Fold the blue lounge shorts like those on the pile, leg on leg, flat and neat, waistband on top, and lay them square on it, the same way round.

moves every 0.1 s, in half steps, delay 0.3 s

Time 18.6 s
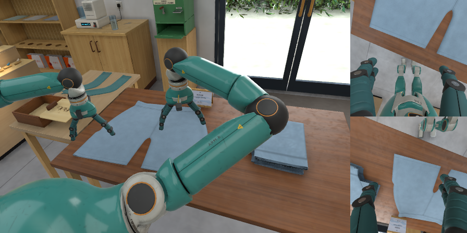C536 R500627409501600500400501498126t500425646i512574647m488574647e549583356 L413636414501600499600499503126t500575645i512426647m488426647e340585397

hold
B501500497
B505499487
B511497475
B516495463
B520493452
B524492443
B527491436
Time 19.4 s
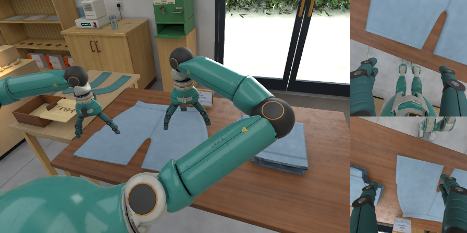C536 R508626408501600500400501505126t500425646i512574647m488574647e553583351 L422636418501600499600499496126t500575645i512426647m488426647e348585407

B529490430
B530490427
B530489426
B531489425
B529490429
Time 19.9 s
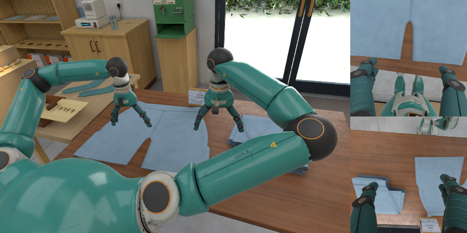C536 R537627398501600500404501530126t500425646i512574647m488574647e566583331 L456636429500600499596500471126t500575645i512426647m488426647e382585437

B527491434
B525492440
B521493449
B517494459
B512496471
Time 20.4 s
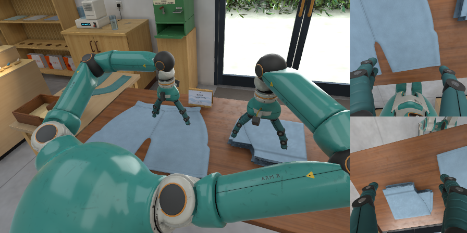C536 R563627380501600500416501554126t500425646i512574647m488574647e574583308 L494636431500600499585500447126t500575645i512426647m488426647e424585458

B507498483
hold
hold
hold
hold
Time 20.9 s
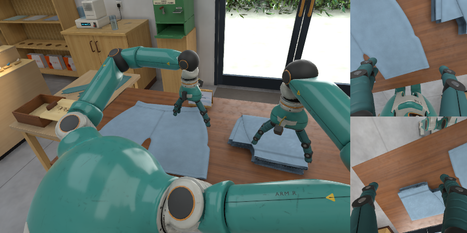C536 R572627371501600499421501562126t500425646i512574647m488574647e575583299 L508636430500600499579500439126t500575645i512426647m488426647e441585463

hold
R492502504500498500500t500506500i500494500m500494500 L501500510500498500500t500494500i500506500m500506500
R484504509500494500500t500512500i500488500m500488500 L499502519501494498500t500488500i500512500m500512500
R478504512500492500500t500511500i500489500m500489500 L498502525504492498500t500489500i500512500m500512500
R477506513500492500500t500509499i500490499m500490499 L500504529504492498500t500490500i500511500m500511500
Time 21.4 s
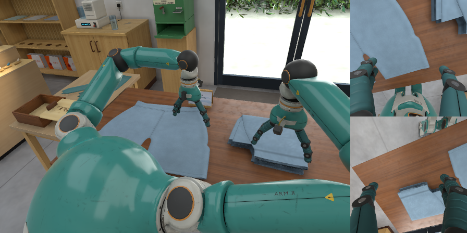C536 R571627372501600499421501561126t500427646i512572647m488572647e575583299 L507636430500600499579499439126t500574646i512428647m488428647e440586463

R474508514500492500500t500507500i500489500m500489500 L500504532503490499500t500493500i500511500m500511500
R470508516500492500500t500506500i500489500m500489500 L501504534503490499500t500494500i500511500m500511500
R466510518500490500500t500506500i500488500m500488500 L500506539504490498500t500495500i500511500m500511500
R465512520499490502500t500507500i500489500m500489500 L501508542504488498500t500494500i500511500m500511500
R465512520501490503500t500507500i500489500m500489500 L500510543504488498500t500493500i500511500m500511500
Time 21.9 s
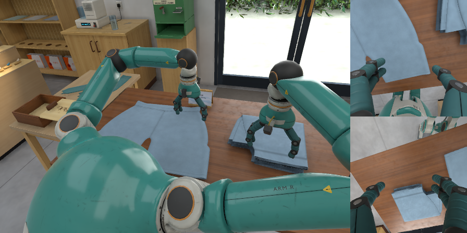C536 R564629376501600499416501555094t500442646i512553647m488553647e576581303 L508637439501600502584500446094t500558646i512447647m488447647e437586465

R465514520502488501500t500508500i500488500m500488500 L500510546505488496500t500491500i500511500m500511500
R462518520500488500500t500509500i500488500m500488500 L501512549507486497500t500491500i500512500m500512500
R461518522500490500500t500509500i500488500m500488500e497484529 L501514549506486499500t500491500i500512500m500512500
R461520522500490500500t500509500i500495500m500495500 L503516550504488498500t500491500i500505500m500505500
R459522521500488500500t500510500i500495500m500495500 L501516552504490498500t500491500i500505500m500505500
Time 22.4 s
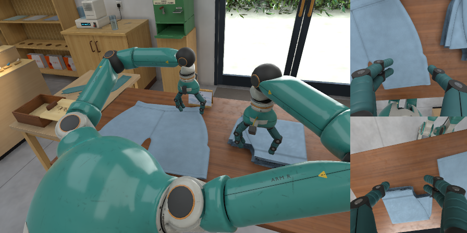C536 R555632381500600500411501546069t500452646i512538647m488538647e576579309 L508639450503600506590500455069t500548646i512462647m488462647e434588466

R459524521502490501500t500512500 L501516552504490498500t500489500
R459526521502490501500t500502499i500496499m500496499 L501518552504490498500t500498499i500504499m500504499
R462526520500490500500t500509498i500491498m500491498 L503520550504492501500t500490498i500509498m500509498
R462526520500492500500t500503500i500498500m500498500 L503520550504492501500t500497499i500502499m500502499
R462528520502494501500t500509498i500496499m500496499 L503522550503494499500t500490498i500505499m500505499
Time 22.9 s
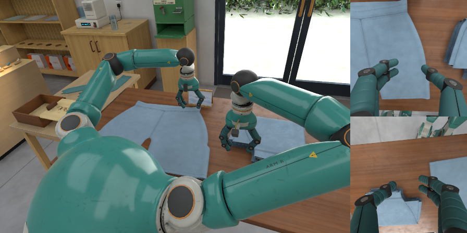C536 R543638387500600500407500537044t500467646i512528647m488528647e575576318 L509644464504599510594499466046t500534646i512471647m488471647e432591468

R463530519502494501500t500500501i500504501m500504501 L503522550504496498500t500499501i500496501m500496501e501508503
R464530517500494500500 L503522550503496499500e502506501
R466530518 L504520548
R469530518500498500500i500502500m500502500 L505524547
R468530515499498502500e489498538 L503526545503500499500
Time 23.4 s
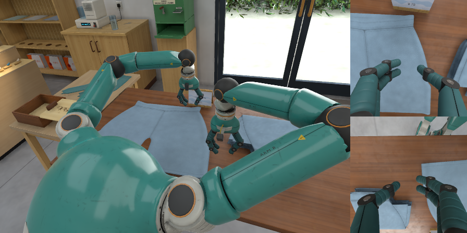C536 R533646392500600500405500530035t500473645i512525646m488525646e574575330 L509650478504599513596500472035t500527645i512475646m488475646e432594469

R469530513 L502524544
R471528514 L504526541502500501500
R474530514 L505528539
R478532512 L504530537
R478530512 L504528534502500501500
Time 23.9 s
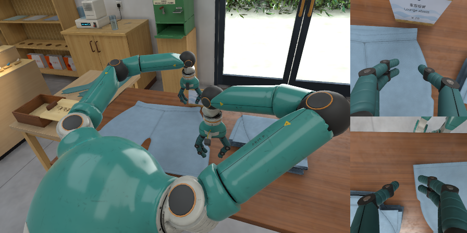C536 R523655397500600499404500528040t500471646i512528646m488528646e571575344 L511657492503599514596501472039t500529646i512472647m488472647e435600470

R479530510 L505526532
R483530508 L504524529
R486528507 L504524527
R486526507 L503522524502500501500
R487524506 L503520521
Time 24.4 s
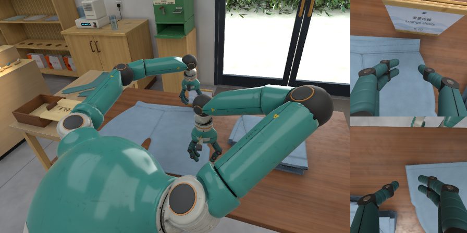C536 R517664400500600499404500528040t500471646i512528646m488528646e569577354 L512665502502599514596502472039t500529646i512472647m488472647e440605469

R489522505 L502518518499500502500
R491516503 L500514514
R496508502 L500508507
L501502503
hold
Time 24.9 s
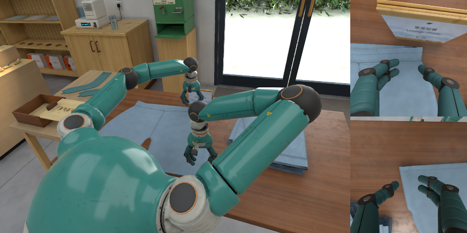C536 R513670402500600499404500528040t500471646i512528646m488528646e567580360 L513670507501599513596502472039t500529646i512472647m488472647e444609468

hold
R498506499501498498500 L501504503
R497512501 L502512504
R497518501 L502518504
R499522502 L504520505502500501500
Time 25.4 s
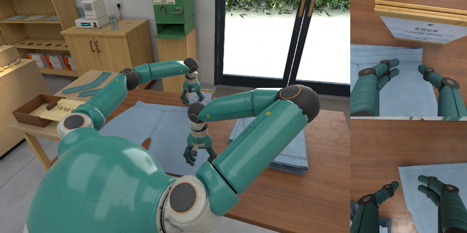C536 R513671402500600500404500528040t500471646i512528646m488528646e567580360 L513671508501599514596502472039t500529646i512472647m488472647e444609468

R498524499 L504522508
R497524501e497506512 L504524508
R497524501 L503524507
R497522501 L504522505
R498520499 L502520504
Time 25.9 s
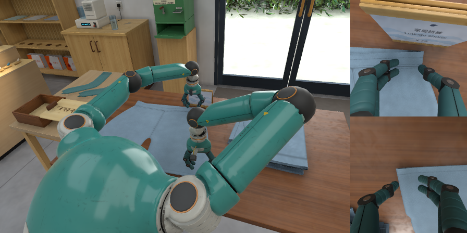C536 R513677402500600500404500527040t500471646i512528646m488528646e566583363 L514676509501599514596503473039t500529646i512472647m488472647e447613467

R497514501 L502514504
R497508501
R500502500
hold
hold
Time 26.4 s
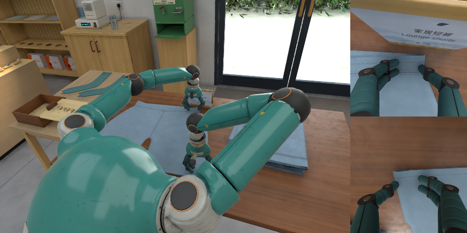C536 R512681402500600500404500527040t500471646i512528646m488528646e566585365 L514681511501599514596503473039t500529646i512472647m488472647e449615466

hold
R500502500 L500502500
R500504500 L500506500
R500506500 L502508501
R500506500 L502506501
R500506500 L499506502
R500506500 L499508502
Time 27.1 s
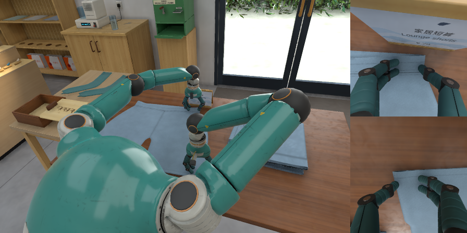C536 R512682402500600500404500527040t500471646i512528646m488528646e566586366 L514681511501599514596503472039t500529646i512472647m488472647e449615466

R500506500 Lt500501500
R500506500
R502506501
Lt500501500
hold
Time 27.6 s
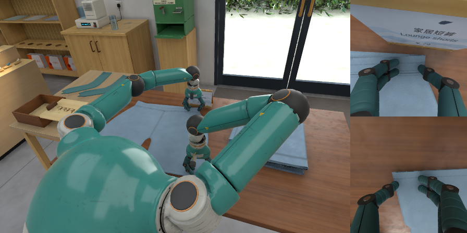C536 R512683402500600500404500527040t500471646i512527646m488527646e566587366 L515682511501599514596503472039t500528645i512472647m488472646e449616466

Ri500501501m500501501
Rt500501500
Lt500501500
hold
R502504501500500500500m500502501
R502506501502500501500i500502501 L499508502
R502506501501500503500 Lm500500501
R502504501t500501499i500500501m500500501
R499504502i500499500m500499500 Lt500496499i500504499m500503499
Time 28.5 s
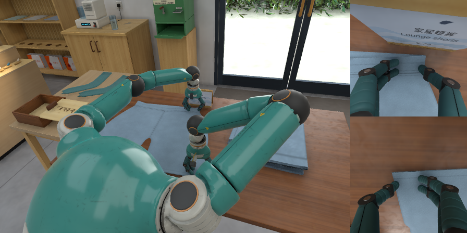C536 R512683402499600501404499527039t500471646i512527646m488527647e567587366 L515682511501599514596503472039t500529645i512472647m488472646e449616466

R496504502500500500500t500503500i500497500m500497500 L498508503t500490498i500508498m500507498
Rt500505499i500496499m500496499 L496508502t500484496i500513497m500512497
R497504501t500511497i500492498m500492498 L496506502t500480493i500515496m500516496
R497506501t500517494i500486496m500486496 L498506503t500485495i500512497m500515497
R497504501t500517494i500486496m500485496 L499506502t500492498
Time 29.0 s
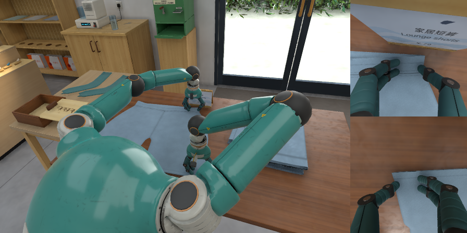C536 R512683402498600501404498527036t500473645i512526647m488526647e567587365 L514682511501599514596503472033t500525644i512476646m488474646e449616466

R499504502t500512496i500489497 L497504501t500500502i500502501m500505501
R499504502t500505500i500494499m500493499 L496506502t500502502i500500501m500502501
R497504501t500500502i500498501m500498501 Lt500504503i500498502m500500502
R497504501t500497503i500500502m500500502 L496508502t500506503i500496502m500496502
R497504501t500497503i500501502m500501502 Lt500508504i500494503m500494503
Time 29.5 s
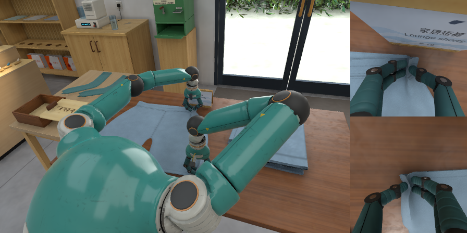C536 R511684402498600501404498527002t500492639i512511643m488511643e566588366 L513683511501599514596503472004t500509641i512489643m488488644e448616466

R497504501t500497502 L496510502t500506503i500496502m500495503
R496506502t500498502i500502502 L495510504i500498501
R496506502t500499501i500501501 L495510504t500500501i500503499m500499501
R496506502t500500501m500501501 L495510504t500495499i500506498m500503500
R496506502t500502500i500500501m500500501 L493510503t500490497i500510497m500506498
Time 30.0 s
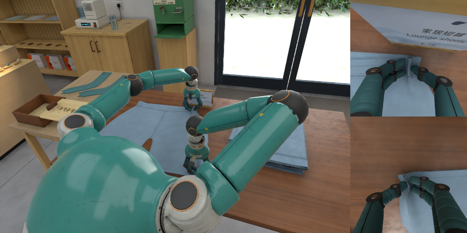C536 R510684402498600501404498527005t500489643i512510644m488510644e566588367 L513682511501599515596503472011t500514644i512484646m488487645e447616467

R494504501t500506498i500497499m500497499 Lt500486494i500512496m500510497
Rt500510496i500494498m500494498 L495508504t500486494i500512496m500511496
R497506501t500512495i500492497m500491497 L495508504
R497504501t500512494i500491496m500490496 L493508503t500487494i500511496m500511496
R496504502t500514493i500488495m500488495 L493508503t500486493i500512495m500512495
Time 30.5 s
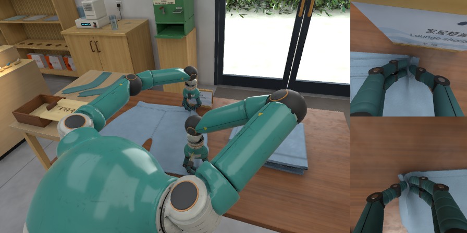C536 R509684403498600501404498527002t500490643i512509644m488509644e565588368 L512682512501599514596503472000t500508642i512492644m488490644e446616467

R496506502t500514493m500487495 Lt500485493m500513495
R497506501t500514493 L495508504t500485492i500512494
R497506501t500514493i500488495 L492510504i500513494
Lt500484492m500513494
hold
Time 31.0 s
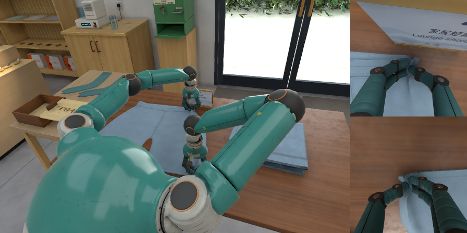C536 R508684403498600501404498527000t500494642i512507644m488508644e565588369 L511682512501599514596503472000t500507642i512493645m488491644e445616468

R500504500t500515493m500488495
hold
Rm500487494 L495508504
Rt500515492i500487495
hold
Ri500487494
hold
R499498502i500487494 L496504502
R496488502 L495500504501500498500
R494478501 L493494503501498498500
R494472501498498499500m500487494 L493488503501498498500m500514494
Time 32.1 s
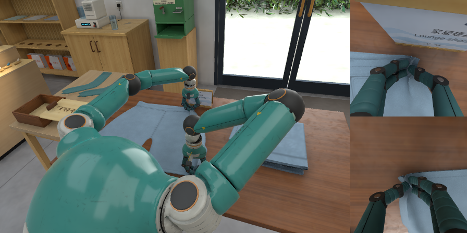C536 R508683403498600501404498527000t500494642i512507645m488507645e564587369 L511682512501599514596503472000t500507642i512492645m488491644e445615468

R492466502 L494482501501498498500
R491464503499498497500 L493482500501496498500i500513494
R488462504499496497500 L493480500502496497500
R485460504 L493478500t500484492i500513494
R485458504500498500500 L490478501501498498500
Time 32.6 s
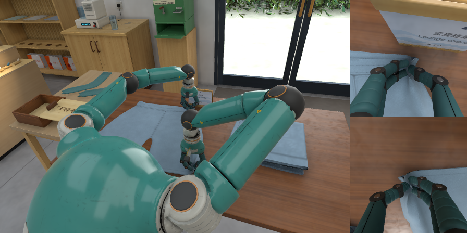C536 R506676404499600500404499526000t500494642i512507645m488507645e563583368 L509679512503599515597501474000t500507642i512493645m488492644e441613469

R483458503500496500500 L488480499501496498500
R481456507498496499500 L487478501501496498500t500484491i500514494m500514494
R478458507498496499500 L487478501501496498500
R477460506500496500500e480474501 L483480503501496498500
R476460508500496500500 L483480503501496498500
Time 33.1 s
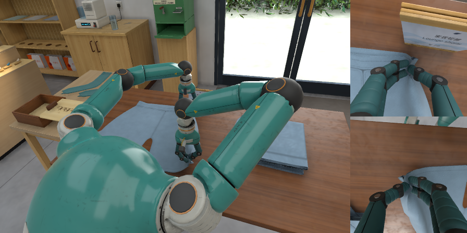C536 R502666405500600500403500523000t500494642i512507645m488507645e561578367 L507674512504598517597500477000t500506643i512493645m488492645e437610471

R473460508500496500500 L481480504501494498500
R473462508500494500500 L481482504501494498500
R473466508500494500500 L482484505501496498500
R472466510499496502500 L481484507501496498500
R473470508500496500500 L479484505501496498500
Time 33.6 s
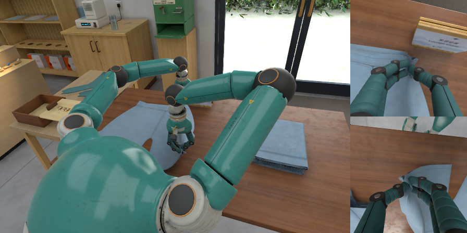C536 R495653407500600500402500519000t500494642i512507645m488507645e554571369 L502667513505598519598498481000t500506643i512493645m488493645e430606472

R473474508500496500500 L482486505501496498500
R474476507500496500500 L482488505500496500500
R477480506500496500500 L484490506500496500500
R481484507 L487492506
R485488504500498500500 L489494502500498500500
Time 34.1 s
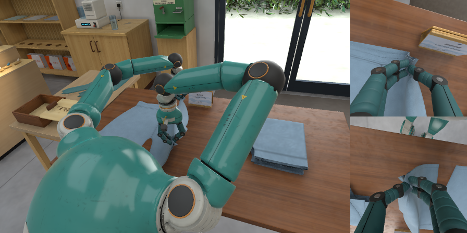C536 R488645410500600500401500515000t500494642i512507645m488507645e549568371 L497663514506598520599497485000t500506643i512493645m488493645e425604473

R492492502
hold
hold
hold
L499500502
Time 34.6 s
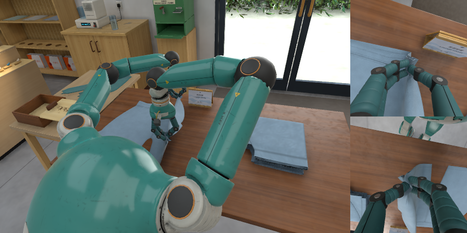C536 R483641411500600500401500513000t500494642i512507645m488507645e545567372 L494661515506598520599497487000t500506643i512493645m488493645e422603473

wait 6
B499501500
B497506497
B494512493
B491519489
B488524486
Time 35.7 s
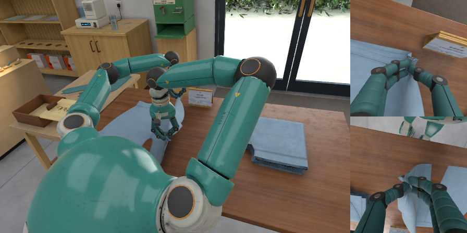C536 R483641411500600500401500513000t500494642i512507645m488507645e544567372 L494661515505598520599497487000t500506643i512493645m488493645e422603473

B486529484
B484532482
B483533481
B483533481
B484533481
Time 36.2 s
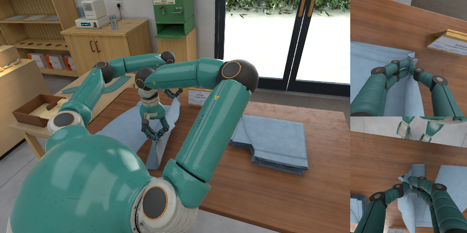C536 R472641412500600500402500518000t500494642i512507645m488507645e531567370 L488661516506598520598497481000t500506643i512493645m488493645e414603478

B486531483
B488526485
B489521488
B492516491
B495509495
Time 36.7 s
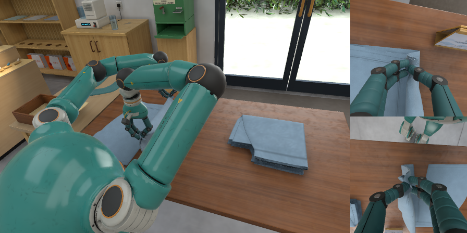C536 R458641414500600500403500525000t500494642i512507645m488507645e517567369 L481661517508598519597497475000t500506643i512493645m488493645e406603483

hold
B500500499
B500501499
B499502499
B498503498
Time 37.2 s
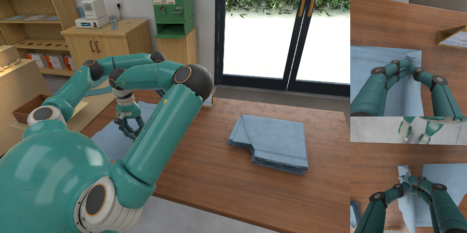C536 R453641415500600500404500527000t500494642i512507645m488507645e509567368 L479661517508598519596497473000t500506643i512493645m488493645e402603485

B498504498
B498505497
B497506497
B497506497
B497507496
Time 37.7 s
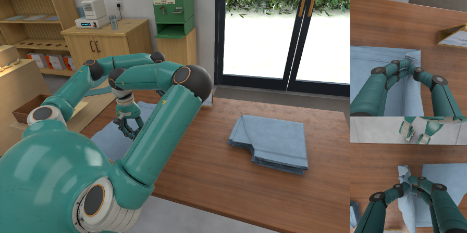C536 R453641415500600500404500528000t500494642i512507645m488507645e508567368 L479661517508598519596497472000t500506643i512493645m488493645e401603486

B496507496
B496507496
B496508495
B496509495
B496509495
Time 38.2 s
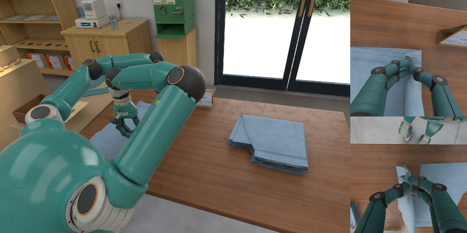C536 R450641416500600500404500529000t500494642i512507645m488507645e505567368 L477661518509598519596497471000t500506643i512493645m488493645e400603487

B495509495
B495509495
B495509495
B495509494
B495510494
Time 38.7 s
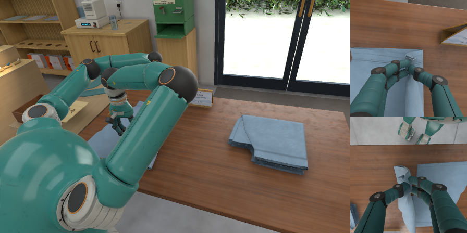C536 R446641417500600500405500531000t500494642i512507645m488507645e500567368 L475661518509598519595497469000t500506643i512493645m488493645e397603489

R500500500 B496510495
B496509495
B496509495
B495508495
B495508495
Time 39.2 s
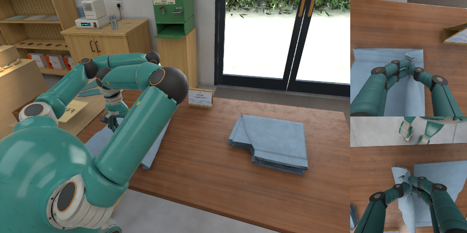C536 R441641418500600500406500533000t500494642i512507645m488507645e494567368 L473661519509598518594497467000t500506643i512493645m488493645e394603492

B496508496
B497507496
B497507496
B497506496
B497505497
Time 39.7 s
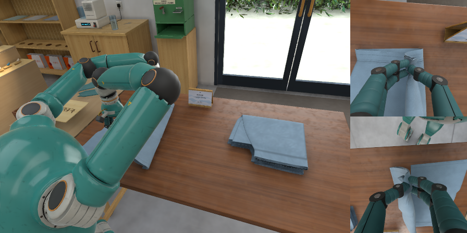C536 R438641419500600500406500535000t500494642i512507645m488507645e489567368 L471661519510598518594497465000t500506643i512493645m488493645e392603493

B497505498
B498504498
B499503498
B499503498
hold
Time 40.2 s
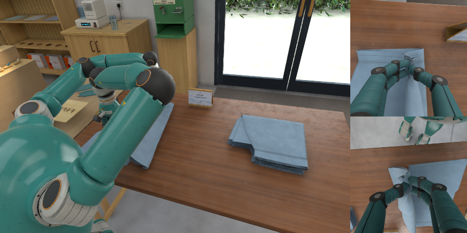C536 R435641420500600500407500536000t500494642i512507645m488507645e487567368 L470661519510598518593497464000t500506643i512493645m488493645e391603495

hold
hold
hold
hold
hold
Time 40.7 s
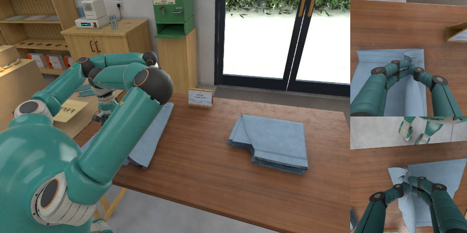C536 R435641420500600500407500536000t500494642i512507645m488507645e486567368 L470661519510598518593497464000t500506643i512493645m488493645e390603495

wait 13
Le499510502
Le499522504
Le501530504
Le503528503
L501502498e501532503
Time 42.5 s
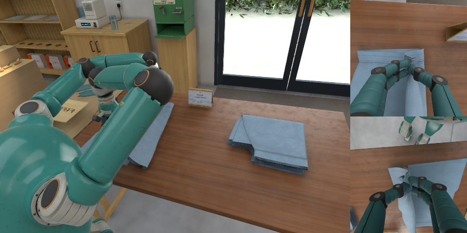C536 R435641420500600500407500536000t500494642i512507645m488507645e486567368 L470661519510598518593497464000t500506643i512493645m488493645e390604495

L501500498e506532502
Le502530501
R495498502 L497500501
R488500504 L493502502501500498500
R483500506i500487494m500487494 L490500505
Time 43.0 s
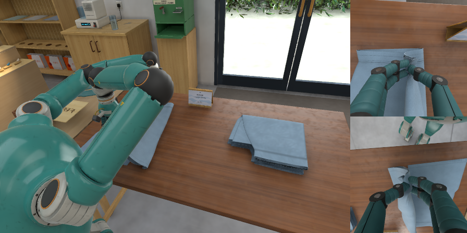C536 R435641420500600500407500536000t500494642i512507645m488507645e486567368 L470661519510598518593497464000t500506643i512493645m488493645e391612496

R478502509501500498500 L487500506499498496500
R475502510 L485502505
R475502510t500516492 L485502505499500496500
R472504511499500497500 L485502507500500494500
R468506512 L483504506498498493500
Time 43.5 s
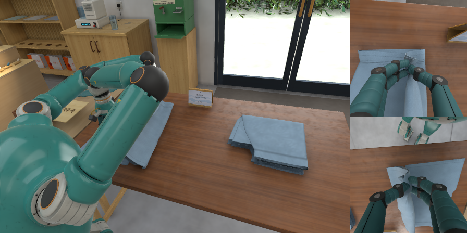C536 R430642422501600500407501536000t500494642i512507645m488507645e482566372 L467662520512598518593495465000t500506643i512493645m488493645e386614498

R467506514t500516491i500486494m500486493 L479504510498498493500
R467506514501500498500 L479504510499500491500
R465508513 L480506508499498491500
R464512512499498497500 L479506510499498491500
R463512514499498497500i500485493 L478508509497498490500
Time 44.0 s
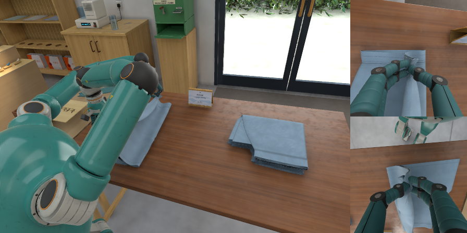C536 R423643425502600499407503536000t500495643i512507645m488507645e476566378 L463662522518597518593489466000t500506643i512494645m488493645e380615500

R465512515m500485493 L478508509498498489500
R465514515501498498500 L478508509498498489500
R464516512499498496500 L478510509498498489500
R464518512 L479510510498498489500
R465520513499500497500 L479510510498500489500
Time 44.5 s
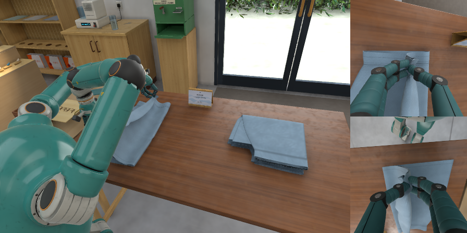C536 R412647430505600499406505534000t500494643i512507645m488507645e465567386 L456665525528595517592478468000t500506643i512494645m488493645e367616501

R467526514499498497500 L479512510498500489500
R468530512499498496500 L479516510497498486500
R468534512499498496500 L479516510497498486500
R468538512499496497500 L480516508497498486500
R471542511499496497500 L482518508496498488500
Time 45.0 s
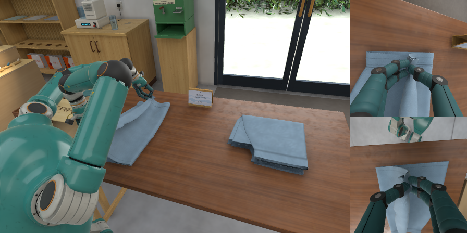C536 R402653433508600497406509533000t500494643i512507645m488507645e454570394 L451668528538591515590467470000t500506643i512494645m488493645e356617501

R471542509 L483518506494498487500
R473542509501498498500 L485516507495498485500
R475542510499498496500 L485516507496498488500
R478542509499498496500 L485518507496498488500
R480538508499496497500 L487516506496500488500
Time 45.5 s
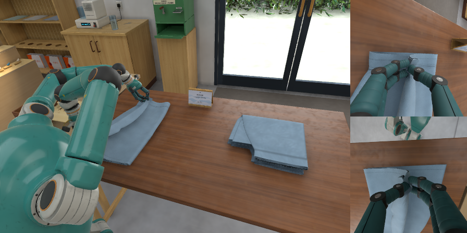C536 R394664436511599497406512531000t500494643i512507645m488507645e444577400 L446672530550586512585455473000t500506643i512494645m488493645e346617500

R481536506 L488514504497500490500
R483534505501498498500 L490512505497498490500
R488528504 L492512504496498492500
R488522504 L492510504498498493500
R493514502500498500500 L495506502
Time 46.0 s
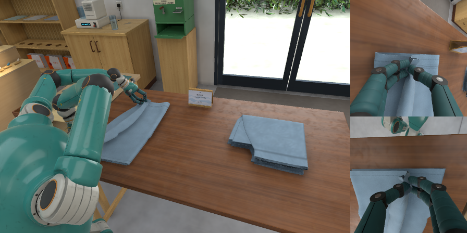C536 R389675438514599496405515528000t500494643i512507645m488507645e436584404 L443677531558581510580445476000t500506643i512494645m488493645e340617499

hold
R500500500500500500500
hold
hold
L499498502
Rt500512493i500489495m500489495 L499498502499500502500t500488494i500510496m500510496
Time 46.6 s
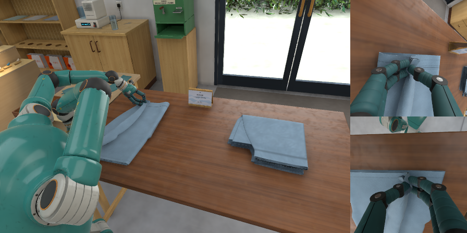C536 R387678439515599496405515527000t500494643i512507645m488507645e434587405 L442678531560579510579443477000t500506643i512494645m488493645e338617498

Rt500501499i500498499m500499499 L497496501t500498499i500501499m500501499
R497498501499500502500t500492502i500506501m500506501 L497496501501500503500t500508502i500493501m500494501
Rt500487502i500511501m500511501 L497496501t500513503i500489502m500489502
Rt500489503i500509502 L498498499501500503500t500511503m500492502
R500500500502500501500t500490501i500509501m500510501 L498498499t500510501i500491501m500491501
R500500500501500503500t500495500i500505500m500505500 L497496501499500502500t500504500i500496500m500496500
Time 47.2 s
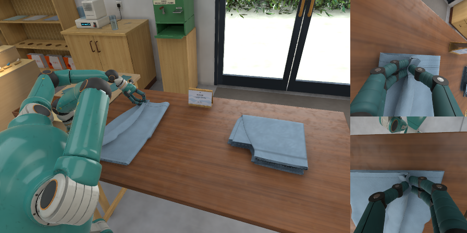C536 R387678439514599496405515527007t500488644i512512646m488511646e434587405 L441677532559580510580444477007t500513645i512488646m488488646e339616498

Rt500495500i500506500m500506500 L497496501t500505500i500494500m500494500
R497500501 L497496501501500503500t500503500i500497500m500497500
R497498501t500495500i500506500m500506500 Lt500505500i500494500m500494500
Ri500504500m500504500 L498496499499500502500t500503500i500497500m500497500
R500500500501500503500t500494500i500506500m500505500 L497496501499500502500t500506500i500494500m500494500
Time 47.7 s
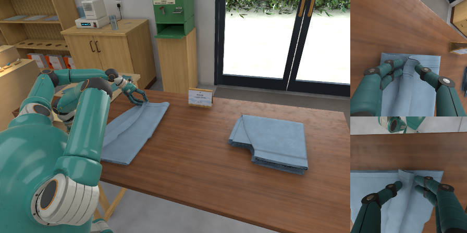C536 R386678439513599496405513527028t500477645i512522647m488522646e435587405 L441676532557581511581446477027t500523646i512478647m488478647e339616498

R500500500t500496500i500504500 L499496502501500503500t500503500i500497500m500497500
Rt500495500i500505500m500505500 L499496502t500506500i500494500m500494500
R497498501 L498498499501502503500t500503500i500497500m500497500
R497498501499500502500t500495500i500505500m500506500 L497496501t500506500i500494500m500494500
Rm500504500 L497496501499500502500t500503500i500497500m500497500
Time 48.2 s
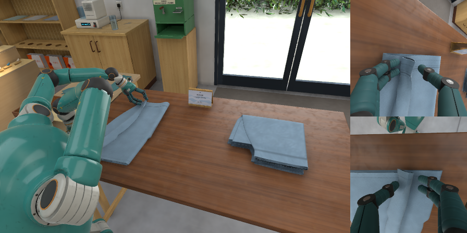C536 R386678439512599497405512527040t500471645i512528647m488528646e436586405 L440675532556582511582447477039t500529646i512473647m488473647e339615498

Rt500494500i500506500m500506500 L497496501t500506500i500494500m500494500
R498500499t500496500i500504500m500504500 L497498501501500503500t500503500i500497500m500497500
R498500499502500501500t500494500i500506500m500506500 L497498501501500503500t500506500i500493500m500493500
Rm500504500 L498496499m500495500
hold
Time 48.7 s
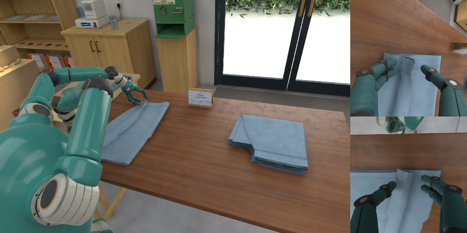C536 R386678439511599496405512527055t500463645i512535647m488536646e436587405 L440674533554583511583449476053t500536646i512466647m488465647e339615498

R499500502499500502500
hold
hold
R504502495502500505500 L504504499500500511500
R508504490503500510500 L507506498503500520500
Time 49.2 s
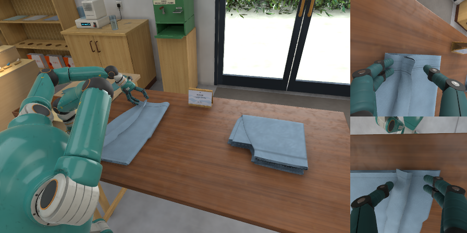C536 R386678439510599497404510528063t500459645i512539647m488539646e436587405 L439674532554584511583450476062t500540646i512461647m488461647e339614498

R510504489503500510500 L508506496503502522500
R508504490503500510500 L505504498503502522500
R503504492503500510500 L505504498503500522500
R502504494503500510500 L505506498503500520500
R502504494503500510500e517494495 L503506497504500518500
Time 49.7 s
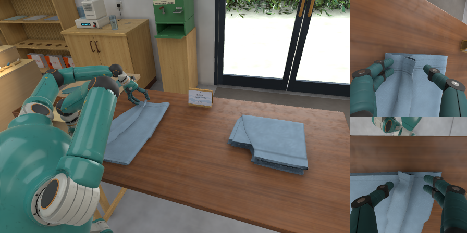C536 R387678437503600499404503528063t500459645i512539647m488539646e443585404 L440675532540591512590464474062t500540646i512460647m488461647e346617500

R501502496502500507500 L503504499504500518500
R498500499502500507500 L500504500504500518500
R495502502502500507500 L501504498504500518500
R490502503502500505500 L500504500505500517500
R486500503501500504500e489496500 L498502499505500517500
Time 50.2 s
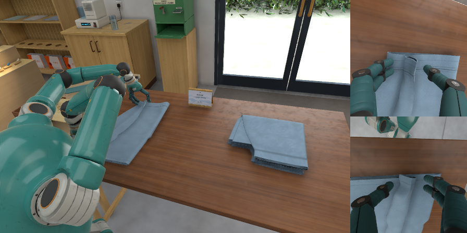C536 R387679436495600501404495528063t500459645i512539647m488539646e446584403 L441676532524596515594480473062t500540646i512460647m488461647e354618501

R482500504501500504500e487498502 L496502501505500515500
R482500504501500504500 L494502500504500512500
R483500505502500505500 L494500500504500512500
R485500505502500505500 L494500500503500510500
R483498505502500505500 L491500501502500507500
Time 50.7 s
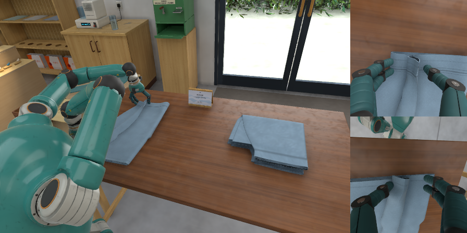C536 R383679437490599503404490527063t500459645i512539647m488539646e446585403 L439677532509598519596497473062t500540646i512460647m488461647e362619502

R483494505502500507500 L489498502502500507500
R485492505502500507500 L486498503502500507500
R485492507502500507500 L483498505502500507500
R483492506502500507500 L483496506502500505500
R483492506502500507500 L483498505501500504500
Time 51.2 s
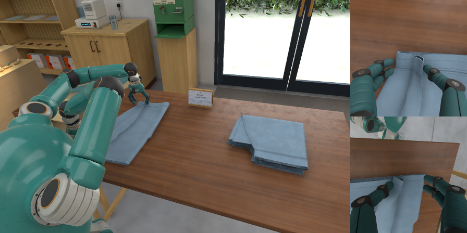C536 R378678438484599505405484527063t500459645i512539647m488539646e445586404 L436677532501598521596505472062t500540646i512460647m488461647e363619502

R483496506502500507500 L483500505501500504500
R485498505502500507500 L483500505
R485500505502500505500 L483500505501500503500
R483500506502500505500 L485500505501500503500
R483500505502500507500 L486502503
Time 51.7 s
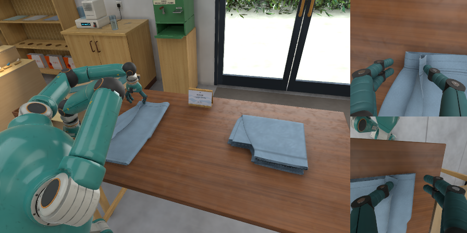C536 R374677440478597506406478527063t500459645i512539647m488539646e445587404 L432677533497597523596509472062t500540646i512460647m488461647e362618502

R485500505502500507500 L486502503499500502500
R485500505502500505500 L486500503501500503500
R485500505502500505500 L485500505501500503500
R485500505502500507500 L485500505
R485502505502500507500 L486502503499500502500
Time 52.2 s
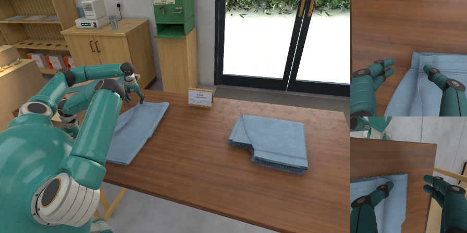C536 R369677442473596508408471526063t500459645i512539647m488539646e445589405 L428677535495597523595511473063t500540646i512460647m488461647e358617502

R485500505502500505500 L486502503
R485500505502500505500 L486500503
R485498505502500505500 L488498504501500503500
R485498505502500505500 L488500504
R487498506500500506500 L488500504
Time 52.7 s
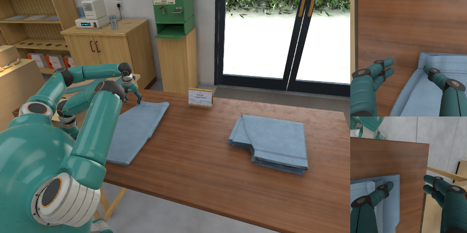C536 R365677443467594510410466526063t500459645i512539647m488539646e444591405 L423677536494597523595513472063t500540646i512460647m488461647e355616501

R487498506500500506500 L486500503
R488498504502500505500 L486498503
R488498504502500505500 L488498504
L493500502
hold
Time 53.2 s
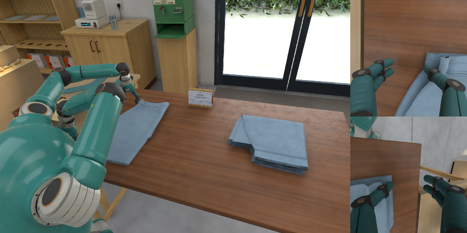C536 R361676445463592510411461526063t500459645i512539647m488539646e444592406 L420677537493597524595514472063t500540646i512460647m488461647e353615501

hold
R503494497t500504500i500496500m500496500 L500498500t500496500i500504500m500504500
R507488494t500505500i500495500m500495500 L500496500t500495500i500505500m500505500
R509482493501498498500t500505500i500495500m500495500 L500494500t500495500i500505500m500505500
R514480492t500505500i500495500m500495500 L500492500t500497499i500502499m500502499
R517480489501498498500t500502500i500498500m500498500 L500492500499500497500t500491498i500507499m500507499
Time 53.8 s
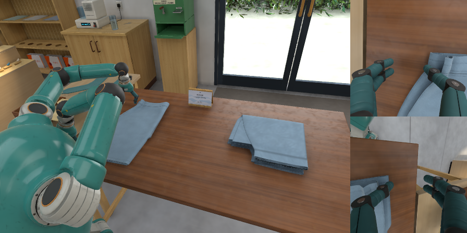C536 R360675445461591511412460525062t500460645i512539647m488539646e444593406 L419677537493597524595514472061t500540646i512461647m488461647e352615501

R521478489501498498500t500510498i500493499m500493499 L500492500499500496500t500497500i500503500m500503500
R524476487499498497500t500503500i500498500m500498500 L499492502499500496500t500501500i500501500m500500501
R529474489499498497500t500509499i500493499m500493499 L500492500498500495500m500498500
R534474489499496496500t500497501i500501500m500501500 L500492500498500495500m500499500
R541474487500496494500 L500492500498500493500i500499500
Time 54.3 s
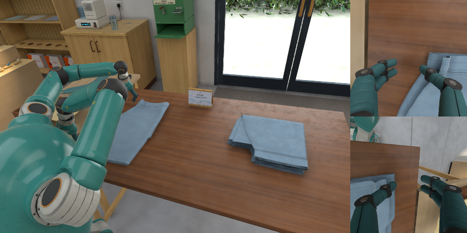C536 R365669442462592511411461524044t500470645i512531646m488531646e449587403 L419675537495597524595512472045t500531645i512468646m488469646e351614501

R549472488500498494500m500503501 L500492500498498493500
R558470487499498491500 L500492500496498492500
R569470487500498489500 L504492499495500490500
R575470487500498489500 L507492498496500488500
R583470490498498487500 L507494498495500485500
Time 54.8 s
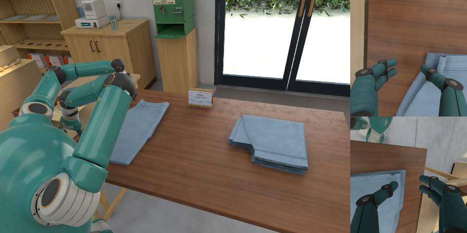C536 R377662439467594510409465521046t500468646i512531646m488531646e459580398 L419672537500598522596506473050t500534645i512467646m488467647e348612500

R584474490498498487500 L510496497494502483500
R586478493501498485500 L511496498494500483500
R587480496501498485500 L511496498494500483500
R584484499498498487500 L512500496494500483500
R580490502500500487500 L514500497494500483500
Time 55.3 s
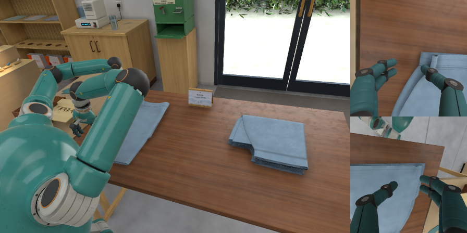C536 R400654436478597510405476520046t500468646i512531646m488531647e472574388 L422671537514598516596491472050t500534645i512467646m488467647e344611499

R577492505502500488500 L514502497494502483500
R575492504502500488500 L516502497494502483500
R573494505502500490500 L518504498493500485500
R572494507502502490500 L518504498493500485500
R567496510503502491500 L518504496494502483500
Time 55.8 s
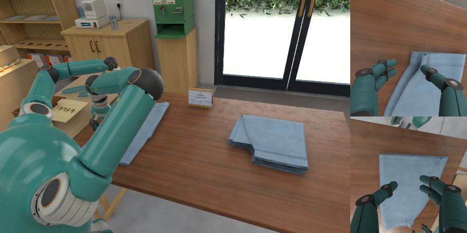C536 R423651436489599511403487518046t500468646i512531646m488531647e481572379 L426670535530595510593474473050t500534645i512467646m488467647e340611498

R564496511503500491500 L518504496494502483500
R560496509503500491500 L518506496495500485500
R556496510503500491500 L518506496494500487500
R550498510503500492500 L516504497493502489500
R545500510502502494500 L513504498495502490500
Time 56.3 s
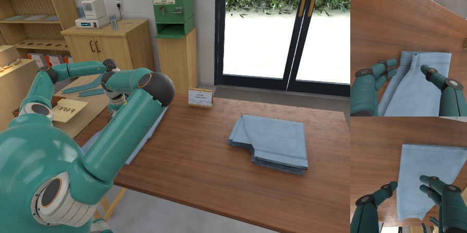C536 R440649438497599514402495519046t500468646i512531646m488531647e487572373 L431671535543590504588460474050t500534645i512467646m488467647e339612498

R537500509504502495500 L513504498497500490500
R530500507 L511504498496500492500
R516500504501500498500 L505504498498500495500
hold
hold
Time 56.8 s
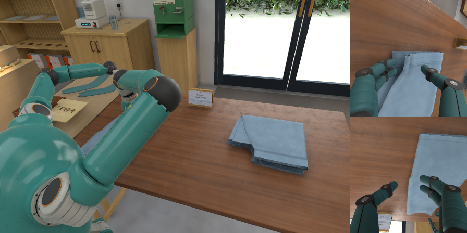C536 R454649441504599517402500519046t500468646i512531646m488531647e490573369 L435672534552585500583450476050t500534645i512467646m488467647e339614499

hold
R500500500 L503500503t500498500i500502500m500502500
L504502506t500497500m500503500
L503504503i500503500m500503500
L503506499
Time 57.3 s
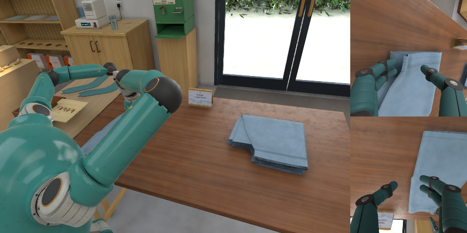C536 R456649441505598517402501519046t500468646i512531646m488531647e491573369 L436673533554584499582447477050t500534645i512467646m488467647e339614498

L503506499t500495499i500504499m500504499
L503504499t500496500i500505500m500505500
L502504501t500496500
L502504501t500497501i500504501m500504501
L503504499t500496500i500504500m500505500
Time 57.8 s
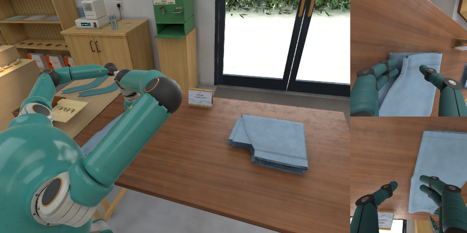C536 R456649441505598517402501519046t500468646i512531646m488531647e491573369 L437674534554584499582447477041t500529645i512471646m488472646e340616499

L503506499t500496500i500505500m500505500
Lt500496500i500505500m500506500
L502504501t500496500i500505500m500505500
L503504499t500496500i500505500m500505500
L503504499t500496500i500505500m500505500
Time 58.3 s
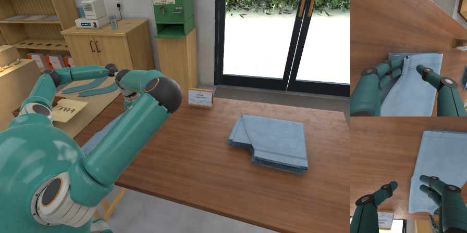C536 R456649441505598517402501519046t500468646i512531646m488531647e491573369 L438675534554584499582448477028t500524645i512478647m488478647e341616499

Lt500496500i500505500m500505500
L500502500t500496501i500505500m500505500
L497504501t500496501i500505500m500504500
L496504501t500495500i500505500m500506500
L496502501t500494500i500505500m500506500
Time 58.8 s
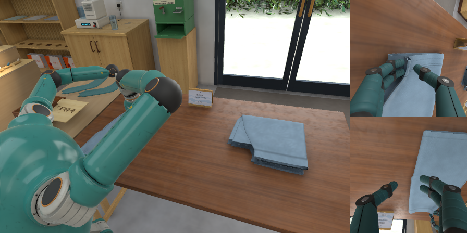C536 R456649441505598517402501519046t500468646i512531646m488531647e491573369 L438676534554584499582448477016t500518645i512484647m488485647e341617499

L496502501t500494500i500505500m500506500
L497502501t500495500i500505500m500506500
Lt500494500i500505500m500506500
Lt500494499i500506499m500506499
Lt500493499i500507499
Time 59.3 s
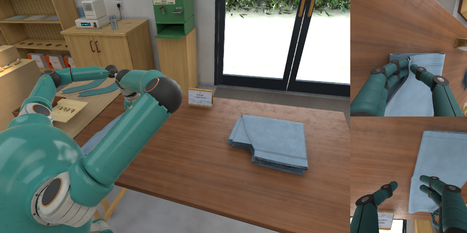C536 R456649441505598517402501519046t500468646i512531646m488531647e491573369 L437677534554584499582447477002t500511646i512491647m488493647e341617499

Lt500494497i500504498m500506497
Lt500489495i500507497m500510496
L500500500501502498500t500485493i500511495m500513494
L497500501499502496500
L493500502498500493500
L490498503496500488500
L489498502496500488500
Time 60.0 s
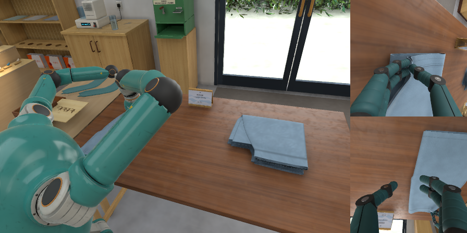C536 R456649441505598517402501519046t500468646i512531646m488531647e491573369 L437677534554584499581447476000t500509647i512495647m488495648e340617499

L488500504496500488500
L488500504497502486500
L486502503497500486500
L486502503497500486500
L488502504496500488500
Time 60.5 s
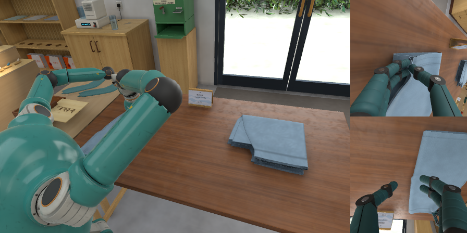C536 R456649441505598517402501519046t500468646i512531646m488531647e491573369 L435676535562578496576439478000t500508647i512495647m488495648e336616498

L490504505497500490500
L490504503498500493500
L493502502498500495500
L496502501499500497500
hold
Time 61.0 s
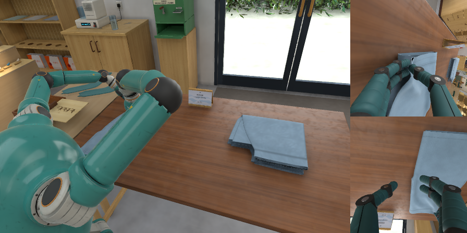C536 R456649441505598517402501519046t500468646i512531646m488531647e491573369 L431677536572570494567429480000t500508647i512495647m488495648e331617496

hold
hold
L499498502t500487494i500509496m500511495
L499496502t500492496i500505497m500505497
L497494501501500503500t500505498i500492499m500492498
L497494501t500500499i500497499m500497499
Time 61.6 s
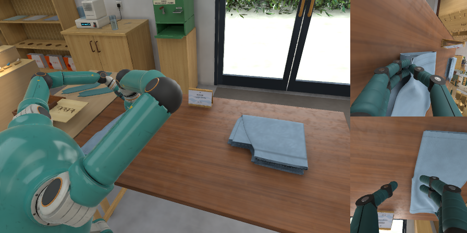C536 R456649441505598517402501519046t500468646i512531646m488531647e491573369 L430677536573568493566428481000t500508647i512495647m488495648e331617496

L498494499501500504500t500509499i500489499m500489499
L498494499501500504500t500505500i500495500m500494500
L498490499502500507500t500512500i500489500m500488500
L498490499503498510500t500504500i500496500m500496500
L498486499506498513500t500509500i500491500m500491500
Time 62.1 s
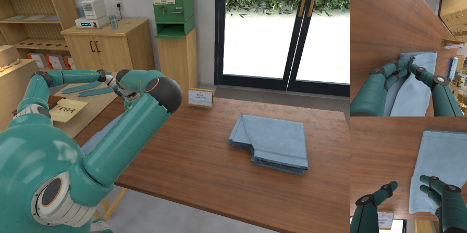C536 R456649441505598517402501519046t500468646i512531646m488531647e491573369 L430676536571570494568430480008t500513645i512488646m488488646e331616496

L499482497506498517500t500504500i500495500m500496500
L499482497509498522500t500507500i500492500m500492500
L499482497510498525500t500504500i500496500m500496500
L501482496510498525500t500504500i500495500m500495500
L504482495510498525500t500503500
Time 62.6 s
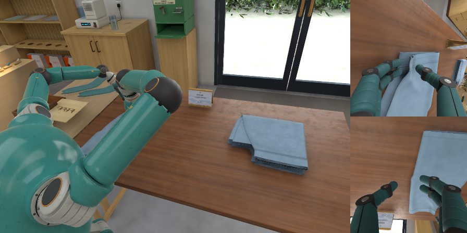C536 R456649441505598517402501519046t500468646i512531646m488531647e491573369 L429672536560580499578442477030t500524645i512477646m488477646e332611496

L504484495510500525500
L507484494510500525500t500501500
L512486491510498525500
L512486490510498525500
L513486488509500527500e547500511
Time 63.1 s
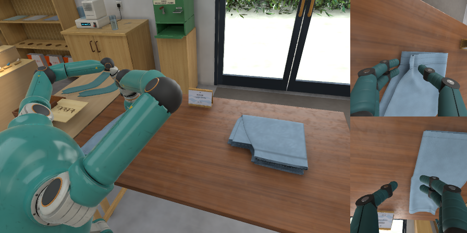C536 R456649441505598517402501519046t500468646i512531646m488531647e491573369 L429668535541591507589462474039t500529645i512472646m488472646e337611498

L515484488511500528500
L517484487512498530500
L518488485511498528500
L512492491506500517500
hold
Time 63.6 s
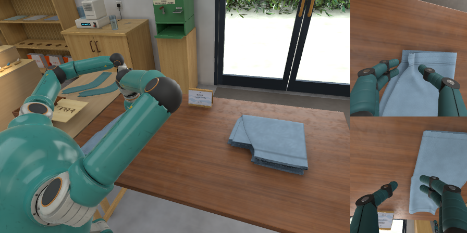C536 R456649441505598517402501519046t500468646i512531646m488531647e491573369 L432664532514597519596492472040t500529645i512472646m488472646e352612501

L500500500
hold
hold
R503500499 L503500499 B500500501
L505500498 B500499502
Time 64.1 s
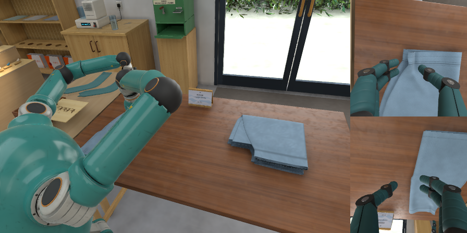C536 R456649441505598517402501519046t500468646i512531646m488531647e491573369 L434663531506597521596500472040t500529645i512472646m488472646e357613501

R501500496500502500500 L507500498500502500500 B501499504
R503500492 L510500497 B501499506
R505500493500504500500 L514502497500504500500 B501498507
R505500493 L517502496500504500500 B502497509
R505500491500504500500 L520500493500504500500 B502497511
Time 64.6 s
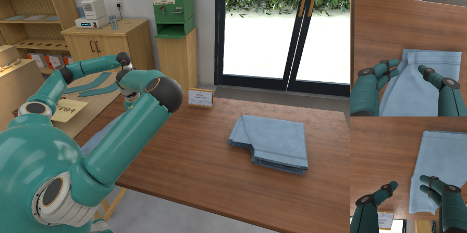C536 R456649441505598517402501519046t500468646i512531646m488531647e491573369 L434662531506597521596500472040t500529645i512472646m488472646e358613501

R508500490500506500500 L522500494500504500500 B502497512
R506500490500506500500 L524500495500506500500 B502497513
R507500488500506500500 L527498492500506500500 B502496514
R508500486500506500500 L530500491500506500500 B503495516
R509500484500506500500 L531500490500508500500 B503495517
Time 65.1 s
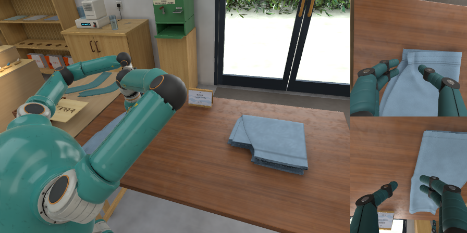C536 R456649441505598517402501520046t500468646i512531646m488531647e494572371 L434663531506598521596500472040t500529645i512472646m488472646e358614500

R511500485500508500500 L533500491500508500500 B503495518
R509500486500508500500 L534500489500508500500 B503495519
R510500485500508500500 L537500489500508500500 B503495520
R512500481500508500500 L537500490501508498500 B504495521
R512500482500508500500 L539500487501508498500 B504494522
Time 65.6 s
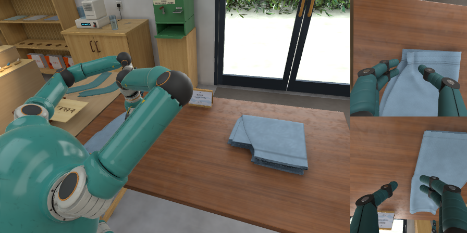C536 R456649441505598517402501520046t500468646i512531646m488531647e498571374 L434663530506598521596500471040t500529645i512472646m488472646e360616497

R512500482500510500500 L541502488500508500500 B504494523
R511500481500510500500 L542500487500510500500 B504494523
R511500481500510500500 L542500488500510500500 B504494523
R512500481498510499500e503490483 L541500488500510500500 B504493524
R513500480498510499500e504488483 L542500487500510500500 B504493524
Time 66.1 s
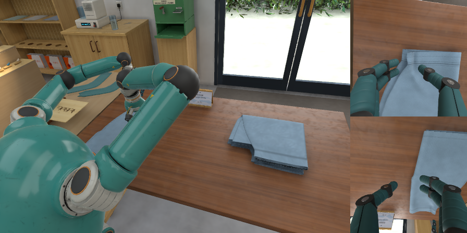C536 R456649441505598517402501520046t500468646i512531646m488531647e503570379 L434663531507597521596499472040t500529645i512472646m488472646e360617494

R513500480500510500500 L542498488502510501500 B504494524
R512500479500508500500 L544500487500510500500 B504494524
R511502481500508500500 L542504486500508500500 B504494524
R512500481500510500500 L543500487500508500500 B504494523
R511500480500510500500 L540498488500510500500 B504494523
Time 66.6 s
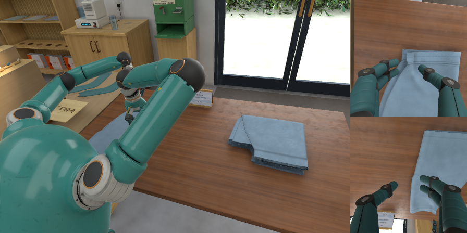C536 R456649441505598517402502520046t500468646i512531646m488531647e507568384 L434663531506598521596500471040t500529645i512472646m488472646e362617490

R511500480500510500500 L539500488500510500500 B504494523
R511500483500508500500 L539500488500508500500 B503494522
R510500482500508500500 L538500488500508500500 B503494521
R511500483500508500500 L535500489500508500500 B503494520
R509500484499508499500 L535500489501508499500 B504495519
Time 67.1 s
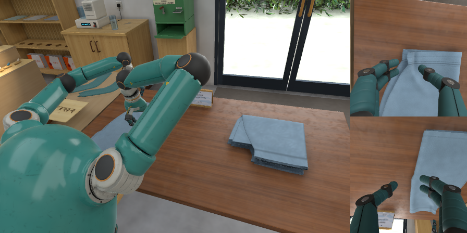C536 R456649441505598517402501520046t500468646i512531646m488531647e511567390 L434663531506598521596500472040t500529645i512472646m488472646e364617487

R510500484499508501500 L534500491501508499500 B503495518
R509500486499508501500 L530500493500508500500 B503496517
R509500486500506500500 L527500491500506500500 B503496516
R506500489500506500500 L526500492500506500500 B503496515
R506500489500506500500e500492489 L524502494500506500500 B502496514
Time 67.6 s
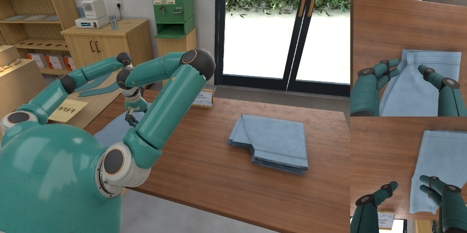C536 R456649441505598517402501520046t500468646i512531646m488531647e514567394 L434663531507597522596500472040t500529645i512472646m488472646e365617484

R508500490e495484486 L523500493500504500500 B502497512
R505500490500504500500e490478485 L517498493500504500500 B502497510
R503500492500504500500e488478486 L515498495500504500500 B501497509
R503500495e490482488 L513502497 B501498508
R503500495500502500500e492486491 L510500497500502500500 B501499506
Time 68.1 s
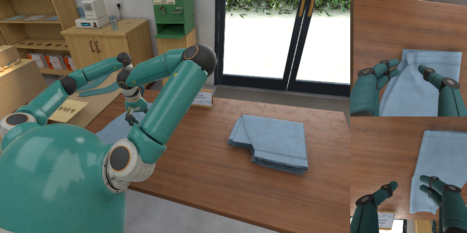C536 R456649441505598517402501520046t500468646i512531646m488531647e514564397 L434662531506597522596500472040t500529645i512472646m488472646e366617482

Re493490495 L507500499 B501499504
L504500499 B500499503
R502500499
hold
L500500500
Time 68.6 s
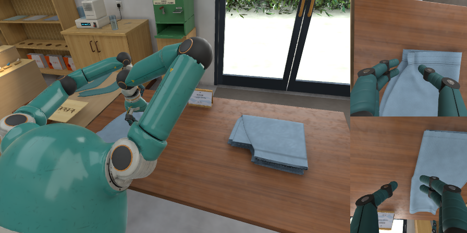C536 R456649441505598517402501519046t500468646i512531646m488531647e512560397 L434663531506597521596500472040t500529645i512472646m488472646e367617481

hold
hold
hold
R503500510499490498500t500504500i500496500m500495500 L500500500t500497500i500503500m500503500
R507500518500482497500t500505500 Li500502500m500502500
R508502522500478497500t500505500i500496500m500495500 Lt500490498i500507499m500507499
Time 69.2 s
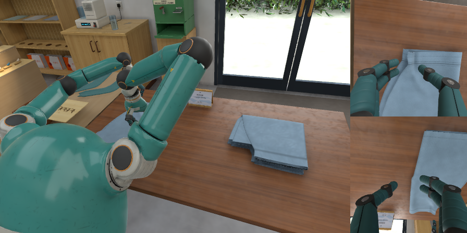C536 R456649441505598517402501519046t500468646i512531646m488531647e513560397 L434663531506597521596500472040t500529645i512472646m488472646e367617481

R509502524499476496500t500501500i500500501m500499500 L500502500t500498500i500501500m500501500
R509502524499476496500t500505499i500496500m500495499 Lt500493498i500506499m500506499
R507502525500476497500t500502500i500497500m500498500 L500502500t500503501i500499501m500499501
R509502526500474497500t500504499i500497499m500496499 L500502500497500500500
R509502526501474494500t500499500i500499500m500501500 L501502502
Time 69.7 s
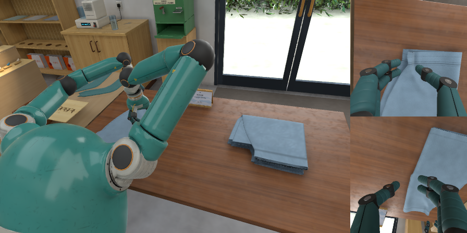C536 R458649446504598517400504501037t500473646i512528647m488526647e514563399 L434663531506597521596500472029t500523645i512476646m488477646e367617481

R509504526501474494500m500501500
R508502529501472494500 L500502500t500501500
R510504528499472496500e499508508
R510504528499470496500
R508502529501470494500 L501502502499500498500
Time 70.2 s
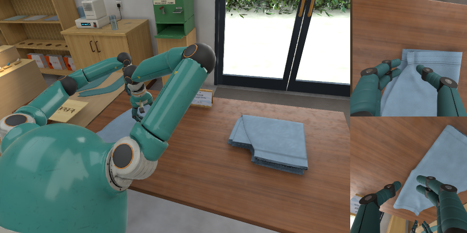C536 R460650454504598518403508476033t500475645i512525646m488524646e515567402 L434663531506598520596499472032t500525645i512476647m488476647e367617481

R508504529501470494500 L501502502
R510506531499470496500
R510504531499468496500 L500502500498500501500
R510504531501468494500
R510504531501468494500 L501502502499500498500
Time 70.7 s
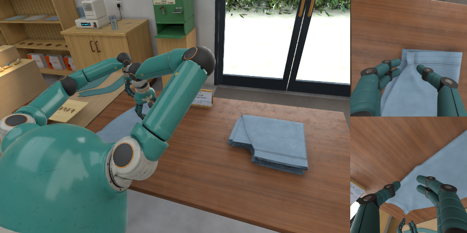C536 R463651461504598518413512452033t500474645i512524647m488524646e515570405 L435664531507598520596499472032t500525645i512476647m488476647e367618481

R510506531501468494500 L500504503499500498500
R508506532501468494500
R508504532501468494500e493508514 L500502500
R510506531501466494500 L500502500498500501500
R510506531499466493500 L500504500497500500500
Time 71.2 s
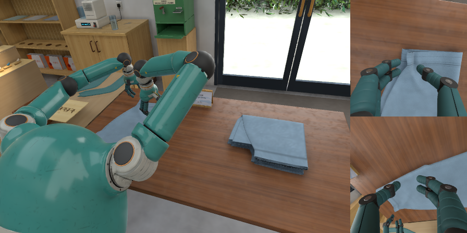C536 R466653470503598519435516426033t500474645i512524647m488524646e515575409 L435665531507598518596498472032t500525645i512476647m488476647e368618481

R510506531499466493500
R508506532501466494500 L501502502
R507506531501466494500 L501502502
R508506529501466494500 L500502500499500498500
R510506531501466494500 L500504500
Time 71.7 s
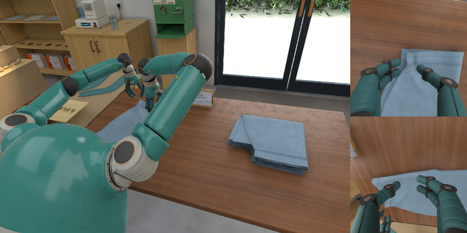C536 R468654479502598519463518409033t500474645i512524647m488524646e514579413 L435665531507598517596498472032t500525645i512476647m488476647e369618480

R507508531499466493500 L500504500498500501500
R505508532499466493500 L501502502498500501500
R507508531501466494500 L501502502
R507508531501466494500 L500502500499500498500
R504508530501466494500 L500502500
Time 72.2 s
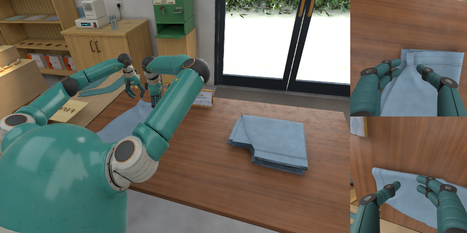C536 R470656487502598519493519402033t500474645i512524647m488524646e513583417 L435666532508598516596497472032t500525645i512476647m488476647e369619480

R503508529501466494500 L498502501
R504508530501468494500e481510518 L501504502497500500500
R504510530499468493500
R503508529499468493500 L500502500
R501510530499468496500 L498502501
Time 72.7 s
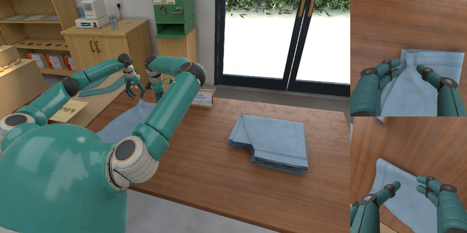C536 R472659496501598519529518406033t500474645i512524647m488524646e508589422 L435667532508599515596496472032t500525645i512476647m488476647e370619480

R501510530499468496500
R502510527501468494500 L501502502
R500508526501468494500 L501502502497500500500
R502510527501470494500 L500502500
R500512528499470496500 L500502500
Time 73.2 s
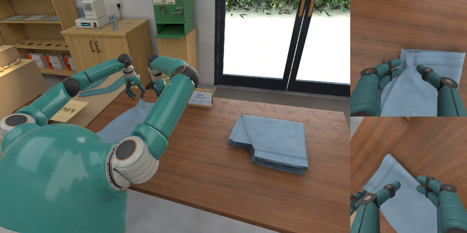C536 R473662504500599517557514419033t500474645i512524647m488524646e503594427 L435667532508599514596496473032t500525645i512476647m488476647e370619480

R499510527499470496500
R499510524499472496500 L500502500
R499510524501472494500 L500502500
R499510524502474496500
R499510524500474497500 L500502500499500498500
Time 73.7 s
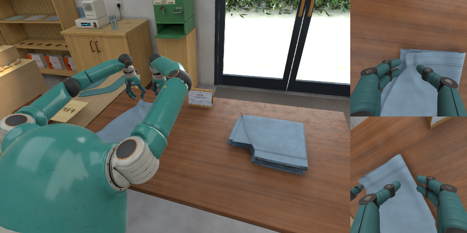C536 R473664511500599516577511437033t500474645i512524647m488524646e498599431 L435668532508599513596495473032t500525645i512476647m488476647e371619480

R501510523499474496500
R499508521499476496500
R499506521500476497500 L501500502
R498508520500478497500
R499506511500488497500
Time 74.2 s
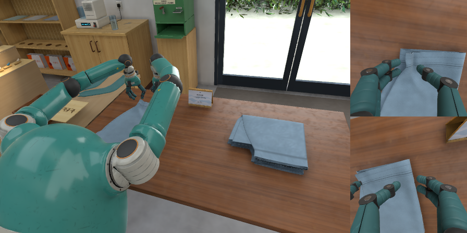C536 R473667518499599515592507461033t500474645i512524647m488524646e487606436 L435668532509599512596495473032t500525645i512476647m488476647e371620480

hold
L500500500
hold
Rt500497500i500503500m500503500 L500502500498500501500t500504500i500496500m500496500
R500504503 L500506500t500506500i500494500m500494500
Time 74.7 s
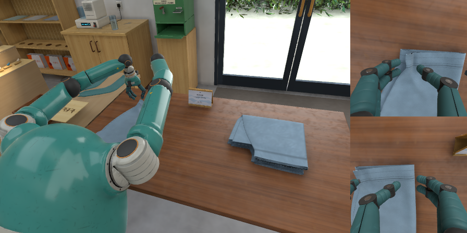C536 R472669521499599515596505472033t500474645i512524647m488524646e480609438 L435668532509599512596495473032t500525645i512476647m488476647e371620480

R500510503i500503500 L501510502
R500516503502500499500 L500514503
R501516504 L500516503501500502500
R501518504500500497500 L501518504
R499520506 L501520504500500503500
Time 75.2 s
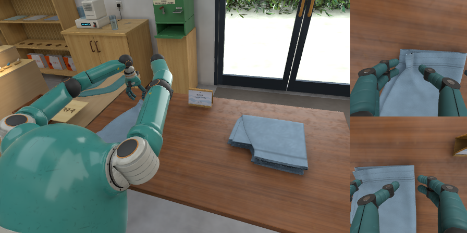C536 R472670521499599515596505472038t500472645i512527647m488527646e479610438 L435670533509599512596495473042t500530645i512471647m488471647e372620480

R501522504500500497500 L501522504
R501520504 L501520504501500502500
R501518507502500499500e461522503 L501520502501502502500
R499516506502500499500e453524502 L500518503
R498516501500500497500 L500516503500500503500
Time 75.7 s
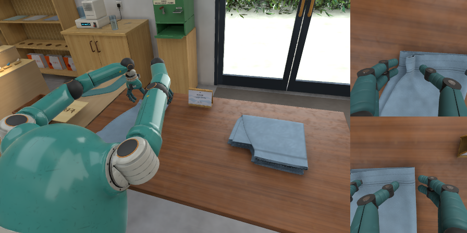C536 R473676522501599515596503472039t500471645i512528647m488527646e474615439 L436676534507599512596497473044t500531645i512470647m488470647e374623479

R500514500 L500510503
L501506502
hold
hold
hold
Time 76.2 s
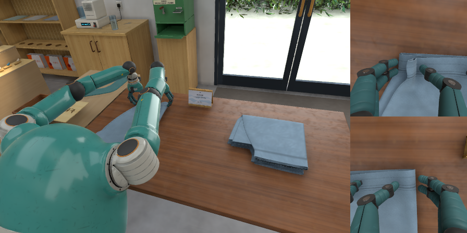C536 R472680523502599516596502472039t500471645i512528647m488527646e468618439 L436679534505599512596499472044t500531645i512470647m488470647e376624479

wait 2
R500502500
R500504500 L500502500
R500506500 L500504500
R500506500 L501506502
R500506500 L501506502
R500506500 L500506500
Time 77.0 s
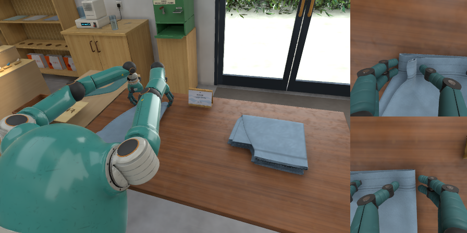C536 R473680523503599516596502472039t500471645i512528647m488527646e469618439 L436680534505599512596499472044t500531645i512470647m488470647e376624479

L500506500
hold
hold
R500502503502500499500
R501504504504500499500 L500504500500500497500t500501501
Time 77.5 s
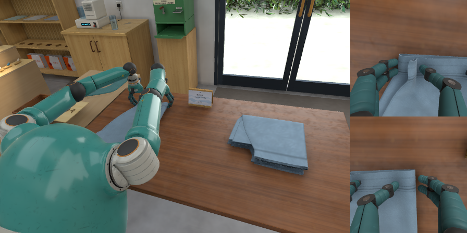C536 R473681523503599516596502472039t500471645i512528647m488527646e469619439 L436681535505599512596498472044t500531645i512470647m488470647e376625479

R501504504e462514498 Le496504501
L500506500t500502501
hold
R501492504502500499500 L498504501
Lt500501500
hold
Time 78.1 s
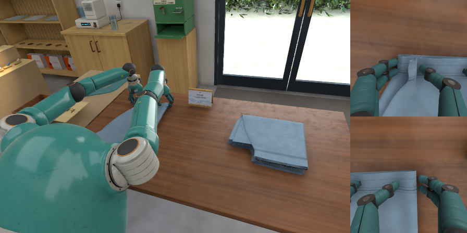C536 R473683523503598517596502472039t500471645i512528647m488527646e464621439 L436681535507599512596497472044t500531646i512470647m488470647e375625479

R500502500
hold
hold
hold
R501500502
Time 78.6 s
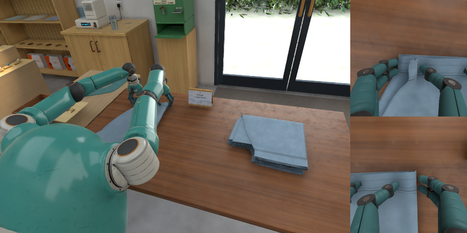C536 R473682523503598518596502472039t500471645i512528647m488527646e464621439 L436681535507599512596497472045t500532646i512470647m488470647e375625479

R500500503502500499500
R501500504
Lt500501500
Lt500500501
Lt500500501
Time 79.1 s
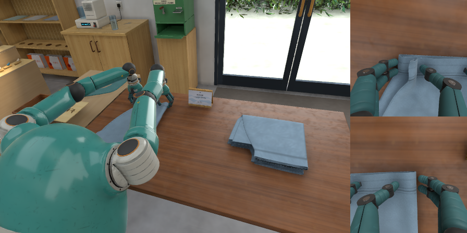C536 R472682524504598518596501472039t500471645i512528647m488527646e464621439 L436681535507599512596497472045t500532645i512470647m488470647e375625479

hold
Lt500501500
Lt500500499
hold
R501500504502500499500
R502500506
R504498507502502499500e536486499 Lt500500501
R502498506503502497500e547484500
R503498503503500497500e550482498
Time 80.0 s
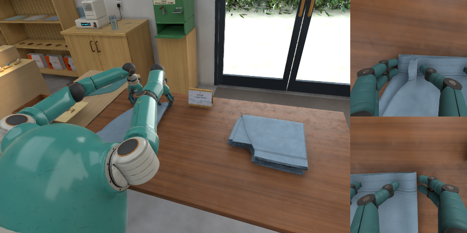C536 R473682524504598519596501472039t500471645i512528647m488527646e466621439 L436681535507599512596497472044t500532645i512470647m488470647e375625479

R500498500504500499500e552480497
R499500496
R499496493503500500500
R497498490504498502500
R498498488504498502500
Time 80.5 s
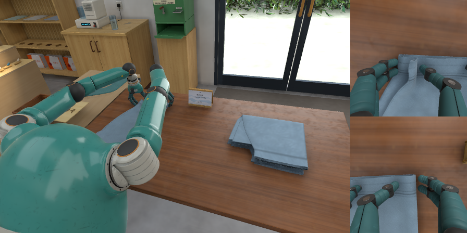C536 R473681525506597522596500472039t500471645i512528647m488527646e478616438 L436681535507599512596497472044t500532646i512470647m488470647e375625479

R500498490503500500500
R498500494
hold
hold
hold
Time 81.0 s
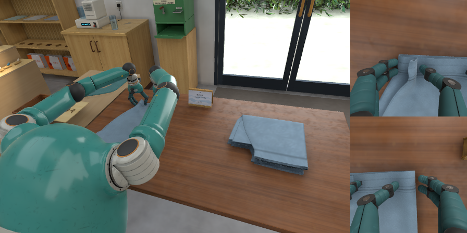C536 R473680523506597525596501472039t500471645i512528647m488527646e487612436 L436681535507599512596497472044t500531646i512470647m488470647e375625479

R500502500
R501504502
R501506502
R500506503
R500506503 Lt500501500
R500506503
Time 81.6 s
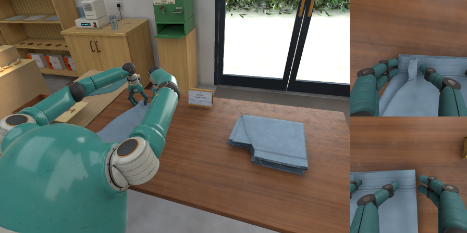C536 R473681523506597525596502472039t500471645i512528647m488527646e487612436 L436681535507599512596497472044t500531646i512470647m488470647e375625479

R501506502
R500506500
R501504502
R500504503
R500506503
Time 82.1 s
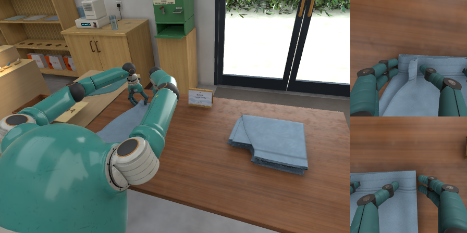C536 R473683523506597525596502472039t500471645i512528647m488527646e487613437 L436681535507599512596497472045t500532645i512470647m488470647e375625479

R500506503
R501504502t500500501
R500504500t500499501 Lt500500501
hold
hold
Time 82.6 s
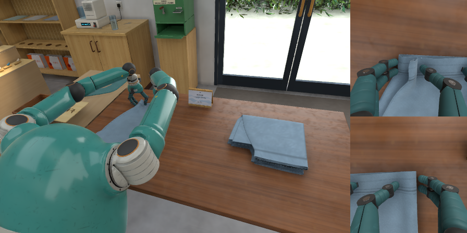C536 R473684523506597525596502472039t500472645i512528647m488527646e486614437 L436681535507599512596497472045t500532645i512470647m488470647e375625479

Rt500501500i500498500m500499500 Lt500498500i500501500m500501500
Rt500503500 Lt500496499i500503499m500503499
R500504503t500506498i500495499m500496499 L503506500t500493498i500505499m500506499
R497506503t500510497i500493498m500492498 Lt500489497i500508498m500508498
Rt500512497i500491498m500491498 L502504499t500487497i500509498m500509498
R501504502t500515495i500489497m500489497 L500504500t500486497i500510498m500510498
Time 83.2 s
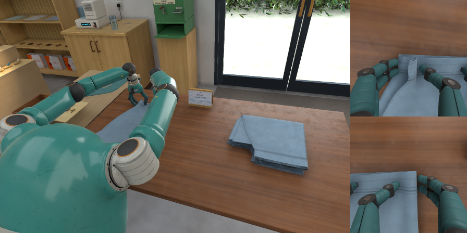C536 R472684523505597525596502472037t500473645i512526647m488527646e486614437 L436681535507599512596496472041t500530645i512471646m488472646e375625479

R500504503t500512496m500491498 L503504500i500508499m500508499
Rt500508498i500494499m500494499 L501504502t500492498m500506499
R496504501t500501501i500499501m500498501 L501504502t500496500i500503500m500503500
R496504501t500498503m500501502 L501504502t500499501i500500501m500501501
R497506503t500497503i500502502 L501504502t500500501m500500501
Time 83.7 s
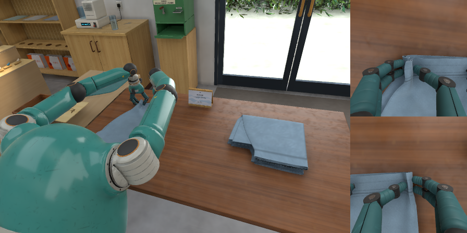C536 R472684524506597525596502472008t500489641i512513643m488514643e484615437 L437682534507599512596497472016t500517643i512484644m488484644e377626478

R497506503 L503504500
Rt500497502m500501501 L504506502
R496508501 L506506501t500498500i500503500m500503500
R494508502500500503500 L506506501499500498500t500497500i500504499m500504499
R494508502t500501500i500497499m500497500 L506506501t500493498i500508498m500508498
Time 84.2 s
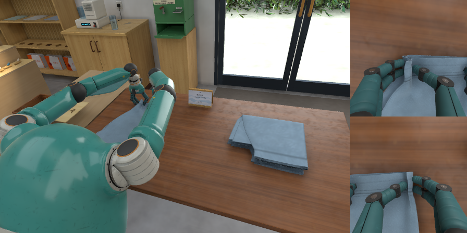C536 R471684524506597525596501472010t500488643i512515646m488515645e483615437 L438682534507599512596497472015t500516643i512483645m488483645e377626478

R494508502t500503499i500495498m500495499 L506506501500500497500t500490497i500509497m500510497
R494508502501498502500t500508497i500492497m500491498 L507504499499500496500t500490496i500510497m500511497
R494506502t500509496i500491497m500490497 L504504499t500491497i500509497m500510497
R496506501500500503500t500509496i500492497m500491497 L504506499497500497500i500509497m500510497
R496506501501500504500i500492497m500491497 L506506501499500496500t500491497m500510497
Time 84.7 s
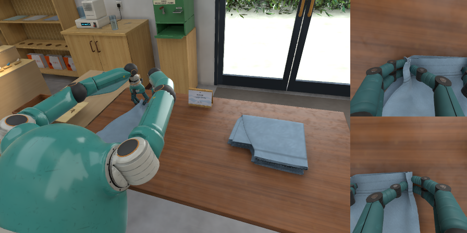C536 R470684524505597525596502472006t500490642i512513645m488514645e483616437 L439682534508599512596495472005t500510642i512487645m488487645e377626478

R496506501i500492498 L507504499i500509497
R494506502500500503500 L507506499499500496500m500511497
Rm500491497 Lt500491496i500510497m500511496
R496508501500500503500t500509497i500492497m500490497 L503506500497500497500
Lt500490496i500510496m500511496
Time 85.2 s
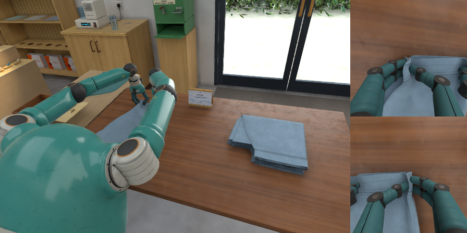C536 R470684525503596526596505472002t500492642i512510645m488512644e484616437 L440682534511599511596492472004t500509642i512488645m488488645e377626478

Li500510496
Rt500510496i500491497 Lm500512496
Rm500490497
R498506501
Rm500489497
Ri500490496
hold
Rt500511495m500489496 L503506500i500511496
hold
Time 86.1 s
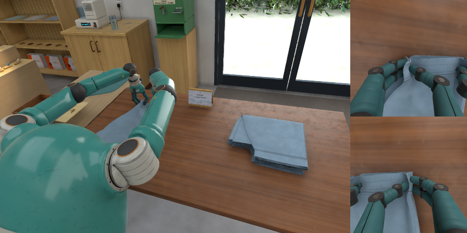C536 R470684525502596526596506472002t500492643i512510645m488512645e484616437 L440682534512599510596491472003t500509643i512489646m488488646e377626478

hold
R497502500503500500500 L503500497503500497500t500489495
R496496498507500499500 L502494496507500496500
R496486495510500500500 L501486494509500495500
R496478493512500498500t500508497i500492497m500491497 L499478493512498496500i500510496
R497474490513502497500t500503500i500496499m500495499 L498474491513498494500t500494498i500506498m500508498
R496474488515502496500t500502500i500497499m500496499 L498474488513498494500t500498500i500503499m500505499
R497472487517502496500t500503499i500496499m500495499 L498472488513498494500t500497499
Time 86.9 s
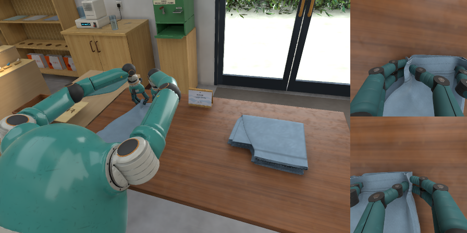C536 R469682524503595532596506473001t500492643i512510645m488511645e491611435 L440680533515598516596490472003t500509643i512489646m488488646e370626480

R496470485517500496500t500504498 L497470487516498495500t500496499i500504499m500506498
R496468485517500496500 L496466485519498495500
R496468483517502496500i500495498m500494498 L497466484521498494500
R496466480519502495500 L496466483519498492500t500495498i500505498
R495466481522502495500 L495466481521498494500m500506498
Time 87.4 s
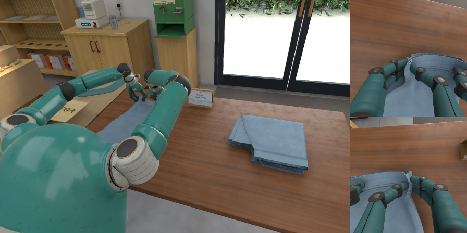C536 R468675521506589545596507473003t500491644i512511646m488511646e499602432 L439672530518594529596490473004t500510644i512489646m488489646e361625481

R495468478523502494500 L494464479523498494500
R494468477522502492500 L495466478523498494500
R494466477522502492500 L494466477522498492500
R494468477523502494500 L494466477524498491500
R493470475523502494500 L494468474525498493500
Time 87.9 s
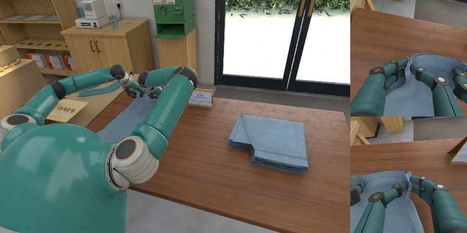C536 R466664516512576564596507473003t500491644i512510646m488511646e505591425 L438661525524583550596489472004t500510644i512490646m488489647e350621481

R494470474523502494500 L494470474523498494500
R494470474523502494500 L494470474523498494500
R491472474522502495500e502488493 L493470472523496494500
R491474474522502495500 L493472472523496494500
R493476475521502494500 L494474474521498494500
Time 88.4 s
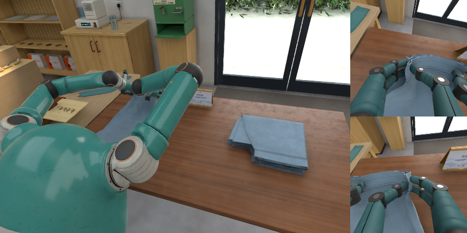C536 R465654509517559579596508473003t500491644i512510646m488511646e509588422 L436652518528568568595489472004t500510644i512490646m488489646e345620480

R494478477521502494500 L494476474519498495500
R494480477519502495500 L493478475519498495500
R494484477516502495500 L495480478519498495500
R494484479516502495500 L494484479517498496500
R495486484515502496500 L495486481515498496500
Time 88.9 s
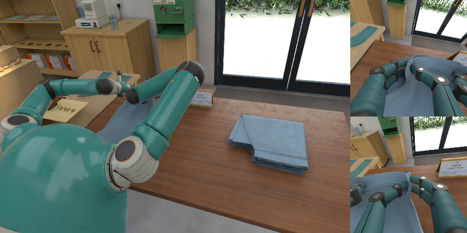C536 R463647503521542588596509473002t500491644i512510646m488511646e509587421 L434645512529552580595489472004t500510644i512490646m488489646e344620480

R496488485512502498500 L497488484512498496500
R497492490507502499500 L498492488
L499496496503500500500
R500500500502500499500
hold
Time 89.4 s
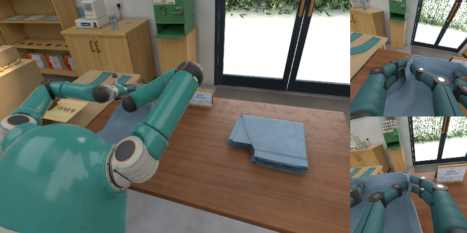C536 R461642498523528593596509473002t500491644i512510646m488511646e508587422 L433640506530538588595489472004t500510644i512490646m488489646e345621480

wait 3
Rt500506498i500494498 Lt500493497i500506498m500507497
Rm500494498
hold
Rt500507497m500493497
hold
hold
B494499500
B483498500
B470498500
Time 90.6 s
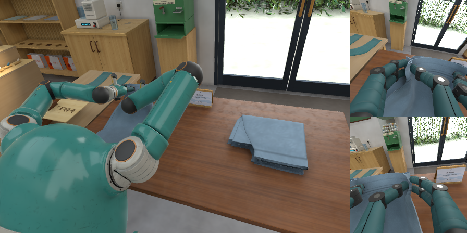C536 R461642497524527593596509473002t500492644i512510646m488511646e508587422 L432640506530537588595489472003t500510644i512490646m488490646e345621480

L498494491502500499500 B459497501
B450496501
B444495500
B440494500
B437494501
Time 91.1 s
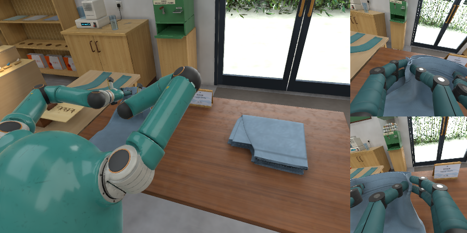C536 R457642484524527593596509473002t500492644i512510646m488511646e503587405 L428640492530537588595489472003t500510644i512490646m488490646e340621463

B437494501
B441495501
B447495501
B454496500
R501502502 B464497500
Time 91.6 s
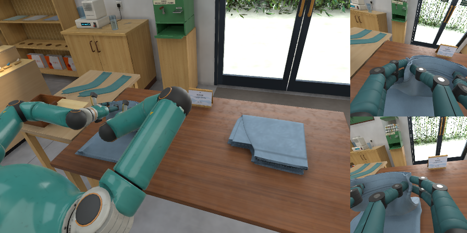C536 R447642450524527593596509473002t500492644i512510646m488511646e493587372 L419639458530537588595489472003t500510644i512490646m488490646e330621430

B474498500
B486499500
hold
hold
hold
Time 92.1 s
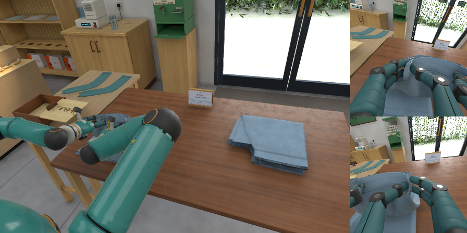C536 R441641430523527594596509473002t500492644i512510646m488511646e489587356 L413639439530537588596489472003t500510644i512490646m488490646e325621413

hold
hold
hold
hold
R504490512500496503500 L503490513502504499500
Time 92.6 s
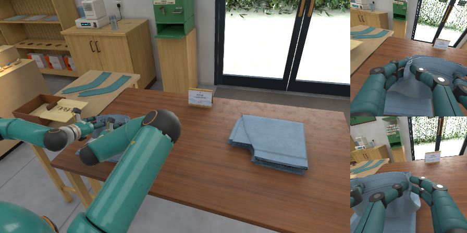C536 R441642430523527593596509473002t500492644i512510646m488511646e488587355 L413639439530537588596489472003t500510644i512490646m488490646e325621412

R507480525499494506500 L506482523503508500500
R510476528499492506500 L507478528506512501500
R509478527500492503500 L505480529506512501500
R510478528500492503500 L505480529506512501500
R510478528500490503500 L507480528506514501500
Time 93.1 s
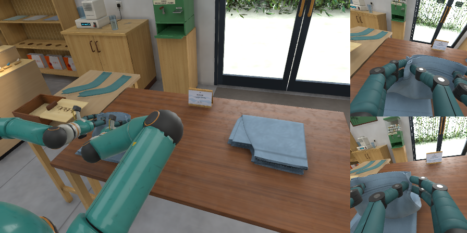C536 R442639434520528594596511476002t500492644i512510646m488511646e491586353 L414637442533536587594490468003t500510644i512490646m488490646e322619412

R509478527498488501500 L507480528507514502500
R509480527498488501500e510486484 L507482528507514502500
R509480527498490501500 L506482526507514502500
R507484525499488498500 L505484525505514503500
R509484524497486497500 L505484525505514503500
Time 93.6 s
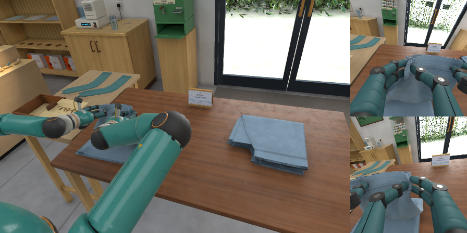C536 R444633441511529595598513485002t500492644i512510646m488511646e495584348 L416631450544531585590493456003t500511644i512490646m488490646e316617410

R510486522497488497500 L506488526507514505500
R509486524499486496500 L505490525505514506500
R507488525499486496500 L506490523505516506500
R509490524498486494500 L506490523507516505500
R509490524499486493500 L505492525508516507500
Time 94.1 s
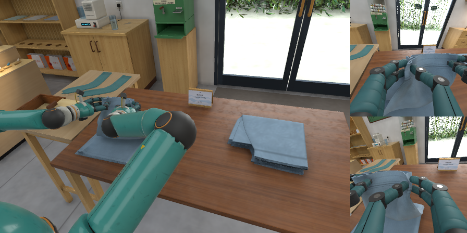C536 R447630448501531595599511495002t500492644i512510646m488511646e497583346 L418627456552528580584498446003t500511644i512490646m488490646e312615409

R509490524501486492500 L505492525508516507500
R508492522501484492500 L505492525508514507500
R506492521500484490500 L503492523509516508500
R507494518501484489500e504504499 L502494519509516508500
R506494513501482489500e510510497 L501496514509516508500
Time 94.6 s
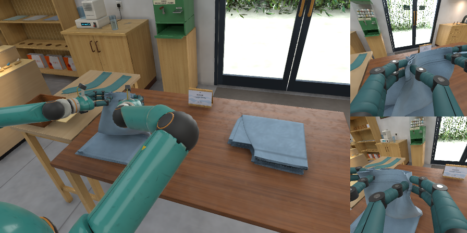C536 R449627455489532594599504510002t500492644i512510646m488511646e499582345 L420625463563526573574508433003t500510644i512490646m488490646e309612408

R506496511501482489500e510512497 L502496512509516508500
L499498506507510505500
R501500502500496497500
L500500500500502500500
R502500499
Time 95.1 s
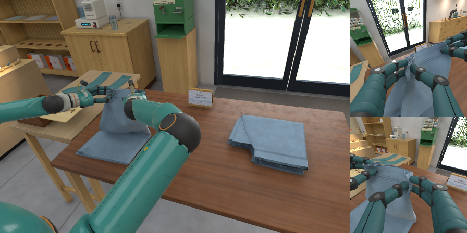C536 R450625459478533592596493525002t500492644i512510646m488511646e500584344 L421623468571525565563519424003t500510644i512491646m488490646e307609407

L500500500
hold
hold
hold
hold
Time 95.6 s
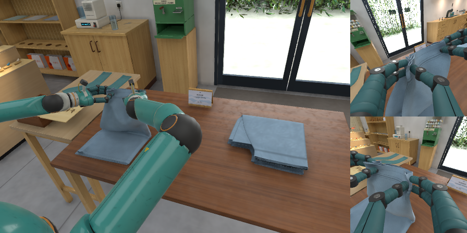C536 R450625459477533592596493526002t500492644i512510646m488511646e500584344 L421623468572525565562519424003t500510644i512491646m488490646e307609407

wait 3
R500502497499492496500 L499502498504508505500
R502504496500482490500e508502494 L496506498510518510500
R502508490500478487500 L494510492510522510500
R500516484500476487500 L491516486509522511500
R498520481500476487500 L491520482509522511500t500492497
R497524477500476487500 L491526479509524511500
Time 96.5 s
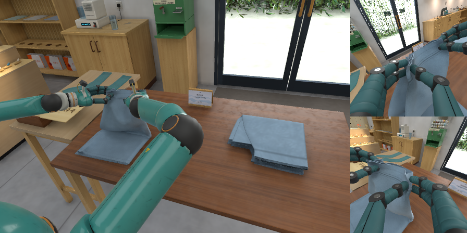C536 R450627458470535589592487537002t500492644i512510646m488511646e501583343 L420625467577526558552527419003t500510644i512491646m488490646e305607405

R497530474500474487500 L490532475509524511500
R497534471500474487500 L487532472509524511500
R496536467501472489500e507500492 L485536469508524509500
R495536465501472489500e503498495 L486536467508524509500t500491496i500506497m500507497
R494534467503474487500i500494498e505502496 L486540467508524509500t500492497i500506498m500506498
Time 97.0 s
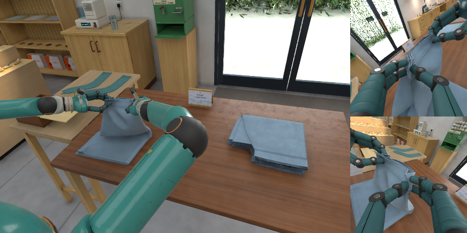C536 R449634451454540580579476557001t500492644i512510646m488510646e504584340 L417632460586530542530539413002t500510644i512491646m488490646e302600402

R495538465503474487500e503502497 L488538466509524508500t500491496m500507497
R494540467504474489500 L486540467509524508500t500492497m500506498
R493536469505474491500 L488536469508524507500
R495534471507472489500 L489534470509524505500
R496532473510474490500 L490532472512524506500m500507498
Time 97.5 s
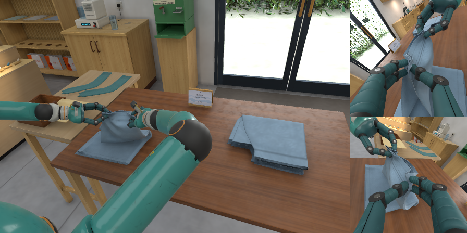C536 R447645441440543567559467574001t500491644i512509646m488510646e505585339 L414643451591533525507548412002t500510645i512491646m488491646e302593401

R493530472511474491500 L490532475514524504500
R496530473511474491500e504516505 L490530475513522503500
R495528475512474490500e498508507 L491528473513522503500t500491496
R495526475514476491500e503512503 L491528473514522501500
R494526474514476491500 L491528476514522501500
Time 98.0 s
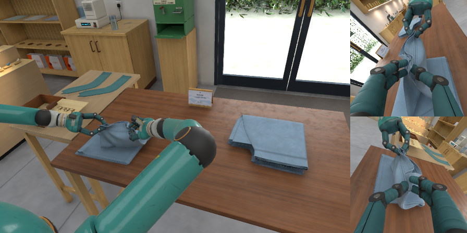C536 R445653434429544555537457582001t500491644i512509646m488510646e507589339 L411651444593535510488556418002t500510645i512491646m488491646e303593401

R495528475515476493500 L491526476514520499500
R494528477515476493500e502520506 L491526476514520499500
R494526477515478493500e499512506 L491526476516520500500
R494522477518478493500e498510507 L491524476516520500500
R495522478519478495500e503516503 L492522478516520497500
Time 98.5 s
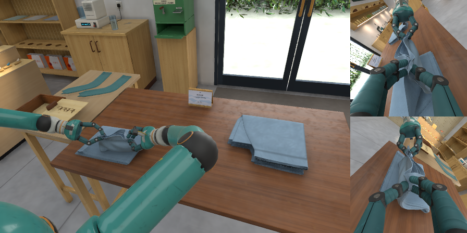C536 R444661425420543542512442581001t500491644i512509646m488510646e508595341 L408659436594535495471568432002t500510645i512491646m488491646e303598402

R495522478519478495500e507524502 L492522478516520497500
R495518478521478494500e503516503 L494518479517520499500
R496520480521480494500e499510506 L494516479519518498500
R495518481519480495500e499512506 L494518479517518496500e507506505
R495516481520480496500e501514502 L493516482517518496500e509504505
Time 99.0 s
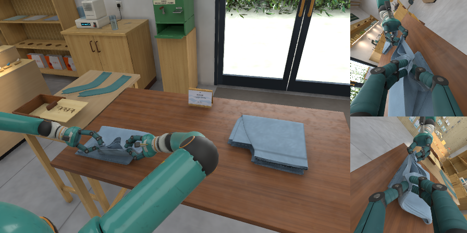C536 R442666420415541534494430571001t500491644i512509646m488510646e509598341 L406665430592535484462577448002t500510645i512491646m488491646e303601403

R496516483522482495500e501512502 L495516484517518496500
R496516483522482495500e498508504 L493516482517516496500
R495514481523482497500e500510503 L493512482517516496500
R495514481523484497500e503512500 L493512482517516496500e504502502
R495512484522486495500 L495512484519516495500e507498502
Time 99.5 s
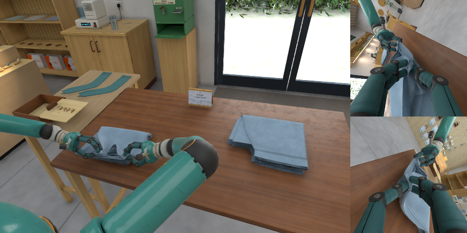C536 R441671414411539525478417550001t500491644i512509646m488510646e509602343 L405670424590535474458586472001t500510645i512491646m488491646e304603404

R496510485522486495500 L496510485519514495500e504496502
R497510487520486496500e497504505 L496510485517512496500
R498504491e495494504 L497506490510508500500
R499502498504498499500
R500500500
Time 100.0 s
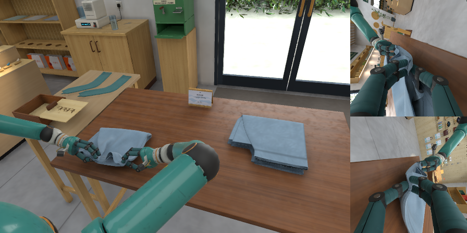C536 R439675409409537520469409528001t500492644i512509646m488510646e509604343 L403673419588536469460591493001t500510645i512491646m488492646e305603405

hold
hold
R502498499 L500498500
R500496497499500498500t500503499i500497499m500496499 L499496498501500502500t500495497i500504498m500503498
R500494497499498496500t500495501i500504500m500503500 L497494497t500502500i500497500m500496500
R500494497t500493501i500505500m500504500 L499494498501502502500t500505500i500495500m500495500
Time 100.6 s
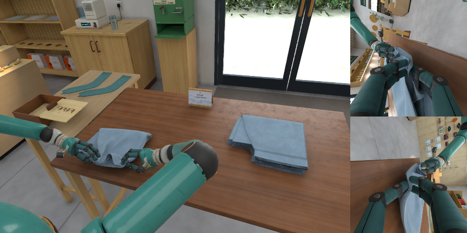C536 R439675408409537520468409526001t500492644i512509646m488510646e509604343 L403673419587537468459591494001t500510645i512491646m488492646e305603405

R499496496499500498500t500488501i500511500m500510500 L499494498503502503500t500510501i500490501m500489501
R500496497499500498500t500494501i500505501m500505501 L499496498t500507501i500494501m500494501
R500496497t500492500i500508500m500508500 L497496500t500508500i500492500m500492500
R500496497499500498500i500505500m500505500 L497496500t500503500i500496500m500496500
R502496499 L497496500t500504500i500496500m500496500
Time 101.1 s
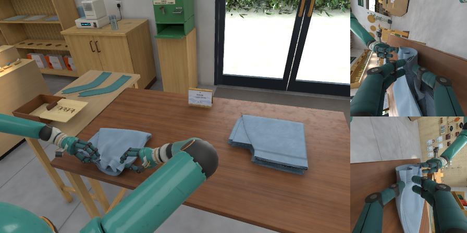C536 R439674408410539519466410526017t500482645i512516646m488516646e509602342 L403672418586539468457590496016t500517645i512484646m488484647e305601404

R506496498 L494498499t500502500
R512498496498500501500 L488500502498500501500i500498500
R516498495 L483500504m500499500
R521500494497500500500 L478498505498500501500
R522500492 L475498505497500503500
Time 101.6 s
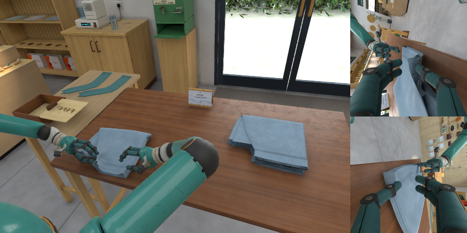C536 R441673407410540518466410527029t500476645i512522646m488522646e509600341 L401671418586540468457590496028t500524646i512478647m488478647e303601403

R524500491498500501500 L475498507
R525500493497500503500 L475500507497500500500
R525498493496500501500 L477498506496500501500
R523494494496500501500 L477496506496500501500
R522490495497500503500 L477490506496500498500
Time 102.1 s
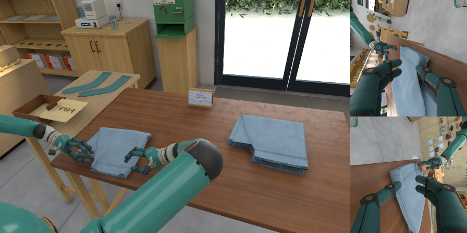C536 R447672405410540518466410529029t500476645i512522646m488522646e511600339 L394670420586540467456590494029t500524646i512477647m488478647e300600402

R523490494497500503500 L477490506494500499500
R522486492495500504500 L478488508494500499500
R522484492497500505500 L478484508494500499500
R523484494497500505500 L477484506494500499500
R522486495495500504500 L481484505494498499500
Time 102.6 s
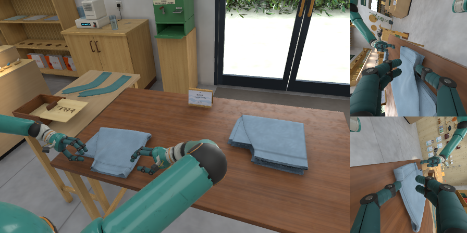C536 R453670403409539516468411532029t500476645i512522646m488522646e513600337 L389668421586538466456589490029t500524646i512477647m488478647e298599400

R512492496 L488492504
L496498501499500498500
hold
hold
R503500510502504499500t500497500i500504500m500504500 L500498510504496502500t500503500i500497500m500497500
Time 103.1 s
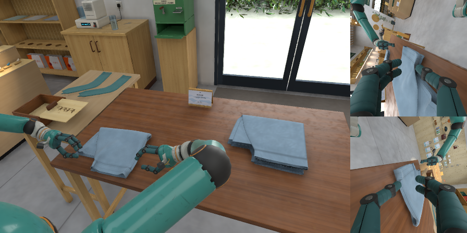C536 R457667402408536515471411535029t500476645i512522646m488522646e514599334 L384665423586536465457589486029t500524646i512477647m488478647e296597398

R505500519505508496500 L501498520508490504500
R506500523506510495500i500503500m500503500 L500498526511486504500m500497500
R506500526506512495500e495492504 L500498528514484504500
R508500529508512494500e497494503 L500496531514484504500
R508500532508512494500e497496503 L501496533514484504500
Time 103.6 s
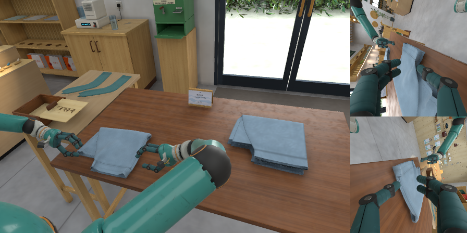C536 R458667405410538521470411534035t500474645i512526646m488526646e514599334 L384665427588539472456589488034t500526646i512475647m488475647e295596397

R506502533507514492500e498498501 L501498533515482506500
R506502536508514491500 L500498536516482507500
R506502536508514491500 L500498538515484506500
R506504539507514492500 L501498540515484506500
R506504539507512492500 L500498541513486507500
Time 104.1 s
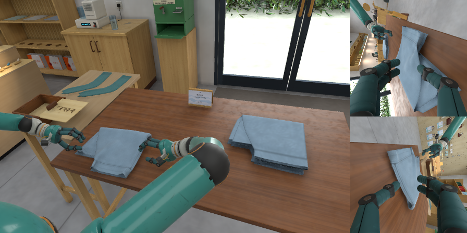C536 R460667415416542534468410531036t500473645i512526647m488526646e514598335 L384664436588546493453588493035t500527646i512475647m488474647e292594395

R504502540508510491500 L501498540513488507500
R501502540508510491500 L503500542513490507500
R500504541505510491500 L501500540513494507500
R500506541505508491500 L501500540512496508500
R497504541505506491500 L501502540512498508500
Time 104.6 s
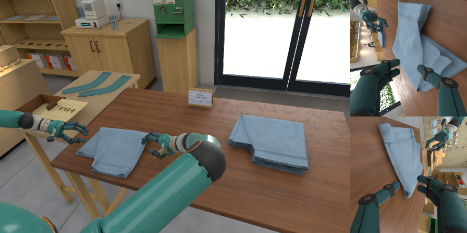C536 R462668425423545545465411529036t500473645i512526647m488526646e512598337 L384664447585551508449586497035t500527646i512475647m488474647e293593395

R499506540505506491500 L501506540512498508500
R497506538505504491500 L499510537509498508500
R499508537504504492500 L500512536508498507500
R499508537504506492500 L500512536508498507500
R496508534504506492500 L501514533508498507500
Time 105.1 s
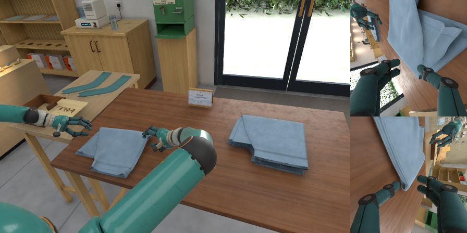C536 R461670437431550552458413527036t500473645i512526647m488526646e507600344 L384665459581557517442581506035t500527646i512475647m488474647e300591399

R496508534504504492500 L501514530508500507500
R497508531502502493500 L501514530507500505500e524506514
R495508529502502493500 L501516527507498505500e527498511
R496506527502502493500 L502516524507498505500
R496506524501502494500 L500514523504500505500
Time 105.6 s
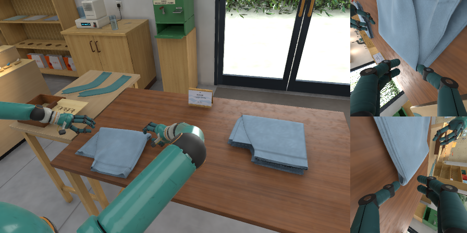C536 R461672447436553556453416526036t500473645i512526647m488526646e501602350 L385669468577560522437577511035t500527646i512475647m488474647e306593403

R495506522501502494500 L499512518503500503500
R497504518 L500510516503498503500
R498502510 L500506510
hold
hold
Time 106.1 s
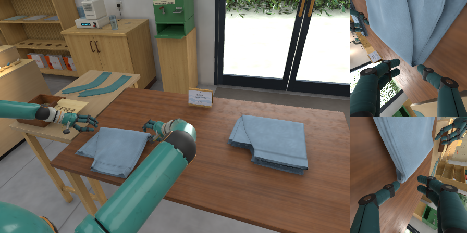C536 R460674453440555557449418526036t500473645i512526647m488526646e497604354 L385673474575561525435574513035t500527646i512475647m488474647e310595405

hold
R498502501500500497500 L503500500
R497504503 L508502501501500502500
R494506502499502498500 L513504503500500503500
R494508502 L513504503500500503500
R493508503499502498500 L514504504500500503500
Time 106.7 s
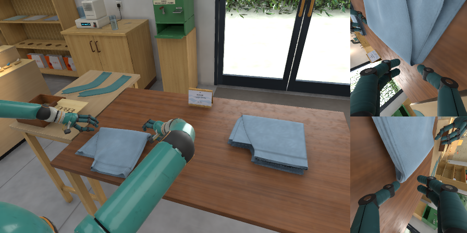C536 R459675454440556558448419525036t500473645i512526647m488526646e495604355 L385673475574562525434574513035t500527646i512475647m488474647e312595406

R493508503 L514506504500498503500
R493506503497500497500 L513504503500498503500
R494506502 L514504501
R494504502499502498500 L513504503500500503500
R496506501 L510504502
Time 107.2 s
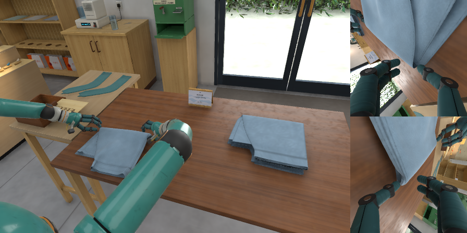C536 R458677455442557558447419527036t500473645i512526647m488526646e494604357 L389675476572564526432572512035t500527646i512475647m488474647e316595407

hold
R498502501
hold
R500500500
hold
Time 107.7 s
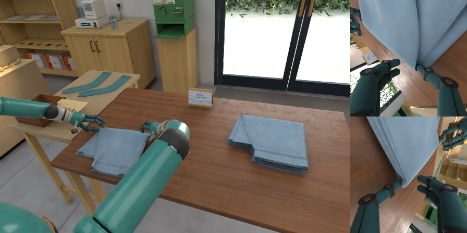C536 R457678455443559558447420528036t500473645i512526647m488526646e493604357 L391676476571565526431571512035t500527646i512475647m488474647e319595408

R497500500 L503502500498498501500
R496502501 L504506499
R494502502 L507506499
R494502502498500501500 L507506499
R494500502 L507504499
R493502501 L509504498
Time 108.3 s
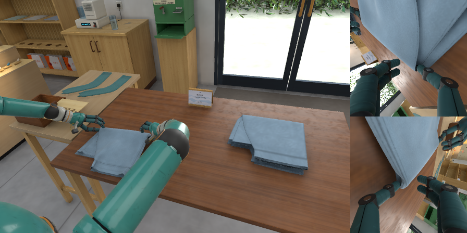C536 R456678455443559558447420528036t500473645i512526647m488526646e493605358 L392676476571566526430571511035t500527646i512475647m488474647e319595408

R493500501 L509502498
R491500502 L509502498
R493500503 L512500498
R493500503 L512500498
R493500503 L512500498
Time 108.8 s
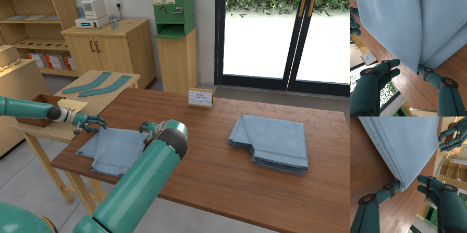C536 R454679456443559557447420529036t500473645i512526647m488526646e491605358 L394677476571566526430571511035t500527646i512475647m488474647e321596409

R490500503e486494509 L512500498
R490500503 L510500497
R493500503 L510500497
R493500503 L513500497
R493500503 L513500497
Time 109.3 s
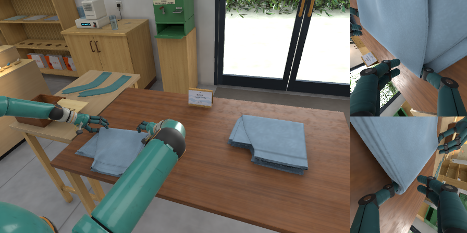C536 R452679457443559557447420529036t500473645i512526647m488526646e490604359 L397677475571566526430571511035t500527646i512475647m488474647e322596409

R491500502 L512500498
R490500503 L510500497
R490500503 L510500497e514490499
R493500503 L510500497e514490499
R493500503 L512500498e510496500
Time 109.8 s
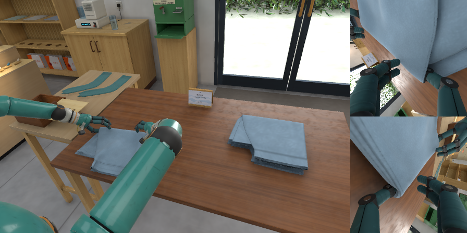C536 R449679457443559557447420529036t500473645i512526647m488526646e488604360 L400677474571566526430571511035t500527646i512475647m488474647e324596409

R493498503 L512500498e506500501
R493500503 L509500498
R496500501
hold
hold
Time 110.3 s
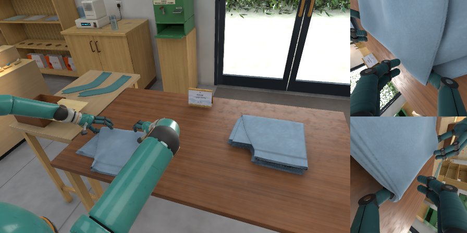C536 R447678458443559557447420529036t500473645i512526647m488526646e486604361 L403677474571566526430571511035t500527646i512475647m488474647e327595410

hold
R503500503498502501500 L497500503499498498500t500500499
R502500506495504504500 L494498505496496498500
R502500506494504505500 L492498506496496498500
R503498507497504505500 L493498508496496498500t500500501
R505498509497506505500 L492500509496496498500t500500501
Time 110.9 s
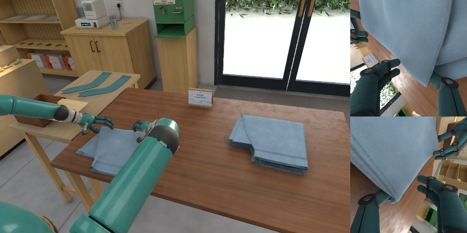C536 R447678459443559557448420530036t500473645i512526647m488526646e486604362 L403677474571566526430571510035t500527645i512475647m488474647e327595410

R505500509494506505500 L493498508496496498500
R503500507494506505500 L493498508496494498500
R503498507495506507500 L495498507496496498500
R503500507495506507500 L495500507496496498500
R503500507494504505500t500500501 L496500508494496499500
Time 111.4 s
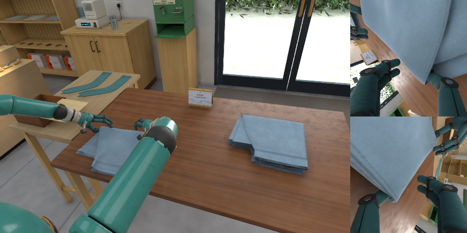C536 R448678461443559557454419537036t500473645i512526647m488526646e483606363 L401677476571565526431573504035t500527646i512475647m488474647e327595410

R503500507495504504500 L496498508494496499500
R502500506495504504500 L498498507
R503500503 L498500504500498500500
R501498502500502500500
hold
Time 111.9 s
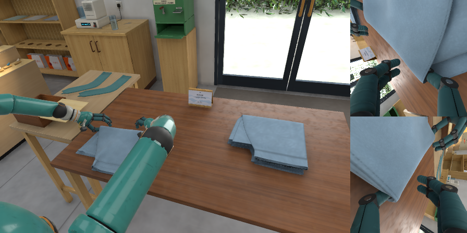C536 R449678463443559557460419543036t500473646i512526647m488526646e481607364 L400676478571566526432574498035t500527646i512475647m488474647e328595410

Rt500501499
hold
Lt500500499
hold
R500502500 Lt500499500i500501500m500501500
R500502500498500501500t500503499i500497499m500497499 L500502500t500496499i500503499m500504499
R500504500t500503500i500497500m500497500 L498502501498500501500t500498501i500503500m500503500
R501504502498502501500t500503500 L498502501t500497499i500503499m500503499
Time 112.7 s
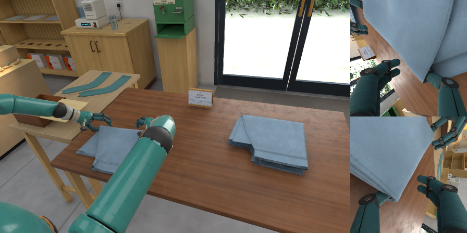C536 R449678463443559557461419544035t500474645i512526647m488526646e481607364 L400677478571566526432574498035t500527645i512475647m488474647e328595410

R503502500500502503500t500508498i500494499m500494499 L500502500t500493498i500506498m500507498
R502502499500502503500t500501500i500499500m500499500 L502504499500500503500t500499500i500501500m500501500
R502502499497502503500t500506499i500495499m500495499 Lt500495499i500503499m500504499
R502500499497502503500t500500501i500499501m500499501 L500500500498498501500t500500501i500500501m500500501
R502502499498502501500t500503500i500498500m500498500 L499502498498498501500t500498500i500501500m500502500
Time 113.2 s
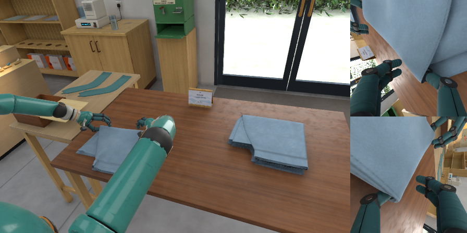C536 R449679463442559557463419545025t500479644i512521646m488521646e482608364 L399677478570567526432573497024t500521644i512480645m488480645e329595410

R503502500498502501500t500500501i500499501m500499501 L500502500500500503500t500492498i500506499m500507499
R502502499498502501500t500503499i500497499m500497499 L500502500t500483493i500513496m500513495
R502502499498502501500t500510497i500492498m500492498 L500502500t500481492i500515495m500515495
R502502499498502501500t500501500i500499500m500499500 L500502500498500501500t500486494i500513496m500511496
R502502499498502501500t500503500i500498500m500498500 L500502500t500492497m500507498
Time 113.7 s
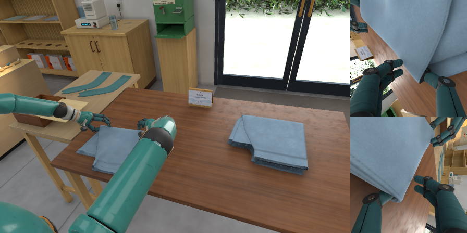C536 R450679463443559557465419548021t500481645i512519646m488519646e482608364 L399678478568568526430571496015t500516644i512483645m488485645e330594410

R502502499497502503500t500509497i500492498m500493498 L502502499500500503500t500492498i500508498
R502502499t500518492i500486495m500486495 Lm500507498
R502502499500502503500t500517492i500486495m500486495 L500502500500500503500t500491497i500509497m500508498
R502502499500502503500i500488496m500489496 Lt500490496i500510496m500509497
R502502499498502501500t500513494 L500502500498498501500i500511496m500510496
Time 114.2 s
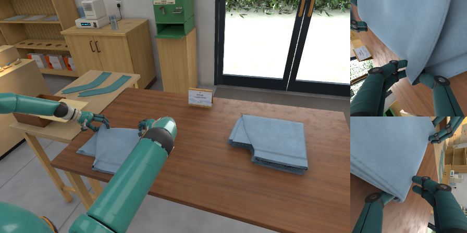C536 R450680462443559557467420550009t500487644i512514645m488514645e482608364 L400678478567569525429571495000t500506640i512491644m488493643e331594410

R502502499498502501500t500514494i500488495m500489496 L499502498498498501500t500489495i500512496m500511496
R502502499497502503500i500488495 L499502498500500503500i500512495
R503502497497502503500 Lt500488494i500513495m500512496
R502502499498502501500t500515493i500487495m500487495 L500502500498500501500t500487493m500512495
Rt500515492
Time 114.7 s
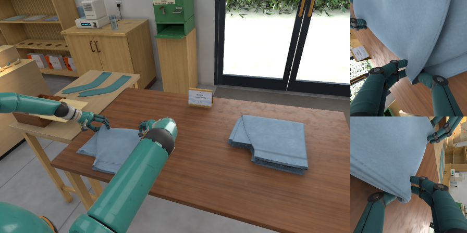C536 R450680462443558557470420551001t500491643i512510645m488509644e483608364 L399679478566571525428569494000t500506642i512491645m488493644e332594410

Ri500486494 Li500513494
R502500499t500516492m500487494 Lt500486493
hold
Lm500512495
hold
Lm500513494
Li500514494
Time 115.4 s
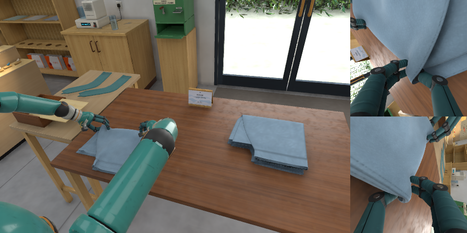C536 R450681462443559557471420553001t500492643i512510646m488509645e483608364 L399679478565572525427568494000t500506643i512492646m488494645e333593410

hold
Rt500517491i500485493m500486494 Lt500485492i500515493m500514494
R500492497i500484493m500485494 L499494496502500499500t500484491m500514493
R499486493503498500500 L497486493502502496500
R500482490506496501500t500518490m500485493 L495482491502502493500
R498480488506496501500 L496480488502502493500
R498476488507496499500m500485493 L496476488501502492500
R499474486507496499500 L493474488501502492500
R496470483507496499500 L493472485502502490500
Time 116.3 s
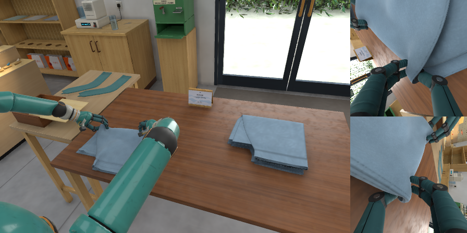C536 R450677460441556558470418550001t500492643i512510646m488509646e486605362 L399676476568568525430571496000t500506643i512492646m488494645e328592409

R498468481507496499500 L492470483501504489500m500515493
R498470481507494499500 L491470482501504489500
R498468481508494501500 L493468482501502489500
R496468480507496502500 L492468483501502489500
R495468478507496502500 L492468481501504489500
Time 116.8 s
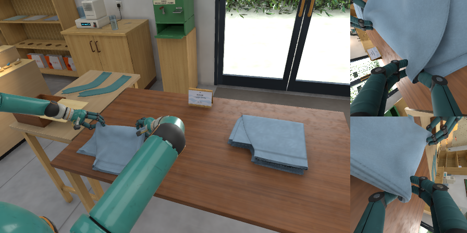C536 R449670456439553559468416543001t500492643i512510646m488509646e490600358 L397668472575562524437577498000t500506643i512492646m488494645e321590407

R496468480508496501500 L491470479501504489500
R496470480507496502500 L492472481501504492500
R498472481507496502500 L493474482501504492500i500515492
R499476483506498501500 L495476484501504492500
R499478483504498502500 L493478485501502492500
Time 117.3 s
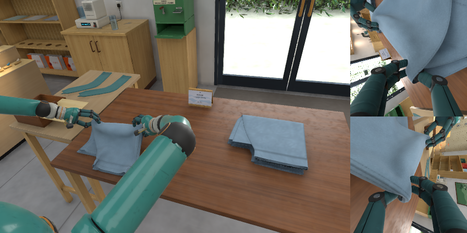C536 R447660450436547561468412535001t500492643i512510646m488509646e498595351 L395659466582553523445584501000t500506643i512492646m488494645e309588402

R499480486504498502500 L493480488499502493500
R499488493 L497490493
hold
L498500501
R502500499
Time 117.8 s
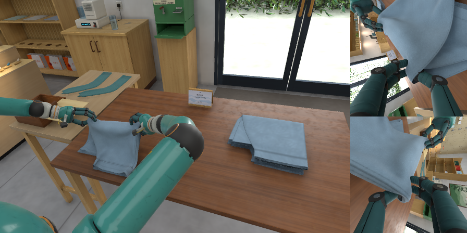C536 R446655446435544562468410530001t500492643i512510646m488509646e502592347 L394653462585547521451587502000t500506643i512492646m488494645e304587400

hold
hold
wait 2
R496494495501500502500 L495492497500500497500
R492486491 L491486492502502496500
R490480485501502502500 L490482488502502496500
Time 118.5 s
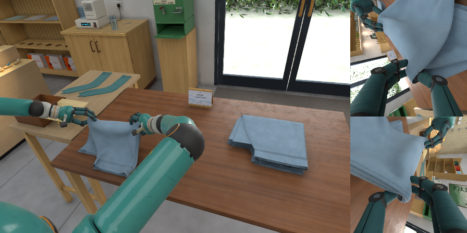C536 R446655446434544562468410530001t500492643i512510646m488509645e502592347 L394653462585547521451587502000t500506643i512492646m488494645e304587400

R489480483503502503500 L490480488501502494500
R491478482 L490476488501504494500i500515493
R491478479501500504500 L492474483501504494500
R490474478502502506500 L491474482499504493500
R490474475504502505500 L491472479499504493500
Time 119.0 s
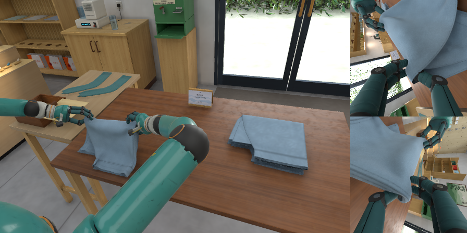C536 R443650442434541563470409529001t500492643i512510646m488509646e504590343 L392648460588543520455589504000t500506643i512493646m488494645e299587397

R491472473504500505500 L492472478499504493500
R492470471504500505500 L495470475499504493500
R492468471504502505500 L495470475501504492500
R493468469503500507500 L497468474501504492500
R496468467503500507500 L497468471501504492500
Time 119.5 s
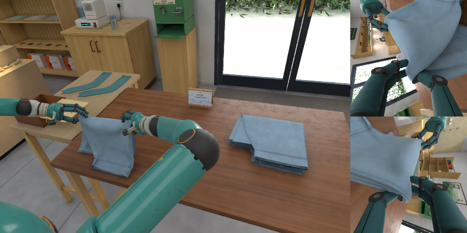C536 R441643436433537565475407527001t500492643i512510646m488509646e509590338 L390641454591538518461592505000t500506643i512493646m488494645e294586393

R499468467505500506500 L499468470500504490500
R498468466505500506500 L499466470500506490500
R500468464503500507500 L500466469501506492500
R501466463503498507500 L502468468501504492500e475516482
R503466462505498506500 L504466466498504491500e475518482
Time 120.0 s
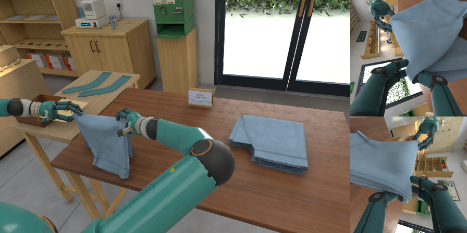C536 R440633427432529567481404522001t500492643i512510646m488509646e516590327 L389631446595529514470595507000t500506643i512493646m488494645e287586387

R505466462505498506500 L507466464498506491500
R510468461503498507500 L511466463500506490500
R513468462505498509500 L514470463500504490500
R515470462506498508500 L515470465500504490500
R517472461505498506500 L518468462500506490500
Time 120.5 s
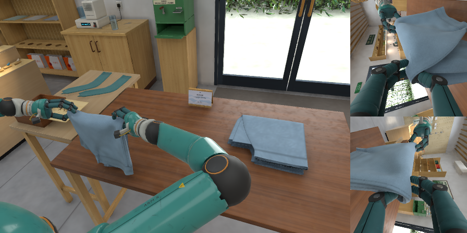C536 R441623416430522568487403519001t500492643i512510646m488509646e521590316 L391622436597521509478597508000t500506643i512493646m488494645e281589382

R517472461505498506500 L518470462499506493500
R519472464503498507500e505490455 L518472462499504493500
R519474464503498507500 L519474464498504491500
R521474465505498506500 L521476465498504491500
R522478467505498506500 L519476466499504493500
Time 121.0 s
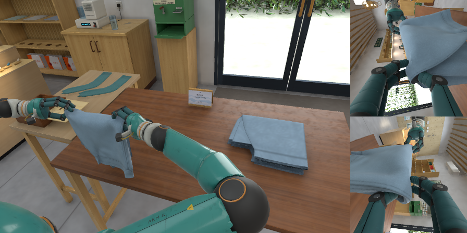C536 R446615406428514568494401514001t500492643i512510646m488509646e524589303 L396614425599514505486599508000t500506643i512493646m488494645e278590379

R519478469504496505500 L518478468499504493500
R517480471504496505500 L519480469501504494500t500483491
R517482473502498506500 L517482473499502496500
R516486479501498504500 L515484477499502496500
R510492487 L509490485
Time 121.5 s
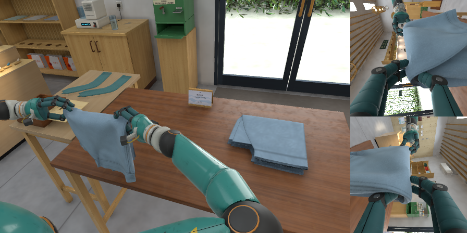C536 R451609397426508567498401510001t500492643i512510646m488509646e525590293 L400608417600507502492599507000t500506643i512493646m488494645e278590379

R503498497501500502500
L498500501
hold
hold
hold
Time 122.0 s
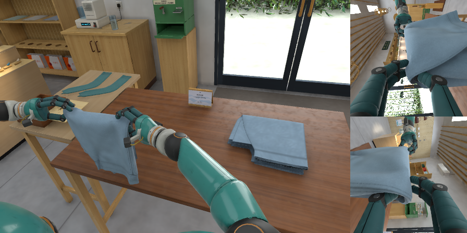C536 R454607394425505566501400509001t500492643i512510646m488510646e525591287 L403605413600505501495600507000t500505643i512493646m488494645e278590379

hold
hold
hold
hold
hold
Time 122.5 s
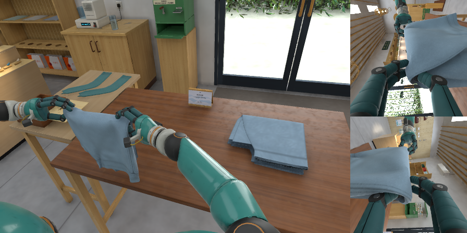C536 R454607394425505566501400508001t500492643i512510646m488510646e525591287 L403605413600505501495600507000t500505643i512493646m488494645e278590379

hold
hold
hold
hold
hold
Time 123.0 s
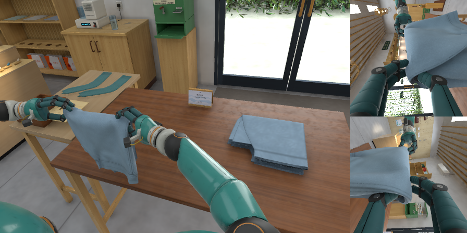C536 R454607394425505566501400509001t500492643i512510646m488510646e525591287 L403605413600505501495600507000t500505643i512493646m488494645e278590379

hold
hold
hold
hold
hold
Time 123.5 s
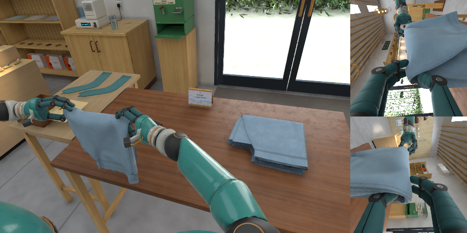C536 R454607394425505566501400509001t500492643i512510646m488510646e525591287 L403605413600505501495600507000t500505643i512493646m488494645e278590379

hold
hold
hold
hold
hold
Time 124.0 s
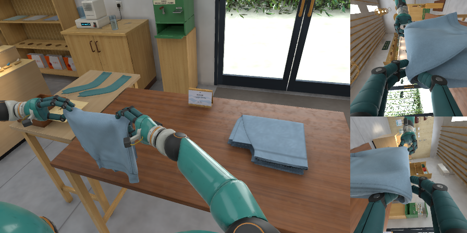C536 R454607394425505566501400508001t500492643i512510646m488510646e525591287 L403605413600505501495600507000t500505643i512493646m488494645e278590379

B501499500
B502496500
B503493500
B504491500
B505489500
B505486500
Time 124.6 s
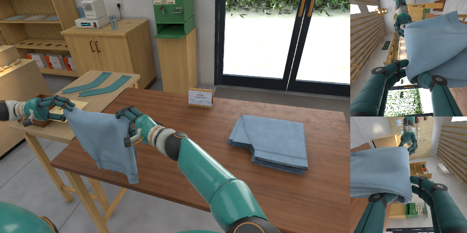C536 R454607394425505566501400508001t500492643i512510646m488510646e526591287 L403605413600505501495600507000t500505643i512493646m488494645e279590379

B506484500
B508482500
B509479500
B509477499
B510475499
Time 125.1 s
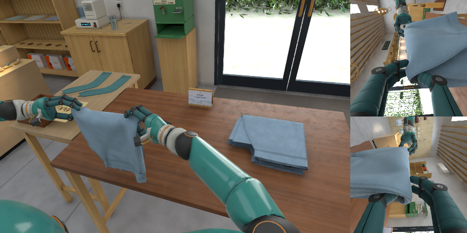C536 R463607394425505566501400508001t500492643i512510646m488510646e535591287 L412605413600505501495600507000t500505643i512493646m488494645e289590380

R500498497 B511473500
B512472500
B512470500
B513469500
B514467500
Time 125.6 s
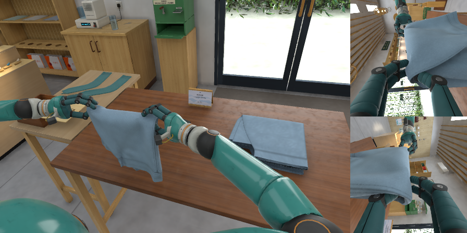C536 R478607394425505566501400509001t500492643i512510646m488510646e551591287 L427605413600505501495600507000t500505643i512493646m488494645e304590380

B514465499
B515464499
B515464500
B515463500
B516462500
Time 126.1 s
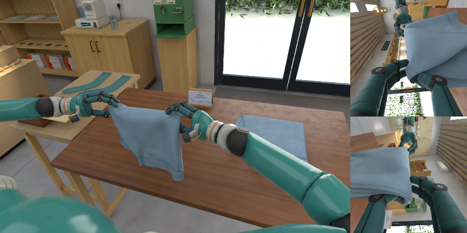C536 R495607395425505566501400509001t500492643i512510646m488510646e567591288 L445605414600505501495600507000t500505643i512493646m488494645e320590381

B516461499
B516461499
B516461500
B516461500
B516460500
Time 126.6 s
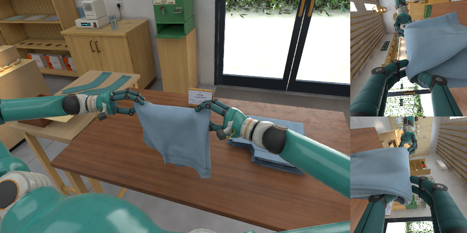C536 R521607395425505566501400509001t500492643i512510646m488510646e594591288 L470605415600505500495600507000t500505643i512493646m488494645e348590382

B516461500
B516462500
B516462499
B515463499
B515464500
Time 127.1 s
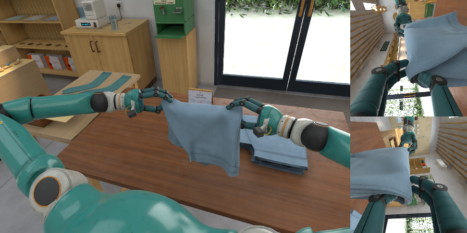C536 R545607396425505566501400508001t500492643i512510646m488510646e618591288 L494605415600505500495600507000t500505643i512493646m488494645e371590382

B515465500
B514466500
B513467499
B513469499
B512471500
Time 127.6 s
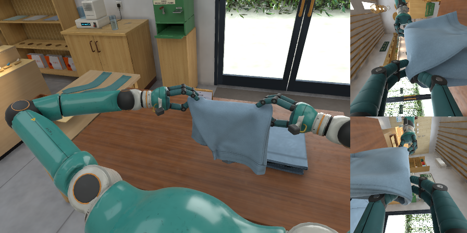C536 R564607396425505566501400508001t500492643i512510646m488510646e635591289 L514605416600505500495600507000t500505643i512493646m488494645e389590383

B511473500
B510474500
B510476500
B509478500
B508481500
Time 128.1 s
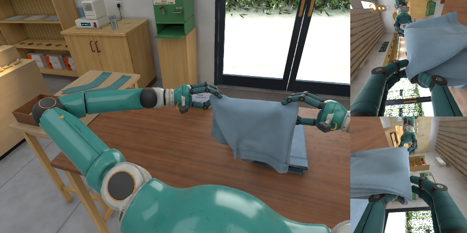C536 R584607396426505567501400509001t500492643i512510646m488510646e656591289 L534605416600505500495600507000t500505643i512493646m488494645e411590383

B507483500
B507485500
B506487499
B504490499
B503492500
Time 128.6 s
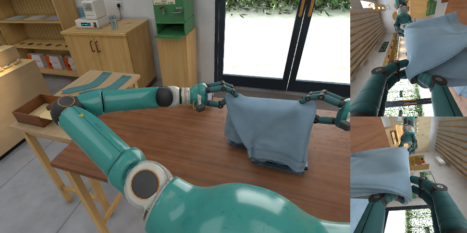C536 R596607397426505567501400508001t500492643i512510646m488510646e668591289 L546605416600505500495600507000t500505643i512493646m488494645e422590384

B502495500
B501497500
hold
hold
hold
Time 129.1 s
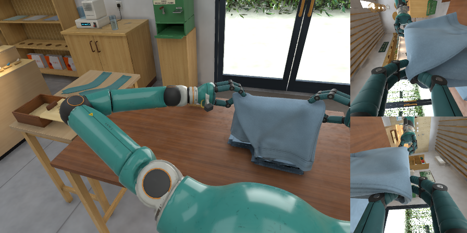C536 R601607397426505567501400508001t500492643i512510646m488510646e672591289 L551605416600505500495600507000t500505643i512493646m488494645e426590384

hold
hold
hold
hold
hold
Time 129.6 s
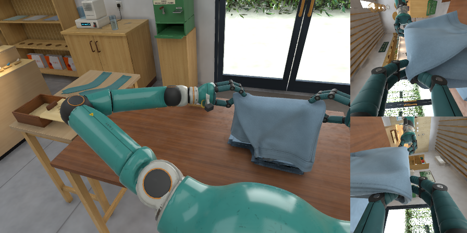C536 R602607397426505567501400508001t500492643i512510646m488510646e672591289 L551605416600505500495600507000t500505643i512493646m488494645e426590384

hold
hold
hold
hold
hold
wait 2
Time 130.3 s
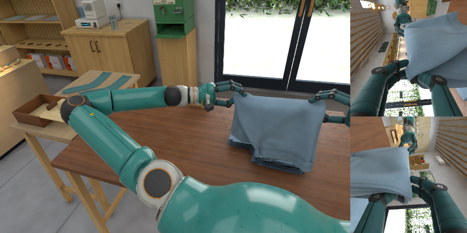C536 R602607397426505567501400508001t500492643i512510646m488510646e672591289 L551605416600505500495600507000t500505643i512493646m488494645e426590384

R500510497499500498500 L500510497
R499520496499502498500 L500520497500500503500
R500524497497502497500 L502524499
R499524498497502497500 L502526499500500503500
R500526500496502498500 L502528499501500504500
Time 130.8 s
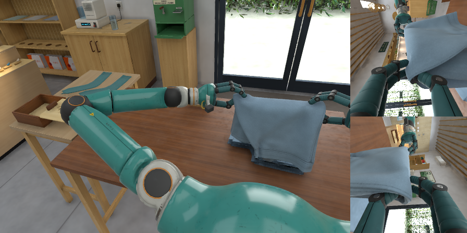C536 R602608396426506567500400509001t500492643i512510646m488509646e672591289 L551607416600506500494600507000t500505643i512493646m488494645e426590384

R501528502497502497500 L503528500499500506500
R504530507497502497500 L505528506499500506500
R506530513496502495500 L507530512
R508528516 L507530515500500503500
R510528518496502498500 L508528519499498506500
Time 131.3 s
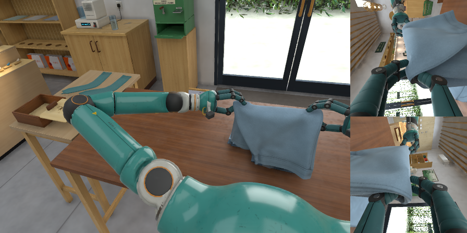C536 R602616396427509568498401511001t500492643i512510646m488509646e672592289 L552614416600510500490599507000t500505643i512493646m488494645e427590386

R509526521496502498500 L509526521
R510526525497502497500 L509526524501498504500
R509524526497502497500 L510524525501498504500
R512522527497502497500 L510522525500498503500
R510522525497502497500 L512522524500498503500
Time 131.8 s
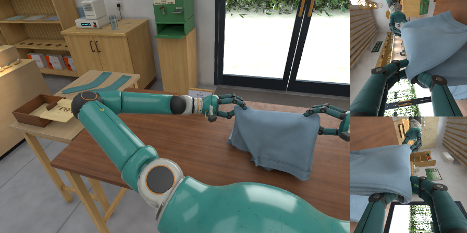C536 R604624401429513569495401515001t500492643i512510646m488509646e673593294 L554622421599513501487599507000t500505643i512493646m488494645e431591390

R510522525497502497500 L510522525499496506500
R510520525497502497500 L510522525e521496516
R512520524497502497500 L510522525500498503500
R512522524497502497500 L510520525501498504500
R509520524497502497500 L509520524499498506500
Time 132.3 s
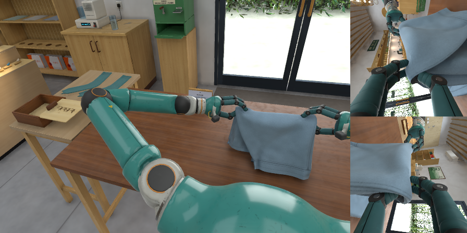C536 R607631410430518570492402517001t500492643i512510646m488509646e672594303 L558629429598518503482598506000t500505643i512493646m488494645e438591396

R509518524497502497500e495498525 L509520524
R511518522496502498500e493492524 L509518521500498503500
R511516522496502498500e495496519 L509516521501498504500
R509514521497502497500 L509516521501498504500
R508514519497502497500 L508516519
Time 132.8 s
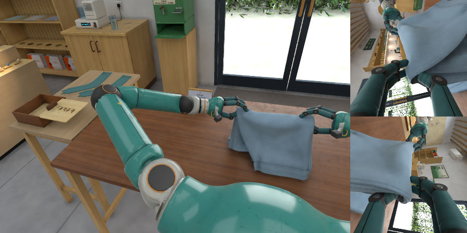C536 R610637416432521570490403520001t500492643i512510646m488509646e671594310 L560635436598521505479598506000t500505643i512493646m488494645e444591401

R507512518497502497500 L508512516500498503500
R505508509 L503506510
hold
hold
hold
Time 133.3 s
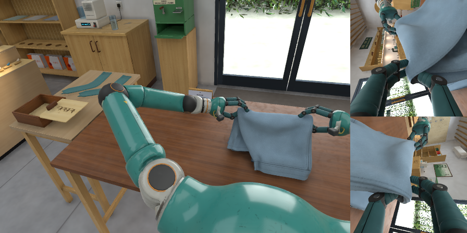C536 R612640421433524570488403522001t500492643i512510646m488509646e670594314 L563639440597524506476597506000t500505643i512493646m488494645e447592403

L500500500
hold
R500500500
R502502506 L502504506
R506506513499500498500 L506508513500502503500
R508508516 L508510516
R510508518 L508508516500500503500
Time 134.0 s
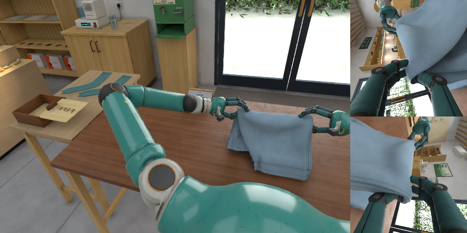C536 R613640421433524570488403522001t500492643i512510646m488509646e670594315 L563639441597524506476597506000t500505643i512493646m488494645e448592404

R508512519499502498500 L510510518500498503500
R509512521497502497500 L509512521500498503500
R511514522 L511516522500500503500
R509514524499500498500 L510516525500500503500
R513516525496500498500 L510518525500498503500
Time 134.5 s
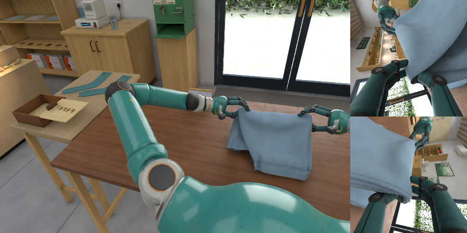C536 R615644426434527571487404524001t500492643i512510646m488509646e669595320 L565642446596527506473596505000t500505643i512493646m488494645e453592406

R513516525496502498500 L512518524501498504500
R512518527497502497500 L513518525499498506500
R512520527 L512520527
R512520527497502497500 L512520527500500503500
R512520527 L512520527500500503500
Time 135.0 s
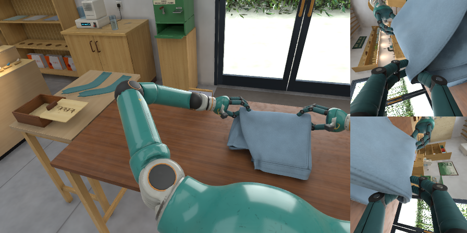C536 R618648433435530570485405527001t500492643i512510646m488509646e666596327 L568647453595530507469595505000t500505643i512493646m488494645e460594410

R512520527499502498500 L513520525501498504500e535502510
R513520525497502497500 L512522524e535504510
R513520525 L510520525500498503500e529512510
R513524525497502497500 L510524525498498504500
R512522524 L512522524
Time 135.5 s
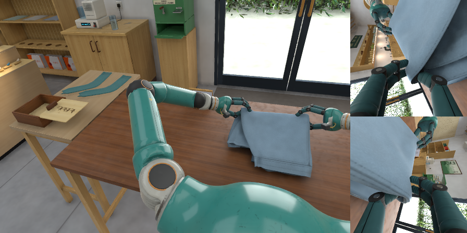C536 R621654441437533570483406529001t500492643i512510646m488509646e663599334 L572653460594533507467594505000t500505643i512493646m488494645e469596413

R509516524499502498500 L511518522501498502500
R508526519496502498500 L508526519501498504500
R508526519497502497500e483508527 L510524518501498504500
R510524518497502497500e485510523 L507524518498498504500
R508524516497502497500e488514520 L506524516498498504500
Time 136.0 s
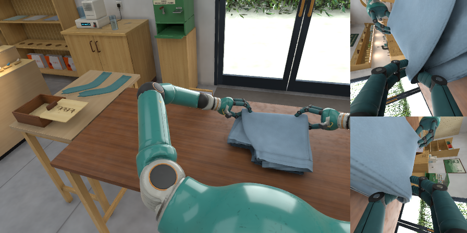C536 R624661447438536570482407531001t500492643i512510646m488509646e660603340 L575660467593536509464593504000t500505643i512493646m488494645e476600415

R506524513497502497500 L507524512501498504500
R503520510 L505522509
R504508507499502498500 L504508507
hold
Li500515492
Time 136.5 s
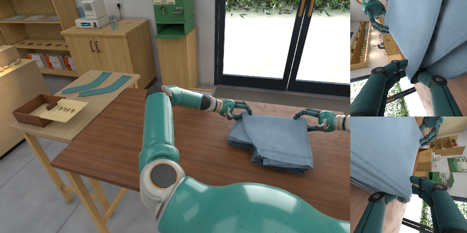C536 R626667451440539570480408534001t500492643i512510646m488509646e657606345 L576666470592539510461592503000t500505643i512493646m488494645e481604416

hold
L501504502500500500500
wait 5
R502500506 L501504504500500500500
R503498510499500498500 L502502509500500503500
R505498512495500497500 L505500512500500503500
R505496512495500497500 L505498512500500503500
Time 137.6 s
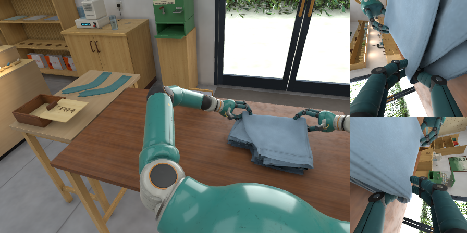C536 R626668451441539570480408534001t500492643i512510646m488509646e657607346 L577666471591540510460592503000t500505643i512493646m488493645e482604416

R505496512497500497500 L503498510501500504500
R503496510497500497500 L504498507
L504498505
hold
hold
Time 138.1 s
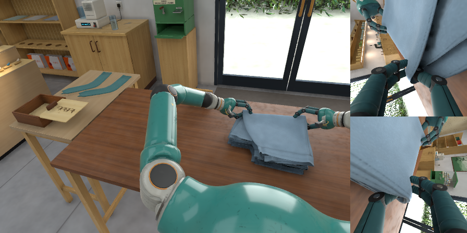C536 R628667454441543569478410537001t500492643i512510646m488509646e654605349 L577666473590543510457590502000t500505643i512493646m488493645e486603416

hold
hold
Rt500518491 L501498502498500501500
Rt500512494i500489495m500490495 L503496500t500489494i500510495m500510495
R500498503499498498500t500499499i500501499m500501499 L503494500500500503500t500504500i500498499m500497499
R500494503496498498500t500493502i500505501m500506501 L503494500499500506500t500508503i500494501m500494501
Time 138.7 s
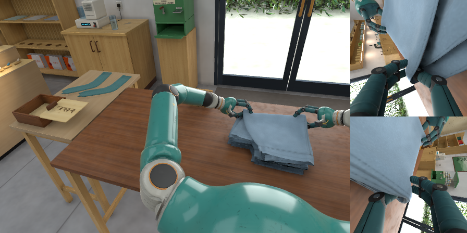C536 R628667455442544569477410538001t500492643i512510646m488509646e653605349 L578666474590543510456590502000t500505643i512493646m488493645e486603416

R498494504496500498500t500485502i500512501m500512501 L504494502t500518503i500486501m500485501
R498494504497500497500t500489502i500508501m500508501 L504496502498500504500t500512502i500492501m500492501
R498496501497500497500t500485501i500510500m500510500 L503496500499500506500t500513500i500489500m500489500
R500494500497500497500t500496500i500504500m500504500 L500494500501500504500t500503500i500496500m500496500
R503494500496500495500t500495500i500507500m500507500 L497496503499500506500t500506500i500492500m500492500
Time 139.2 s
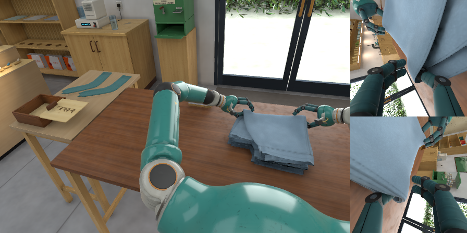C536 R628666455442546567475412540022t500480645i512518647m488518646e651603351 L579664474588547509453588501019t500519646i512483647m488483646e489601416

R506494501495500497500 L495494504i500495500
R509498498496500498500t500496500i500506500m500506500 L494494505500500503500t500506500i500493500m500493500
R512498498497500497500 L489498506499498506500t500503500i500496500
R516496497497500497500t500495500i500504500m500504500 L487498506499500506500t500504500i500495500m500495500
R516496497497500497500i500503500m500503500 L487498506498500504500t500503500
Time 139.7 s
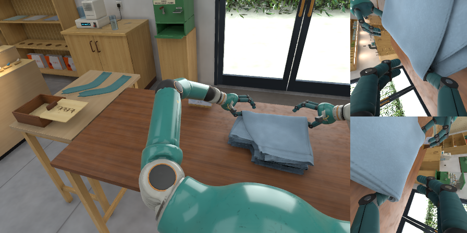C536 R629665455443550565473414543038t500472646i512527647m488527646e650601351 L578663475586550509449586501037t500528646i512474647m488474646e490598415

R517498496t500496499 L485498507500500503500
R519498495 L484496508
R525498492 L479498509
R525498492t500501500 L479498509
R524500491 L478500508
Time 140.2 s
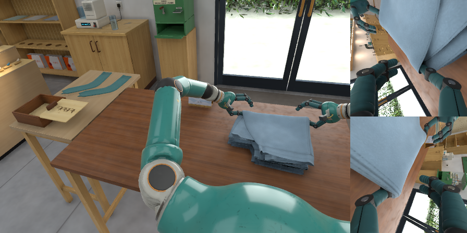C536 R633664454444553564471415544048t500466645i512531647m488531646e650600351 L574662477584553509446584501046t500532646i512469647m488469646e490597415

R524500491 L478500508
R522498492 L479500509
R521498493t500501500 L481498508
R516498494 L484498506
R512496495t500502501 L488496505
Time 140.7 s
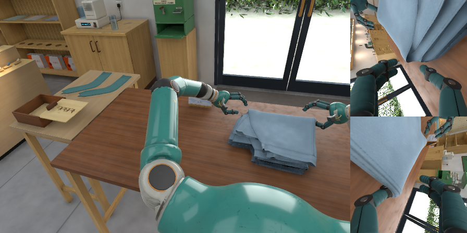C536 R639664452444552564471415544047t500466645i512531647m488531646e652601349 L568662479584553509446584501046t500532646i512469647m488469646e487597415

hold
hold
hold
hold
Rt500500499
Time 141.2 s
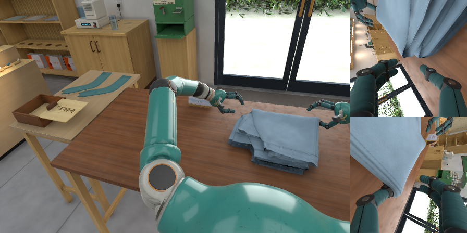C536 R642663451444553564471415544046t500468646i512531647m488531646e653601348 L565661480584553509446584501046t500532646i512469647m488469646e485597415

hold
R502502499t500506499i500495500m500495500 L500498500
R502506499t500505500 L500496500
R500508497500502500500t500505500i500495500m500495500 L500494500498500501500
R500506497501502502500t500505500i500495500m500495500 L500492500500500503500
R502504496t500505500i500495500m500495500 L503490500
R503504497501500502500t500505500i500495500m500495500 L503492500
R502504499t500505500i500495500m500495500 L502492499500500503500
R500504497503500500500t500505500i500495500m500496500 L502490499
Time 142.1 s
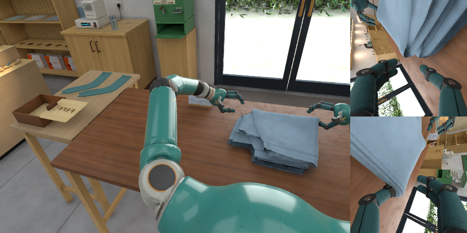C536 R642664450445552565472415544033t500474646i512524647m488524646e654602348 L565660480583554509445584501046t500532646i512469647m488469646e486596415

R500504497t500505500i500495500m500496500 L503488500
R502504499501500502500t500506500i500495500m500496500 L503490500500500503500
R502504499503500503500t500506500i500495500m500496500 L503490500
R500506497t500506500i500495500m500495500 L504490499500500503500
R500506497501500502500t500506500i500495500m500495500 L504490499
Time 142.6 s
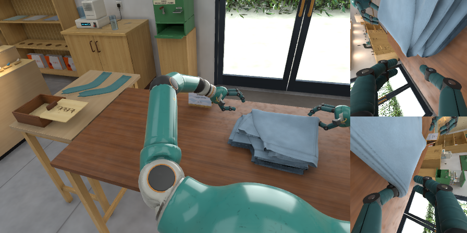C536 R642666450444550566473414543019t500481646i512517647m488518646e655603347 L566657480583556509444583500046t500532646i512469647m488469646e487593414

R500504497t500506499i500495500m500495500 L504492499500500503500
R500504497501500502500t500506499i500494500m500495500 L504494499
Rt500506499i500494499m500495500 L504494499500500503500
R500502500501498502500t500506500i500493500m500495500 L506494498500500503500
R498500501t500501499i500493499m500494499 L507494496500500503500
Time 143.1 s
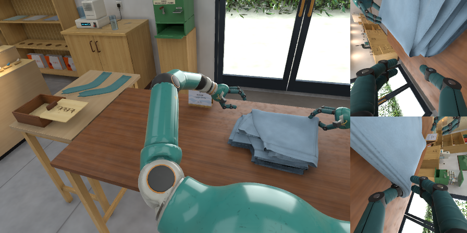C536 R642667449443549567474413542006t500489646i512511647m488512647e656604346 L567655480581558509442582500046t500532646i512469647m488469646e488592414

R496500501i500492499m500493499 L509496495500500503500
R491500502500498500500i500492498m500493499 L512496495500500503500
R490500503502496499500m500493499 L513496494500500503500
R488500505500496500500t500506498m500497499 L513496494500500503500
R485500504500496500500t500510496i500492496m500494497 L515496493500500503500
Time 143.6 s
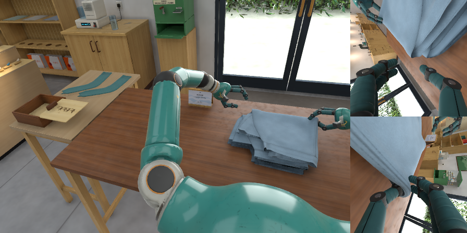C536 R642667449442547567475412541002t500487647i512506648m488507648e656605347 L569653479580560509440580500046t500532646i512469647m488469646e491589413

R485500504500496500500t500514494i500489494m500491495 L516496492500500503500
R485500504500494500500t500515493i500488494m500490495 L518498490500500503500
R485502504500494500500t500515494 L519498492
R484502506500496500500 L518498493500500503500
R487500506500496500500 L516498492
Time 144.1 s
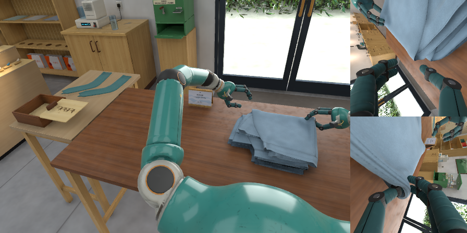C536 R638667450440547564473412539001t500487646i512505648m488505647e654606349 L573652477578562509438578500046t500532646i512469647m488469646e494587412

R488498505500496500500 L516498492
R488500505500496500500 L516498492
R490500503 L515500493500500503500
R494500502500498500500 L513500494
L509500495
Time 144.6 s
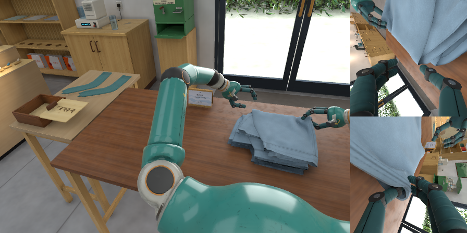C536 R634667451437547562471412538001t500488646i512505648m488506647e652607351 L578652475577563509436577500046t500532646i512469647m488469646e497586411

R498500501
hold
hold
hold
hold
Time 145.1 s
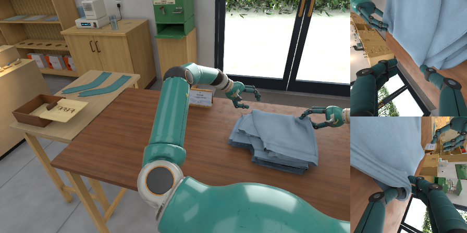C536 R633667452436547561471412538001t500488646i512505648m488506647e652607351 L580652473576564508435576500046t500532646i512469647m488469646e499585410

L494502508
L488504517500500497500
L485508523
L485510523500500497500
L489512522500500497500
L491514518500500497500
L495516512
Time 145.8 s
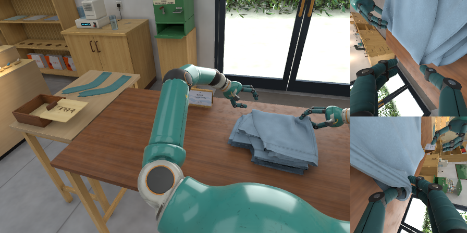C536 R633667452436547561471412538001t500488646i512505648m488506647e652607351 L578653477577563509437577500046t500532646i512469647m488469646e498590412

L499516508
L504518505
L508520501
L513522500
L516522500
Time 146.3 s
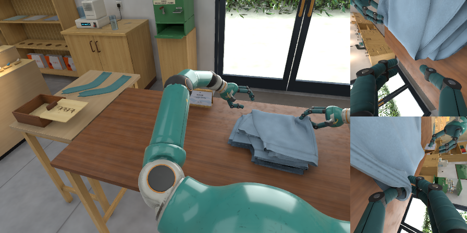C536 R633667452436547561471412538001t500488646i512505648m488506647e652607351 L576657481578562509438578500046t500532646i512469647m488469646e498595414

L516520500
L514516499
L510508500
hold
hold
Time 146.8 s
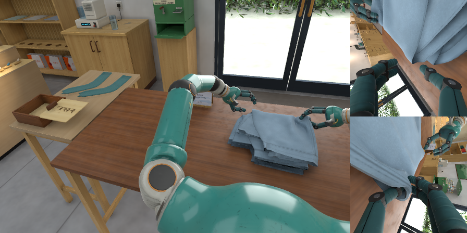C536 R633667452436547561471412538001t500488646i512505648m488506647e652607351 L580663481578562509438578500046t500532646i512469647m488469646e502600414

hold
L502502499
L506502498
L510502497
L512504498
L513504497
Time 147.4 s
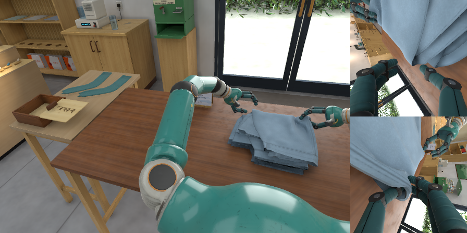C536 R633667452436547561471412538001t500488646i512505648m488506647e652607351 L581664481578562509438578500046t500532646i512469647m488469646e503601414

L512502495
L512500495
L513500494
L515500496
L515500496
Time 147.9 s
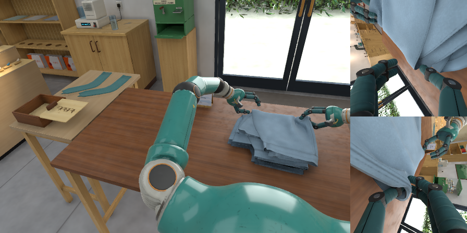C536 R633667452436547561471412538001t500488646i512505648m488506647e652607351 L585664480578562509438578500046t500532646i512469647m488469646e505601414

L513502494
L512500495
L512500495500500497500
L512500495
L510502497
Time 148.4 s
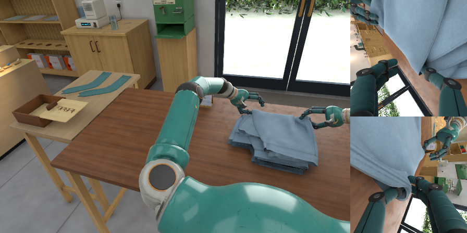C536 R633667452436547561471412538001t500488646i512505648m488506647e652607351 L588665478578562509438578500046t500532646i512469647m488469646e507602413

L512500495
L509500495
L507500496
L506500498
hold
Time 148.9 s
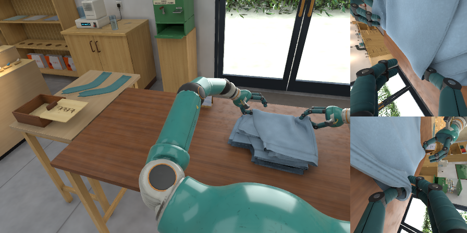C536 R633667452436547561471412538001t500488646i512505648m488506647e652607351 L591665477579561509439579500046t500532646i512469647m488469646e508602413

hold
hold
Rt500520490i500483492m500486493 L497500500502500499500t500495500i500505500m500504500
Rt500526486i500479489m500482490 L494500499500500497500
Rm500481490 L494500499501502494500t500495500i500505500m500504500
Rt500526486i500478488 L494504499501502494500t500495500i500505500m500504500
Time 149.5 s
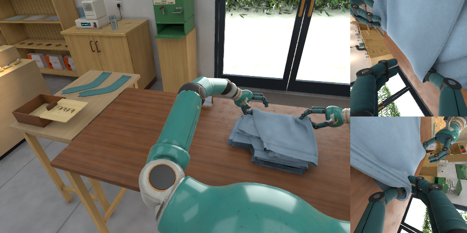C536 R633667452436547561471412538001t500488646i512505648m488506647e652607351 L592665477579561509439579500046t500532646i512469647m488469646e509602413

L493504501501502494500t500495500i500505500m500504500
L494502499501502494500t500495500i500505500m500504500
L494502499501502494500t500495500i500505500m500504500
L496502501501504494500t500495500i500505500m500504500
L496502501501504494500t500495500i500505500m500504500
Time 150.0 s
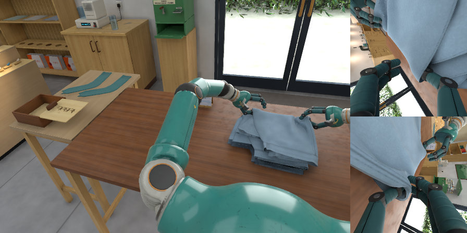C536 R633667452436547561471412538000t500488646i512505648m488505647e652607351 L590665477582557508443582502031t500524646i512477647m488475646e505603414

L494504499501502494500t500495500i500505500m500504500
L496502498501502494500t500495500i500505500m500504500
L496502498501502494500t500495500i500505500m500504500
L496504501501502494500t500495500i500505500m500504500
L496504501501502494500t500495500i500505500m500504500
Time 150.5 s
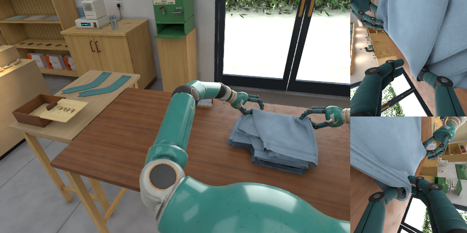C536 R633667452436547561471412538000t500488646i512505648m488505647e652607351 L589665476585553506447585503017t500517646i512484647m488481646e502605415

L496502501501502494500t500495500i500505500m500504500
L497504500499502496500t500495500i500505500m500504500
L497504500499502496500t500495500i500505500m500504501
L499504498t500494500i500506500m500504501
L497502500500500500500t500494499i500506499m500505500
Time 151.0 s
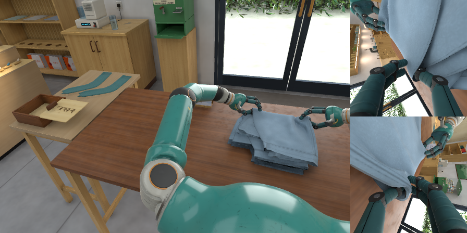C536 R633667452436547561471412538000t500488646i512505648m488505647e652607351 L588666477587548505452587505003t500509646i512491647m488487646e500608416

Lt500494499i500507499m500506499
Lt500497498i500504498m500507499
R497500500 L496500498
R496500498501502502500 L490498498500498500500t500497498m500507499
R496498498501504502500 L487496497t500495498i500504498m500503498
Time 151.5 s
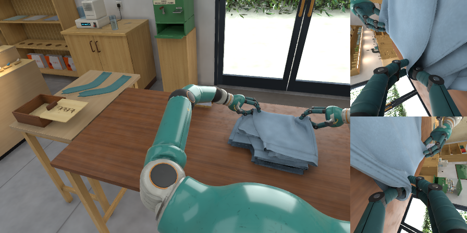C536 R633667452436547561471412538000t500488646i512505648m488505647e652607351 L588666476588547504453588505000t500507647i512493649m488491647e500609416

R496496498 L485494497500498497500t500487494i500510496m500508496
R494496499500504500500 L482496497500498497500t500479489i500516492m500515492
R496498498501506502500 L478496495500496500500t500474485i500521489m500520490
R496496498 L479494494500496500500t500475485m500519490
R495496497501504502500 L478494495500498497500
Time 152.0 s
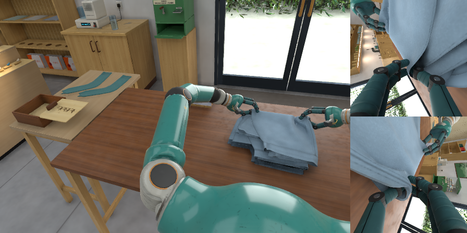C536 R633666451437546562472412538000t500488646i512505648m488505647e653606350 L585666476588546505453588504000t500507647i512494648m488493647e496607416

R493496498501506502500 L478494495500498497500
R496498498501506502500 L478496495499496498500
R496498498501504502500 L481494495
R496498498 L483496496500498500500
R496496498500502500500 L486496496502498499500
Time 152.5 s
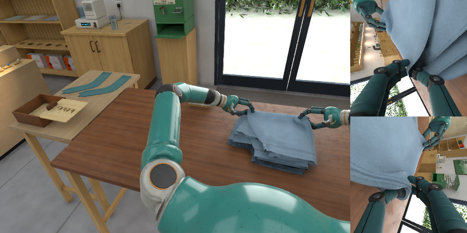C536 R631665451440545566475411538000t500488646i512505648m488505647e655603347 L579664474589545509455589503000t500506646i512494647m488495647e487602416

R497498497500502500500 L489498499
R499500498501502502500 L492498499
hold
hold
hold
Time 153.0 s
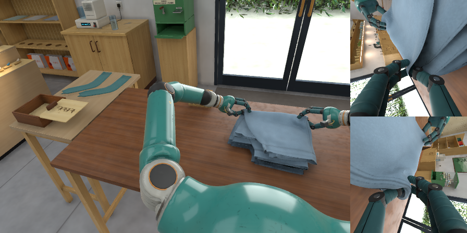C536 R630665450441544568477410538000t500488646i512505648m488505647e656602346 L575663473589544510455590502000t500506646i512494647m488495647e483601416

hold
hold
hold
R499500498
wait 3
R497494497 L497496497499500498500
R496488493 L495490494500500497500
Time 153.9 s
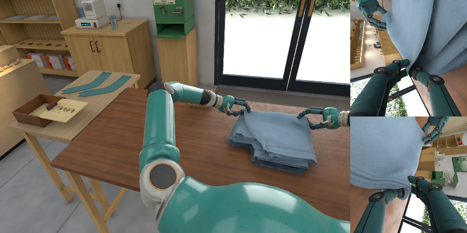C536 R630665450441543568477410538000t500488646i512505648m488505647e656603345 L575663473589544510455589502000t500506646i512494647m488495647e483601416

R494486489503500500500 L494484489500500497500
R493484488504500502500 L493482488500500497500
R494482487503500503500 L491482486501502494500
R491480486503498503500 L491482486e483488496
R490480485503498503500 L490484485499502496500e486482493
R490480482503498503500 L490480482501502494500e479486494
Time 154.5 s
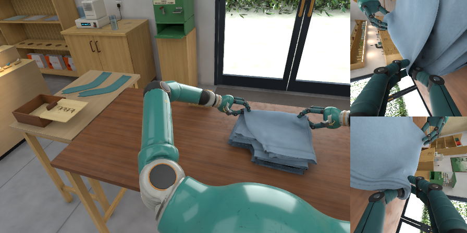C536 R629661448441542569478409536000t500488646i512505648m488505647e658600342 L574659471590542510458591502000t500506646i512494647m488495647e478598415

R492480481504498502500 L490480482e472488492
R489480480504498502500 L489480480499500496500e472488492
R489480480503500503500 L491482479501502494500
R489480480504500505500 L489480480501502494500
R489482478503498503500 L488480479
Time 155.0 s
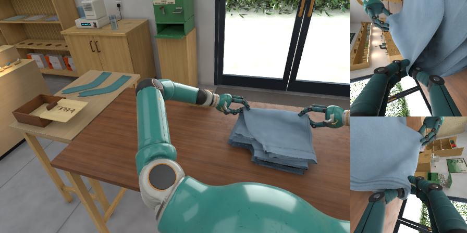C536 R626656444439538569480408533000t500488646i512505648m488505647e661597338 L572655467592538509461592503000t500506646i512494647m488495647e474595414

R489484478503498503500 L489480478500502497500
R491484479503498503500 L491482479502502496500
R491486479 L489484480
R490484482503498503500 L490486482500500497500
R492486481 L490488482499502496500
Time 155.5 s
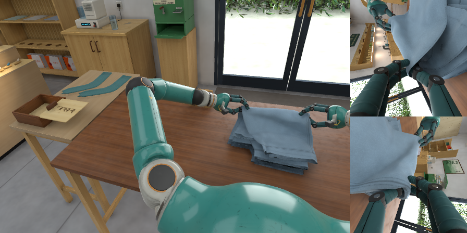C536 R623651438437534570482406530000t500488646i512505648m488505647e664595331 L569649461594534508465594503000t500506646i512494647m488495647e467592411

R493490482501500502500 L492492484
R495492488501500502500 L493490488
R496496493 L496494493
hold
R500500500 L500500500502500499500
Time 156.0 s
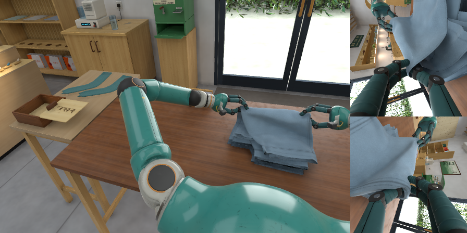C536 R621647433436532570484405528000t500488646i512505648m488505647e666594326 L566646455595531508468595504000t500506646i512494647m488495647e461591409

hold
L498500501
hold
hold
hold
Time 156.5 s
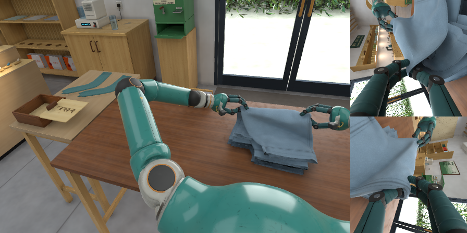C536 R621646432436531570484405528000t500488646i512505648m488505647e666594325 L566645455595531508469595505000t500506646i512494647m488495647e460591409

hold
L500500500
R502504506 L502502506498500501500
R503506513499500498500 L503506513
R504508517 L506508516500500503500
R505510519499502498500 L507510518
R508512519499502498500 L507512521500498503500
R508512522497500497500 L507514521500498503500
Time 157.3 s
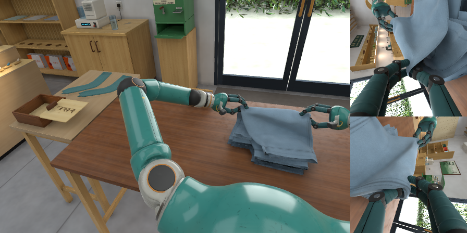C536 R621647434436532570484405528000t500488646i512505648m488505647e666594326 L566646456595532507468595504000t500506646i512494647m488495647e461591409

R509514524497500497500 L506514523501500504500
R508516525497502497500 L508516525501500504500
R509518524 L508518525500498503500
R508518525497502497500 L509518524498498504500
R508518525497502497500 L509518524499498506500
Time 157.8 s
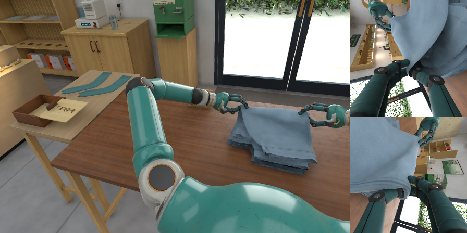C536 R624652441438535570482407531000t500488646i512505648m488505647e663596333 L569650463593535508465593504000t500506646i512494647m488495647e468593412

R509520524497502497500 L509520524501498504500
R509522524496502498500 L508522522501498504500
R508522522496502498500 L508520522
R508522522497502497500e482508525 L508520522500498503500
R507520521497502497500 L507522521499498506500
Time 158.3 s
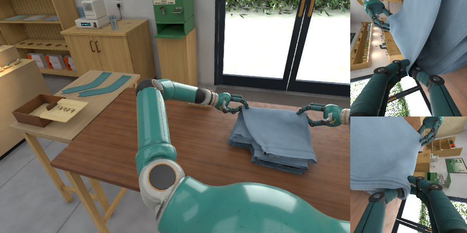C536 R626657447439538570480408533000t500488646i512505648m488505647e660598339 L571655469592538509461592503000t500506646i512494647m488495647e474596414

R507520518497502497500 L505522519499498506500
R508524516497502497500 L506522516
R506520516497500497500 L506520516500498503500
R504518515497500497500 L504520515499500506500
R505516512497500497500 L505518512499500506500
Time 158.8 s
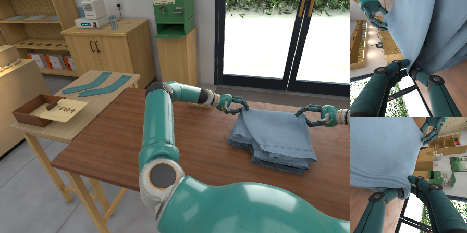C536 R628664453441542569478409536000t500488646i512505648m488505647e655603347 L573662475590542510458590502000t500506646i512494647m488495647e483602416

R505516509496500498500 L503516510
R501510504
hold
hold
L500500500
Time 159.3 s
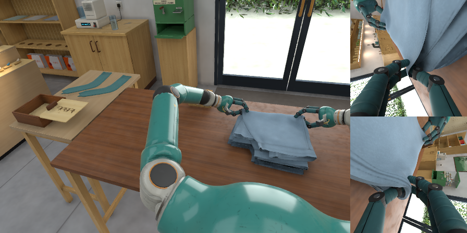C536 R629668455442545568476411539000t500488646i512505648m488505647e652605350 L574667478589545510455589501000t500506646i512494647m488495647e487605417

R498500501
R496500501 L497500500
R494500499 L494500499501500502500
R492498499 L490498500
R489498499499502498500 L488498502
R487500497 L487498500498502501500
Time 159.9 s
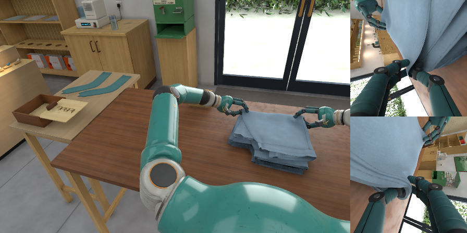C536 R629668455442545568476411539000t500488646i512505648m488505647e652605351 L574666478589545510454589502000t500506646i512494647m488495647e487605417

R487500497 L487498500
R486498499 L486498501
R485498497 L484500500
R485498497499502498500 L484498500501502502500
R485498497 L484498500
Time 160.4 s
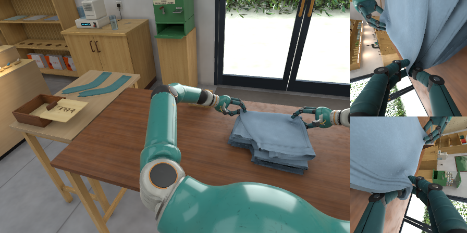C536 R626668455443546568476411539000t500488646i512505648m488505647e652604350 L571666478588546509454589502000t500506646i512494647m488495647e485604416

R485500497 L484498500
R485500497 L484500500
R486498499 L484498500
R487498497 L486498499500502503500
R487498497499502498500 L487498500
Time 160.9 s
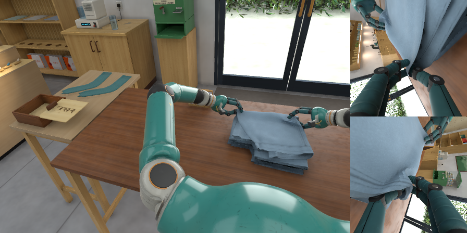C536 R621667454444546569476412540000t500488646i512505648m488505647e652602350 L567666478588546509453588503000t500506646i512494647m488495647e483603416

R489498499 L488498502
R489500499 L490498500
R492502499 L493498501
R496500498
hold
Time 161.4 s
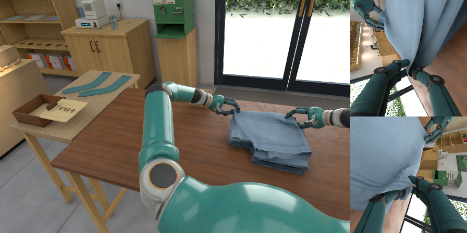C536 R618667454445547569475412541000t500488646i512505648m488505647e652600349 L564665478588547508452588503000t500506646i512494647m488495647e480602416

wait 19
R503500500 L502500499
R507500499 L504500499
R509502498 L509500498
R512502498 L510500497
R513502497 L512502495
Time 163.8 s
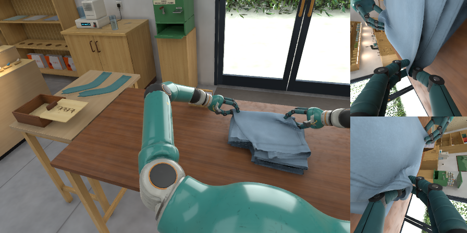C536 R618666454445547569475412541000t500488646i512505648m488505647e652600349 L564665478588547508452588503000t500506646i512494647m488495647e480602416

R515500496 L515502496
R517500496498498501500 L516502494
R519500498 L516500494
R517502496 L516500494
R517502496 L517500496
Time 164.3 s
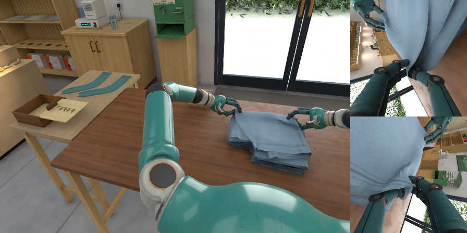C536 R620667453445547569475412541000t500488646i512505648m488505647e653601348 L566666477588547508452588503000t500506646i512494647m488495647e482602416

R517500496 L517502496
R517500496 L515502496500498500500
R516500497 L513502494
R516500497500498500500 L513500497
R514500499 L513500497
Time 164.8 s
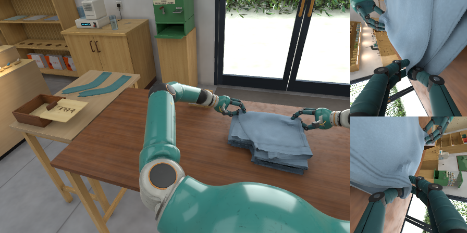C536 R626667452444547568476412541000t500488646i512505648m488505647e654601348 L571666475588548508452588503000t500506646i512494647m488495647e484602416

R512502498 L513500497
R510502497 L510500497
R510500497 L506500498
L504500499
hold
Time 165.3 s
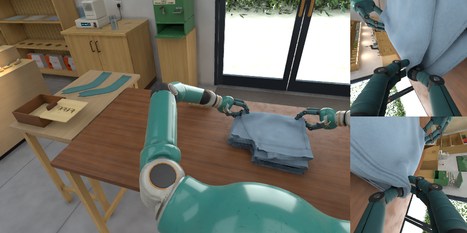C536 R629667451443547567475412541000t500488646i512505648m488505647e654602347 L575666474588548509452588502000t500506646i512494647m488495647e486602416

hold
hold
R498500501499500498500t500523488i500481490m500484492
R498502501497500497500t500515493i500490494m500492495
R500500503495500497500t500497498i500508498m500509499
R498498504493500495500t500500499i500505499m500505500
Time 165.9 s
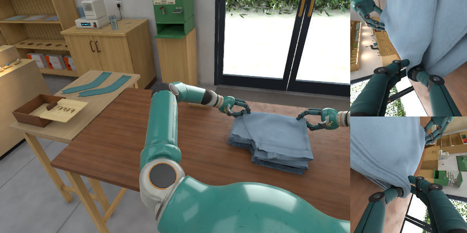C536 R630667451443547567475412541000t500488646i512505648m488505647e654602347 L576666474588548509452588502000t500506646i512494647m488495647e486602416

R497496503496500495500t500491500i500514499m500514500
R497496503496500495500t500494501i500508500m500507501
R497498503493498495500t500489500i500512500m500512500
R495498504493498495500t500496500i500504500m500504500
R498498504495500497500t500489500i500509500m500510500
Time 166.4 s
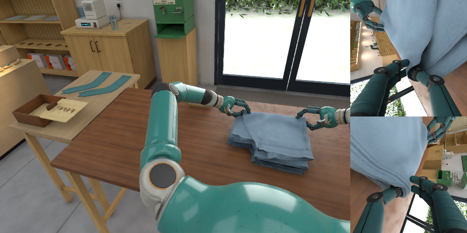C536 R630667452445552565472415544014t500484645i512515646m488515646e652599349 L576666474588548509452588502000t500506646i512494647m488495647e486602416

R500496503496500495500t500492500m500507500
R501496502496500495500t500494500
R504498499495500497500t500498500
R507498499
R510496500
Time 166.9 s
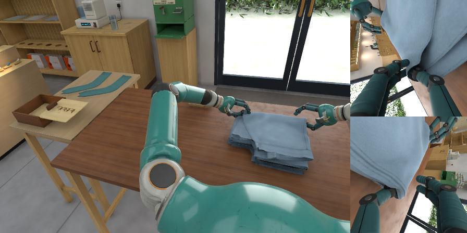C536 R629667453447557562468418548035t500473645i512525646m488525647e649597351 L576666474588548509452588502000t500506646i512494647m488495647e486602416

R513496497
R516498494
R518498493
R519500492
R519500492
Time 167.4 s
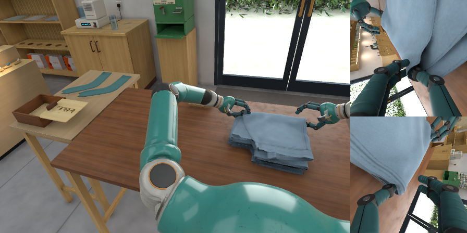C536 R632666452448560561467420550039t500471645i512527646m488528647e648596351 L576666474588548509452588502000t500506646i512494647m488495647e486602416

R518500493
R516500494
R516500494
R513500494
R512500495
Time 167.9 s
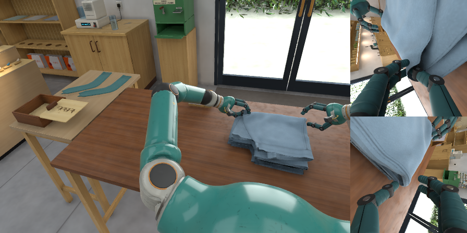C536 R637666450448560561467420550040t500471645i512527646m488528647e650596350 L576666474588548509452588502000t500506646i512494647m488495647e486602416

R509500498
R504500499
R502500499
hold
R500500500
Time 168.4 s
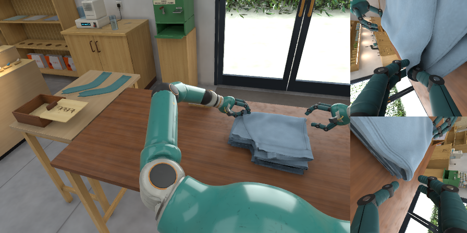C536 R640666449448560561467420550040t500471645i512527646m488528647e651597349 L576666474588548509452588502000t500506646i512494647m488495647e486602416

hold
R500498500
R500490500501500502500
R498478501504500502500
R496472501504500502500
R496472501503500503500
R496474501503500503500
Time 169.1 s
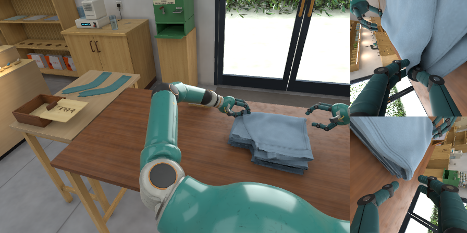C536 R640665449448559561467420550040t500471645i512527646m488528647e652597348 L576666474588548509452588502000t500506646i512494647m488495647e486602416

R493476504
R485480507
R476484512
R466488515
R462490516
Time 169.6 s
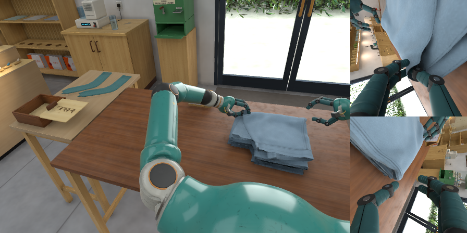C536 R639657449446556563469418547040t500471645i512527646m488528647e652593347 L576666474588548509452588502000t500506646i512494647m488495647e486602416

R466494515
R472500513
R475508510
R479512509
R485516507
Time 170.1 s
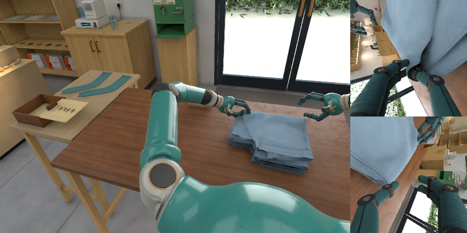C536 R630654454446556563469418547040t500471645i512527646m488528647e648590350 L576666474588548509452588502000t500506646i512494647m488495647e486602416

R487516506
R493510504
hold
R500500500
hold
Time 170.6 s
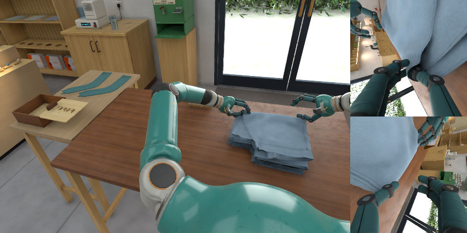C536 R625658456446556563469418547040t500471645i512527646m488528647e646592352 L576666474588548509452588502000t500506646i512494647m488495647e486602416

hold
R500504500
R500510500
R500512500
R500512500
R500510500
R500510500
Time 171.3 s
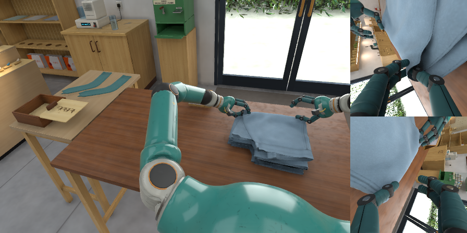C536 R625659456446556563469418547040t500471645i512527646m488528647e647593352 L576666474588548509452588502000t500506646i512494647m488495647e486602416

R500510500
R500512500
R500512500
R501512502
R501510502
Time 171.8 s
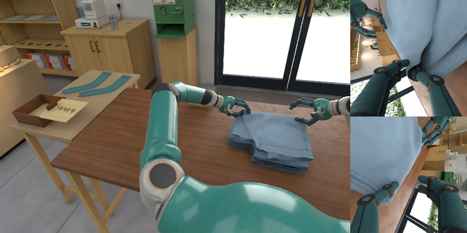C536 R625663456446556563469418547040t500471645i512527646m488528647e647595353 L576666474588548509452588502000t500506646i512494647m488495647e486602416

R500510500
R500510500
R500508500
R500508500
R500508500
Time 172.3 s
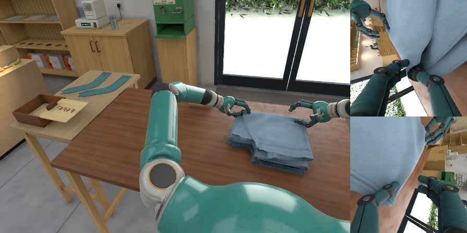C536 R625665456446556563469418547039t500472645i512527646m488528647e647598353 L576666474588548509452588502000t500506646i512494647m488495647e486602416

R500508500t500498501
R500500500t500497501
Rt500496501
Rt500495501
hold
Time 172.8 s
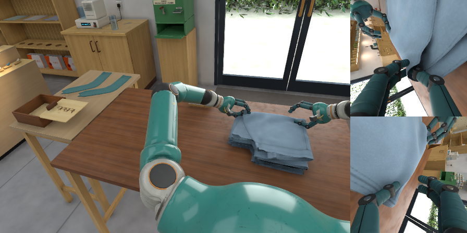C536 R625666456446556563469418547037t500474645i512527646m488528647e647598353 L576666474588548509452588502000t500506646i512494647m488495647e486602416

Rt500495501
hold
Li500520490m500517491
Rt500495501 L504496502500500503500t500484490i500513493m500511494
L508494501499500506500t500494496i500505497m500504498
L508494501499500506500t500510499i500490499m500490500
L506498501499498506500t500504500i500496500m500496501
Rt500495501 L504500499498498507500t500512500i500488500m500487500
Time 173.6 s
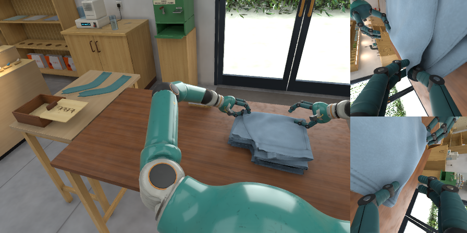C536 R625666456446556563469418547039t500472645i512527646m488528647e647598353 L576665474587549509451587502000t500506646i512494647m488495646e487601416

L504500499499500508500t500505500i500495500m500495500
L504498502501500507500t500511500i500489500m500489500
L504498502499500506500t500504500i500496500m500496500
L503500500498498507500t500510500i500489500m500490500
L503500500498498507500t500508500m500492500
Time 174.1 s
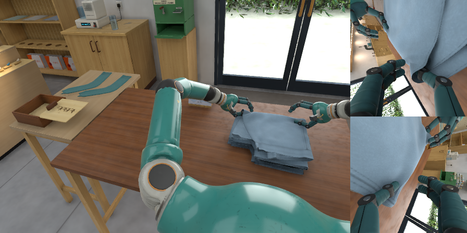C536 R625666456446556563469418547039t500471646i512527646m488528647e647598353 L578665474584554509445584502015t500517645i512485646m488484646e491598415

L500500503499500506500t500507500m500493500
L498500504499500506500t500505500
L495500504t500505500
L493498504500500503500
L488498507t500504501
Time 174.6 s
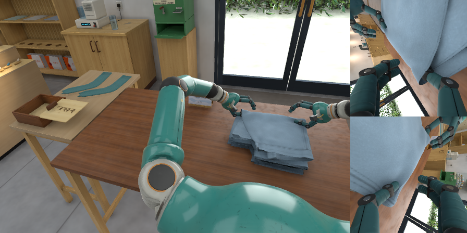C536 R625666456446556563469417547039t500471646i512527646m488528647e647598353 L578665475580559509440580500037t500527645i512473646m488473647e494596414

L486498509
L485500507t500500501
L484500506
L482500507t500498500
L484500508
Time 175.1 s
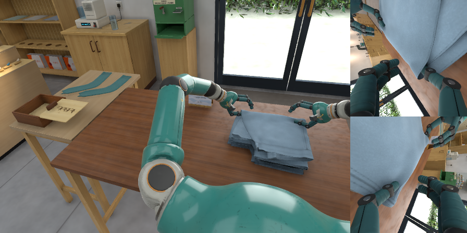C536 R625666456446556563469418547039t500471646i512527646m488528647e647598353 L575664476579560509439580500041t500531646i512473646m488472647e493595414

Rt500495500 L485500507
L487500506
L487500506
L488502505
L494502502
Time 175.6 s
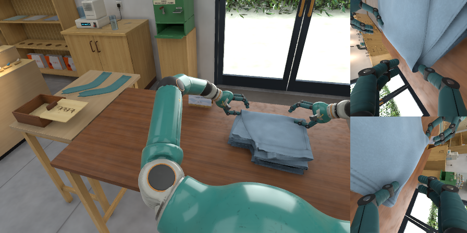C536 R625666456446556563469417547040t500471645i512527646m488528647e647598353 L570664478579560509439580500040t500529646i512473646m488472647e491596415

L496500501
Rt500496501
hold
hold
L503490500500500497500
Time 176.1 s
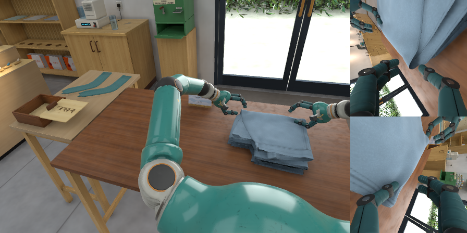C536 R625666456446556563469417547040t500471645i512527646m488528647e647598353 L568664479579560509439580500040t500529646i512473646m488472647e490596415

L502480499
L500474497502500496500
L503474497502500496500
L507478496500500497500
Rt500496501 L512484493
L522486492
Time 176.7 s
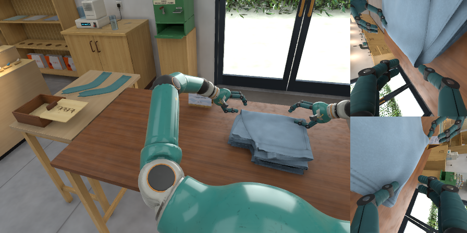C536 R625666456446556563469417547040t500471645i512527646m488528647e647598353 L568660478581558509442581501040t500529646i512473646m488472647e488594414

Rt500496502 L534488490
L538492489
L537496488
L531504490
L526514491
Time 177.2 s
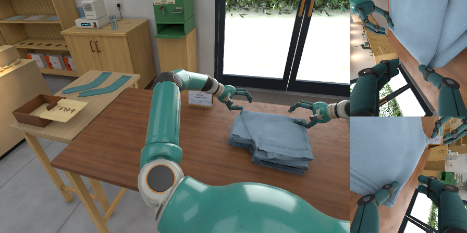C536 R625666456446556563469417547040t500471646i512527646m488528647e647598353 L574655476581558509442582501040t500529646i512473646m488472647e490591413

Rt500496500 L523518494
L519518495
L509512498
L502504499
L500500500
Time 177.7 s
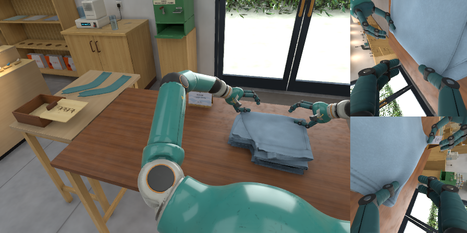C536 R625666456446556563469418547039t500471646i512527646m488528647e647598353 L583658473581558509442581501040t500529646i512473646m488472647e496592413

hold
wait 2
L500504500
L500508500
L500510500
L501512502
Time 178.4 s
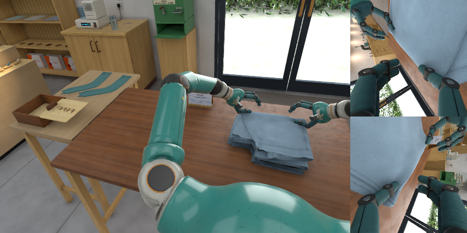C536 R625666456446556563469418547039t500471646i512527646m488528647e647598353 L583659473581558509442581501040t500529646i512473646m488472647e496593413

L501512502
L500512500
Rt500495500 L500510500
L500508500
L500508500
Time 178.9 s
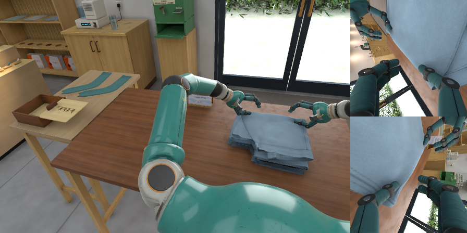C536 R625666456446556563469418547039t500471646i512527646m488528647e647598353 L583662473581558509442582501039t500529646i512473646m488472647e496595414

L500508500
L500508500
Rt500496501 L500508500
L500508500t500502500
L501508502t500503500
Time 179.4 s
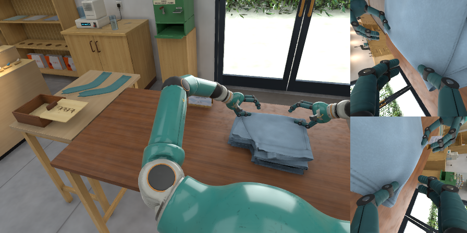C536 R625666456446556563469417547040t500471645i512527646m488528647e647598353 L583664473581558509442582501038t500528645i512473646m488472647e496596414

R500500500 L501500502
Lt500505501
R501502502t500497501 Lt500505501
Lt500505501
L500502500
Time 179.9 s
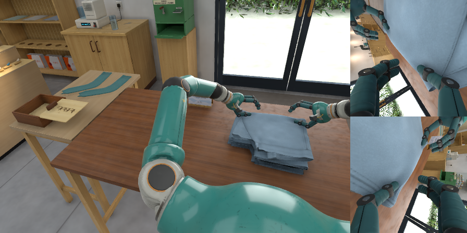C536 R625666456446556563469418547040t500470645i512527646m488528647e647598353 L583664473581558509442581501037t500527645i512473646m488472647e496596414

hold
L500500500
R500502500 L500490500t500505501
L499480498500500497500
L497476497t500504501
L497474497t500501501
Rt500498500 L498476494t500498500
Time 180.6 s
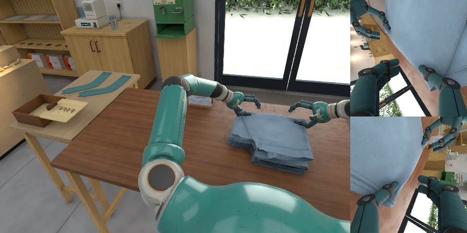C536 R625666456446556563469418547040t500471646i512527646m488528647e647598353 L583662473581558509442582501041t500530645i512473646m488472647e496595414

L498480491t500496499
L496482485500498500500
Rt500497501 L493482479498494501500
Rt500497501 L490482469498492501500
L488484458498490501500
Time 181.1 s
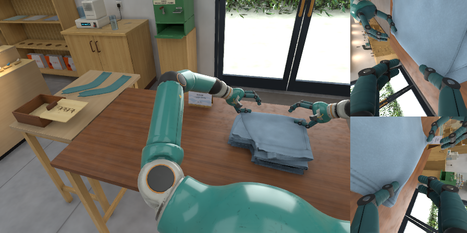C536 R625666456446556563469418547039t500471645i512527646m488528647e647598353 L582656470582557510443582500040t500530645i512473646m488472647e492589413

L487486446498488501500
L486486439498486501500
L488486435497484503500
L491490432497484503500
L492492431497488503500
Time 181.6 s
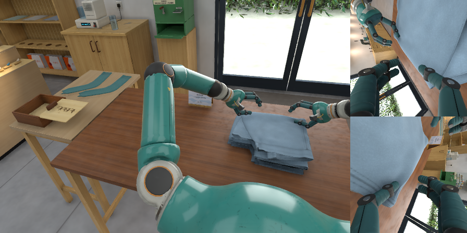C536 R625666456446556563469418547039t500471645i512527646m488528647e647598353 L578651458580558518442581493039t500529645i512473646m488472647e482578408

L495496431497490505500
L500500430497492505500
L503504422495494507500e485496494
L504510417493496511500e486506501
L504516411493496514500e494514508
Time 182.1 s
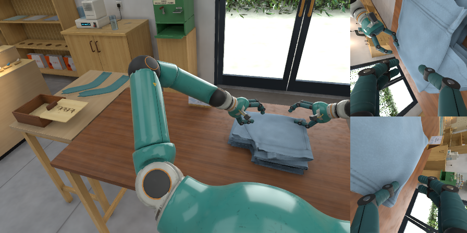C536 R625666456446556563469418547039t500471646i512527646m488528647e647598353 L576650441575561525441579484039t500529645i512473646m488472647e475572404

L505518408493496514500e506512508
L504522414491496515500e524500504
L506522422493498516500
L505522434493498516500
L503524451493498514500
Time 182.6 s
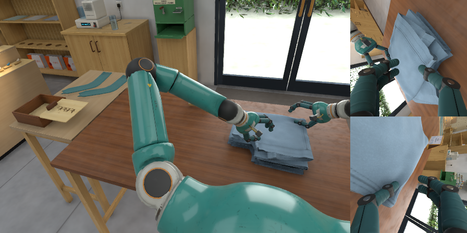C536 R625666456446556563469418547039t500471646i512527646m488528647e647598353 L576654414565572524432569476039t500529645i512473646m488472647e475574405

L505524468493500511500
Rt500498500 L501524486495500509500
L502524496496500508500
L506524501498500507500
L505524503498500507500
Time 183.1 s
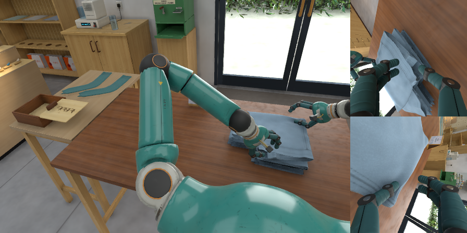C536 R625666456446556563469418547039t500471645i512527646m488528647e647598353 L577661402555581521424559472039t500529645i512473646m488472647e485572405

L505524503498500507500
Rt500497501 L504520502498500504500e520498499
L501510502e512498498
Le498500501
hold
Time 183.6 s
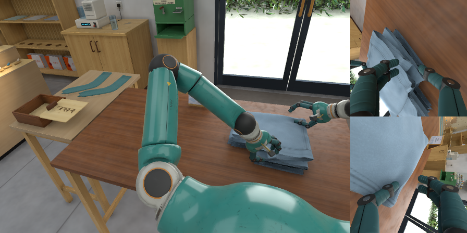C536 R625666456446556563469418547039t500471645i512527646m488528647e647598353 L578667402550584519421554470039t500529645i512473646m488472647e491573405

hold
L502502499
L502506499
L500510497
L499510498
L499512498
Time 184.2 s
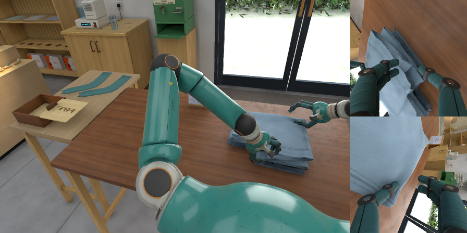C536 R625666456446556563469418547039t500471646i512527646m488528647e647598353 L578668402550584519421554471039t500529645i512473646m488472647e491573405

L500512497
L500512497
L500510497
L500510497
L500508497
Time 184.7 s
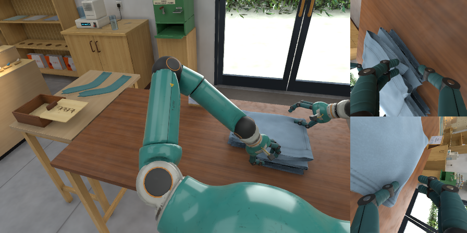C536 R625666456446556563469418547039t500471646i512527646m488528647e647598353 L578671402550584519421554471039t500529645i512473646m488472647e492575407

L500506500
L500506500
L500506500
L500506500
L500506500
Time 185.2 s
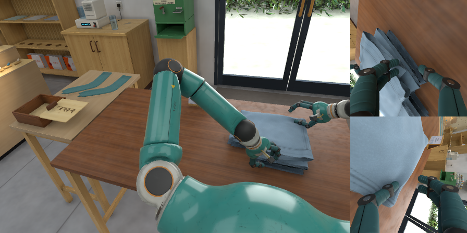C536 R625666456446556563469418547039t500471646i512527646m488528647e647598353 L578673401550584519421554471039t500529645i512473646m488472647e492578408

L500506500
L500506500
L500506500
R500500500t500498500 L500500500
hold
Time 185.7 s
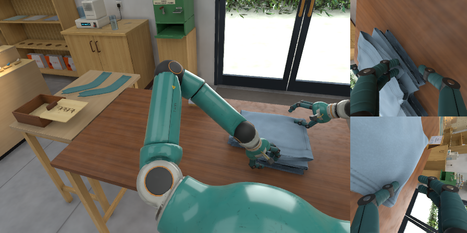C536 R625666456446556563469418547039t500471646i512527646m488528647e647598353 L578675401550584519421554471040t500529645i512473646m488472647e493579409

hold
Lm500501500
hold
Lm500502500
hold
L498500501
L498502501
L497502503
L495502504
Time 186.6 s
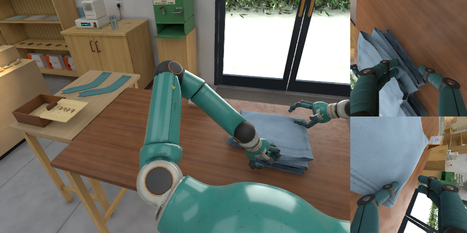C536 R625666456446556563469418547039t500471645i512527646m488528647e647598353 L578674401550584519421554471040t500529645i512473646m488472647e493579409

L494502505
L493502504
L493502504m500503500
L491502505
L491502505
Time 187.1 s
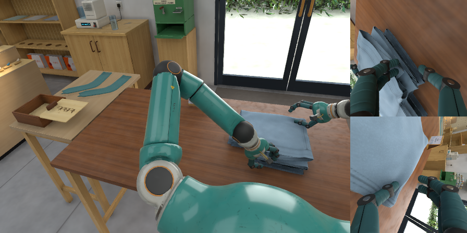C536 R625666456446556563469418547039t500471645i512527646m488528647e647598353 L577675402551584519421554471040t500529645i512473646m488471647e491579409

L492502506
L494502505m500504499
Rt500498501 L493500504m500505499
L491502505
L491502505m500505499
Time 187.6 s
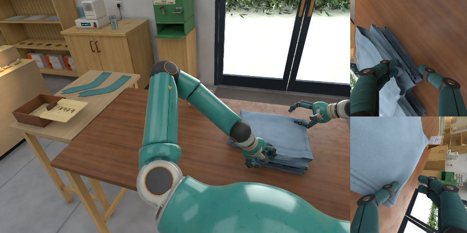C536 R625666456446556563469418547039t500471645i512527646m488528647e647598353 L575675403551584519421554471040t500529645i512473646m488471647e489580409

L491502505498500501500m500505499
L494502505
L494502505m500506499
hold
L495500504
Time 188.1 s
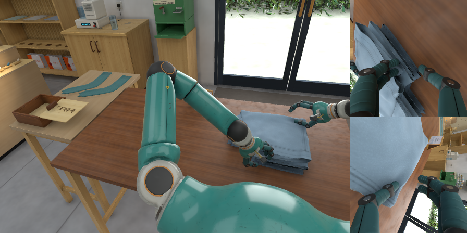C536 R625666456446556563469418547039t500471646i512527646m488528647e647598353 L573675404550584519421554471040t500529645i512473646m488471647e486579409

hold
L498502501m500507498
hold
hold
R500496500 L497498500m500506499
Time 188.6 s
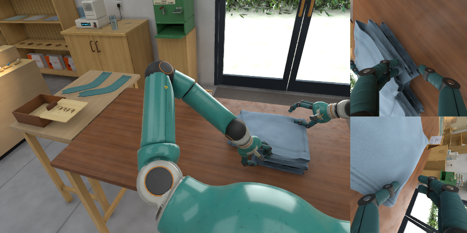C536 R625666456446556563469418547039t500471646i512527646m488528647e647598353 L572674405550584519421554471039t500529645i512473646m488472646e485579409

R500490500t500497500 L499494498
R500486500 L499490498
R500484500 L500488497m500502499
R501482502t500501500 L502486499m500498500
R500482500t500499500i500504500m500503500 L502484499t500503500i500496500m500492501
R500482500 L499482498
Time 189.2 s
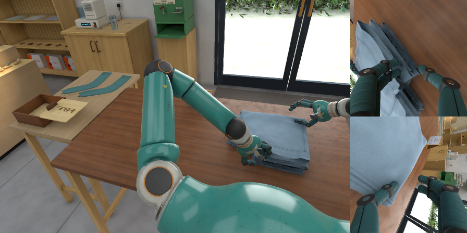C536 R625663456446556563469418547041t500469646i512527646m488528647e647596353 L571673404550584519421553470037t500529645i512473646m488477646e485578408

R500480500t500497500i500505500m500504500 L499482498t500504500i500496500m500493501
R500478500t500495500i500505500m500506500 L500480500t500505500i500495500m500493500
R499480498t500496500m500504500 L499480498m500495500e488490495
R501478494t500493500i500507500m500507500 L497476500t500507500i500493500m500492500e483494496
R504476492501500502500t500497500i500504500m500504500 L496474501t500504500i500496500m500496500e479496497
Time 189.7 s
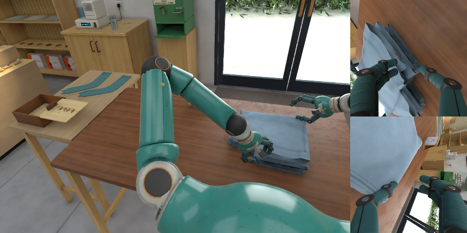C536 R625657456446556563469418547049t500466646i512532646m488532647e646592352 L571668404550584519421553471048t500533645i512468646m488468646e484573406

R505476488501502502500t500492500i500508500m500509500 L494472502t500508500i500492500m500492500e475498498
R507476484503502503500t500496500i500504500m500504500 L491470502t500504500i500496500m500496500e472502497
R509476480504502502500t500491500i500509500m500509500 L488468502t500509500i500491500m500491500e471496493
R511478475504502502500t500496500i500504500m500504500 L488470502t500503500i500496500m500496500
R511474475503502503500t500491500i500509500m500509500 L488468502t500509500i500490500m500491500
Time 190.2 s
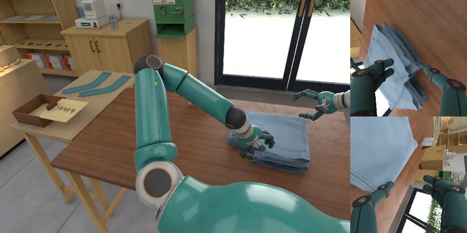C536 R626651453446555564471416547066t500458646i512541646m488541647e648587348 L570660404550584519421554471065t500542645i512459646m488459646e477572405

R510476474503502503500t500496500i500504500m500504500 L487468503t500503500i500496500m500497500e471494490
R510476474503502503500t500490500i500510500m500510500 L485470504t500510500i500490500m500490500e471500493
R510478471503500503500t500497500i500503500m500503500 L483472504t500503500i500497500m500497500e466504494
R509476470504500502500t500490500i500510500m500510500 L481474505t500510500i500490500m500490500e468504493
R509480470503500503500t500498500i500503500m500502500 L479476507500498500500t500502500i500498500m500498500
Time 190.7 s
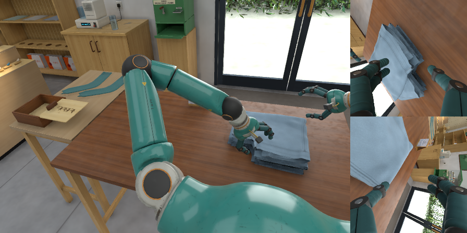C536 R629644446447551567474414545085t500448646i512550647m488550647e654583339 L566651405550584518421554471084t500551645i512450647m488450647e469571402

R507476468504500505500t500491500i500510500m500510500 L478476508502498499500t500510500i500491500m500491500
R508480465504500505500t500498500i500502500m500502500 L474478509502498499500t500502500i500498500m500498500e460510492
R506480464504500502500t500489499i500509499m500510499 L470480511500496497500t500509500i500491500m500490500
R507480461504498502500t500497499i500502499m500502499 L469480513t500502500i500498500m500498500
R507480461503498503500t500490500i500510500m500510500 L469482513500498497500t500510500i500491500m500491500e457518489
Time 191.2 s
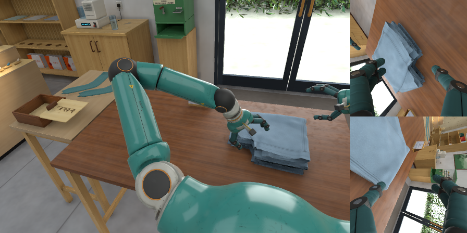C536 R631638439446547569476412542103t500440646i512560647m488560647e658580331 L561645407551584520421554470102t500560646i512441647m488441647e462571400

R508484462503500503500t500498500i500502500m500502500 L469482513502496496500t500502500i500498500m500498500e455524490
R506486464504500505500t500492500i500508501m500508500 L469484513t500506501i500491500m500490500e459520487
R505484465i500506500m500506500 L469486513502498499500t500505500
R506486466503500503500 L472488513502496499500t500506499
R504486471504500502500 L475488510500496497500
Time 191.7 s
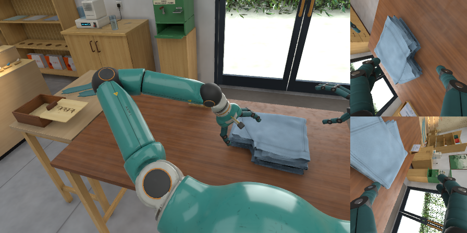C536 R633633428444544571479410538120t500431646i512568647m488568647e662578319 L552640410553582522424557469118t500568646i512433647m488433647e449576397

R503494482 L487492506
Lt500501500
hold
hold
hold
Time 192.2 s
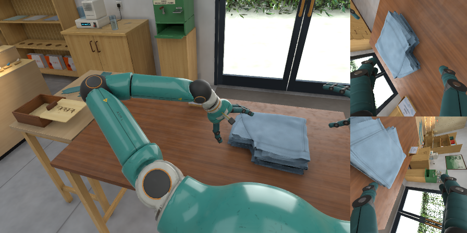C536 R634630421444541572480409536126t500425646i512574647m488574647e665578309 L546637413554581523426559467126t500575645i512426647m488425647e441579393

hold
hold
hold
hold
hold
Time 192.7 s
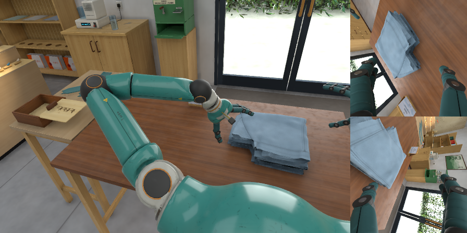C536 R634630421444541572480409536126t500425646i512574647m488574647e665578309 L546637413554581523426558467126t500575645i512426647m488425647e441579393

hold
hold
hold
hold
hold
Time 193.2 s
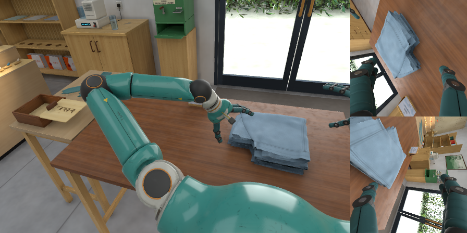C536 R634630421444541572480409536126t500425646i512574647m488574647e665578309 L546637413554581523426558467126t500575645i512426647m488425647e441579393

done
